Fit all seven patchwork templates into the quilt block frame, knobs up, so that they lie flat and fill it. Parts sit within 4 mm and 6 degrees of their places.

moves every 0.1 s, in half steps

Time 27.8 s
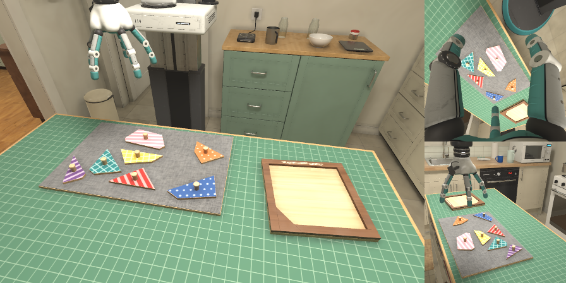C539 R436564407500600500598500482158t500410647i585472647m553573647r447573647l415472647e441436485

R499498503
B501503500
B504512500
B509524500
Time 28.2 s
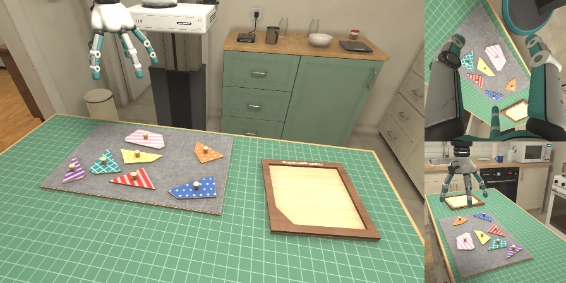C539 R438564405500600500598500482158t500410647i585472647m553573647r447573647l415472647e443436484

B513536500
B517545500
B520553499
B521558499
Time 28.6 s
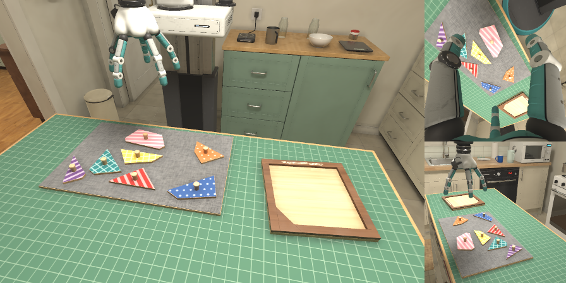C539 R457564394500600500598500482158t500410647i585472647m553573647r447573647l415472647e460436474

B522560500
B522560500
B521557500
B519552500
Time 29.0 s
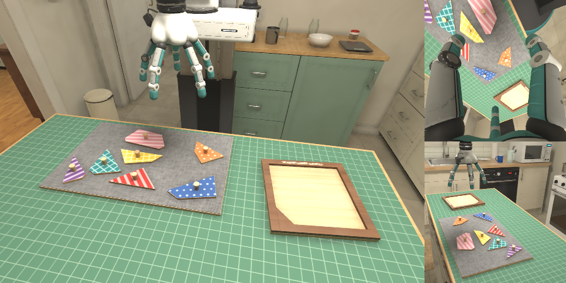C539 R481564380500600500598500482158t500410647i585472647m553573647r447573647l415472647e484436460

B516545500
B513536500
B509525500
B505513500
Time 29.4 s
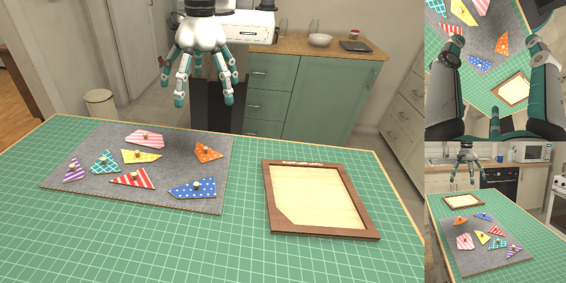C539 R494564372500600500598500482158t500410647i585472647m553573647r447573647l415472647e498436451

hold
R495498504
hold
hold
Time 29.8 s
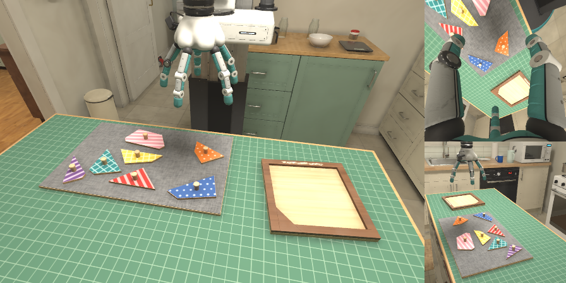C539 R493564373500600500598500482158t500410647i585472647m553573647r447573647l415472647e499436451

hold
hold
hold
hold
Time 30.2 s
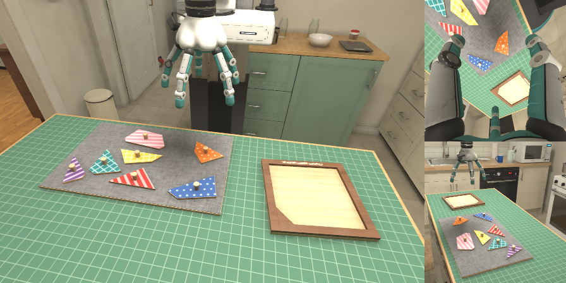C539 R494564372500600500598500482158t500410647i585472647m553573647r447573647l415472647e499436451

hold
R496500501
R491504499t500504500i496501500m498497500r502497500l504501500
R483510496t500507500i493502500m496494500r504494500l507502500
R476516492t500510500i491503500m494492500r506492500l509503500
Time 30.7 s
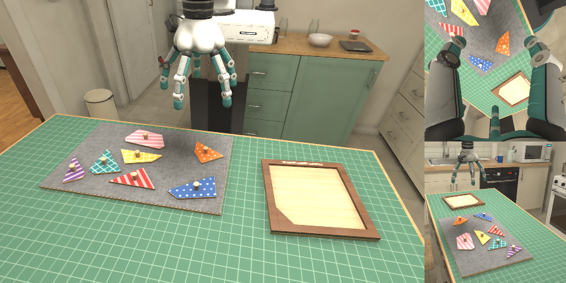C539 R492565372500600500598500482156t500414647i581473647m551570647r449570647l419473647e499437449

R472520490t500510500i491503500m494492500r506492500l509503500
R469524487t500509500i490503500m494492500r506492500l510503500
R466526484t500506500i490504500m494491500r506491500l510504500
R462528485t500505500i490504500m494491500r506491500l510504500
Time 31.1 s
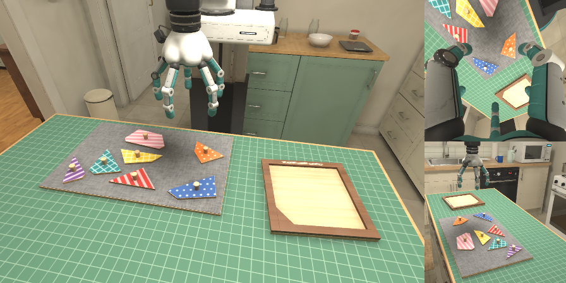C539 R486571368500600500598500482131t500426647i569477647m543559647r457559647l431477647e496440443

R458530482498502501500t500505500i490504500m494491500r506491500l510503500
R456532481t500506500i490503500m493491500r507491500l510503500
R456534481t500507500i489503500m493491500r507491500l511503500
R457534483t500508500i489503500m493491500r507491500l511503500
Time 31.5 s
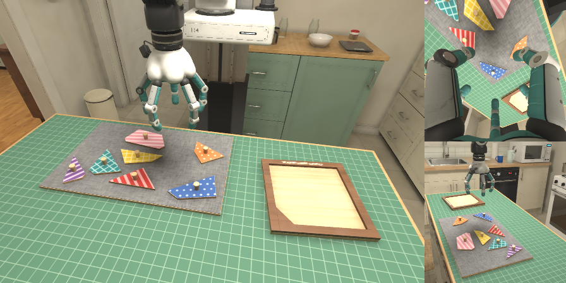C539 R477578364500600500598500481108t500433647i558481647m535548647r465548647l442481647e491445436

R456532481500502500500t500509500i489503500m493491500r507491500l511504500
R456532481t500509500i489504500m493491500r507491500l511504500
R458534482t500509500i489504500m493491500r507491500l511504500
R458532482t500509500i489504500m493490500r507490500l511504500
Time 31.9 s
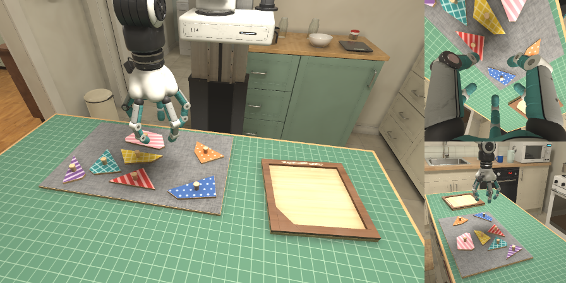C539 R468586359500600501598500480084t500444647i545486647m527538647r473538647l455486647e486451429

R460530481t500510500i489504500m493490500r507490500l511504500
R461528483t500510500i489504500m493490500r507490500l511504500
R464526486t500511500i488504500m493490500r507490500l512503500
R467524487498502501500t500511499i488503499m493490499r507490499l512503499
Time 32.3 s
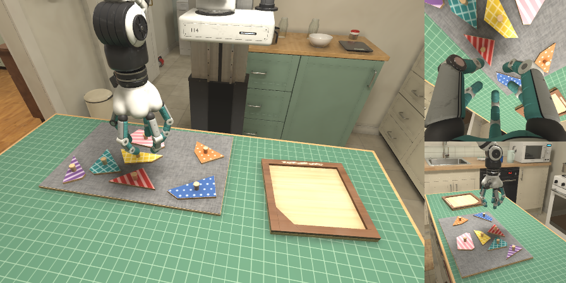C539 R459592355500600500598500480057t500456647i532490647m519527647r481527647l468490647e481458424

R471524488t500511499i489503499l511503499
R473520487t500511500i494502500m496495500r504495500l506502500
R474518489t500511500i496502500m497496500r503496500l504502500
R477516492t500511500
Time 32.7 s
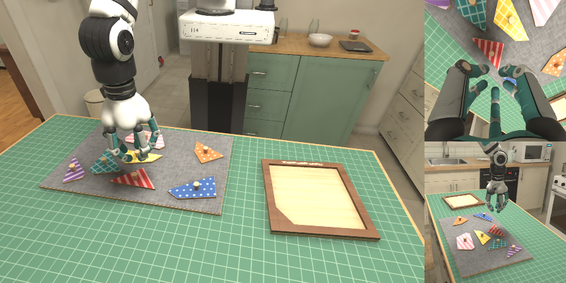C539 R453597352500600500598500479035t500470647i522493647m514519647r486519647l478493647e478463420

R480514493t500503498i493502497m496494497r504494497l507503497
R488508496t500510494i482506490m489485490r511485490l518506490
Rt500502500i500499500m500501500r500501500l500499500
Rt500502501i499500500m499499500r501499500l501500500
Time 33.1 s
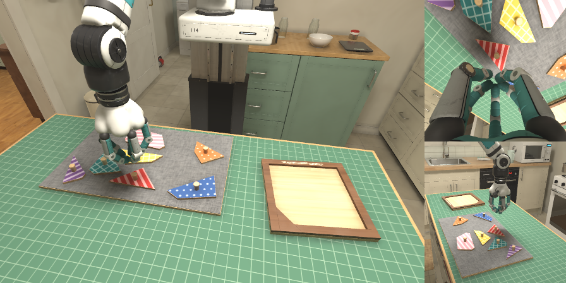C539 R451600350500600500598500479013t500480643i511496642m507510642r493510642l489496642e476466419

Rt500506498i492503496m495493496r505493496l508503496
Rt500498502i506498503m504504503r496504503l494499503
Rt500498502i505498503m504504503r496504503l495498503
R500498504t500497503i510497504m506508504r494508504l490497504
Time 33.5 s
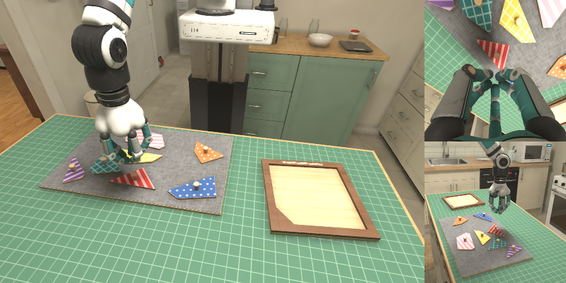C539 R451600350500600500598500479020t500479646i516494645m510513645r490513645l484495645e476465419

hold
hold
hold
R494522511
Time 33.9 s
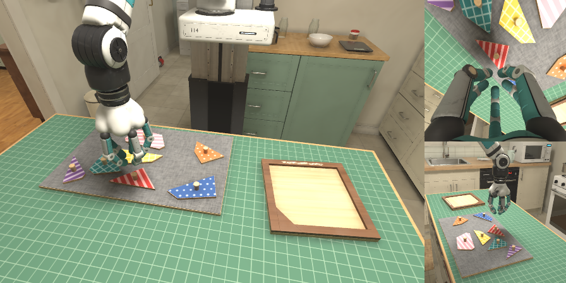C539 R451599350500600500598500479027t500479647i520493646m513517646r487517646l479493646e476465419

R487548520
R484562524
R485562521500502500500
R489556515
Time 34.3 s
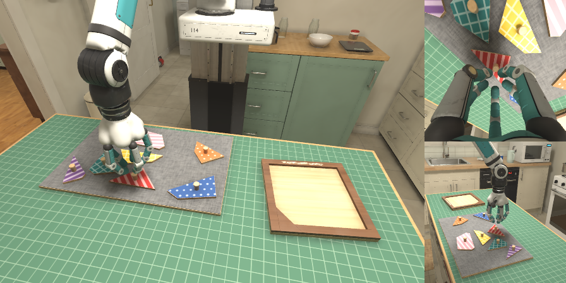C539 R448612354500600500598500479027t500479647i521493646m513517647r487517647l479493646e473471416

R495548509
R500538504
R500528504
R499514503
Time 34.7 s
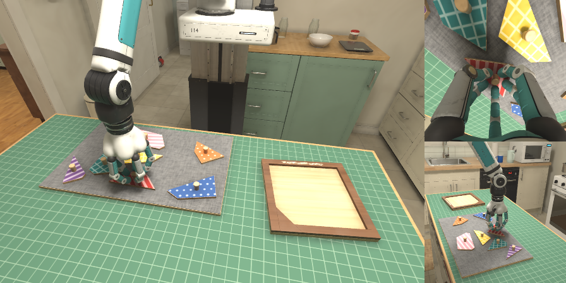C539 R447621355500600500598500478027t500479647i521493646m513517647r487517647l479493646e471477413

hold
hold
hold
Rt500504500i497501500m498497500r502497500l503501500
Rt500505500i496502500m497496500r503496500l504502500
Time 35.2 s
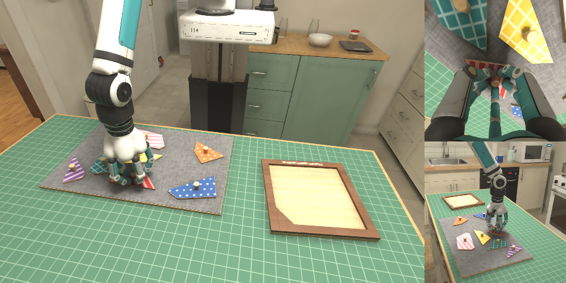C539 R447621355500600500598500478026t500479647i520493646m513517647r487517647l480493646e471478413

Rt500505500m497496500r503496500
Rt500505500i496502500m497496500r503496500l504502500
Rt500505500i496501500m497496500r503496500l505501500
Rt500505500i495501500m497496500r503496500
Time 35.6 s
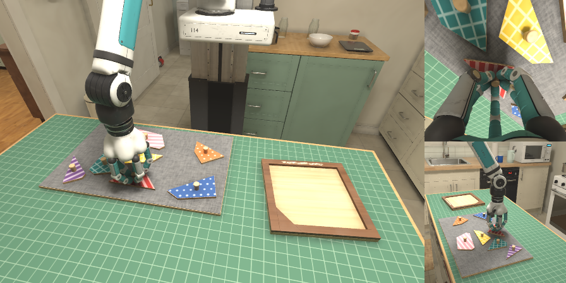C539 R447621355500600500598500478014t500486647i516495647m509512647r491512647l484495647e471478413

Ri495501500m496495500r504496500l505501500
Rt500500499i495502500m499500499r501500499l505502500
Ri499501500m500500499r500500499l505502500
Rt500507497i493502496m495493495r505493495l506502496
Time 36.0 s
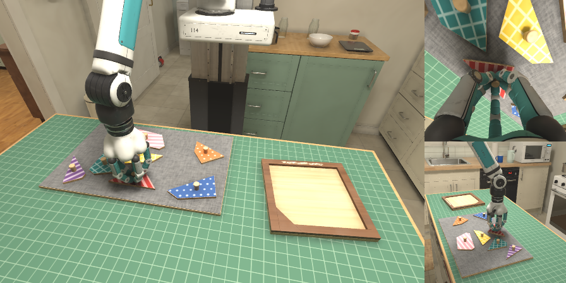C539 R447621355500600500598500478012t500487647i513496648m509512647r492512647l488496648e471478413

Rt500512494i487504491m490487491r510487491l512504491
Rt500515492i482506487m487482487r513482488l518506487
R501484502i483506488r512484488
R501462502m488484488l516505489
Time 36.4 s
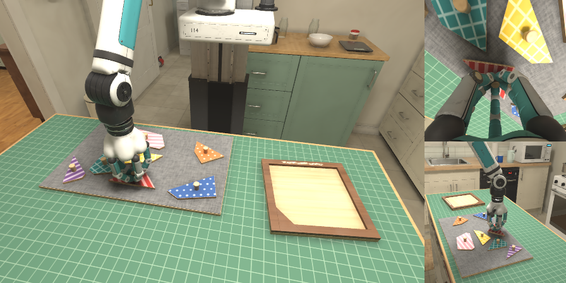C539 R447620355500600500598500478007t500489646i511496646m507510646r493510646l489496646e471477413

R510442503500502500500i484506489
R527430502500506500500
R555438502500510500500
R586460505500512500500
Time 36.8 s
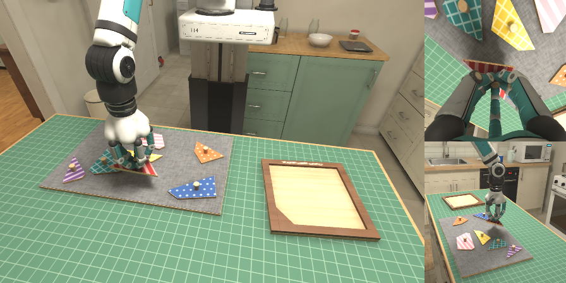C539 R453607355500600500597500474007t500489646i511496646m507510646r493510646l489496646e476467418

R605482506500514500500
R612494505500514500500
R612498505499514498500
R610498506501514497500
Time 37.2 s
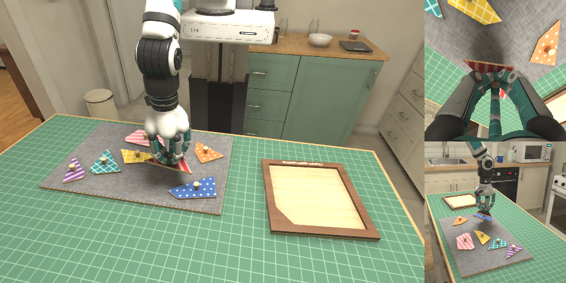C539 R477605356499600500593500464007t500489646i511496646m507510646r493510646l489496646e489462418

R608498507501514497500
R608498507499514498500
R610498506500514500500
R610498506500514500500t500514492i484505490r512484488l515505490
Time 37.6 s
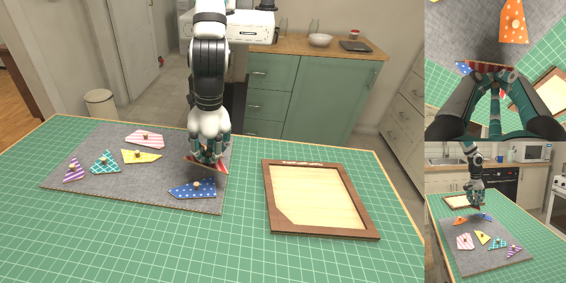C539 R501605357499600500589501455007t500489646i511496646m507510646r493510646l489496646e501461418

R608498507499514498500
R608498507499514498500
R607498505499514498500
R609498504499514498500
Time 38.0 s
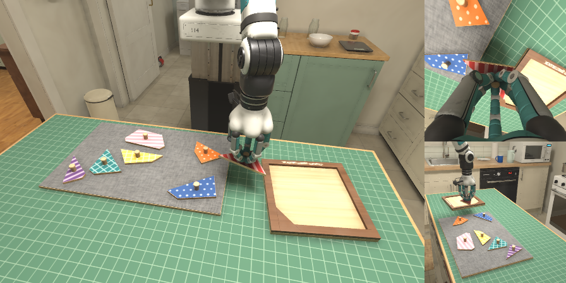C539 R525605358499600500584500445007t500489646i511496646m507510646r493509646l489496646e514461419

R608498507501514497500
R608498507501514497500
R608498507499514498500
R610496506499514498500
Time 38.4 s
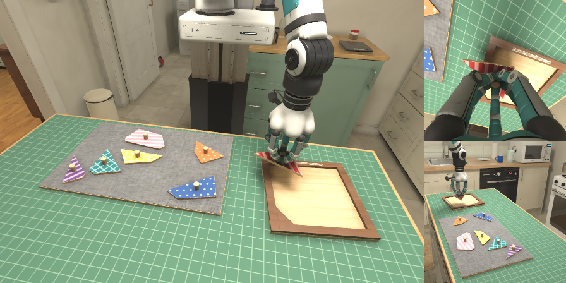C539 R549605359500600500577500437007t500489646i511496646m507510646r493509646l489496646e526464420

R608498507500514500500t500515491i485506490l514505491
R605500506500514500500
R599506506499512498500
R589512503499512498500
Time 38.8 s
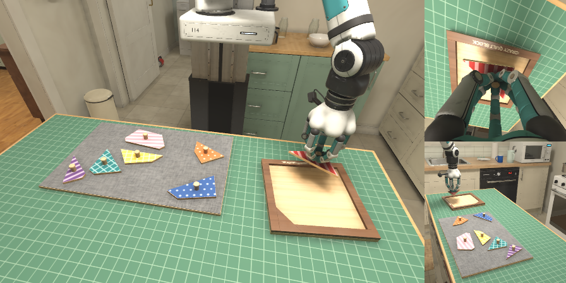C539 R572606360499600500570500429007t500489646i511496646m507510646r493510646l489496646e538469421

R568526503499510498500
R542540503499508498500
R519546503r512483487
R506542504
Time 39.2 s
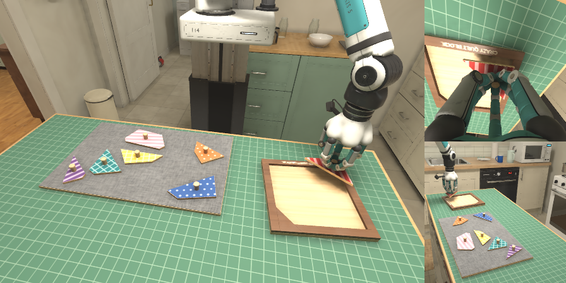C539 R583614360500600500566500425007t500489646i511496646m507510646r493510646l489496646e545477419

R501528502
R497512503
R497500503i485505491m488483488l513505492
hold
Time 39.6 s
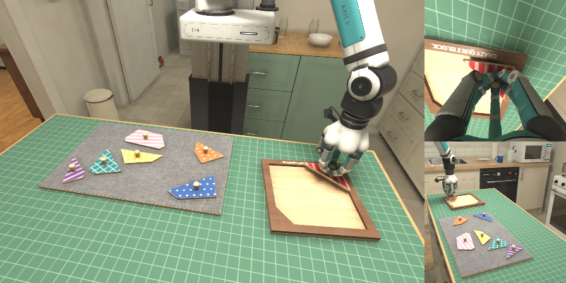C539 R583618360500600500566500425007t500489646i511496646m507510646r493509646l489496646e545480418

hold
hold
R499500503500502500500
R499502503
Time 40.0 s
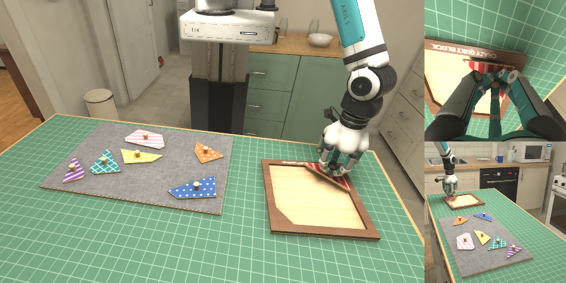C539 R583619360500600500566500424007t500489646i511496646m507509647r493509646l489496646e545480418

R499506503
R499508503
R499510503
R499508503t500516490i486505491m488483487
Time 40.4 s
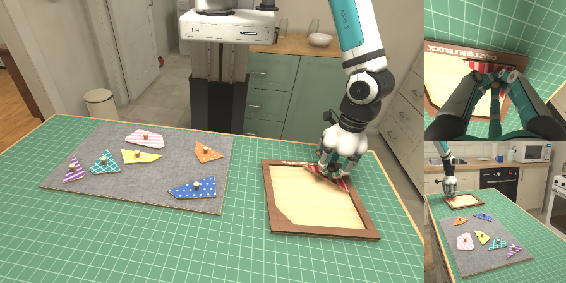C539 R583621360500600500566500424007t500489646i511496646m507509647r493509646l489496646e546482418

R500506504
R500502506
R502502506l512504493
R502500506
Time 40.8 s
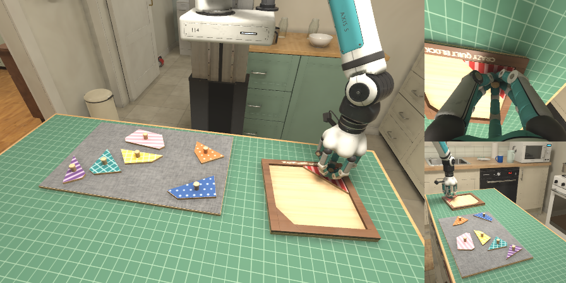C539 R584622361500600500566500424007t500489646i511496646m507509647r493509646l489496646e546483418

hold
R500500504
R499500503
hold
Rt500512493i490504494m490487491r510487491l509503495
Rt500504498i496501498m497495497r503495497l503501498
R499498503t500499500i501500500m501500500r500501500l499500500
Rm500501500
Rm500501500r500501500
Rt500500499i501500499m500501499r500500499l500500499
Rt500497499i503499499m502502499r498502499l497499499
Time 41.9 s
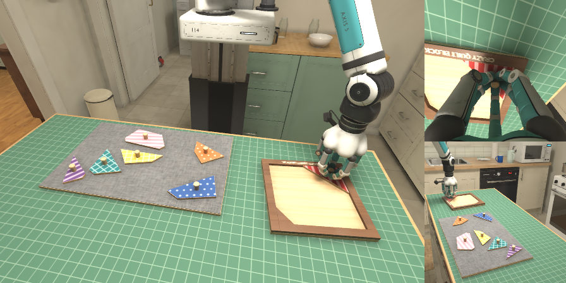C539 R584622361500600500566500424011t500487647i513496646m508511647r491511647l487496647e547483418

R499496503t500493499i507498499m505506499r496506499l493498499
R499492503t500491500i508497501m505507500r495508500l492497500
R497490503t500494501i506498501m504505501r497505501l495498501
R497486503i503499501m501502501
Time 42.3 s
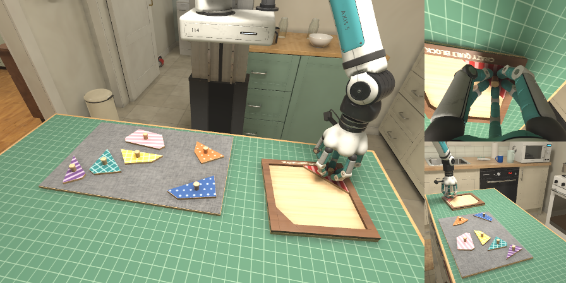C539 R584621361500600500566500424026t500479646i520493646m513517646r487517646l480493646e546482418

R498468501
R496450501500504500500
R483434500500514500500
R464428497500526500500
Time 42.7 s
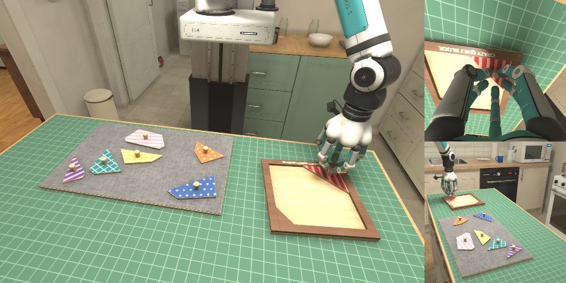C539 R583612361500600500562500422027t500478647i520493646m513517647r487518647l480493647e544475421

R437440493500532500500
R412460490500536500500
R398480487500536500500
R393492486500536500500
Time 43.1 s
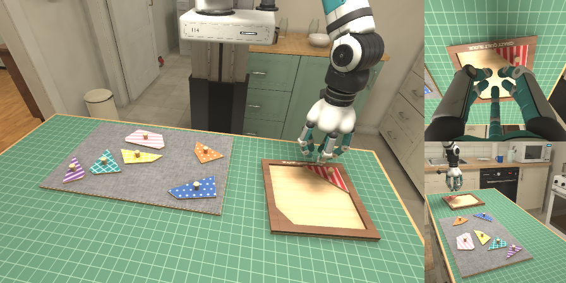C539 R566603358500600500540499408027t500478647i520493646m512517647r487518647l480493647e534466421

R393496486501536502500
R396498487501536502500
R396498487500536500500
R394498488500536500500
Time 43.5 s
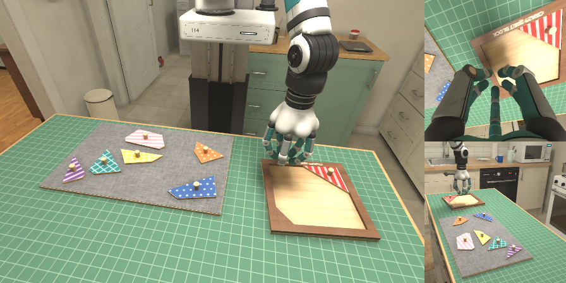C539 R543603355500600500514500401027t500478647i520493646m512517647r487518647l480493647e523463419

R393496486500536500500
R393498486500538500500
R393498486499538503500
R396498487499536503500
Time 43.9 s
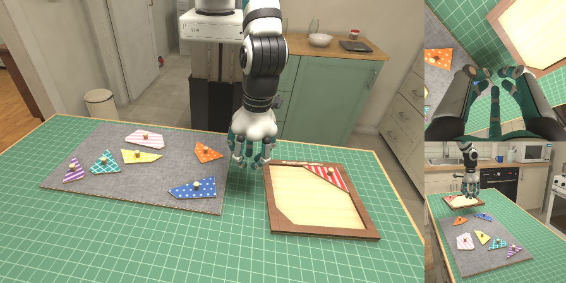C539 R520603351500600500485500401027t500478647i520493646m512517647r487518647l480493647e511462417

R400498486500534500500
R402498487500532500500
R412502490501530502500
R424508493501528502500
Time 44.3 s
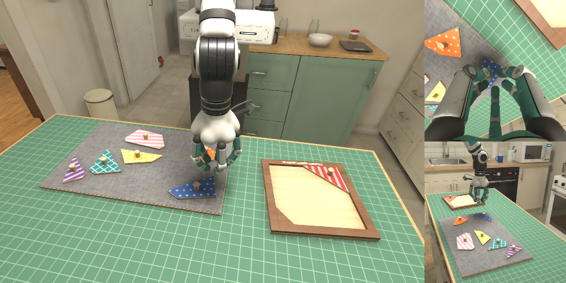C539 R500603348500600500462500408027t500478647i520493646m512517647r487518647l480493647e500464416

R441516493498522501500
R455522496498518501500
R476516499
R492504501500504500500
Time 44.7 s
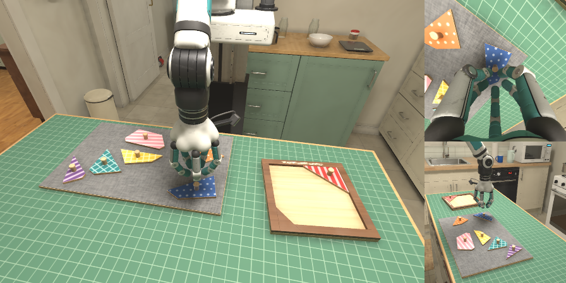C539 R490607347500600500450500413027t500478647i520493646m512517647r487518647l480493647e496467413

R499498503
hold
R499502503
R499522503
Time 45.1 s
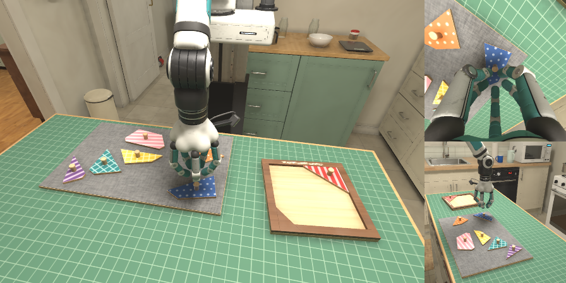C539 R490607347500600500449500414027t500478647i520493646m512517647r487518647l480493647e495467413

R499544503
R499552503
R499548503
R499536503498500501500
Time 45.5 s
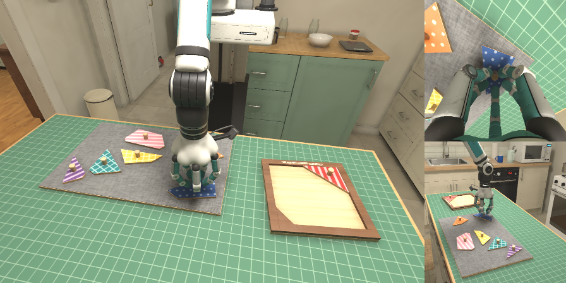C539 R490618347500600500449500414027t500478647i520493646m512517647r487518647l480493647e495474409

R497526503
R499514503
hold
hold
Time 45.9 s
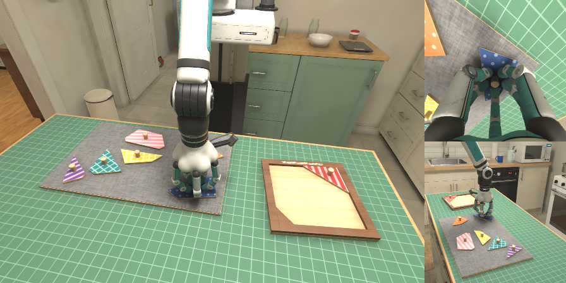C539 R490622347500600500449500414027t500478647i520493646m512517647r487518647l480493647e495477407

hold
Rt500504500i497501500m498497500r503497500l504502500
Rt500506500i496502500m497495500r503495500l505502500
Rt500506500i496502500m497495500r503495500l505502500
Rt500506499i495502500m496495499r504495499l506502499
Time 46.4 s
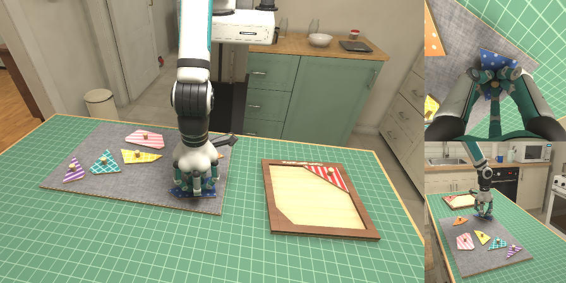C539 R490622347500600500449500414017t500484647i517495647m510513647r490513647l484495647e495477408

Rt500506499i495501500m496495499r504495499l506502499
Rt500505500i495501500m496496500r504495500l505502500
Rt500499500i495502500m499500500r500499500l503501500
Rt500499499i495502499m500500499r500500499l500500499
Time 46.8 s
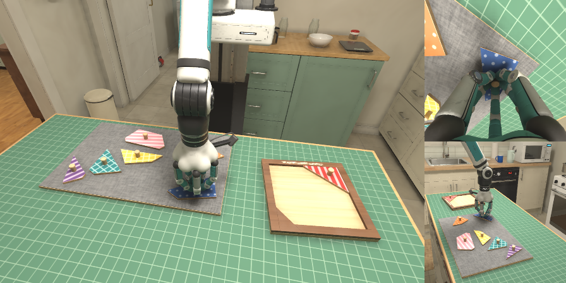C539 R490622347500600500449500414011t500486647i513496648m508511648r492511648l487496648e495477408

Rt500505498i496502498m496495497r504495497l505502497
Rt500510496i489503493m492489493r508489493l512504493
Rt500513493i485505489m489484489r512484489l518506489
Rt500510495i487504492m491487492r509487492l514504492
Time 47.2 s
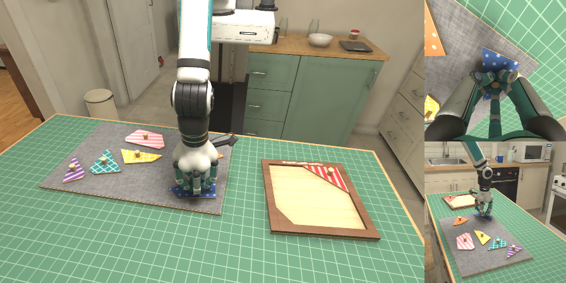C539 R490622347500600500449500414007t500489646i511497646m507510647r493510647l489496646e495477408

R496484501t500510495r509488492
R496462501
R499448503500494500500t500511494i487504492m491488491r510488491l514505492
R504448505500482500500
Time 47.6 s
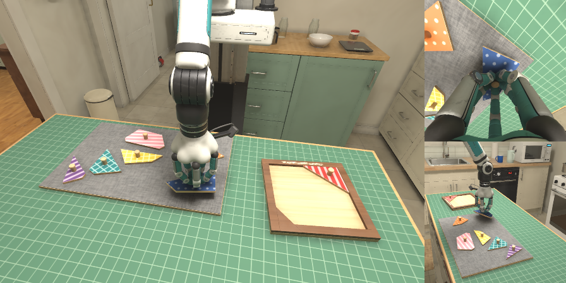C539 R490614347500600500453500412007t500488647i511496646m507510647r493510647l489496647e495472410

R510456504500470500500m491487490r510487490l515505491
R515468505500464500500i486504491
R520478507500462500500t500512493m490486490
R525482509500462500500l515506490
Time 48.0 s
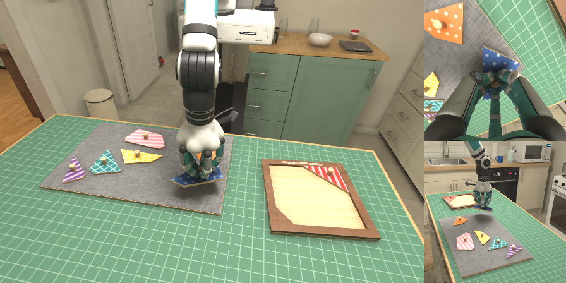C539 R494608348500600499478499403007t500488647i511496646m507509647r493509647l489496647e497467413

R530486510502462499500i486505491r511486490l516506490
R530490510502462499500m490486489r511486489
R530492510500462500500t500513493i485505491m489485489
R530494512500462500500t500513492i485505490r511485488l517506489
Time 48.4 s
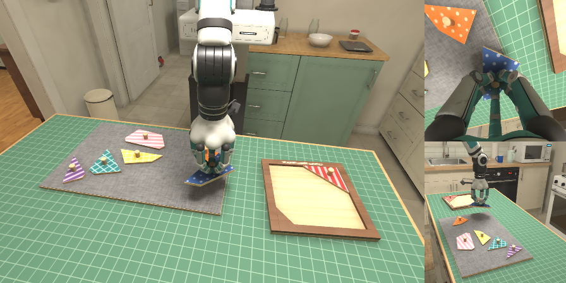C539 R501606350500600500506500400007t500489647i511496646m507509647r493510647l489496647e501465415

R530494512500462500500m489485488
R532496509499462498500i484505490m489484488
R532496509499462498500t500514492r512484488
R530498510500460500500m488484487l518506488
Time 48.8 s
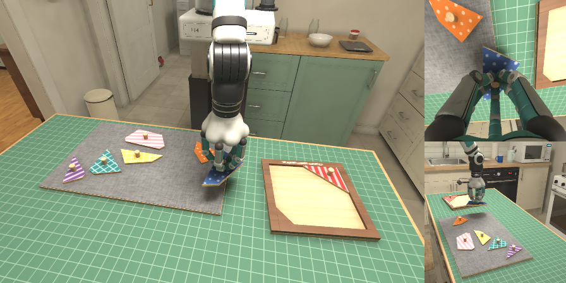C539 R508606351500600500535500406007t500489647i511496646m507509647r493509647l489496646e504464416

R530498510500460500500
R530498510500462500500
R532498511500462500500
R530498512500462500500
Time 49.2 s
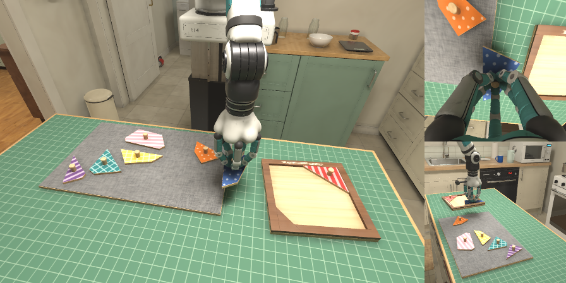C539 R515606353500600500560500420007t500489647i511496646m507509647r493509647l489496646e508463416

R530498512499462498500
R530498510499462498500
R530498510500462500500
R532498509500462500500
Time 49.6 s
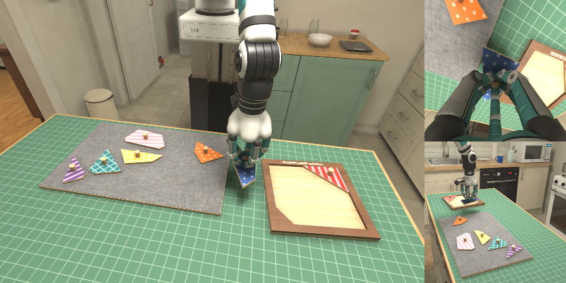C539 R522606355500600500581500441007t500489647i511496646m507509647r493509647l489496646e512463417

R532498509500462500500
R530498512500462500500
R530496512500462500500
R530496510500462500500t501515491
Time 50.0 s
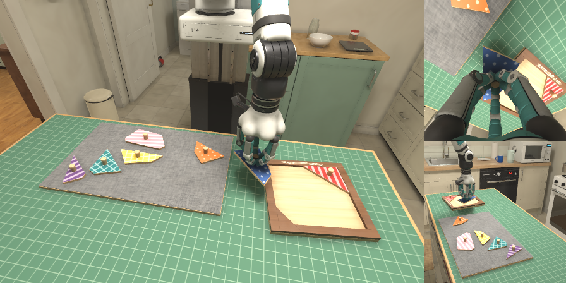C539 R529606357500600500594500466007t500489647i511496646m507509647r493509647l489496646e516462418

R530498510500462500500
R530498510499462498500
R532498511499460498500
R530498512500462500500t501515491i485504491
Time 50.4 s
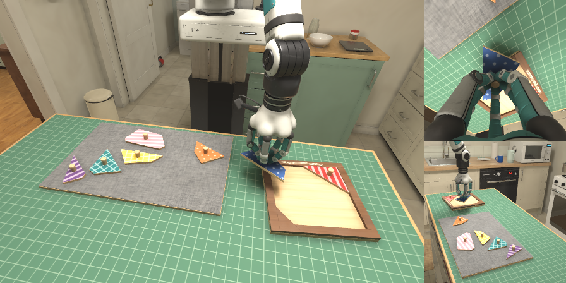C539 R536606358500600500600500495007t500489647i511496646m507509647r493509647l489496646e519462419

R530498512500462500500
R530498510500462500500
R532498509500462500500
R532500509500462500500
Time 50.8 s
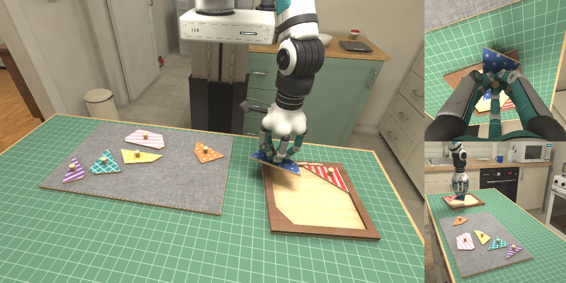C539 R543606360500600500597500524007t500489647i511496646m507509647r493509647l489496646e523463420

R530502510500462500500
R530502510499462498500
R530504510499462498500
R530508510500462500500
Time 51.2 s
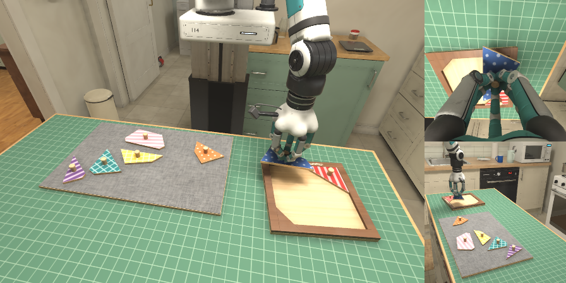C539 R550607362500600500586500550007t500489647i511496646m507509647r493509647l489496646e527463420

R527512509500460500500
R525516509500460500500
R518520508500464500500
R511528506499466498500
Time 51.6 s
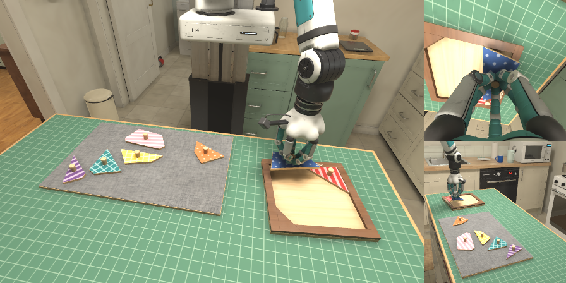C539 R555612363500600500569500573007t500489647i511496646m507509647r493509647l489496646e530467419

R505532502499474498500t501515490i486505491m489483487r513484487
R501536502
R499528503
hold
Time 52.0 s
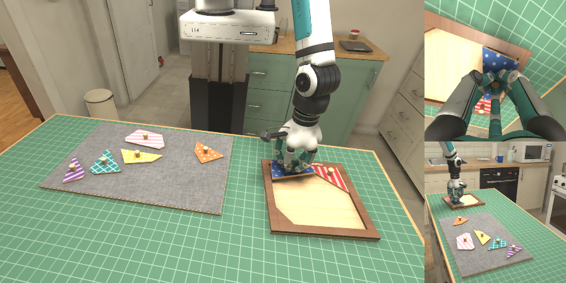C539 R555619363500600500562500578007t500489646i511496646m507509647r493510647l489496646e532472416

hold
hold
R497498503
R496500501500496500500
R498500501500488500500
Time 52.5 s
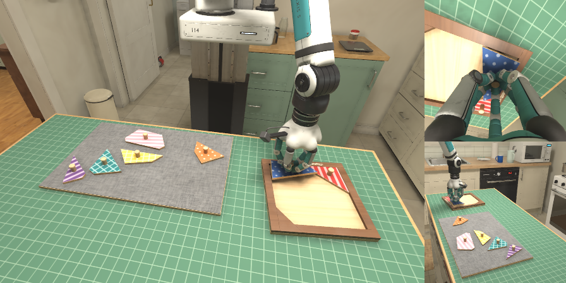C539 R555619363500600500562500579007t500489646i511496646m507509647r493510647l489496646e532472416

R498502501498486501500
R499506503t501515491i487504492m488483487l517506489
R497510503t501515491
R499510503t501515490
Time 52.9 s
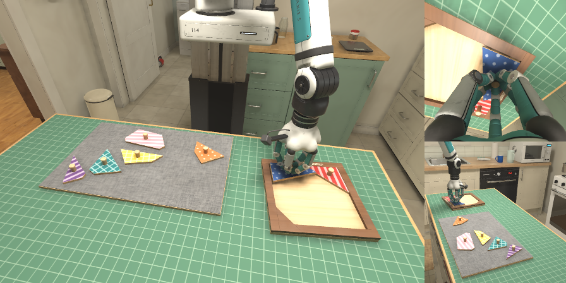C539 R555620363500600499557501582007t500489646i511496646m507509647r493510647l489496646e532473416

R497508503t501516490
R496504506t501516490
R494500507t501515490
R497500508t501515490
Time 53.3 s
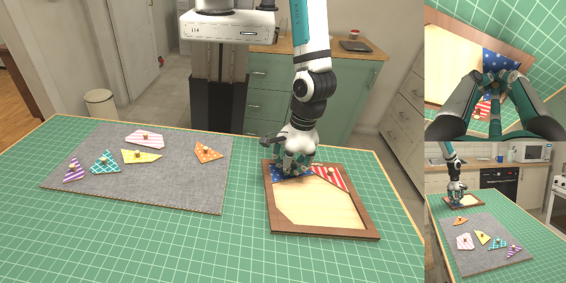C539 R555622363500600499557501582007t500489646i511496646m507509647r493510647l489496646e532474415

R497500508t501515490
Rt501516490
Rt501516490r512484487
Rt501516490
Rt502516491
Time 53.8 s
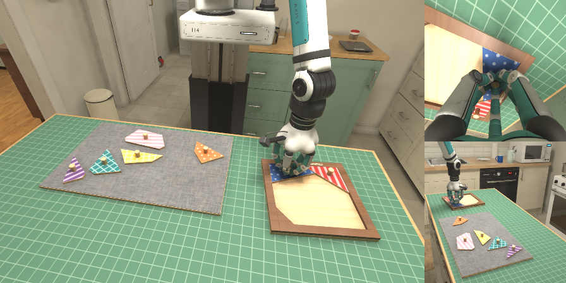C539 R555622364500600499557501582007t500489646i511496646m507509647r493509647l489496646e532473415

Rt501508496i494502497m494491494r507491494l509503495
R495498504t500500499i499500500m500499500r501500500l501500500
Rt500500499i501500500m500501500r500501500l499500500
Rt500500499
R497498503t500500499i501500499m501500499r500500499l500500499
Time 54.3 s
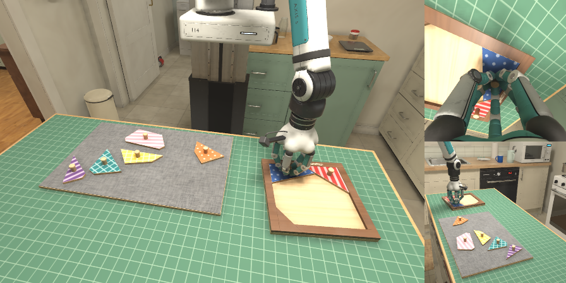C539 R555622364500600499557501582011t500487646i513496647m508511647r492511648l486496647e532473415

Rt500499499m501501499r500500499l500500499
R497496503t500495500i505498500m504504500r498504499l496498499
R497494503t500491500i508497500m505507500r495507499l492497499
R499492503t500493500m504506500r495507499l492497499
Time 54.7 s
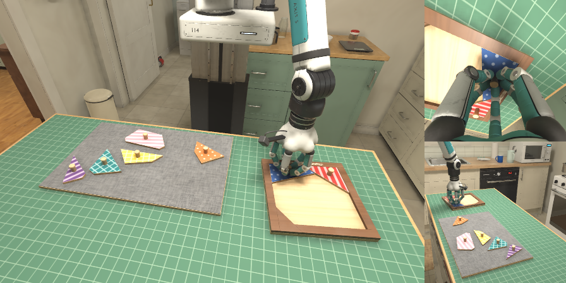C539 R554621364500600499557501582022t500480646i517494646m511515647r489515646l482494646e532473415

R499490503t500496500r497504500l495499500
R499478503l499500501
R499458503t500500501r500500501
R488440503500504500500
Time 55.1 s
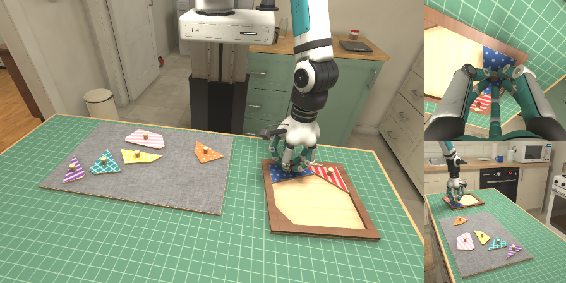C539 R554615364500600499557501582028t500478647i521493646m513518646r487518647l479493647e531470417

R472426505500508500500
R444432509500512500500
R415452514502512499500
R397474517502512499500
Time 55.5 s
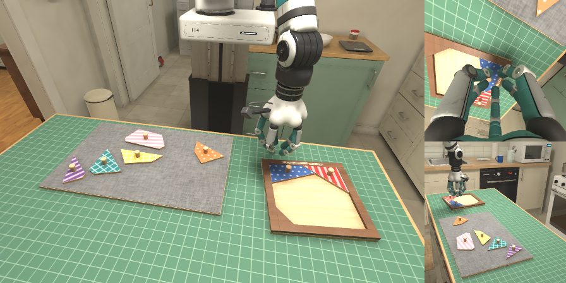C539 R540603366500600500563500577028t500478647i521493646m513518646r487518647l479493647e523459423

R392488515500514500500
R390496516501514502500
R391500517501514502500
R391498517500512500500
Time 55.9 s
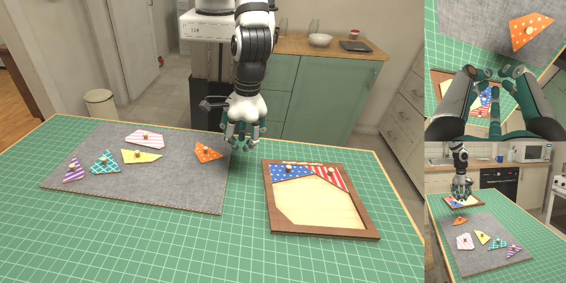C539 R517603369500600500571500570027t500478647i521493646m513518646r487518647l479493647e511455424

R391498517500512500500
R388498516501514502500
R390498516501514502500
R390498516498514501500
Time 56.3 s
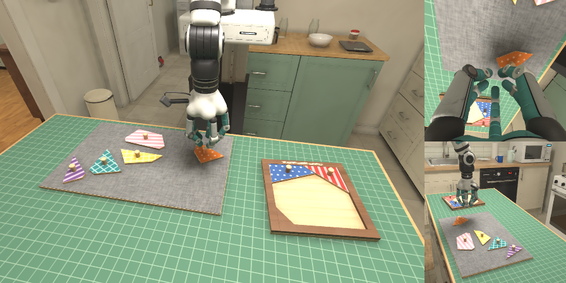C539 R493603372501600500578499563027t500478647i521493646m513518646r487518647l479493647e498453425

R391498517498514501500
R391498517501512502500
R391498517501512502500
R393500517501514502500
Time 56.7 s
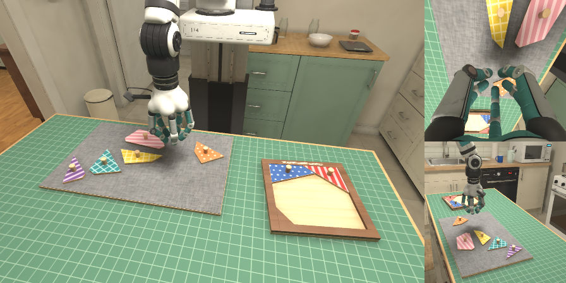C539 R470603375501600500584500555027t500478647i521493646m513518646r487518647l479493647e486453427

R394500516501514502500
R403500515501512502500
R413504513500510500500
R429512511498510501500
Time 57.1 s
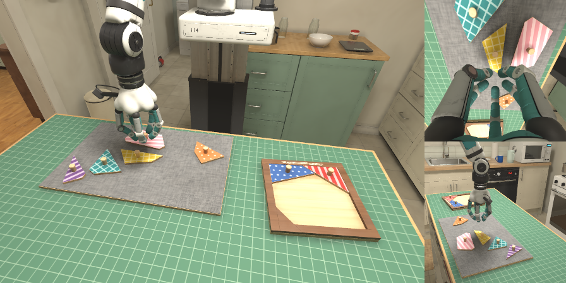C539 R449604378501600500588499547027t500478647i521493646m513518646r487518647l479493647e475456429

R445522509499508503500
R466520507501504502500
R484510504
hold
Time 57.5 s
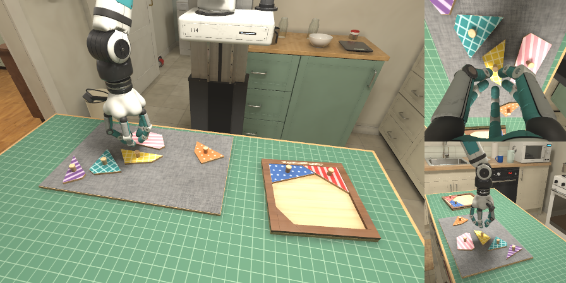C539 R443607378500600500590500545027t500478647i521493646m513518646r487518647l479493647e470459428

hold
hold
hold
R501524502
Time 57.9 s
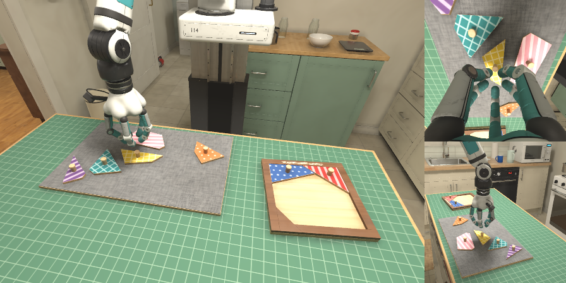C539 R443607378500600500590500545027t500478647i521493646m513518646r487518647l479493647e470459428

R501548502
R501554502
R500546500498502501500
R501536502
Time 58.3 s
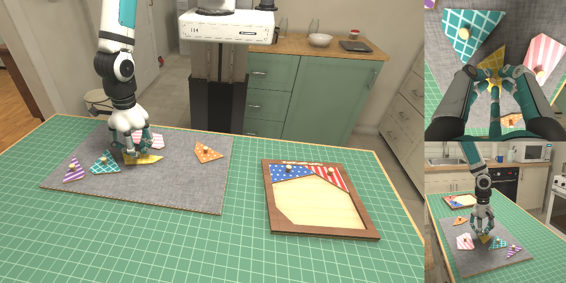C539 R443619378500600500590500544027t500478647i521493646m513518646r487518647l479493647e467466423

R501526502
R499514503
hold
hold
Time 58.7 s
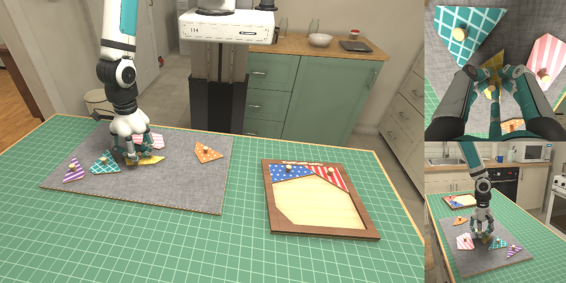C539 R443622378500600500590500544028t500478647i521493646m513518646r487518647l479493647e466469421

hold
Rr501499499
R501498502
R504498499
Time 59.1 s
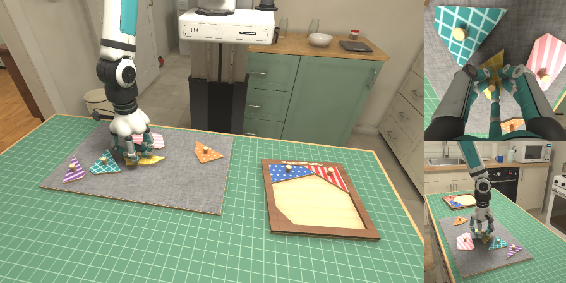C539 R443622378500600500590500544027t500478647i521493646m513518646r487518647l479493647e466469421

R508498493l501500499
R511498489r500499500
R512498491
R507498495
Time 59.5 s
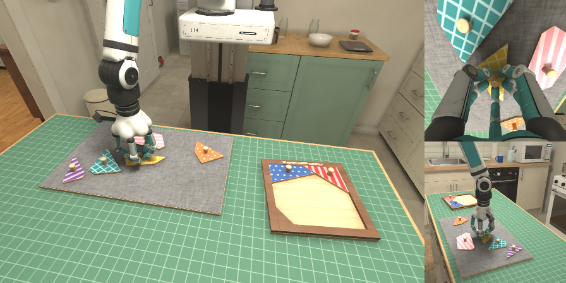C539 R446621376500600500590500544027t500478647i521493646m513518646r488517646l480493646e468469420

hold
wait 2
Rt500504499i498501500m498497500r502497500l502501500
Rt500506499i496502500m497496500r503496500l503501500
Rt500505500l503501501
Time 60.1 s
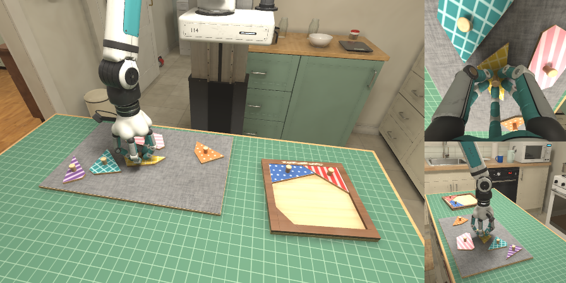C539 R446621376500600500590500544022t500482646i519494646m511516647r489515647l481494646e468469420

R501498502t500504500i496501500m497496500r503496500l504501500
Rt500504500i496501500m497496500r503496500l504501500
Rt500505500i496501500m497496500r503496500l505502500
Ri496501500m497496500r503496500l504502500
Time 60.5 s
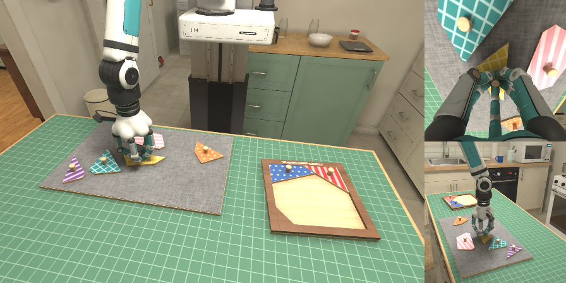C539 R446621376500600500590500544012t500486647i515495647m509512647r492511647l486495647e468469420

Rt500499500i495502500m500499499r501499499l505502500
Ri497501500m500500499l505502500
Rt500504498i496501498m496495497r504495497l504501498
Rt500510495i490503493m492489493r508489493l510503493
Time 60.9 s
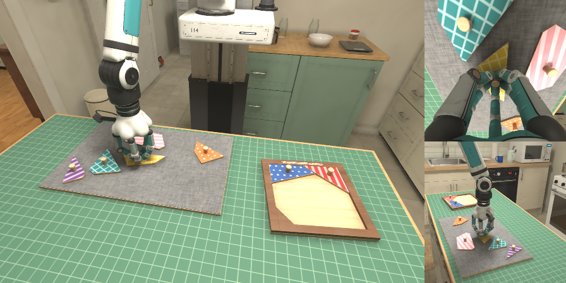C539 R446621376500600500590500544011t500486647i513496648m508511647r492511647l488496648e468469420

Rt500514493i483505489m488484489r512484489l516505488
R501486502t500514493i482506488m488484488r512484488l517506488
R501464502
R506444500500506500500i483506489
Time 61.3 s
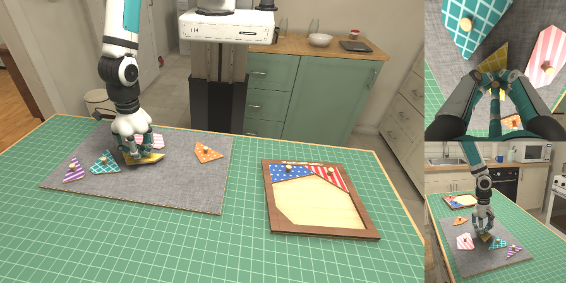C539 R446618376500600500590500544007t500488647i512496646m507510646r494509646l489496646e469467421

R520432496500516500500t500513492
R541440488502526499500
R562460482502534499500
R577480476500538500500
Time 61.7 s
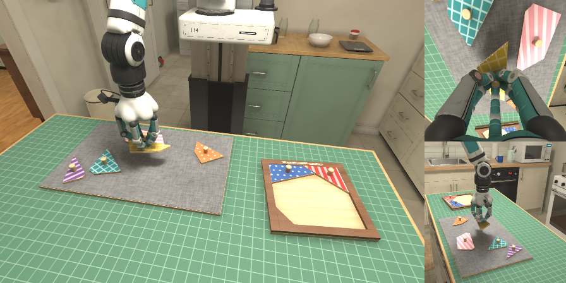C539 R454606373500600500596500527007t500488646i512496646m507510646r494509646l489497646e476459425

R581492476499538498500
R581496476499538498500
R581496476500538500500
R580496475500538500500
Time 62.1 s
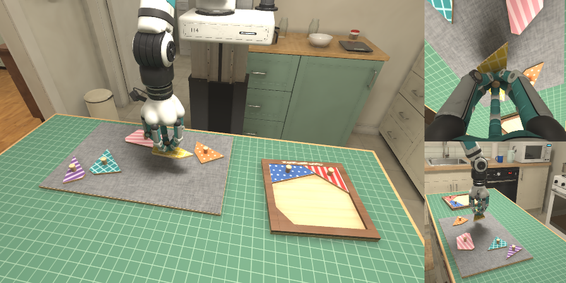C539 R472605368500600500600500499007t500488646i512496646m507510646r494509646l489497646e486458423

R580498475499538498500i484506489m489484488r511484488l515505490
R581500476499538498500
R579498477499538498500
R579498477499538498500
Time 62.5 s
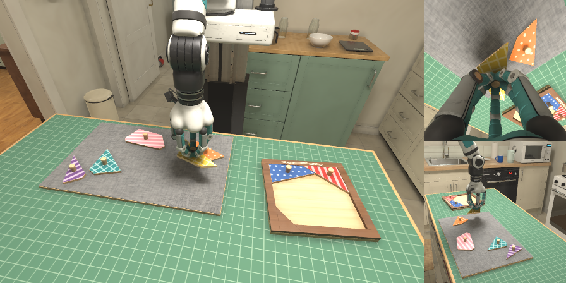C539 R490605362500600500596500470007t500488646i512496646m507510646r493509646l489496646e495459420

R579498477500538500500
R581500476500538500500
R580498475499538498500
R579498477499538498500
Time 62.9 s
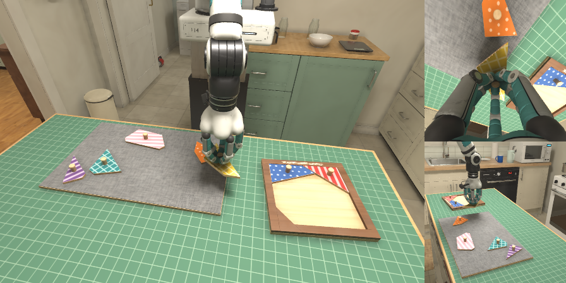C539 R507606356500600500583500445007t500488646i512496646m507510646r493509646l489496646e505461418

R579498477499538498500
R581498476499538498500
R580496475500540500500
R578498475500538500500
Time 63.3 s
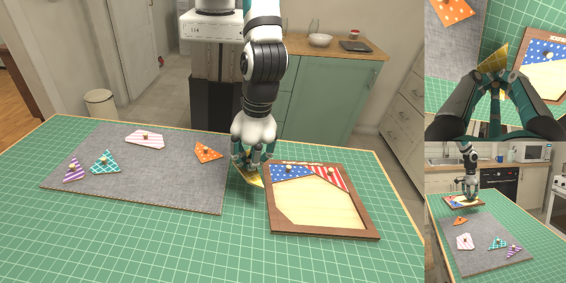C539 R525606351499600500564501423007t500488646i512496646m507510646r493509646l489496646e514465416

R578500475497538499500t500514492i485506490m489483488r512483487l514505491
R577506478499538498500
R575512479499538498500
R562526482499534498500
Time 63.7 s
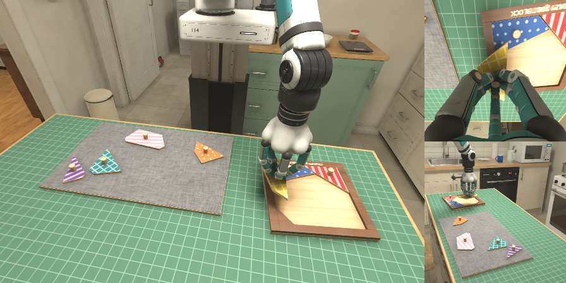C539 R542607345500600500539500408007t500488646i512496646m507510646r493509646l489496646e523471413

R541540488499528498500
R517546495500518500500
R504542500
R501528502
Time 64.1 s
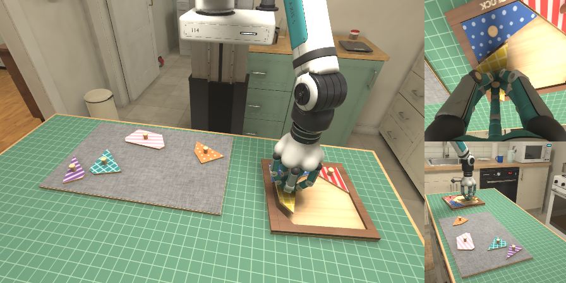C539 R548617343499600501526501403007t500488646i512496646m507510646r493509646l489496646e527479410

R499510503497500499500
hold
hold
R499498503
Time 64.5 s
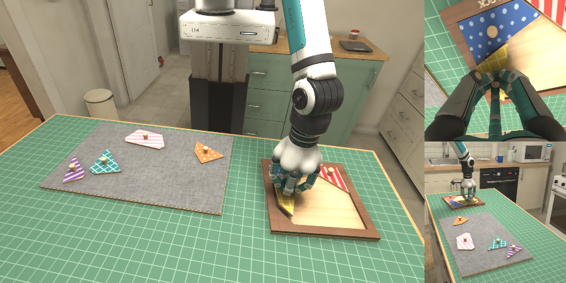C539 R548618343500600500526500403007t500488646i512496646m507510646r493509646l489496646e527480409

R499500503500502500500
R499502503500508500500
R499504503499510498500t500515491i486506491m488483487l513504492
R499506503
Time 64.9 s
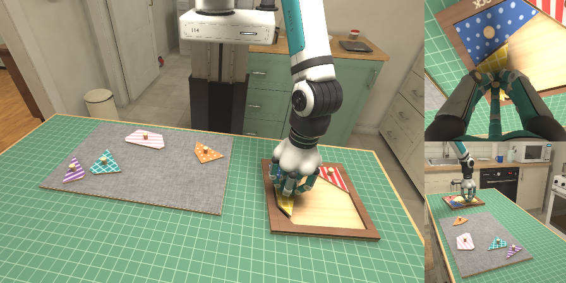C539 R548619343500600500521500402007t500488646i512496646m507510646r493509646l489496646e527481409

R497508503
R499510503
R497508503
R495504504
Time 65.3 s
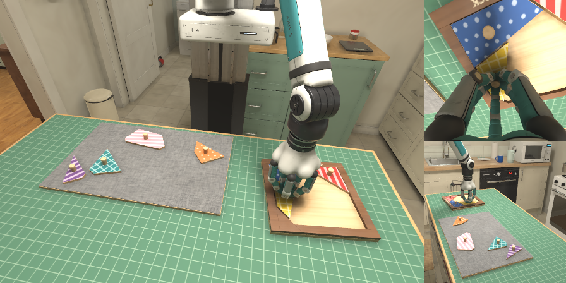C539 R548622344500600500521500402007t500488646i512496646m507510646r493509646l489496646e527482408

R493500505
R493500505
hold
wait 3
R497498503
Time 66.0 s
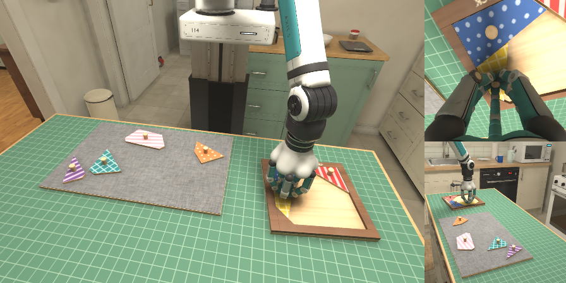C539 R547622344500600500521500402007t500488646i512496646m507510646r493509646l489496646e526482408

hold
R495498504t500515490m488482486r512483486l512505492
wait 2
Rt500512493i490504494m491486490r509486490l509503495
R497496503t500504498i496501498m497495497r503495497l503501498
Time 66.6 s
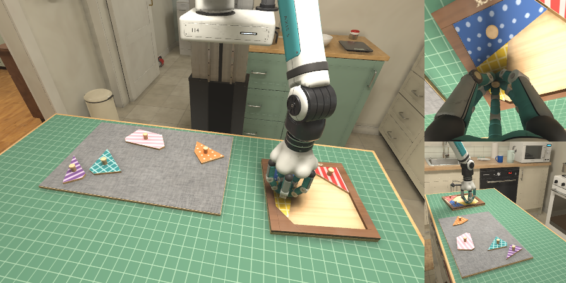C539 R547622344500600500521499402008t500488646i513496646m508510647r493509646l489496646e526482408

Rt500499500i501500500m500501500r500501500l499500500
hold
Rt500499500m500500499r500500499l499500500
Ri500500499m500500499r499500499
R499496503t500497499i502499499m501502499r498502499l497499499
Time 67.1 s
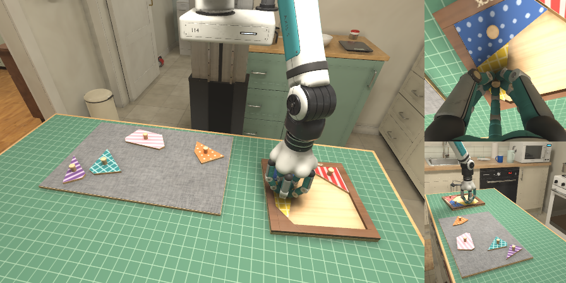C539 R547622344500600500521500402012t500486647i514496646m509512647r492511646l487496647e526482408

R499494503t500494500i507498500m504505500r495506500l494498500
R498490501t500493500i508497500m505507499r495507500l493497500
R498484501i505498501m503504500r496505501l494498501
R499468503
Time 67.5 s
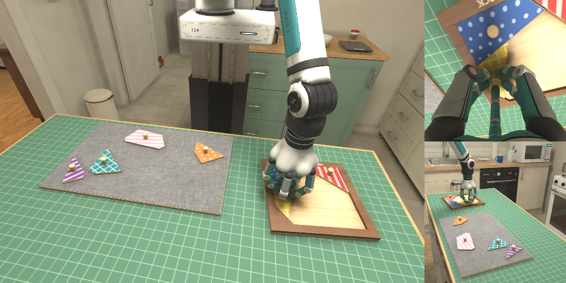C539 R547620344500600500521500402026t500479646i521493647m513517646r488517646l481494646e526481409

R497452503500498500500t500499500
R484434504500494500500i499500500
R465428505500490500500
R434438507500486500500
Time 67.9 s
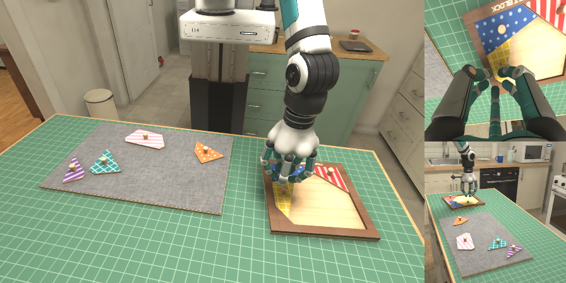C539 R542606345500600499526499404027t500479646i521493647m513518646r487518647l480494647e523471413

R409458510501484502500
R397478511501484502500
R395490512502484499500
R395494512502486499500
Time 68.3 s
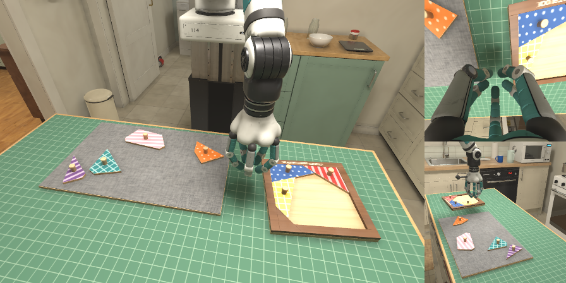C539 R520602346501600500538500407027t500479646i520493647m513518646r487518647l480494647e512465415

R395496512500486500500
R393496512499484503500
R393496512499484503500
R395496512500484500500
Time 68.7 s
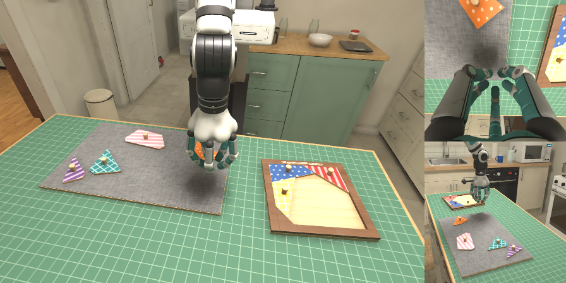C539 R497602348500600500548499412027t500479646i520493647m513518646r487518647l480494647e501463416

R395496512500486500500
R393496512501486502500
R393496512501484502500
R395496512500484500500
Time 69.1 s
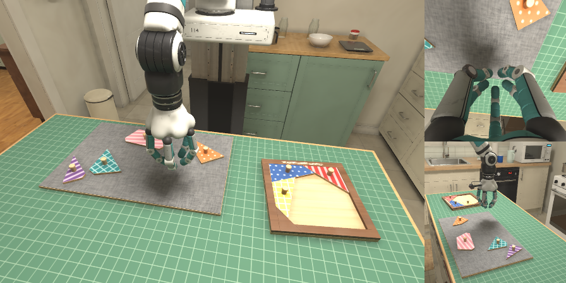C539 R474601350500600500558500419027t500479646i520493647m513518646r487518647l480494647e489463417

R395496512500484500500
R395496512499486503500
R395496512499486503500
R395496512500484500500
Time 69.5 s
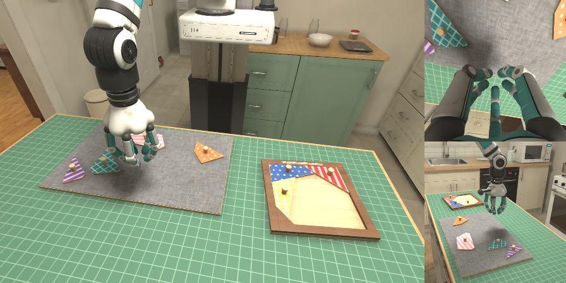C539 R452601352500600500567500426027t500479646i520493647m513518646r487518647l480494647e478464419

R393496512500484500500
R393496512501486502500
R396496513501486502500
R401496511500484500500
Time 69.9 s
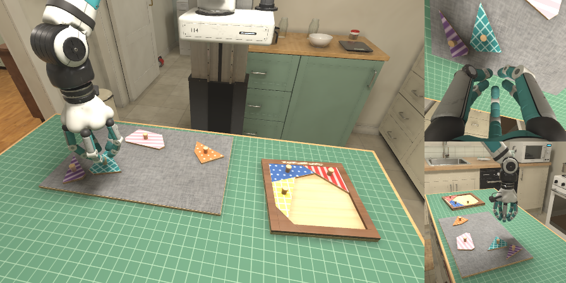C539 R429600355501600500575500434027t500479646i520493647m513518646r487518647l480494647e467469421

R405496510498486501500
R414496511499488503500
R422496509501488502500
R434498507500490500500
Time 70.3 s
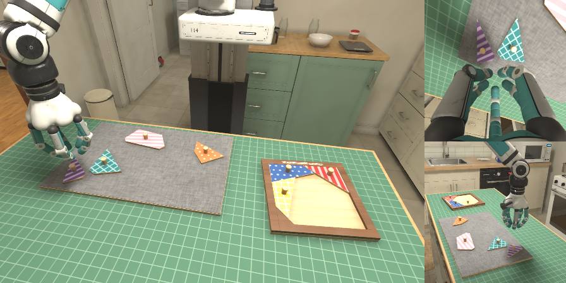C539 R411600356500600500581500442027t500479646i520493647m513518646r487518647l480494647e458474422

R447498506498492501500
R470498505
R491496504
hold
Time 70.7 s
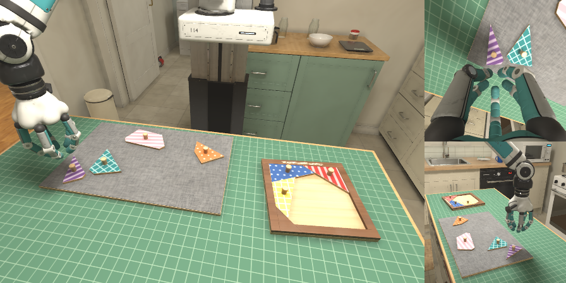C539 R405600357500600500583500444027t500479646i520493647m513518646r487518647l480494647e454477423

hold
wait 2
R503498501
R504498500
hold
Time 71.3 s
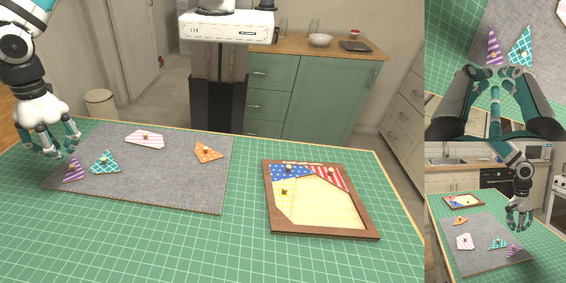C539 R405600356500600500583500444027t500479646i520493647m513518646r487518647l480494647e455477423

hold
hold
R494522513
R489546526
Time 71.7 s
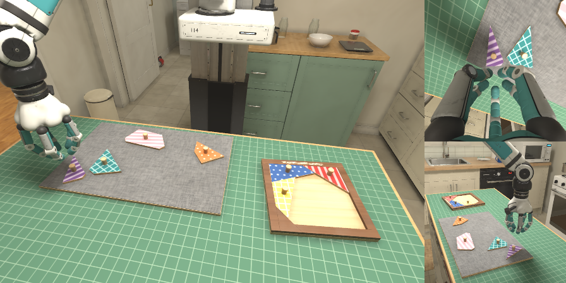C539 R404603358500600500583500444027t500479646i520493647m513518646r487518647l480494647e454478423

R485562532
R485562527500500500500
R491558521
R496550510
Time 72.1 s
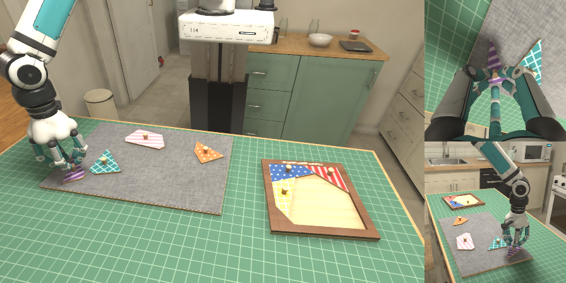C539 R402616363500600500583500444027t500479646i520493647m513518646r487518647l480494647e450485422

R500538504
R503528501
R503514501
hold
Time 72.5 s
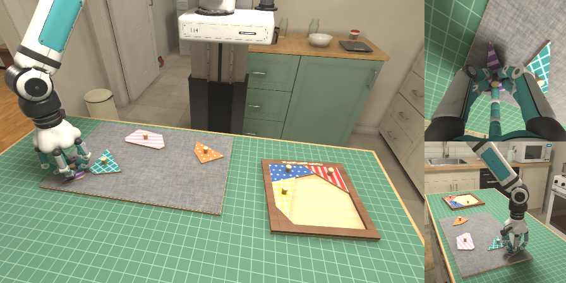C539 R402622363500600500583500444027t500479646i520493647m513518646r487518647l480494647e449489421

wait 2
Rt500503500i497501500m498498500r502497500l503501500
Rt500505500i495502500m497496500r503496500l505501500
Ri495502500r503496500l505502500
Rt500505500i495502500m497496500r503495500l505502500
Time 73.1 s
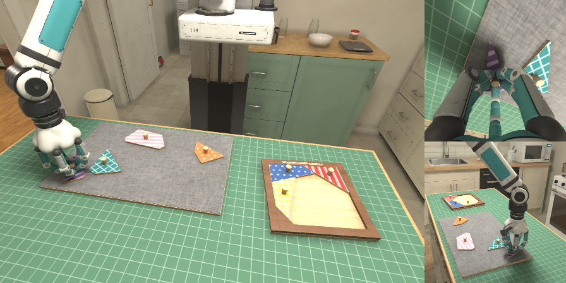C539 R402622363500600500583500444018t500483646i516495647m510514646r490514647l484495647e449489421

Rt500505500i495502500m497496500r503495500l505502500
Ri495502500m497496500r504495500l505502500
Rt500505500i494502499m497496500r504495499l506502499
Rt500501500i498501499m499499500r502498499l502501499
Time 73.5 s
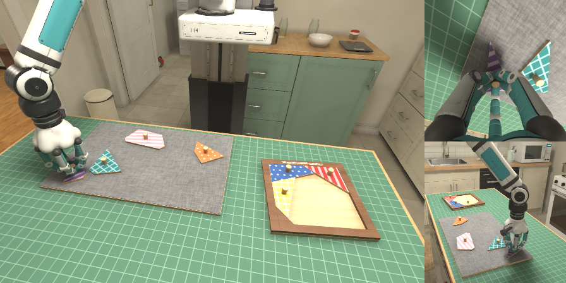C539 R402622363500600500583500444010t500487647i513496648m508512648r492511648l488496648e449489421

Rt500505497i492503495m495494496r505493495l508502495
Rt500509493i485505490m491488490r509487490l514504490
Rt500513492i481506487m489484487r512483487l519506487
Rt500512493m490486489r511484488l517506489
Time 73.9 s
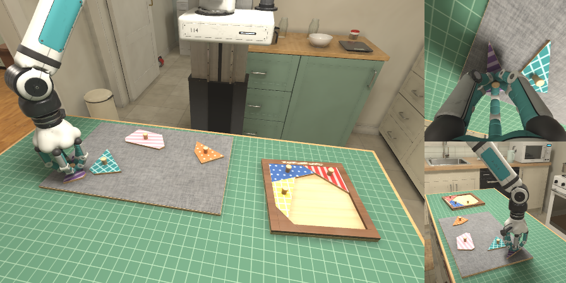C539 R402622363500600500583500444007t500489646i511496646m507510646r493509647l489496646e449489421

R501484502r511485488
R501462502
R509440501500506500500
R526430496500518500500
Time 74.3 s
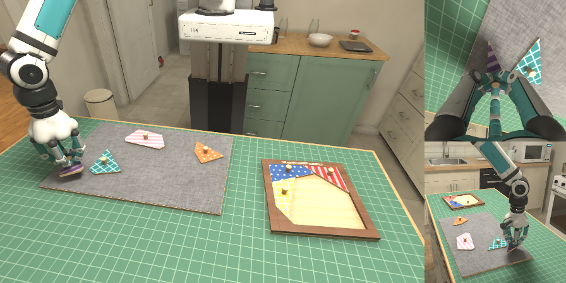C539 R403613363500600500581500441007t500489646i511496646m507510646r493509646l489497646e450484422

R549438489500528500500
R573460484502534499500
R590480482502538499500
R593492480500540500500
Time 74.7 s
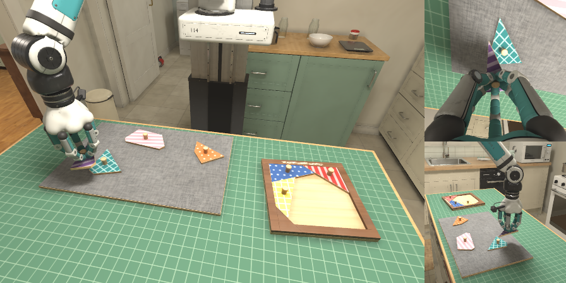C539 R419606359500600500562500422007t500489646i511496646m507510646r493509646l489497646e459474422

R593498480500540500500
R593498480500538500500
R591498479499538498500
R591498479499538498500
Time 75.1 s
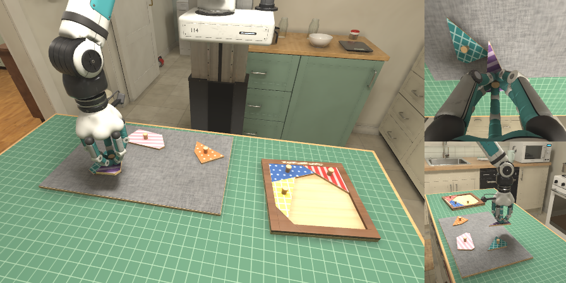C539 R439605354500600500537500407007t500489646i511496646m507510646r493509646l489497646e468470419

R591498481499540498500
R593498480500540500500
R591498479500538500500
R591498481499538498500
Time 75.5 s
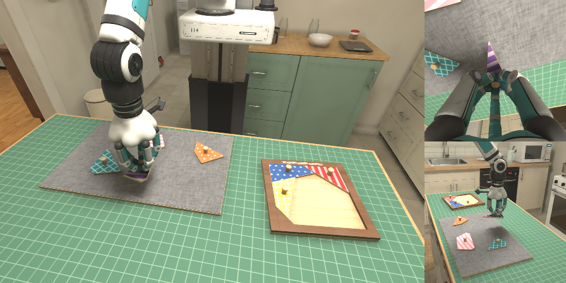C539 R459606349499600500509500400007t500489646i511496646m507510646r493509646l489497646e479468416

R591498481499540498500
R591498481499540498500
R591498479500538500500
R589498480500538500500
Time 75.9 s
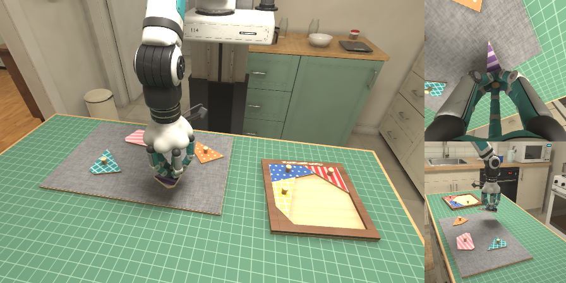C539 R479605344499600500480500402007t500489646i511496646m507510646r493509646l489497646e489468414

R590498482499538498500
R590498482499538498500
R591498479499540498500
R591498479499540498500
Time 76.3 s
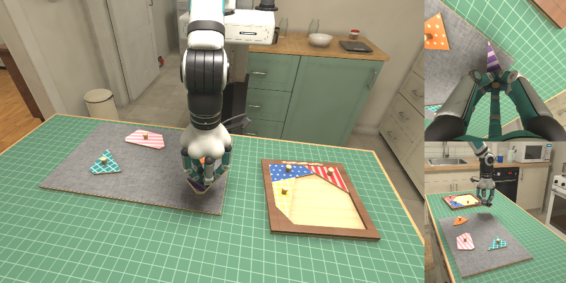C539 R499606340500600500452500412007t500489646i511496646m507510646r493509646l489497646e499469411

R589498480499538498500
R590498482500538500500
R590498482500540500500
R589498480497540499500
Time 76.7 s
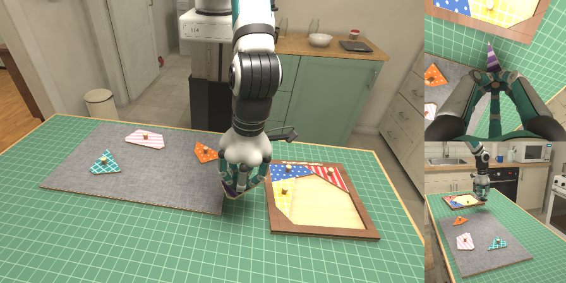C539 R519606335500600500429500430007t500489646i511496646m507510646r493509646l489497646e509473410

R589498480499538498500
R591496479499538498500
R590498482500538500500
R590498482500538500500
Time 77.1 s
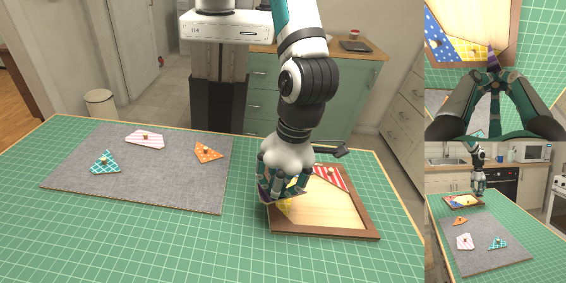C539 R539606331499600501412500453007t500489646i511496646m507510646r493509646l489497646e519478408

R587504481499538498500
R583512482497538499500
R568526486497534499500
R544540491499528498500i483506489l516505490
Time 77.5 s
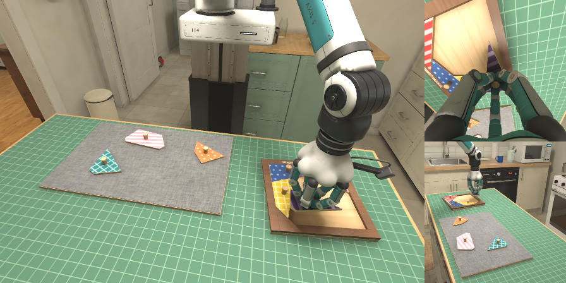C539 R555610327500600500402500478007t500489646i511496646m507510646r493509646l489497646e528487407

R522546496499518498500
R506542500
R499528503
R497512503
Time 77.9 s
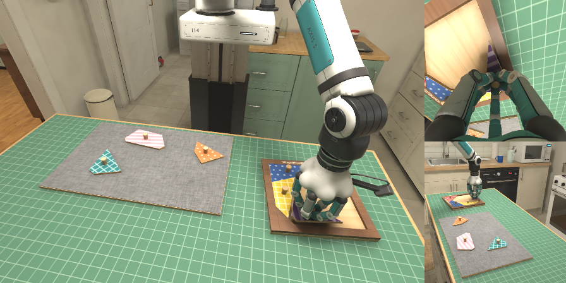C539 R557618326500600500401500483007t500489646i511496646m507510646r493509646l489496646e530495405

hold
R499498503500500500500
hold
hold
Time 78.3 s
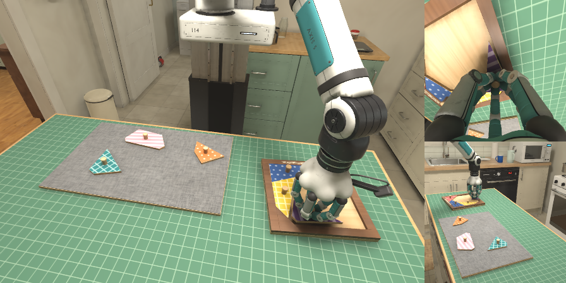C539 R557619326500600500401500483007t500489646i511496646m507510646r493509646l489496646e530496405

R497498503500504500500
R497500503500506500500
R497504503
R499508503500502500500
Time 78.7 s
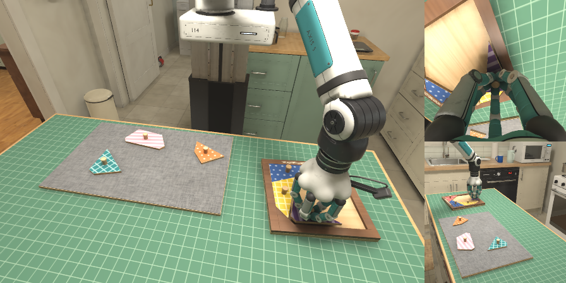C539 R557620326500600500401500486007t500489646i511496646m507510646r493509646l489496646e530496405

R499510503
R499510503
R496506500
R494504496
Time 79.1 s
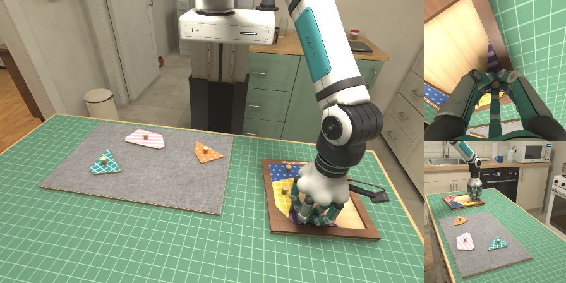C539 R557622326500600500401500487007t500489646i511496646m507510646r493509646l489496646e530498404

hold
hold
hold
R498496501t500509495i487505492m493490493r508488492l512504493
Rt500503499i495502498m498496498r503496498l504501498
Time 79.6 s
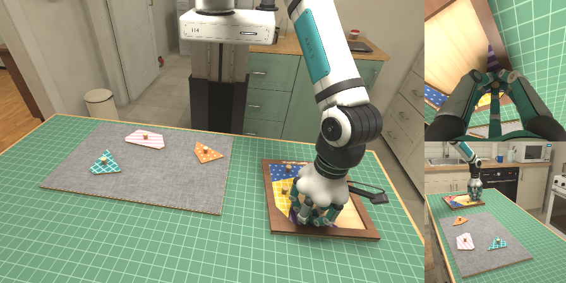C539 R557622326500600500401500487008t500488646i511496647m507510646r492509647l489496646e530499404

R498496501t500499500i501500500m500501500r500501500l499500500
hold
R498496501t500499499m500501499r500500499
Ri501500499m501500499r500500499l500500499
Rt500497499i503499499m502502499r499502499l498499499
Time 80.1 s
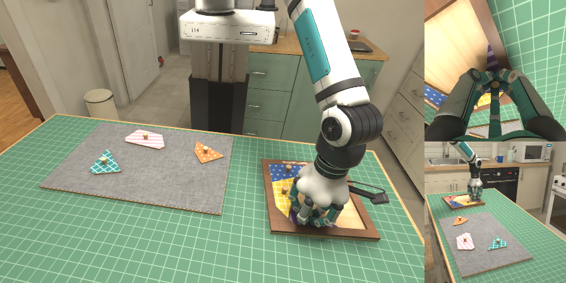C539 R557622325500600500401500487012t500486646i513496647m508512646r491511647l487496647e530499404

R499494503t500493500i508497500m505506500r496507499l493498499
R499490503t500492501r495508500l491497500
R499484503t500495501i505498501r497505501l494498501
R497468503m501502501
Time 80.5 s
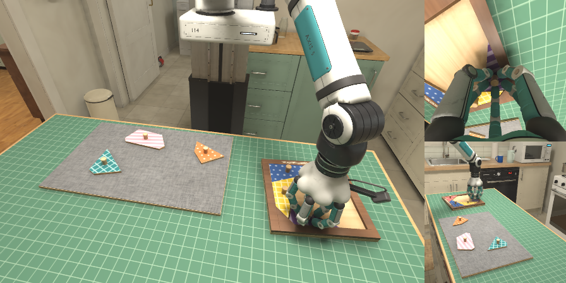C539 R557620325500600500401500487026t500479647i520493646m512517646r487517646l480493646e530498404

R496450506i501500500
R486432514500504500500m500500501
R474428527500508500500l501500500
R452440547500508500500
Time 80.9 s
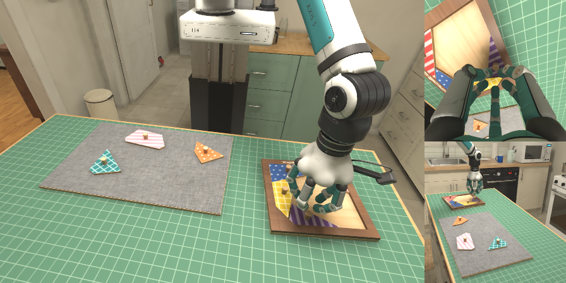C539 R554608328500600500401500489027t500478647i520493646m512518647r487517647l479493647e528485407

R433460565500508500500
R424480573500510500500
R422492574500510500500
R423498576503510501500
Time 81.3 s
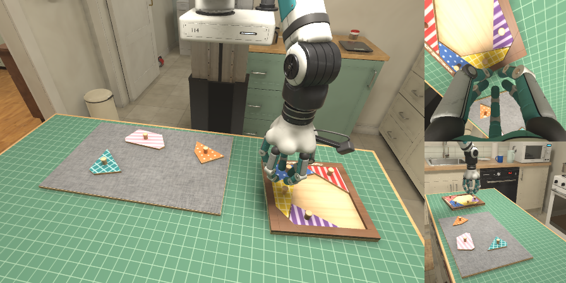C539 R539603342500600499400500496027t500478647i521493646m512517647r487517647l480493647e520469414

R423498576503510501500
R423498576500510500500
R421498577500508500500
R421498577501508502500
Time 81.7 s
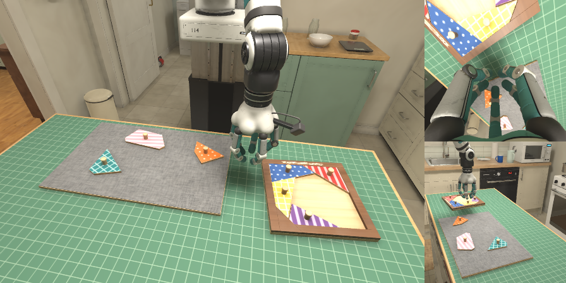C539 R522603358500600499400500503027t500478647i521493646m512517647r487517647l480493647e512459420

R423498576501510502500
R426498573500510500500
R428498569502508499500
R434502563502508499500
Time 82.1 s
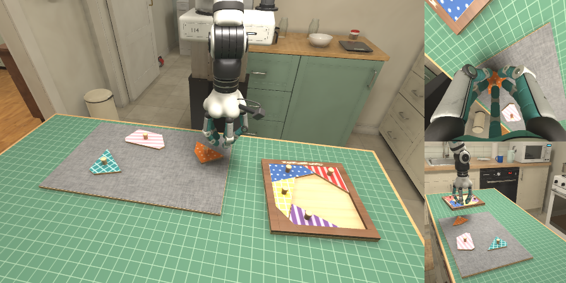C539 R506603374501600499401501510027t500478647i521493646m512517647r487517647l480493647e504452426

R442508555501506502500
R455518544501506502500
R468524532
R481516518500502500500
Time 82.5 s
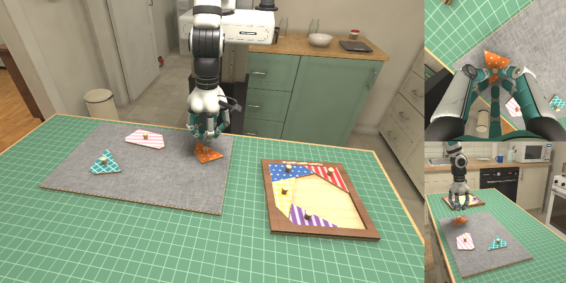C539 R496606383500600500401500514027t500478647i521493646m512517647r487517647l480493647e498452427

hold
hold
hold
hold
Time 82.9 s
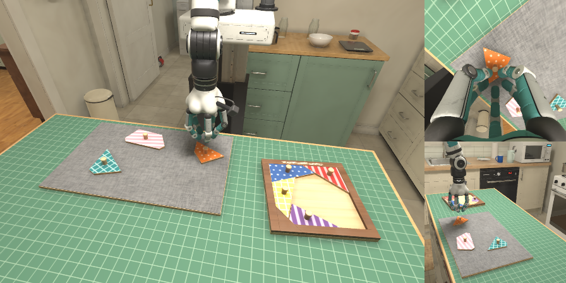C539 R495607384500600500401500515027t500478647i521493646m512517647r487517647l480493647e498452427

hold
hold
R497500503
hold
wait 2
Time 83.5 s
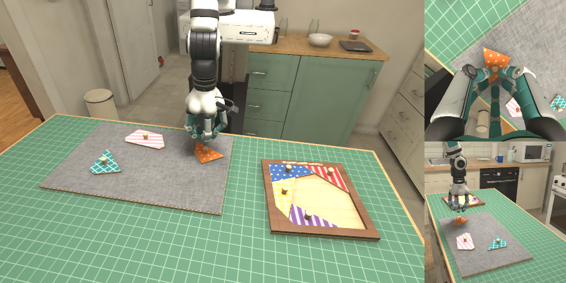C539 R495607384500600500401500515027t500478647i521493646m512517647r487517647l480493647e498452426

R498522501
R498546501
R499554503
R499548503
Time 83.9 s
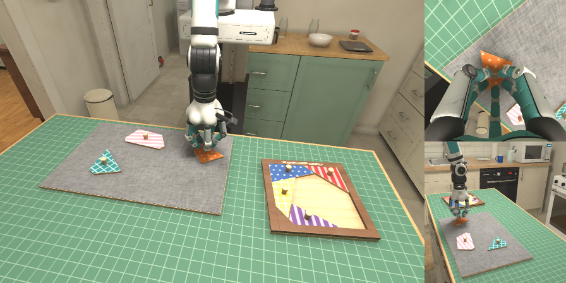C539 R495617383500600500401500515027t500478647i521493646m512517647r487517647l480493647e497458421

R497538503
R497526503
R499512503
hold
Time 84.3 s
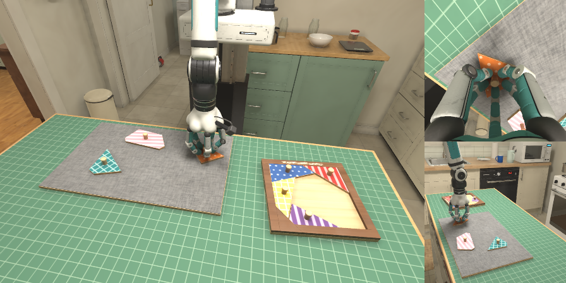C539 R495622384500600500401500515027t500478647i521493646m512517647r487517647l480493647e497462417

hold
hold
Rt500504500i497501500m498497500r502497500l504502500
Rt500505500i496502500m497496500r503495500l505502500
Rt500505500i496502500m497496500r503495500l505502500
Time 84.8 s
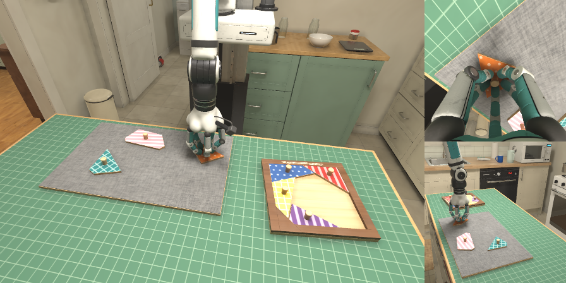C539 R495622384500600500401500515020t500482647i518494647m511515647r489515647l483494647e497462417

Rt500505500i495502500m497495500r504495500l506502500
Rt500505500i495501500m497495500r504495500l505502500
Rt500505500i495501500m497495500r504495500l506502500
Rt500506500i495502500m496495499r504494499l506502499
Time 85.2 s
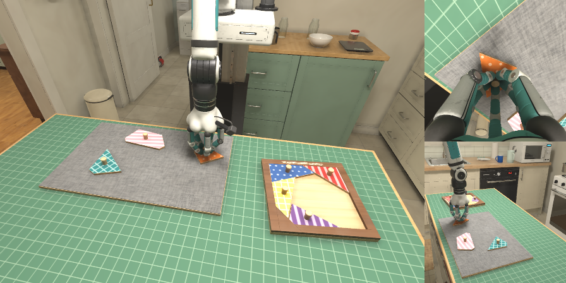C539 R495622383500600500401500515011t500487647i514495647m508511648r492510648l488496648e497462417

Rt500502499i498501499m498498498r502497498l503501498
Rt500506496i492503495m494492494r506492494l509503494
Rt500511493i485505490m490487490r510486489l515505490
Rt500514491i482506487m488484487r512483486l519506487
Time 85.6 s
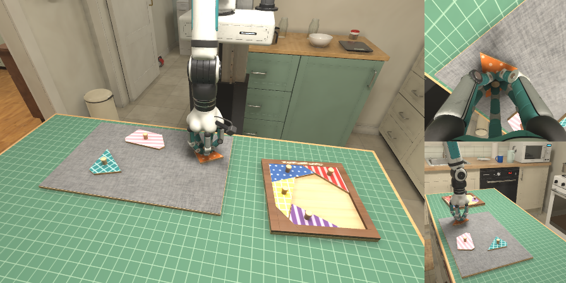C539 R495622383500600500401500515007t500488647i512496646m507510647r493509647l489496647e497462417

Rt500513492i483505489r512484487l518506488
R499486503m489485488
R499464503
R507442497500496500500m489485489
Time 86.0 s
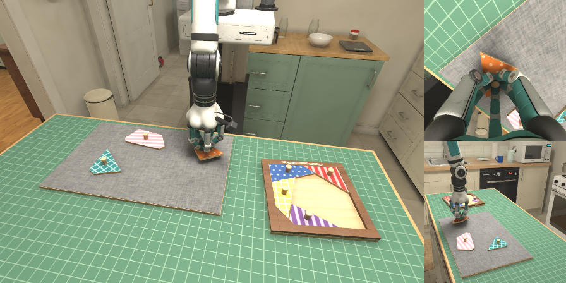C539 R495617383500600500401500514007t500488646i512496646m507509646r493509647l489496646e497460419

R523428487500488500500
R547438471500478500500
R570462453500472500500
R587484442500470500500
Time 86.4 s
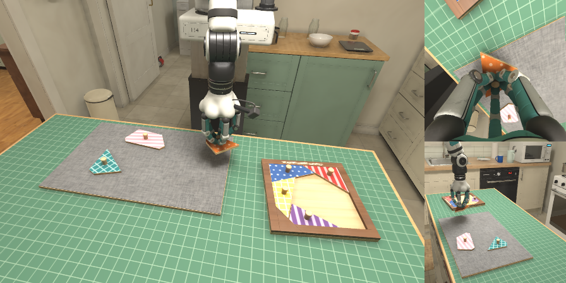C539 R507606375500600499400500497007t500488646i512496646m507510646r493509647l489496646e503453425

R592494438500468500500
R592496440500468500500
R590498440500468500500
R590498440499468498500
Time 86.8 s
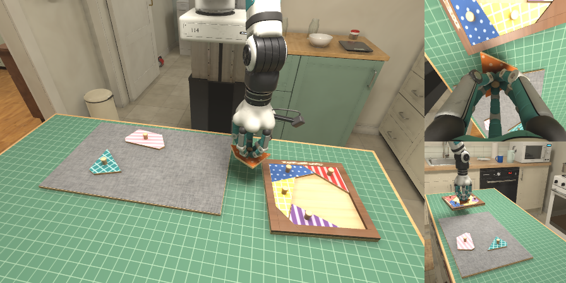C539 R527606362499600500404499473007t500488646i512496646m507510646r493509647l489496646e514459421

R590498440499468498500
R590498440499468498500
R592498440499468498500
R592496440499470498500
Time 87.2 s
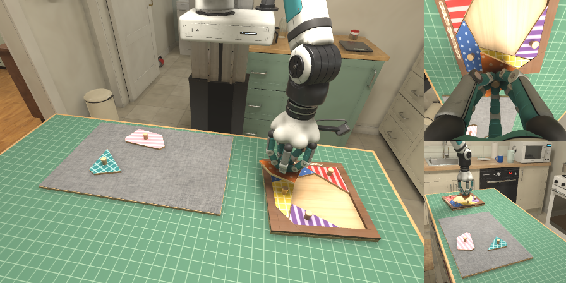C539 R548606348500600500413500451007t500488646i512496646m507510646r493509647l489496646e524468416

R590496440499470498500
R589498441500468500500
R589500441500468500500
R586504445499472498500
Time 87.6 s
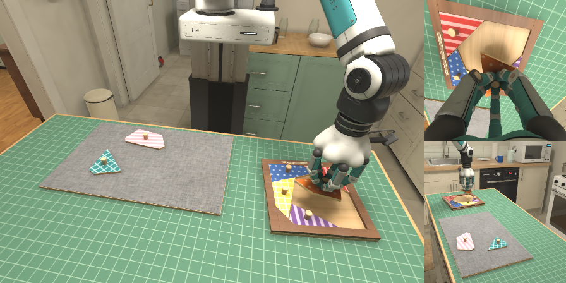C539 R568606335499600501426500432007t500488646i512496646m507510646r493509647l489496646e534481411

R575512451497474499500
R558526462497476499500
R537540474499482498500
R519546488499488498500
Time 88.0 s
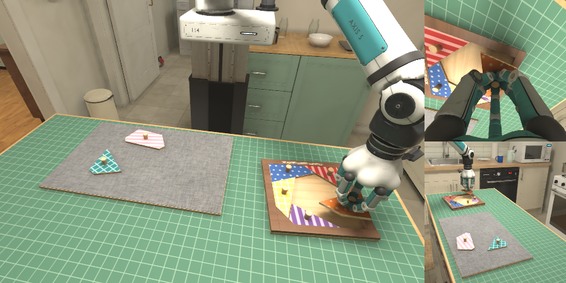C539 R579613327499600501438500422007t500488646i512496646m507510646r493509647l489496646e540499408

R506542498m490485489l517507489
R499528503
hold
hold
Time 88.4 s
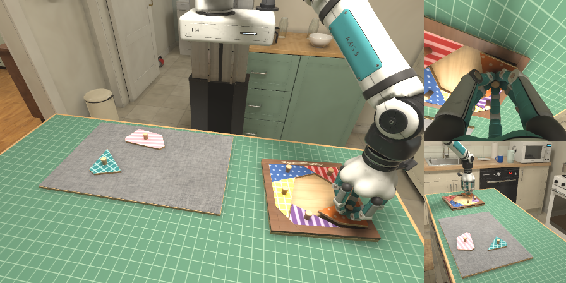C539 R580618327500600500439500421007t500488646i512496646m507509646r493509647l489497646e540505407

R498496501
hold
hold
R497500503500492500500
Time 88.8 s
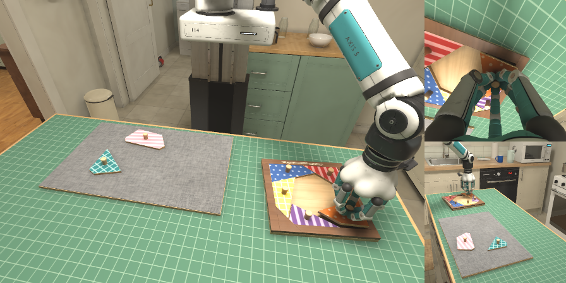C539 R580618327500600500439500421007t500488646i512496646m507509646r493509647l489497646e540505407

R498502505500484500500
R498506505
R499508503
R499510503
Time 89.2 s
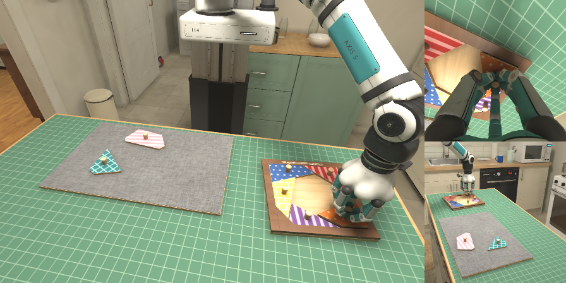C539 R580620327500600500445500417007t500488646i512496646m507509646r493509647l489497646e540506407

R497510503
R498506501
R501500497
R503498497
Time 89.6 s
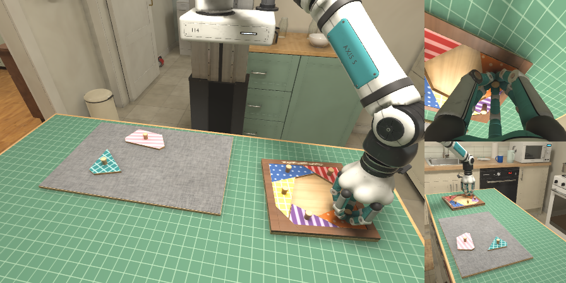C539 R580622326500600500444500417007t500488646i512496646m507509646r494509647l489497646e540509407

R502500499
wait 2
R500498500t500510494i488503493m492489492r509489492l513505492
Rt500503498i496501498m497496498r503496498l505502498
R500496500t500499500i501500500m500501500r500501500l499500500
hold
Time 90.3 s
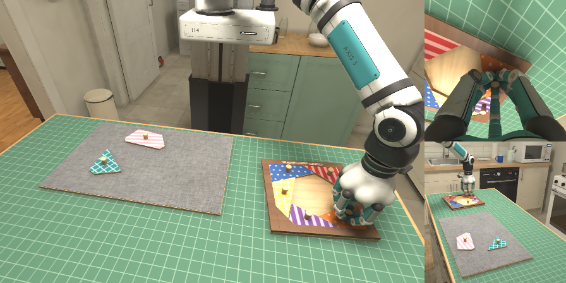C539 R580622326500600500444500417010t500486647i513495646m508510647r492510647l487496647e541510407

Rm501501499r500501499l500500499
Rt500500499i501500499l500500499
R499494503t500498499i503499500m502502500r499502499l498500499
Rt500493499i507498500m504505500r495507499l494498499
R497490503t500491500i507498501m504506501r494508500l492497499
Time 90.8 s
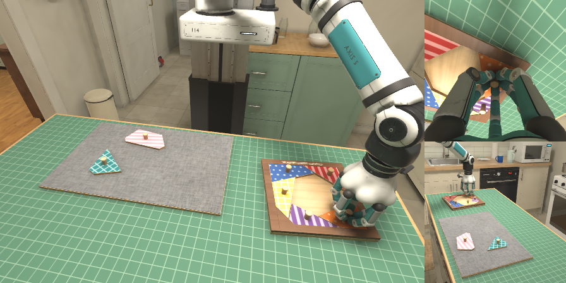C539 R580622326500600500444500417015t500483646i515495646m509512646r491512646l485495646e541510407

R497484503t500495501r496506501
R497468503r499502501l497499501
R496450506t500501500
R483432511500502500500
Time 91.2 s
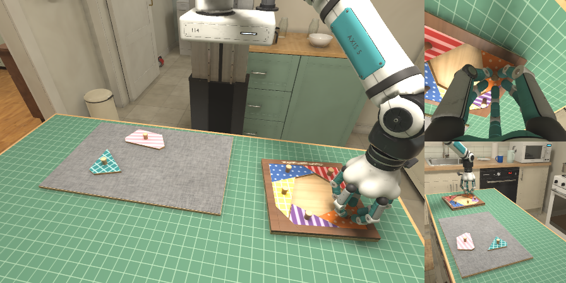C539 R580616326500600500444500417026t500478647i520493647m512517647r487518647l479493647e540504407

R467426520500504500500
R440438534500506500500
R420460547500506500500
R407480554500506500500
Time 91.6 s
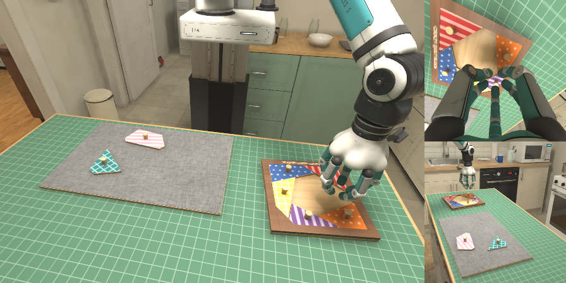C539 R569603333500600499441500419026t500479646i520493647m512517647r488517647l479493647e534483411

R406492555500506500500
R406498555501508502500
R406498555503508501500
R406498555502506499500
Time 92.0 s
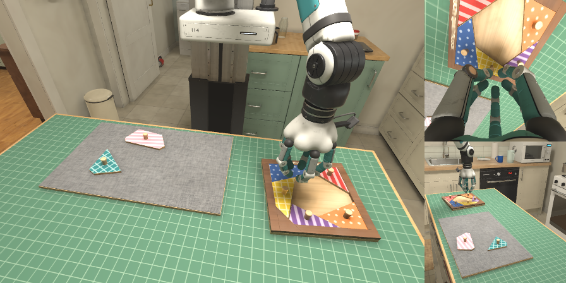C539 R548603344500600500437500422026t500479646i520493647m512517647r488517647l479493647e525470415

R403496554500506500500
R403496554501506502500
R406498555501506502500
R406500555500506500500
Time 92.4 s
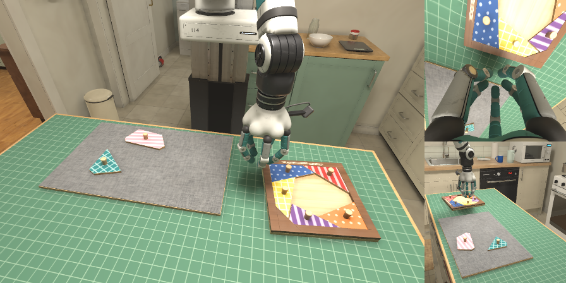C539 R528603355500600500434500425026t500479646i520493647m512517647r488517647l479493647e515461419

R406498555500506500500
R406498555501508502500
R406498555501508502500
R406498555500506500500
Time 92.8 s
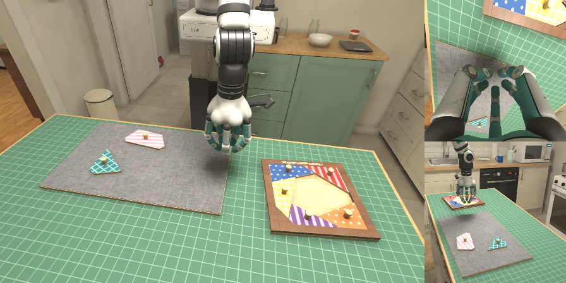C539 R507603366500600499430500429026t500479646i520493647m512517647r488517647l479493647e505455423

R405498553500506500500
R405498553501506502500
R406498555501506502500
R406498555501508502500
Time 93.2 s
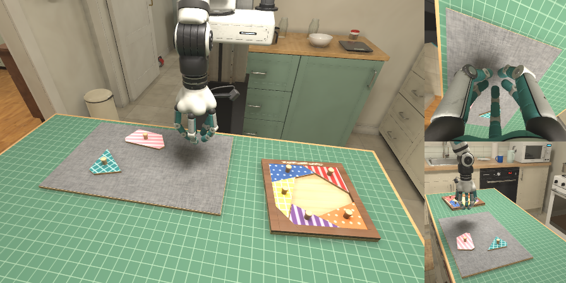C539 R487603377500600499427500432026t500479646i520493647m512517647r488517647l479493647e494451428

R406498555500508500500
R406498555500506500500
R405498553501506502500
R408500551503506501500
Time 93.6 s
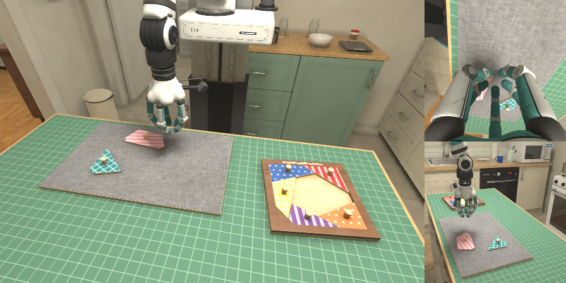C539 R467602389500600499423500436026t500479646i520493647m512517647r488517647l479493647e482449433

R412500550501506502500
R421504546501506502500
R432508540
R446518532501504502500
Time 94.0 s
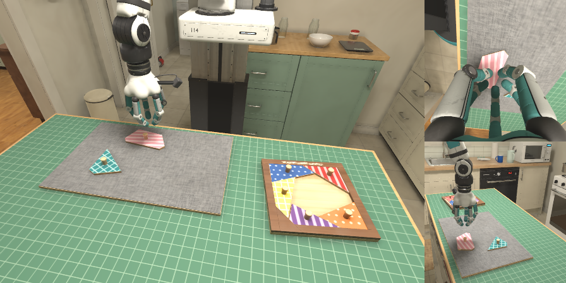C539 R449604398500600500421500439026t500479646i520493647m512517647r488517647l479493647e472450437

R462524524500504500500
R479516513
hold
hold
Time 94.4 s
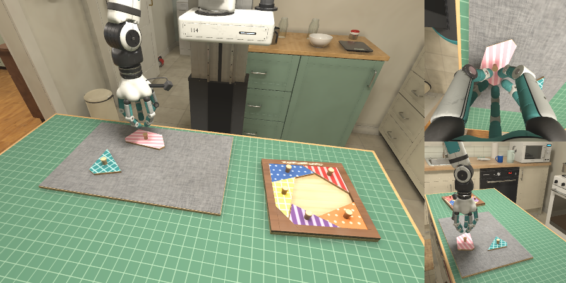C539 R444607401501600500420500440026t500479646i520493647m512517647r488517647l479493647e468452437

hold
hold
hold
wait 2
R503498501
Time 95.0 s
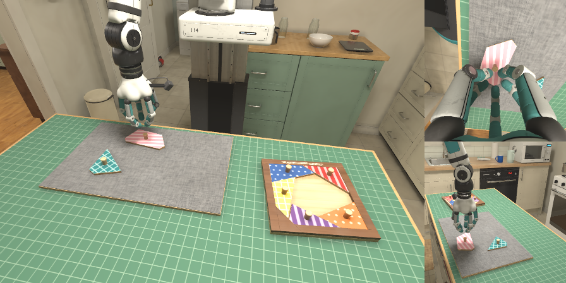C539 R444607401500600500420500440026t500479646i520493647m512517647r488517647l479493647e468452437

hold
hold
hold
R499524503
R499548503
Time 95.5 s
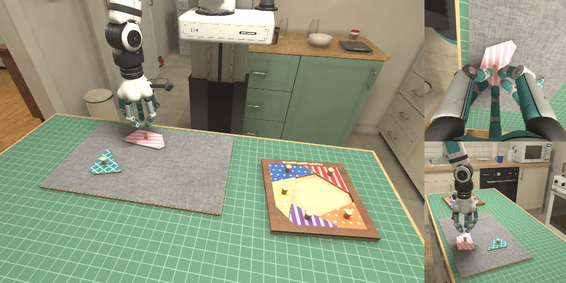C539 R444609401500600500420500440026t500479646i520493647m512517647r488517647l479493647e467453435

R499556503
R501548502
R501536504
R501526504
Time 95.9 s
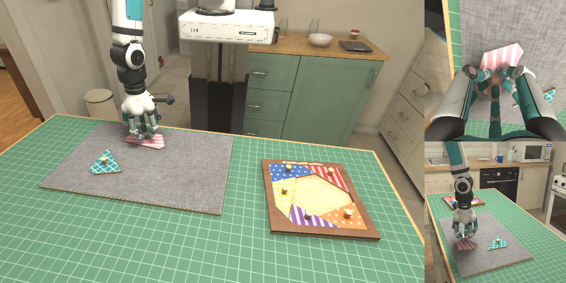C539 R444620401501600500420501440026t500479646i520493647m512517647r488517647l479493647e463461430

R501514502
hold
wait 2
Rt500503500i497501500m498497500r502497500l504501500
Rt500505500i495502500m497496500r503495500l505502500
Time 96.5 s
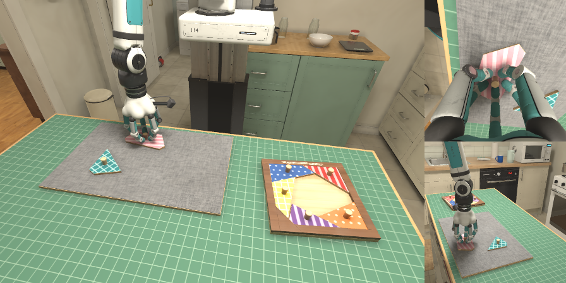C539 R444622401500600500420500440025t500479646i520493647m512516647r488517647l480493647e463463428

Rm497495500r503495500l506502500
Rt500505500i495502500m496495500r504495500l506502500
Rt500505500i495502500m496495499r504495499l506502499
Rt500505500i495502500m496495499r504495499l506502499
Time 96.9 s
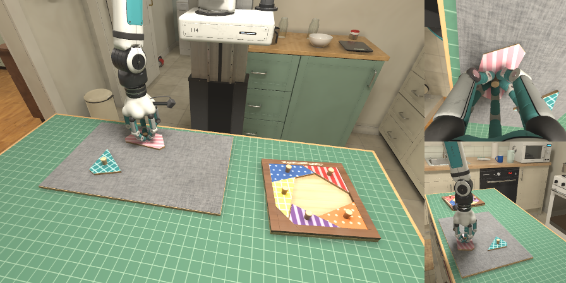C539 R444622401500600500420500440012t500486647i515495647m508511647r492511647l486496647e463463428

Ri494502499m499498499l506502499
Rt500501499i498500499m498498499r501498499l502501499
Rt500506497i492502495m494492495r506492495l509503495
Rt500511493i485505490m490486490r510487490l515505490
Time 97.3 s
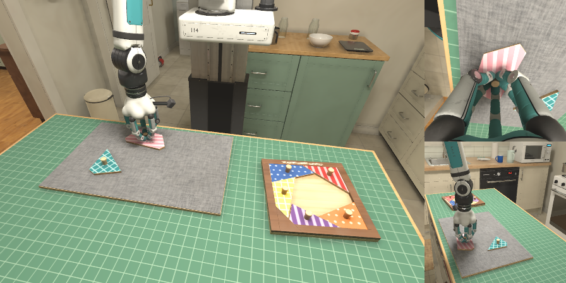C539 R444622401500600500420500440009t500487647i513496647m508510647r493510647l488496647e463463429

Rt500514492i482506488m488484487r512484487l519506487
hold
R499486503r511485488
R499464503l517506488
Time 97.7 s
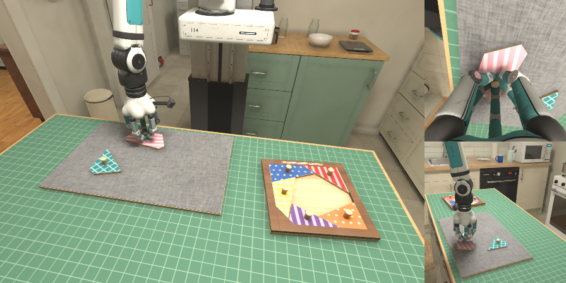C539 R444621401500600500420500440007t500488646i512496646m507509646r493509646l489496646e463462429

R507442497501496502500
R525430492501486502500
R548438481500478500500
R575460466500470500500
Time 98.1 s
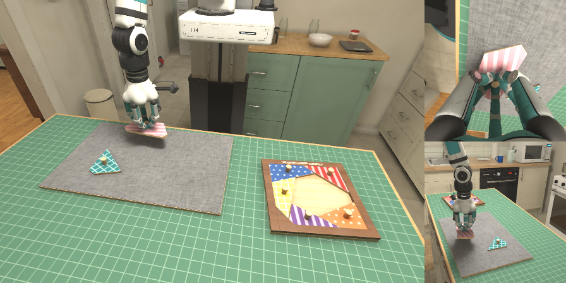C539 R450608399499600500426499433007t500488646i512496646m507509646r493509646l489496646e471452435

R593480457500466500500
R598492455499466498500
R599498456499466498500
R597500457499464498500
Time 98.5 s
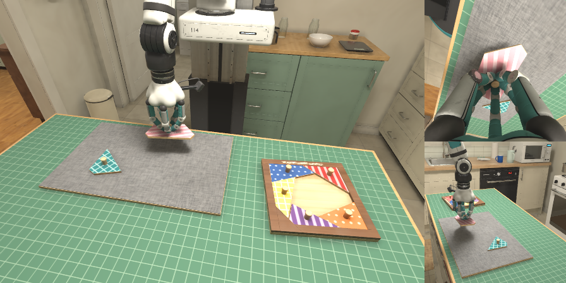C539 R470606389499600500445499416007t500488646i512496646m507509646r493509646l489496646e484451431

R597500457499464498500
R599498456499466498500
R599498456500466500500
R596498455500466500500
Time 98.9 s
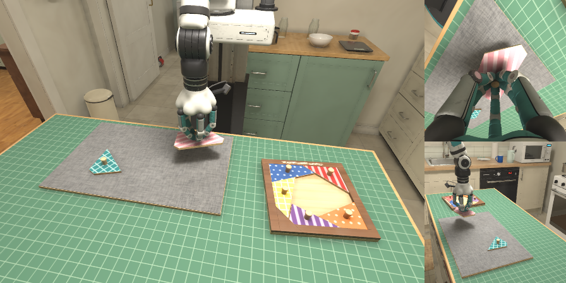C539 R492606379499600500469500405007t500488646i512496646m507509646r493509646l489496646e496452426

R596498455499466498500
R596498455499466498500
R596498455499464498500
R597498457499464498500
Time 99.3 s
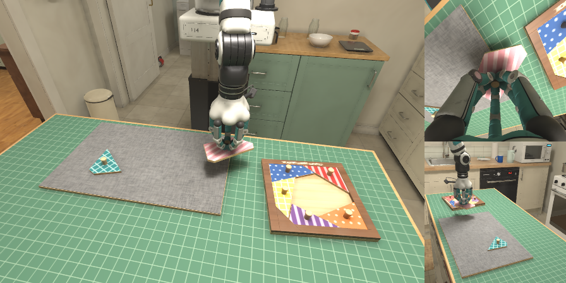C539 R513606369499600500495500400007t500488646i512496646m507509646r493509646l489496646e508456422

R597498457499466498500
R594498456499466498500
R594498456499466498500
R596498455499466498500
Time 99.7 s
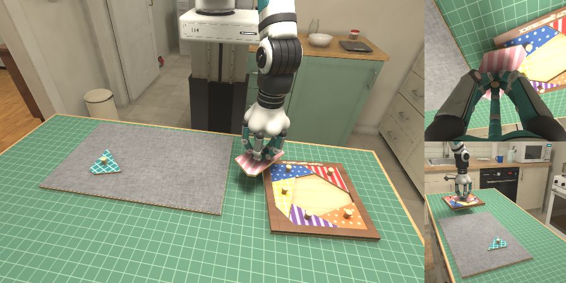C539 R534606359499600500520500402007t500488646i512496646m507509646r493509646l489496646e519462419

R594498456500466500500
R593500457500466500500
R588506461499468498500
R579514466499472498500
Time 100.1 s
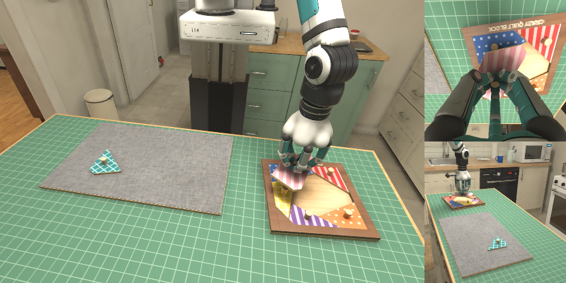C539 R555607350499600500544501410007t500488646i512496646m507509646r493509646l489496646e529470416

R559526475499476498500
R536538483499480498500
R517544493499486498500
R506540498
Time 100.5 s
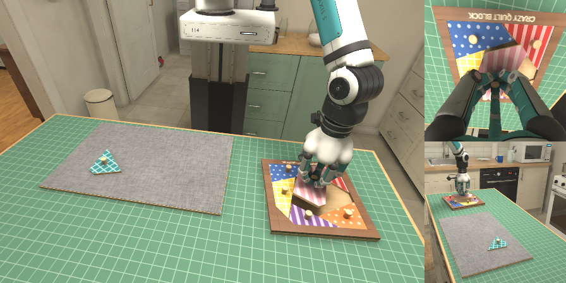C539 R565614345500600501557501418007t500488646i512496646m507509646r493509646l489496646e535481412

R499528503
hold
R497500503
hold
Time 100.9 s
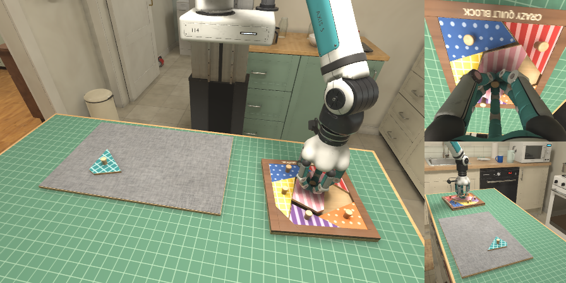C539 R565618345500600500558500418007t500488646i512496646m507509646r493509646l489496646e535483411

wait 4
R497496503
hold
hold
hold
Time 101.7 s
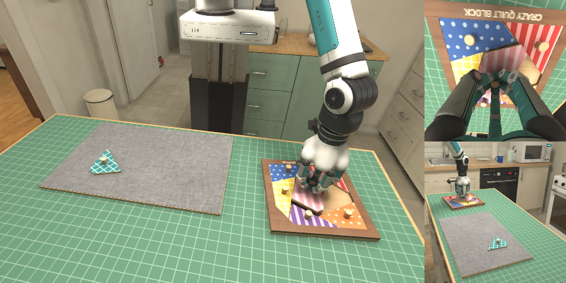C539 R564618345500600500558500418007t500488646i512496646m507509646r493509646l489496646e535483411

R501500502500496500500
R501502502498492501500
R499504503498492501500
R499504503
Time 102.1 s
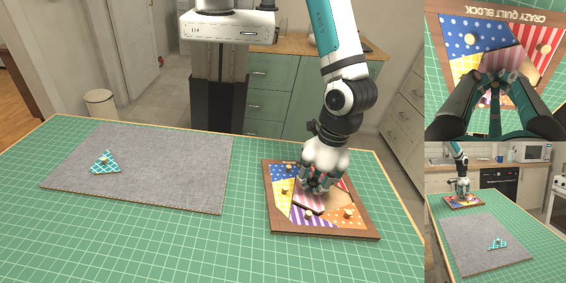C539 R565619345500600500561500421007t500488646i512496646m507509646r493509646l489496646e535484411

R498504501
R498506501
R497508503
R497506503
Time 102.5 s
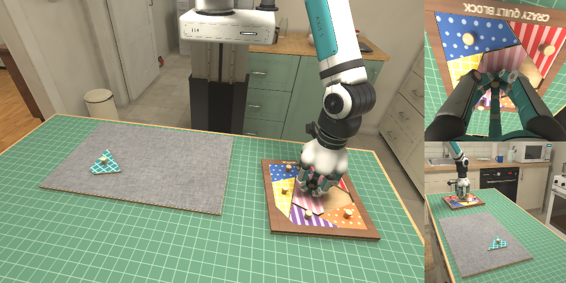C539 R565621345500600500561500421007t500488646i512496646m507509646r493509646l489496646e535485411

R494504502
R494502500
R494500502
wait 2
Rt500507496i491503495m494492495r505492495l509503495
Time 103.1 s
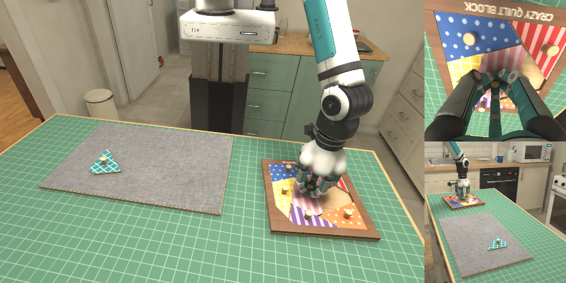C539 R564622345500600499561500421007t500488646i512496646m507509646r493509646l489496646e535486410

Rt500499500i499500500m500499500r500499500l501500500
R496496501i501500500m500501500r500501500l499500500
hold
Rt500500499i500500499m500500499r500500499l499500499
R499496503t500499499i500500499m500500499r499500499
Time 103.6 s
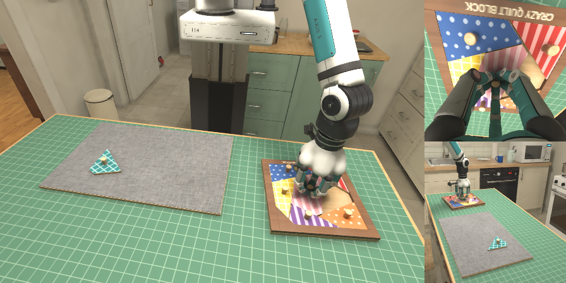C539 R564622345500600500561500421011t500486646i514496647m509511647r493511647l487496646e535485410

Rt500495500i504498499m502504499r496504499l495498500
R499494503t500491500i508497499m505507499r494508499l493498500
R499490503t500494501r495507501
R499484503i504499501m503504501r497504501
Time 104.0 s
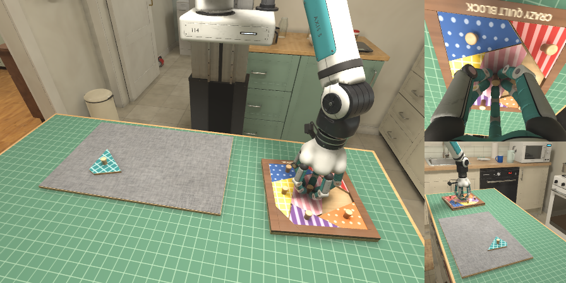C539 R564621345500600500561500421026t500478647i521493646m513517646r488517646l481494646e535485411

R499468503500502500500m501501501l498499501
R496448501500506500500
R484434504500520500500i499500500
R469432508500532500500
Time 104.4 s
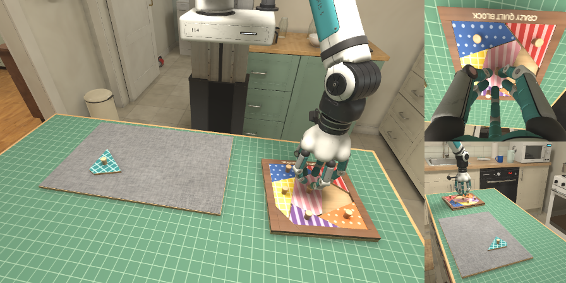C539 R562610345500600499553500415027t500478647i521493647m513517647r487518647l480493647e533478413

R451444511500538500500
R434462513502538499500
R424478515502538499500
R422488516500538500500
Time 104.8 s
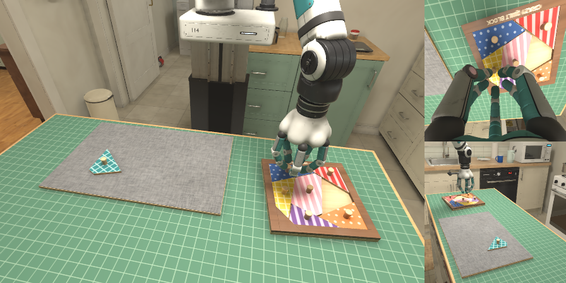C539 R548603348500600500527500404027t500478647i521493647m513517647r487518647l480493647e526468416

R422494516500540500500
R420498516500538500500
R420498516500538500500
R420498516500538500500
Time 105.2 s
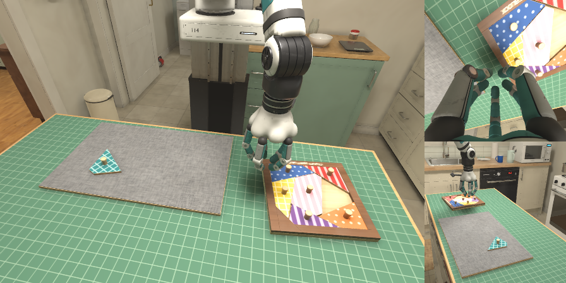C539 R531603351500600500498500400027t500478647i521493647m513517647r487518647l480493647e517464417

R420498516500538500500
R420498516501538502500
R420498516501538502500
R420498516500538500500
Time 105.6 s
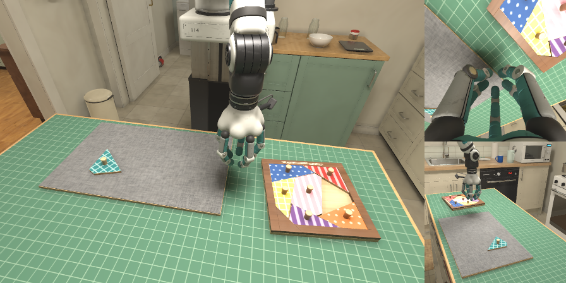C539 R514603354500600500469500405027t500478647i521493647m513517647r487517647l480493647e509461418

R420498516500540500500
R420498516500540500500
R420498516498538501500
R420498516499538503500
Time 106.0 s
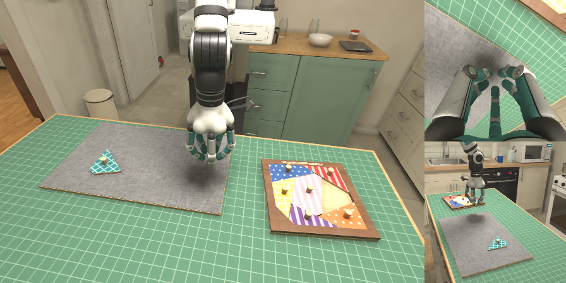C539 R497603357500600500443500418027t500478647i521493647m513517647r487517647l480493647e500459419

R420498516501538502500
R420498516500538500500
R420498516500538500500
R420498516500538500500
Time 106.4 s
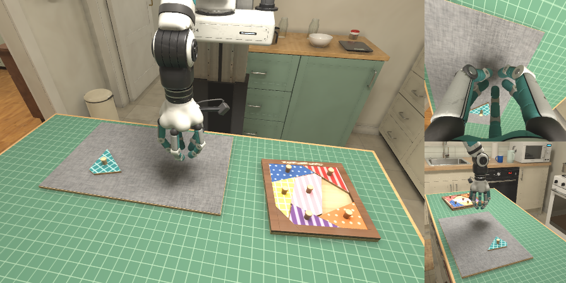C539 R480603360500600500422500437027t500478647i521493647m513517647r487518647l480493647e491459421

R420498516500538500500
R420498516500538500500
R420498516501538502500
R420498516501538502500
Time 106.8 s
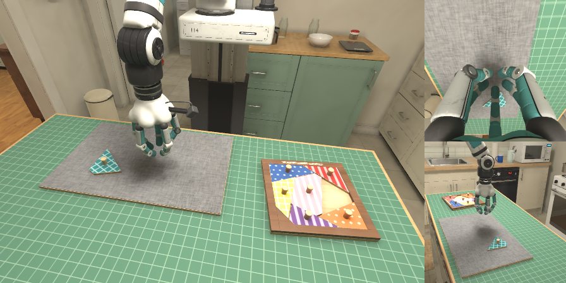C539 R463602363500600500407500462027t500478647i521493647m513517647r487517647l480493647e483459422

R422498516500538500500
R422498516500538500500
R421498518501538502500
R420498516499538503500
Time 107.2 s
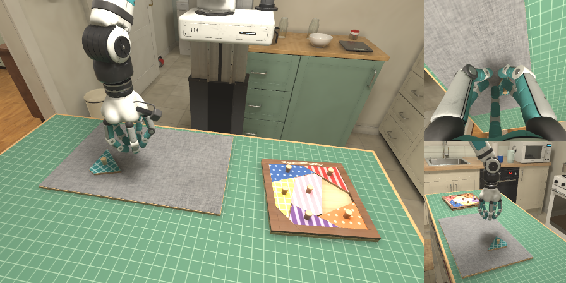C539 R446602366500600500400500490027t500478647i521493647m513517647r487518647l480493647e474460424

R422500516498540501500
R422500516500540500500
R422502516500538500500
R426506514500536500500
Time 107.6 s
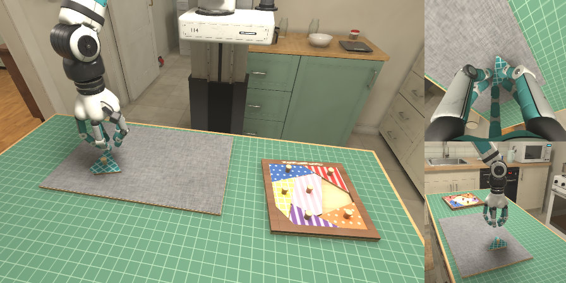C539 R429603369501600500402501520027t500478647i521493647m513517647r487518647l480493647e465463426

R439518515501532502500
R455524511501528502500
R476516505
R494504502498506501500
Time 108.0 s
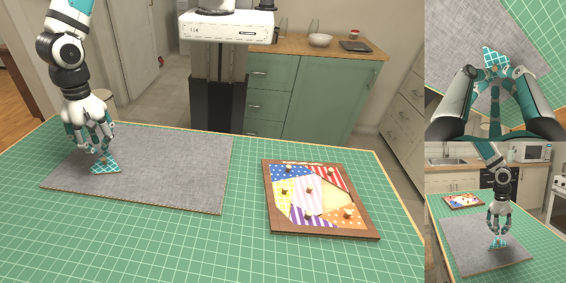C539 R420607370500600500406500535027t500478647i521493647m513517647r487518647l480493647e459468426

hold
R501498504500500500500
hold
hold
hold
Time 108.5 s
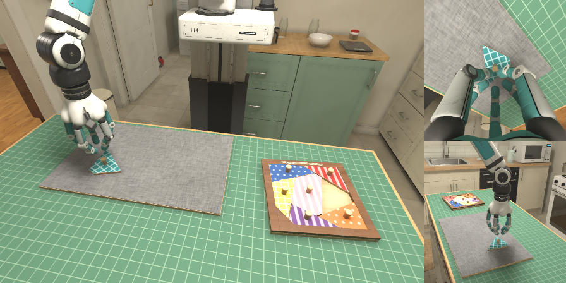C539 R421607370500600500407500536027t500478647i521493647m513517647r487518647l480493647e459468426

hold
R503498501
hold
R503498501
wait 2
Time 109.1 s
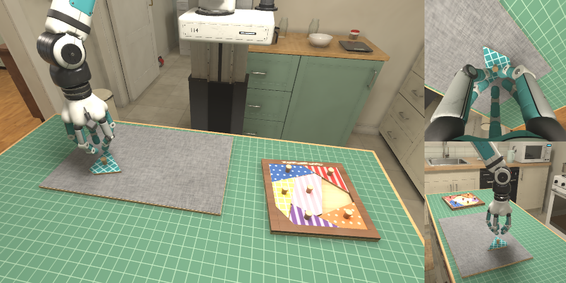C539 R421607370500600500407500536027t500478647i521493647m513517647r487517647l480493647e460468426

hold
R501522502
R501546502
R501556502
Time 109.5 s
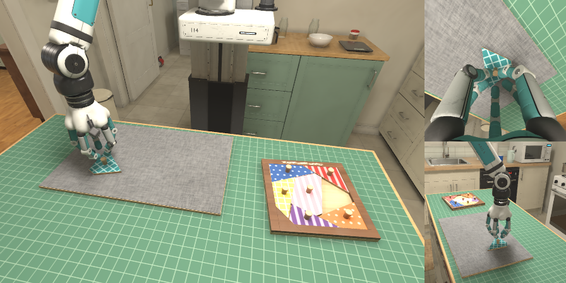C539 R421614370500600500407500536027t500478647i521493647m513517647r487517647l480493647e458471424

R501548502
R501536502
R501526502
R501514502
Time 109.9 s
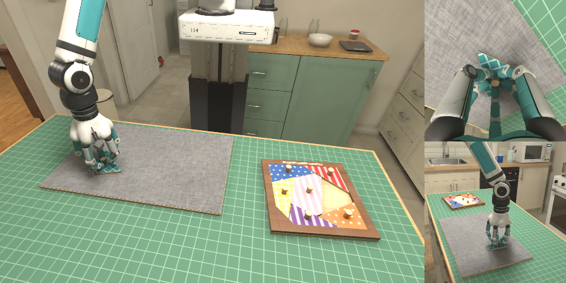C539 R421621370500600500407500536027t500478647i521493647m513517647r487517647l480493647e456477421

hold
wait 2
Rt500505500i497501500m497497500r502497500l504502500
Rt500506500i495502500m496496500r503496500l505502500
Rt500506500m496496500r503496500l506502500
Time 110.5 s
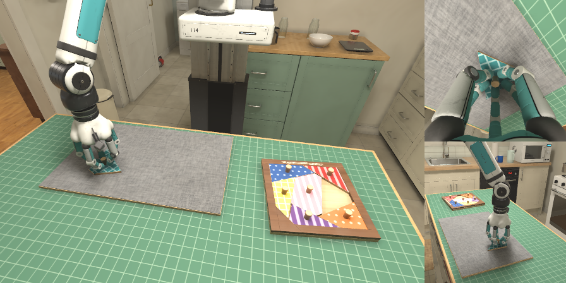C539 R421622370500600500407500536021t500482647i519494647m511515647r488516647l482494647e456478421

Rt500506500i495502500m496495500r503496500l506502500
Rt500506500i495501500m497495500r503496500l506502500
Rt500506499i495501500m497495499r503496500l506502499
Rt500502499i494502500m499498499r503495500l507502499
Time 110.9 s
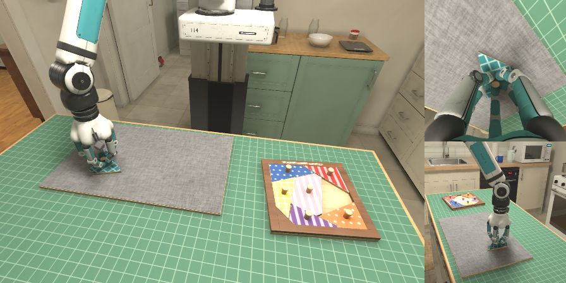C539 R421622370500600500407500536011t500488648i513496647m508512648r491512647l488496648e456478421

Ri494502500r501499500l502500499
Rt500505497i495502496m496494496r504495496l507502496
Rt500511495i489504492m491488492r508490492l514505491
Rt500515492i483506487m488483488r512484488l520507487
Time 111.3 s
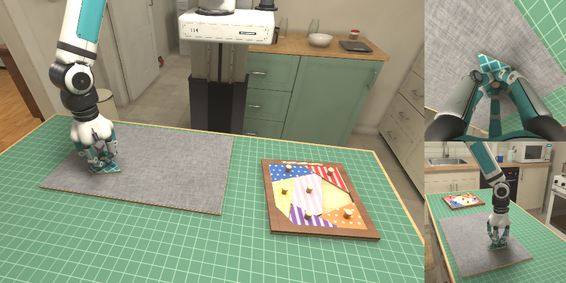C539 R421622370500600500407500536009t500489647i512496647m508511647r492511647l489497648e456478421

Rt500515492i482506488m487483488r512484488l520506487
R501486502m487483487l519506487
R501462502t500513492m488484488
R509442501500494500500
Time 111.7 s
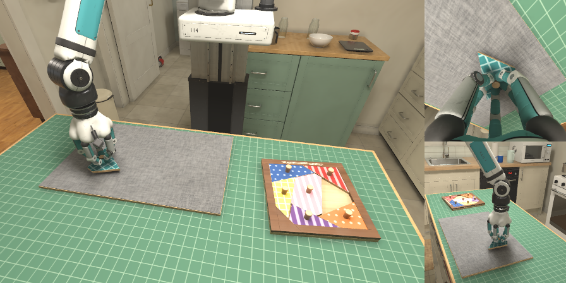C539 R421618370500600500407500536008t500490647i511497646m508511647r493510647l490497647e457475422

R527430498500484500500
R553438492500474500500
R579458488500466500500
R597480485500462500500
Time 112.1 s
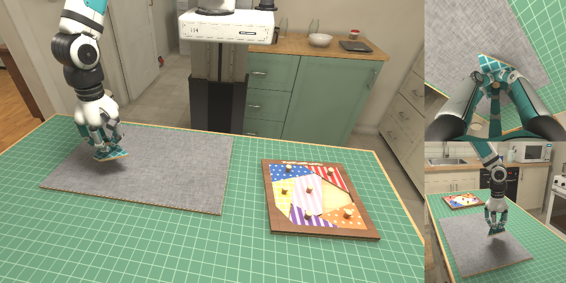C539 R431606368500600500402500518008t500490647i511497646m508511647r493510647l490497647e465465425

R603492483500462500500
R601498484500462500500
R602500485502462499500l518507488
R601498484500462500500
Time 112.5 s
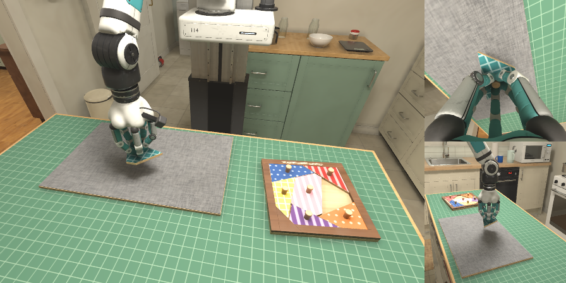C539 R454606365499600500401499490008t500490647i511497646m508511647r493510647l490497647e477462422

R600498482499462498500
R601498484499462498500
R599498484499462498500
R599498484500462500500
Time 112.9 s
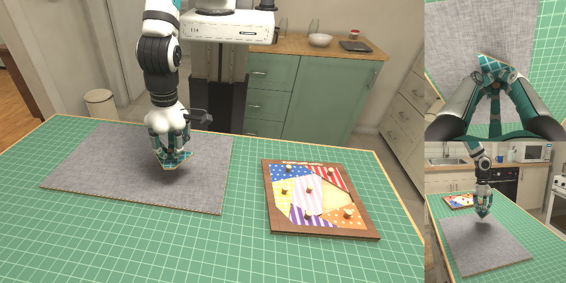C539 R476606360499600500408499462008t500490647i511497646m508511647r493510647l490497647e488460420

R599498484500462500500
R601498484499462498500
R601498484499462498500
R599498484499462498500
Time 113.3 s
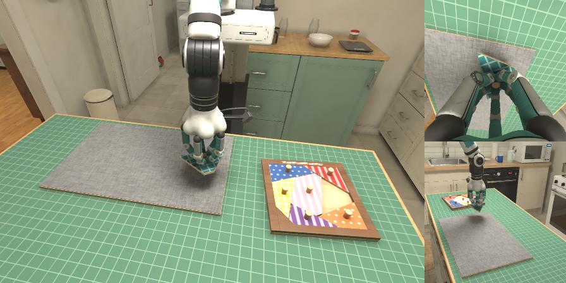C539 R498606357499600500422499437008t500490647i511497646m508511647r493510647l490497647e500461418

R599498484501462497500
R599498484502462499500
R599498484500462500500
R599498484499462498500
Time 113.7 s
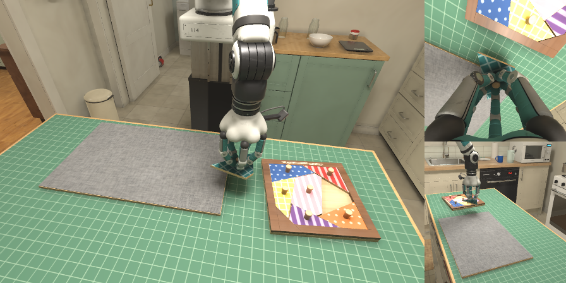C539 R520606353499600500443500418008t500490647i511497646m508511647r493510647l490497647e511463416

R600498486499462498500
R599498484499462498500t500514491i483507488m487484487l517508488
R599498484499462498500
R599498484499462498500
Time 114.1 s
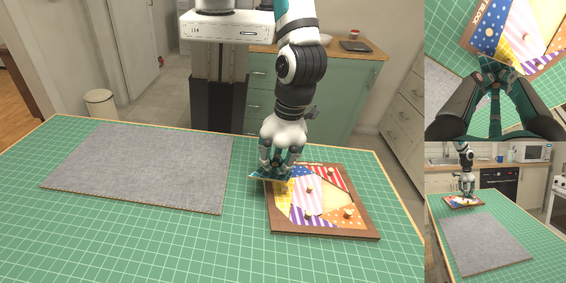C539 R542606349500600500469500405008t500490646i511497646m508511647r493511647l490497647e522468415

R599498484499462498500
R599498484500462500500
R599498484500462500500
R593504485499464498500
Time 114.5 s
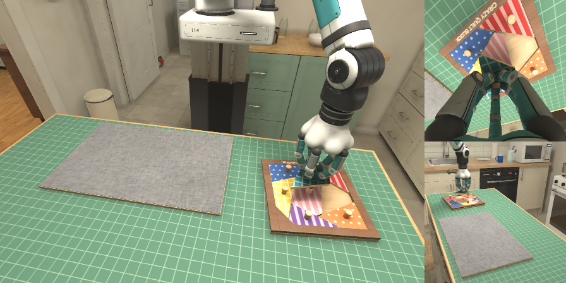C539 R564606345499600500498500400008t500490646i511497646m508511647r493511647l490497647e533475415

R585514486499468498500
R567526491499472498500
R543538494499476498500
R521544498499484498500
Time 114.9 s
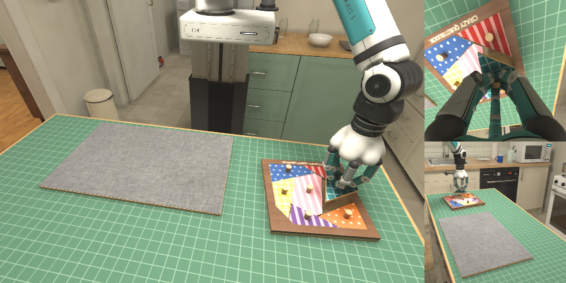C539 R579612342500600500519500402008t500490646i511497646m508511647r493511647l490497647e541485413

R505542502
R499528503
R498510501498500501500
hold
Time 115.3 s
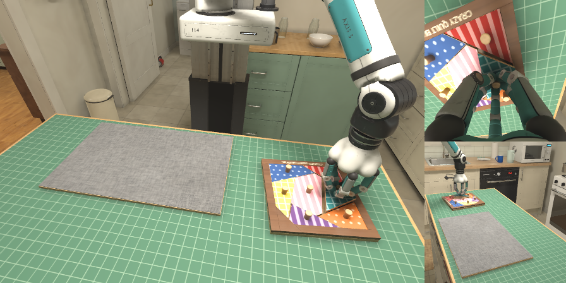C539 R580618342500600500522500402008t500490646i511497646m508511647r493511647l490497647e542491412

hold
hold
R497498503
hold
R498500505499502498500
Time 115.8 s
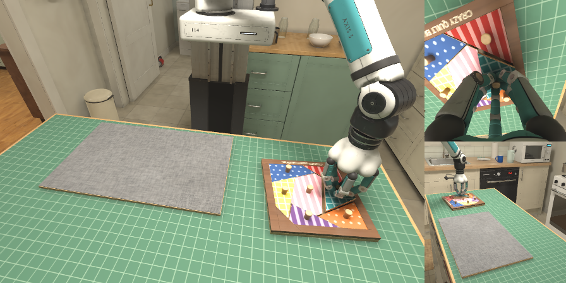C539 R580619342500600500522500402008t500490646i511497646m508511647r493511647l490497647e542490412

R498502507
R498504505500502500500i484507489m486484488r512485488l517507489
R499508503
R499510503
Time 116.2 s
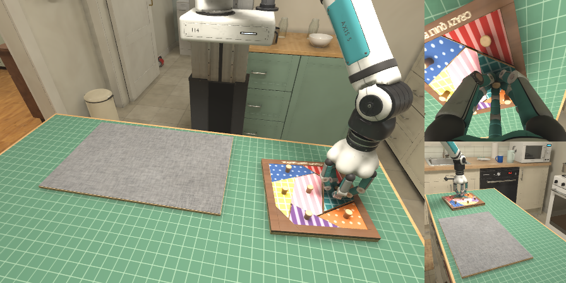C539 R580621343500600500521500402008t500491646i511497646m507511647r493511647l490498647e542491412

R499510503
R499506503
hold
R497500503
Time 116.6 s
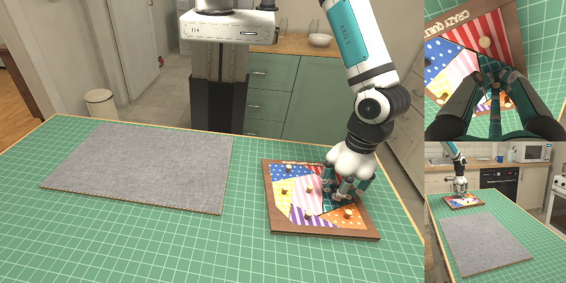C539 R580622343500600500521500402008t500490646i511497646m507511647r493511647l490498647e542492411

hold
hold
hold
Rt500507496i492504495m493491494r507492494l509504495
R499498503t500501500i499500500m500499500r500499500l501500500
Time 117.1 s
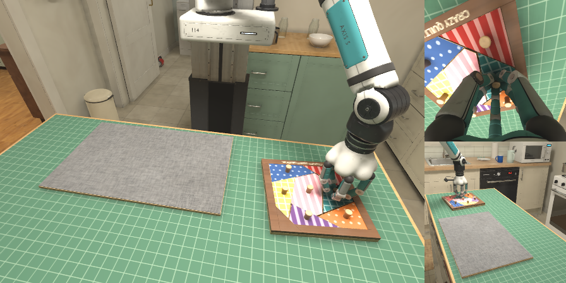C539 R580622343500600500521500402009t500489647i512497647m508511648r492511647l489497648e542492411

Rt500499500i501500500m500501500r500501500l499500500
Rm500501500r500501500
R499498503t500500499i501500499m500501499r500500499l499500499
Rt500499499r500501499
R498496501t500495499i504498499m503504499r497504499l495499499
R498494501t500490499i507497500m505507499r495507499l491497499
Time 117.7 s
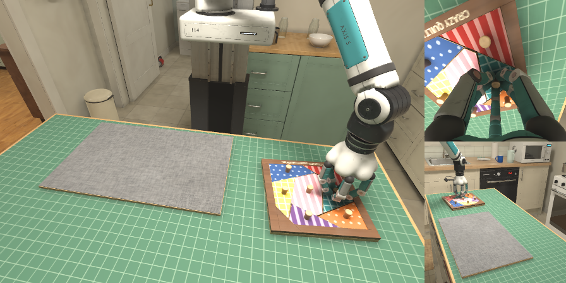C539 R580622343500600500521500402016t500485646i515496646m510514647r490514646l486497647e542492411

R499490503t500491500i508497500m505506500r495506500
R497484503i505498500m503503500r497503500l495497500
R499466503t500499501i502499501r499500501
R496446501m500499500
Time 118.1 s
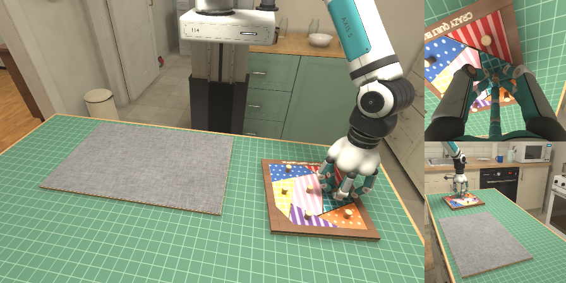C539 R580617343500600500521500402028t500478647i521493646m513518646r487518647l479493646e542490412

R488428496
R475416491
R463406482
R455402479
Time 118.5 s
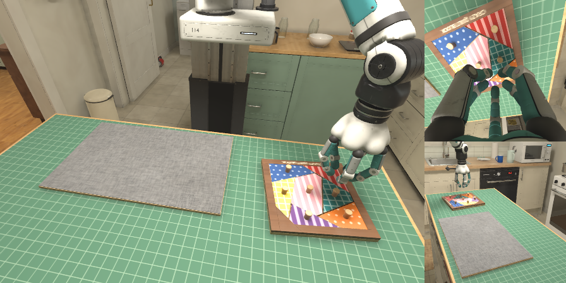C539 R574599340500600499521499402027t500479647i521493647m513518647r487518647l479493646e538478415

R453404478
R454410477
R460418479
R463428482
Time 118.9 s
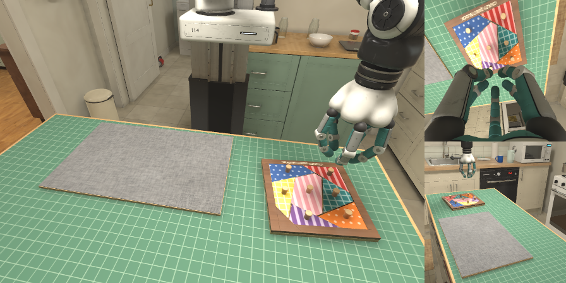C539 R565580335500600500521500402027t500479647i521493647m513518647r487518647l479493646e531469418

R469438487
R472450490
R483470496
R494488500
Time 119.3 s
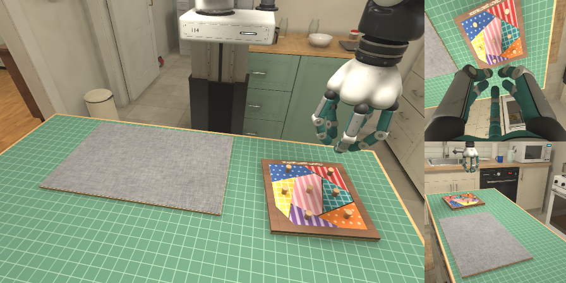C539 R560572332500600500521500402027t500479647i521493647m513518647r487518647l479493646e527465419

hold
hold
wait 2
R497498503
R495498504
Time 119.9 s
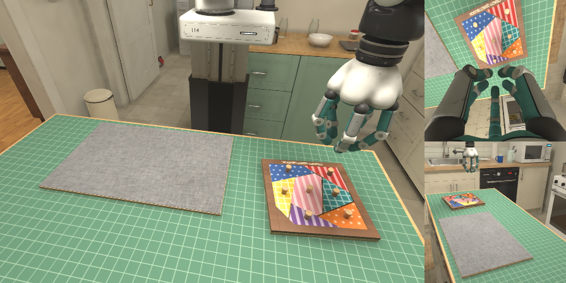C539 R560572332500600500521500402027t500479647i521493647m513518647r487518647l479493646e527465419

hold
hold
hold
hold
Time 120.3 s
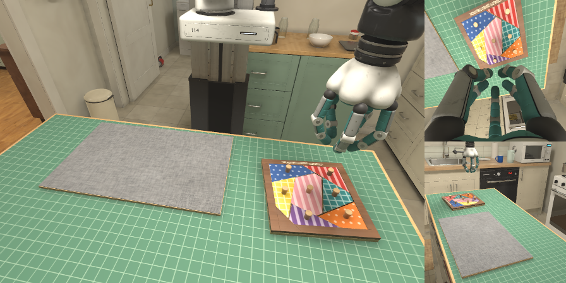C539 R560572333500600500521500402027t500479647i521493647m513518647r487518647l479493646e527465419

hold
hold
hold
hold
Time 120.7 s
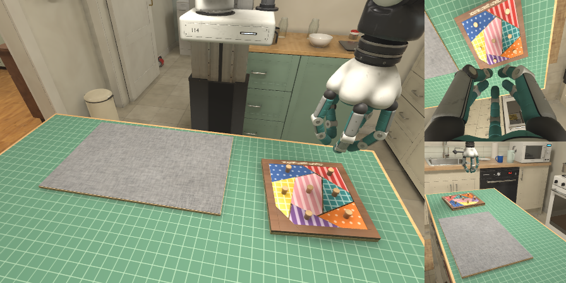C539 R560572333500600500521500402027t500479647i521493647m513518647r487518647l479493646e527465419

done
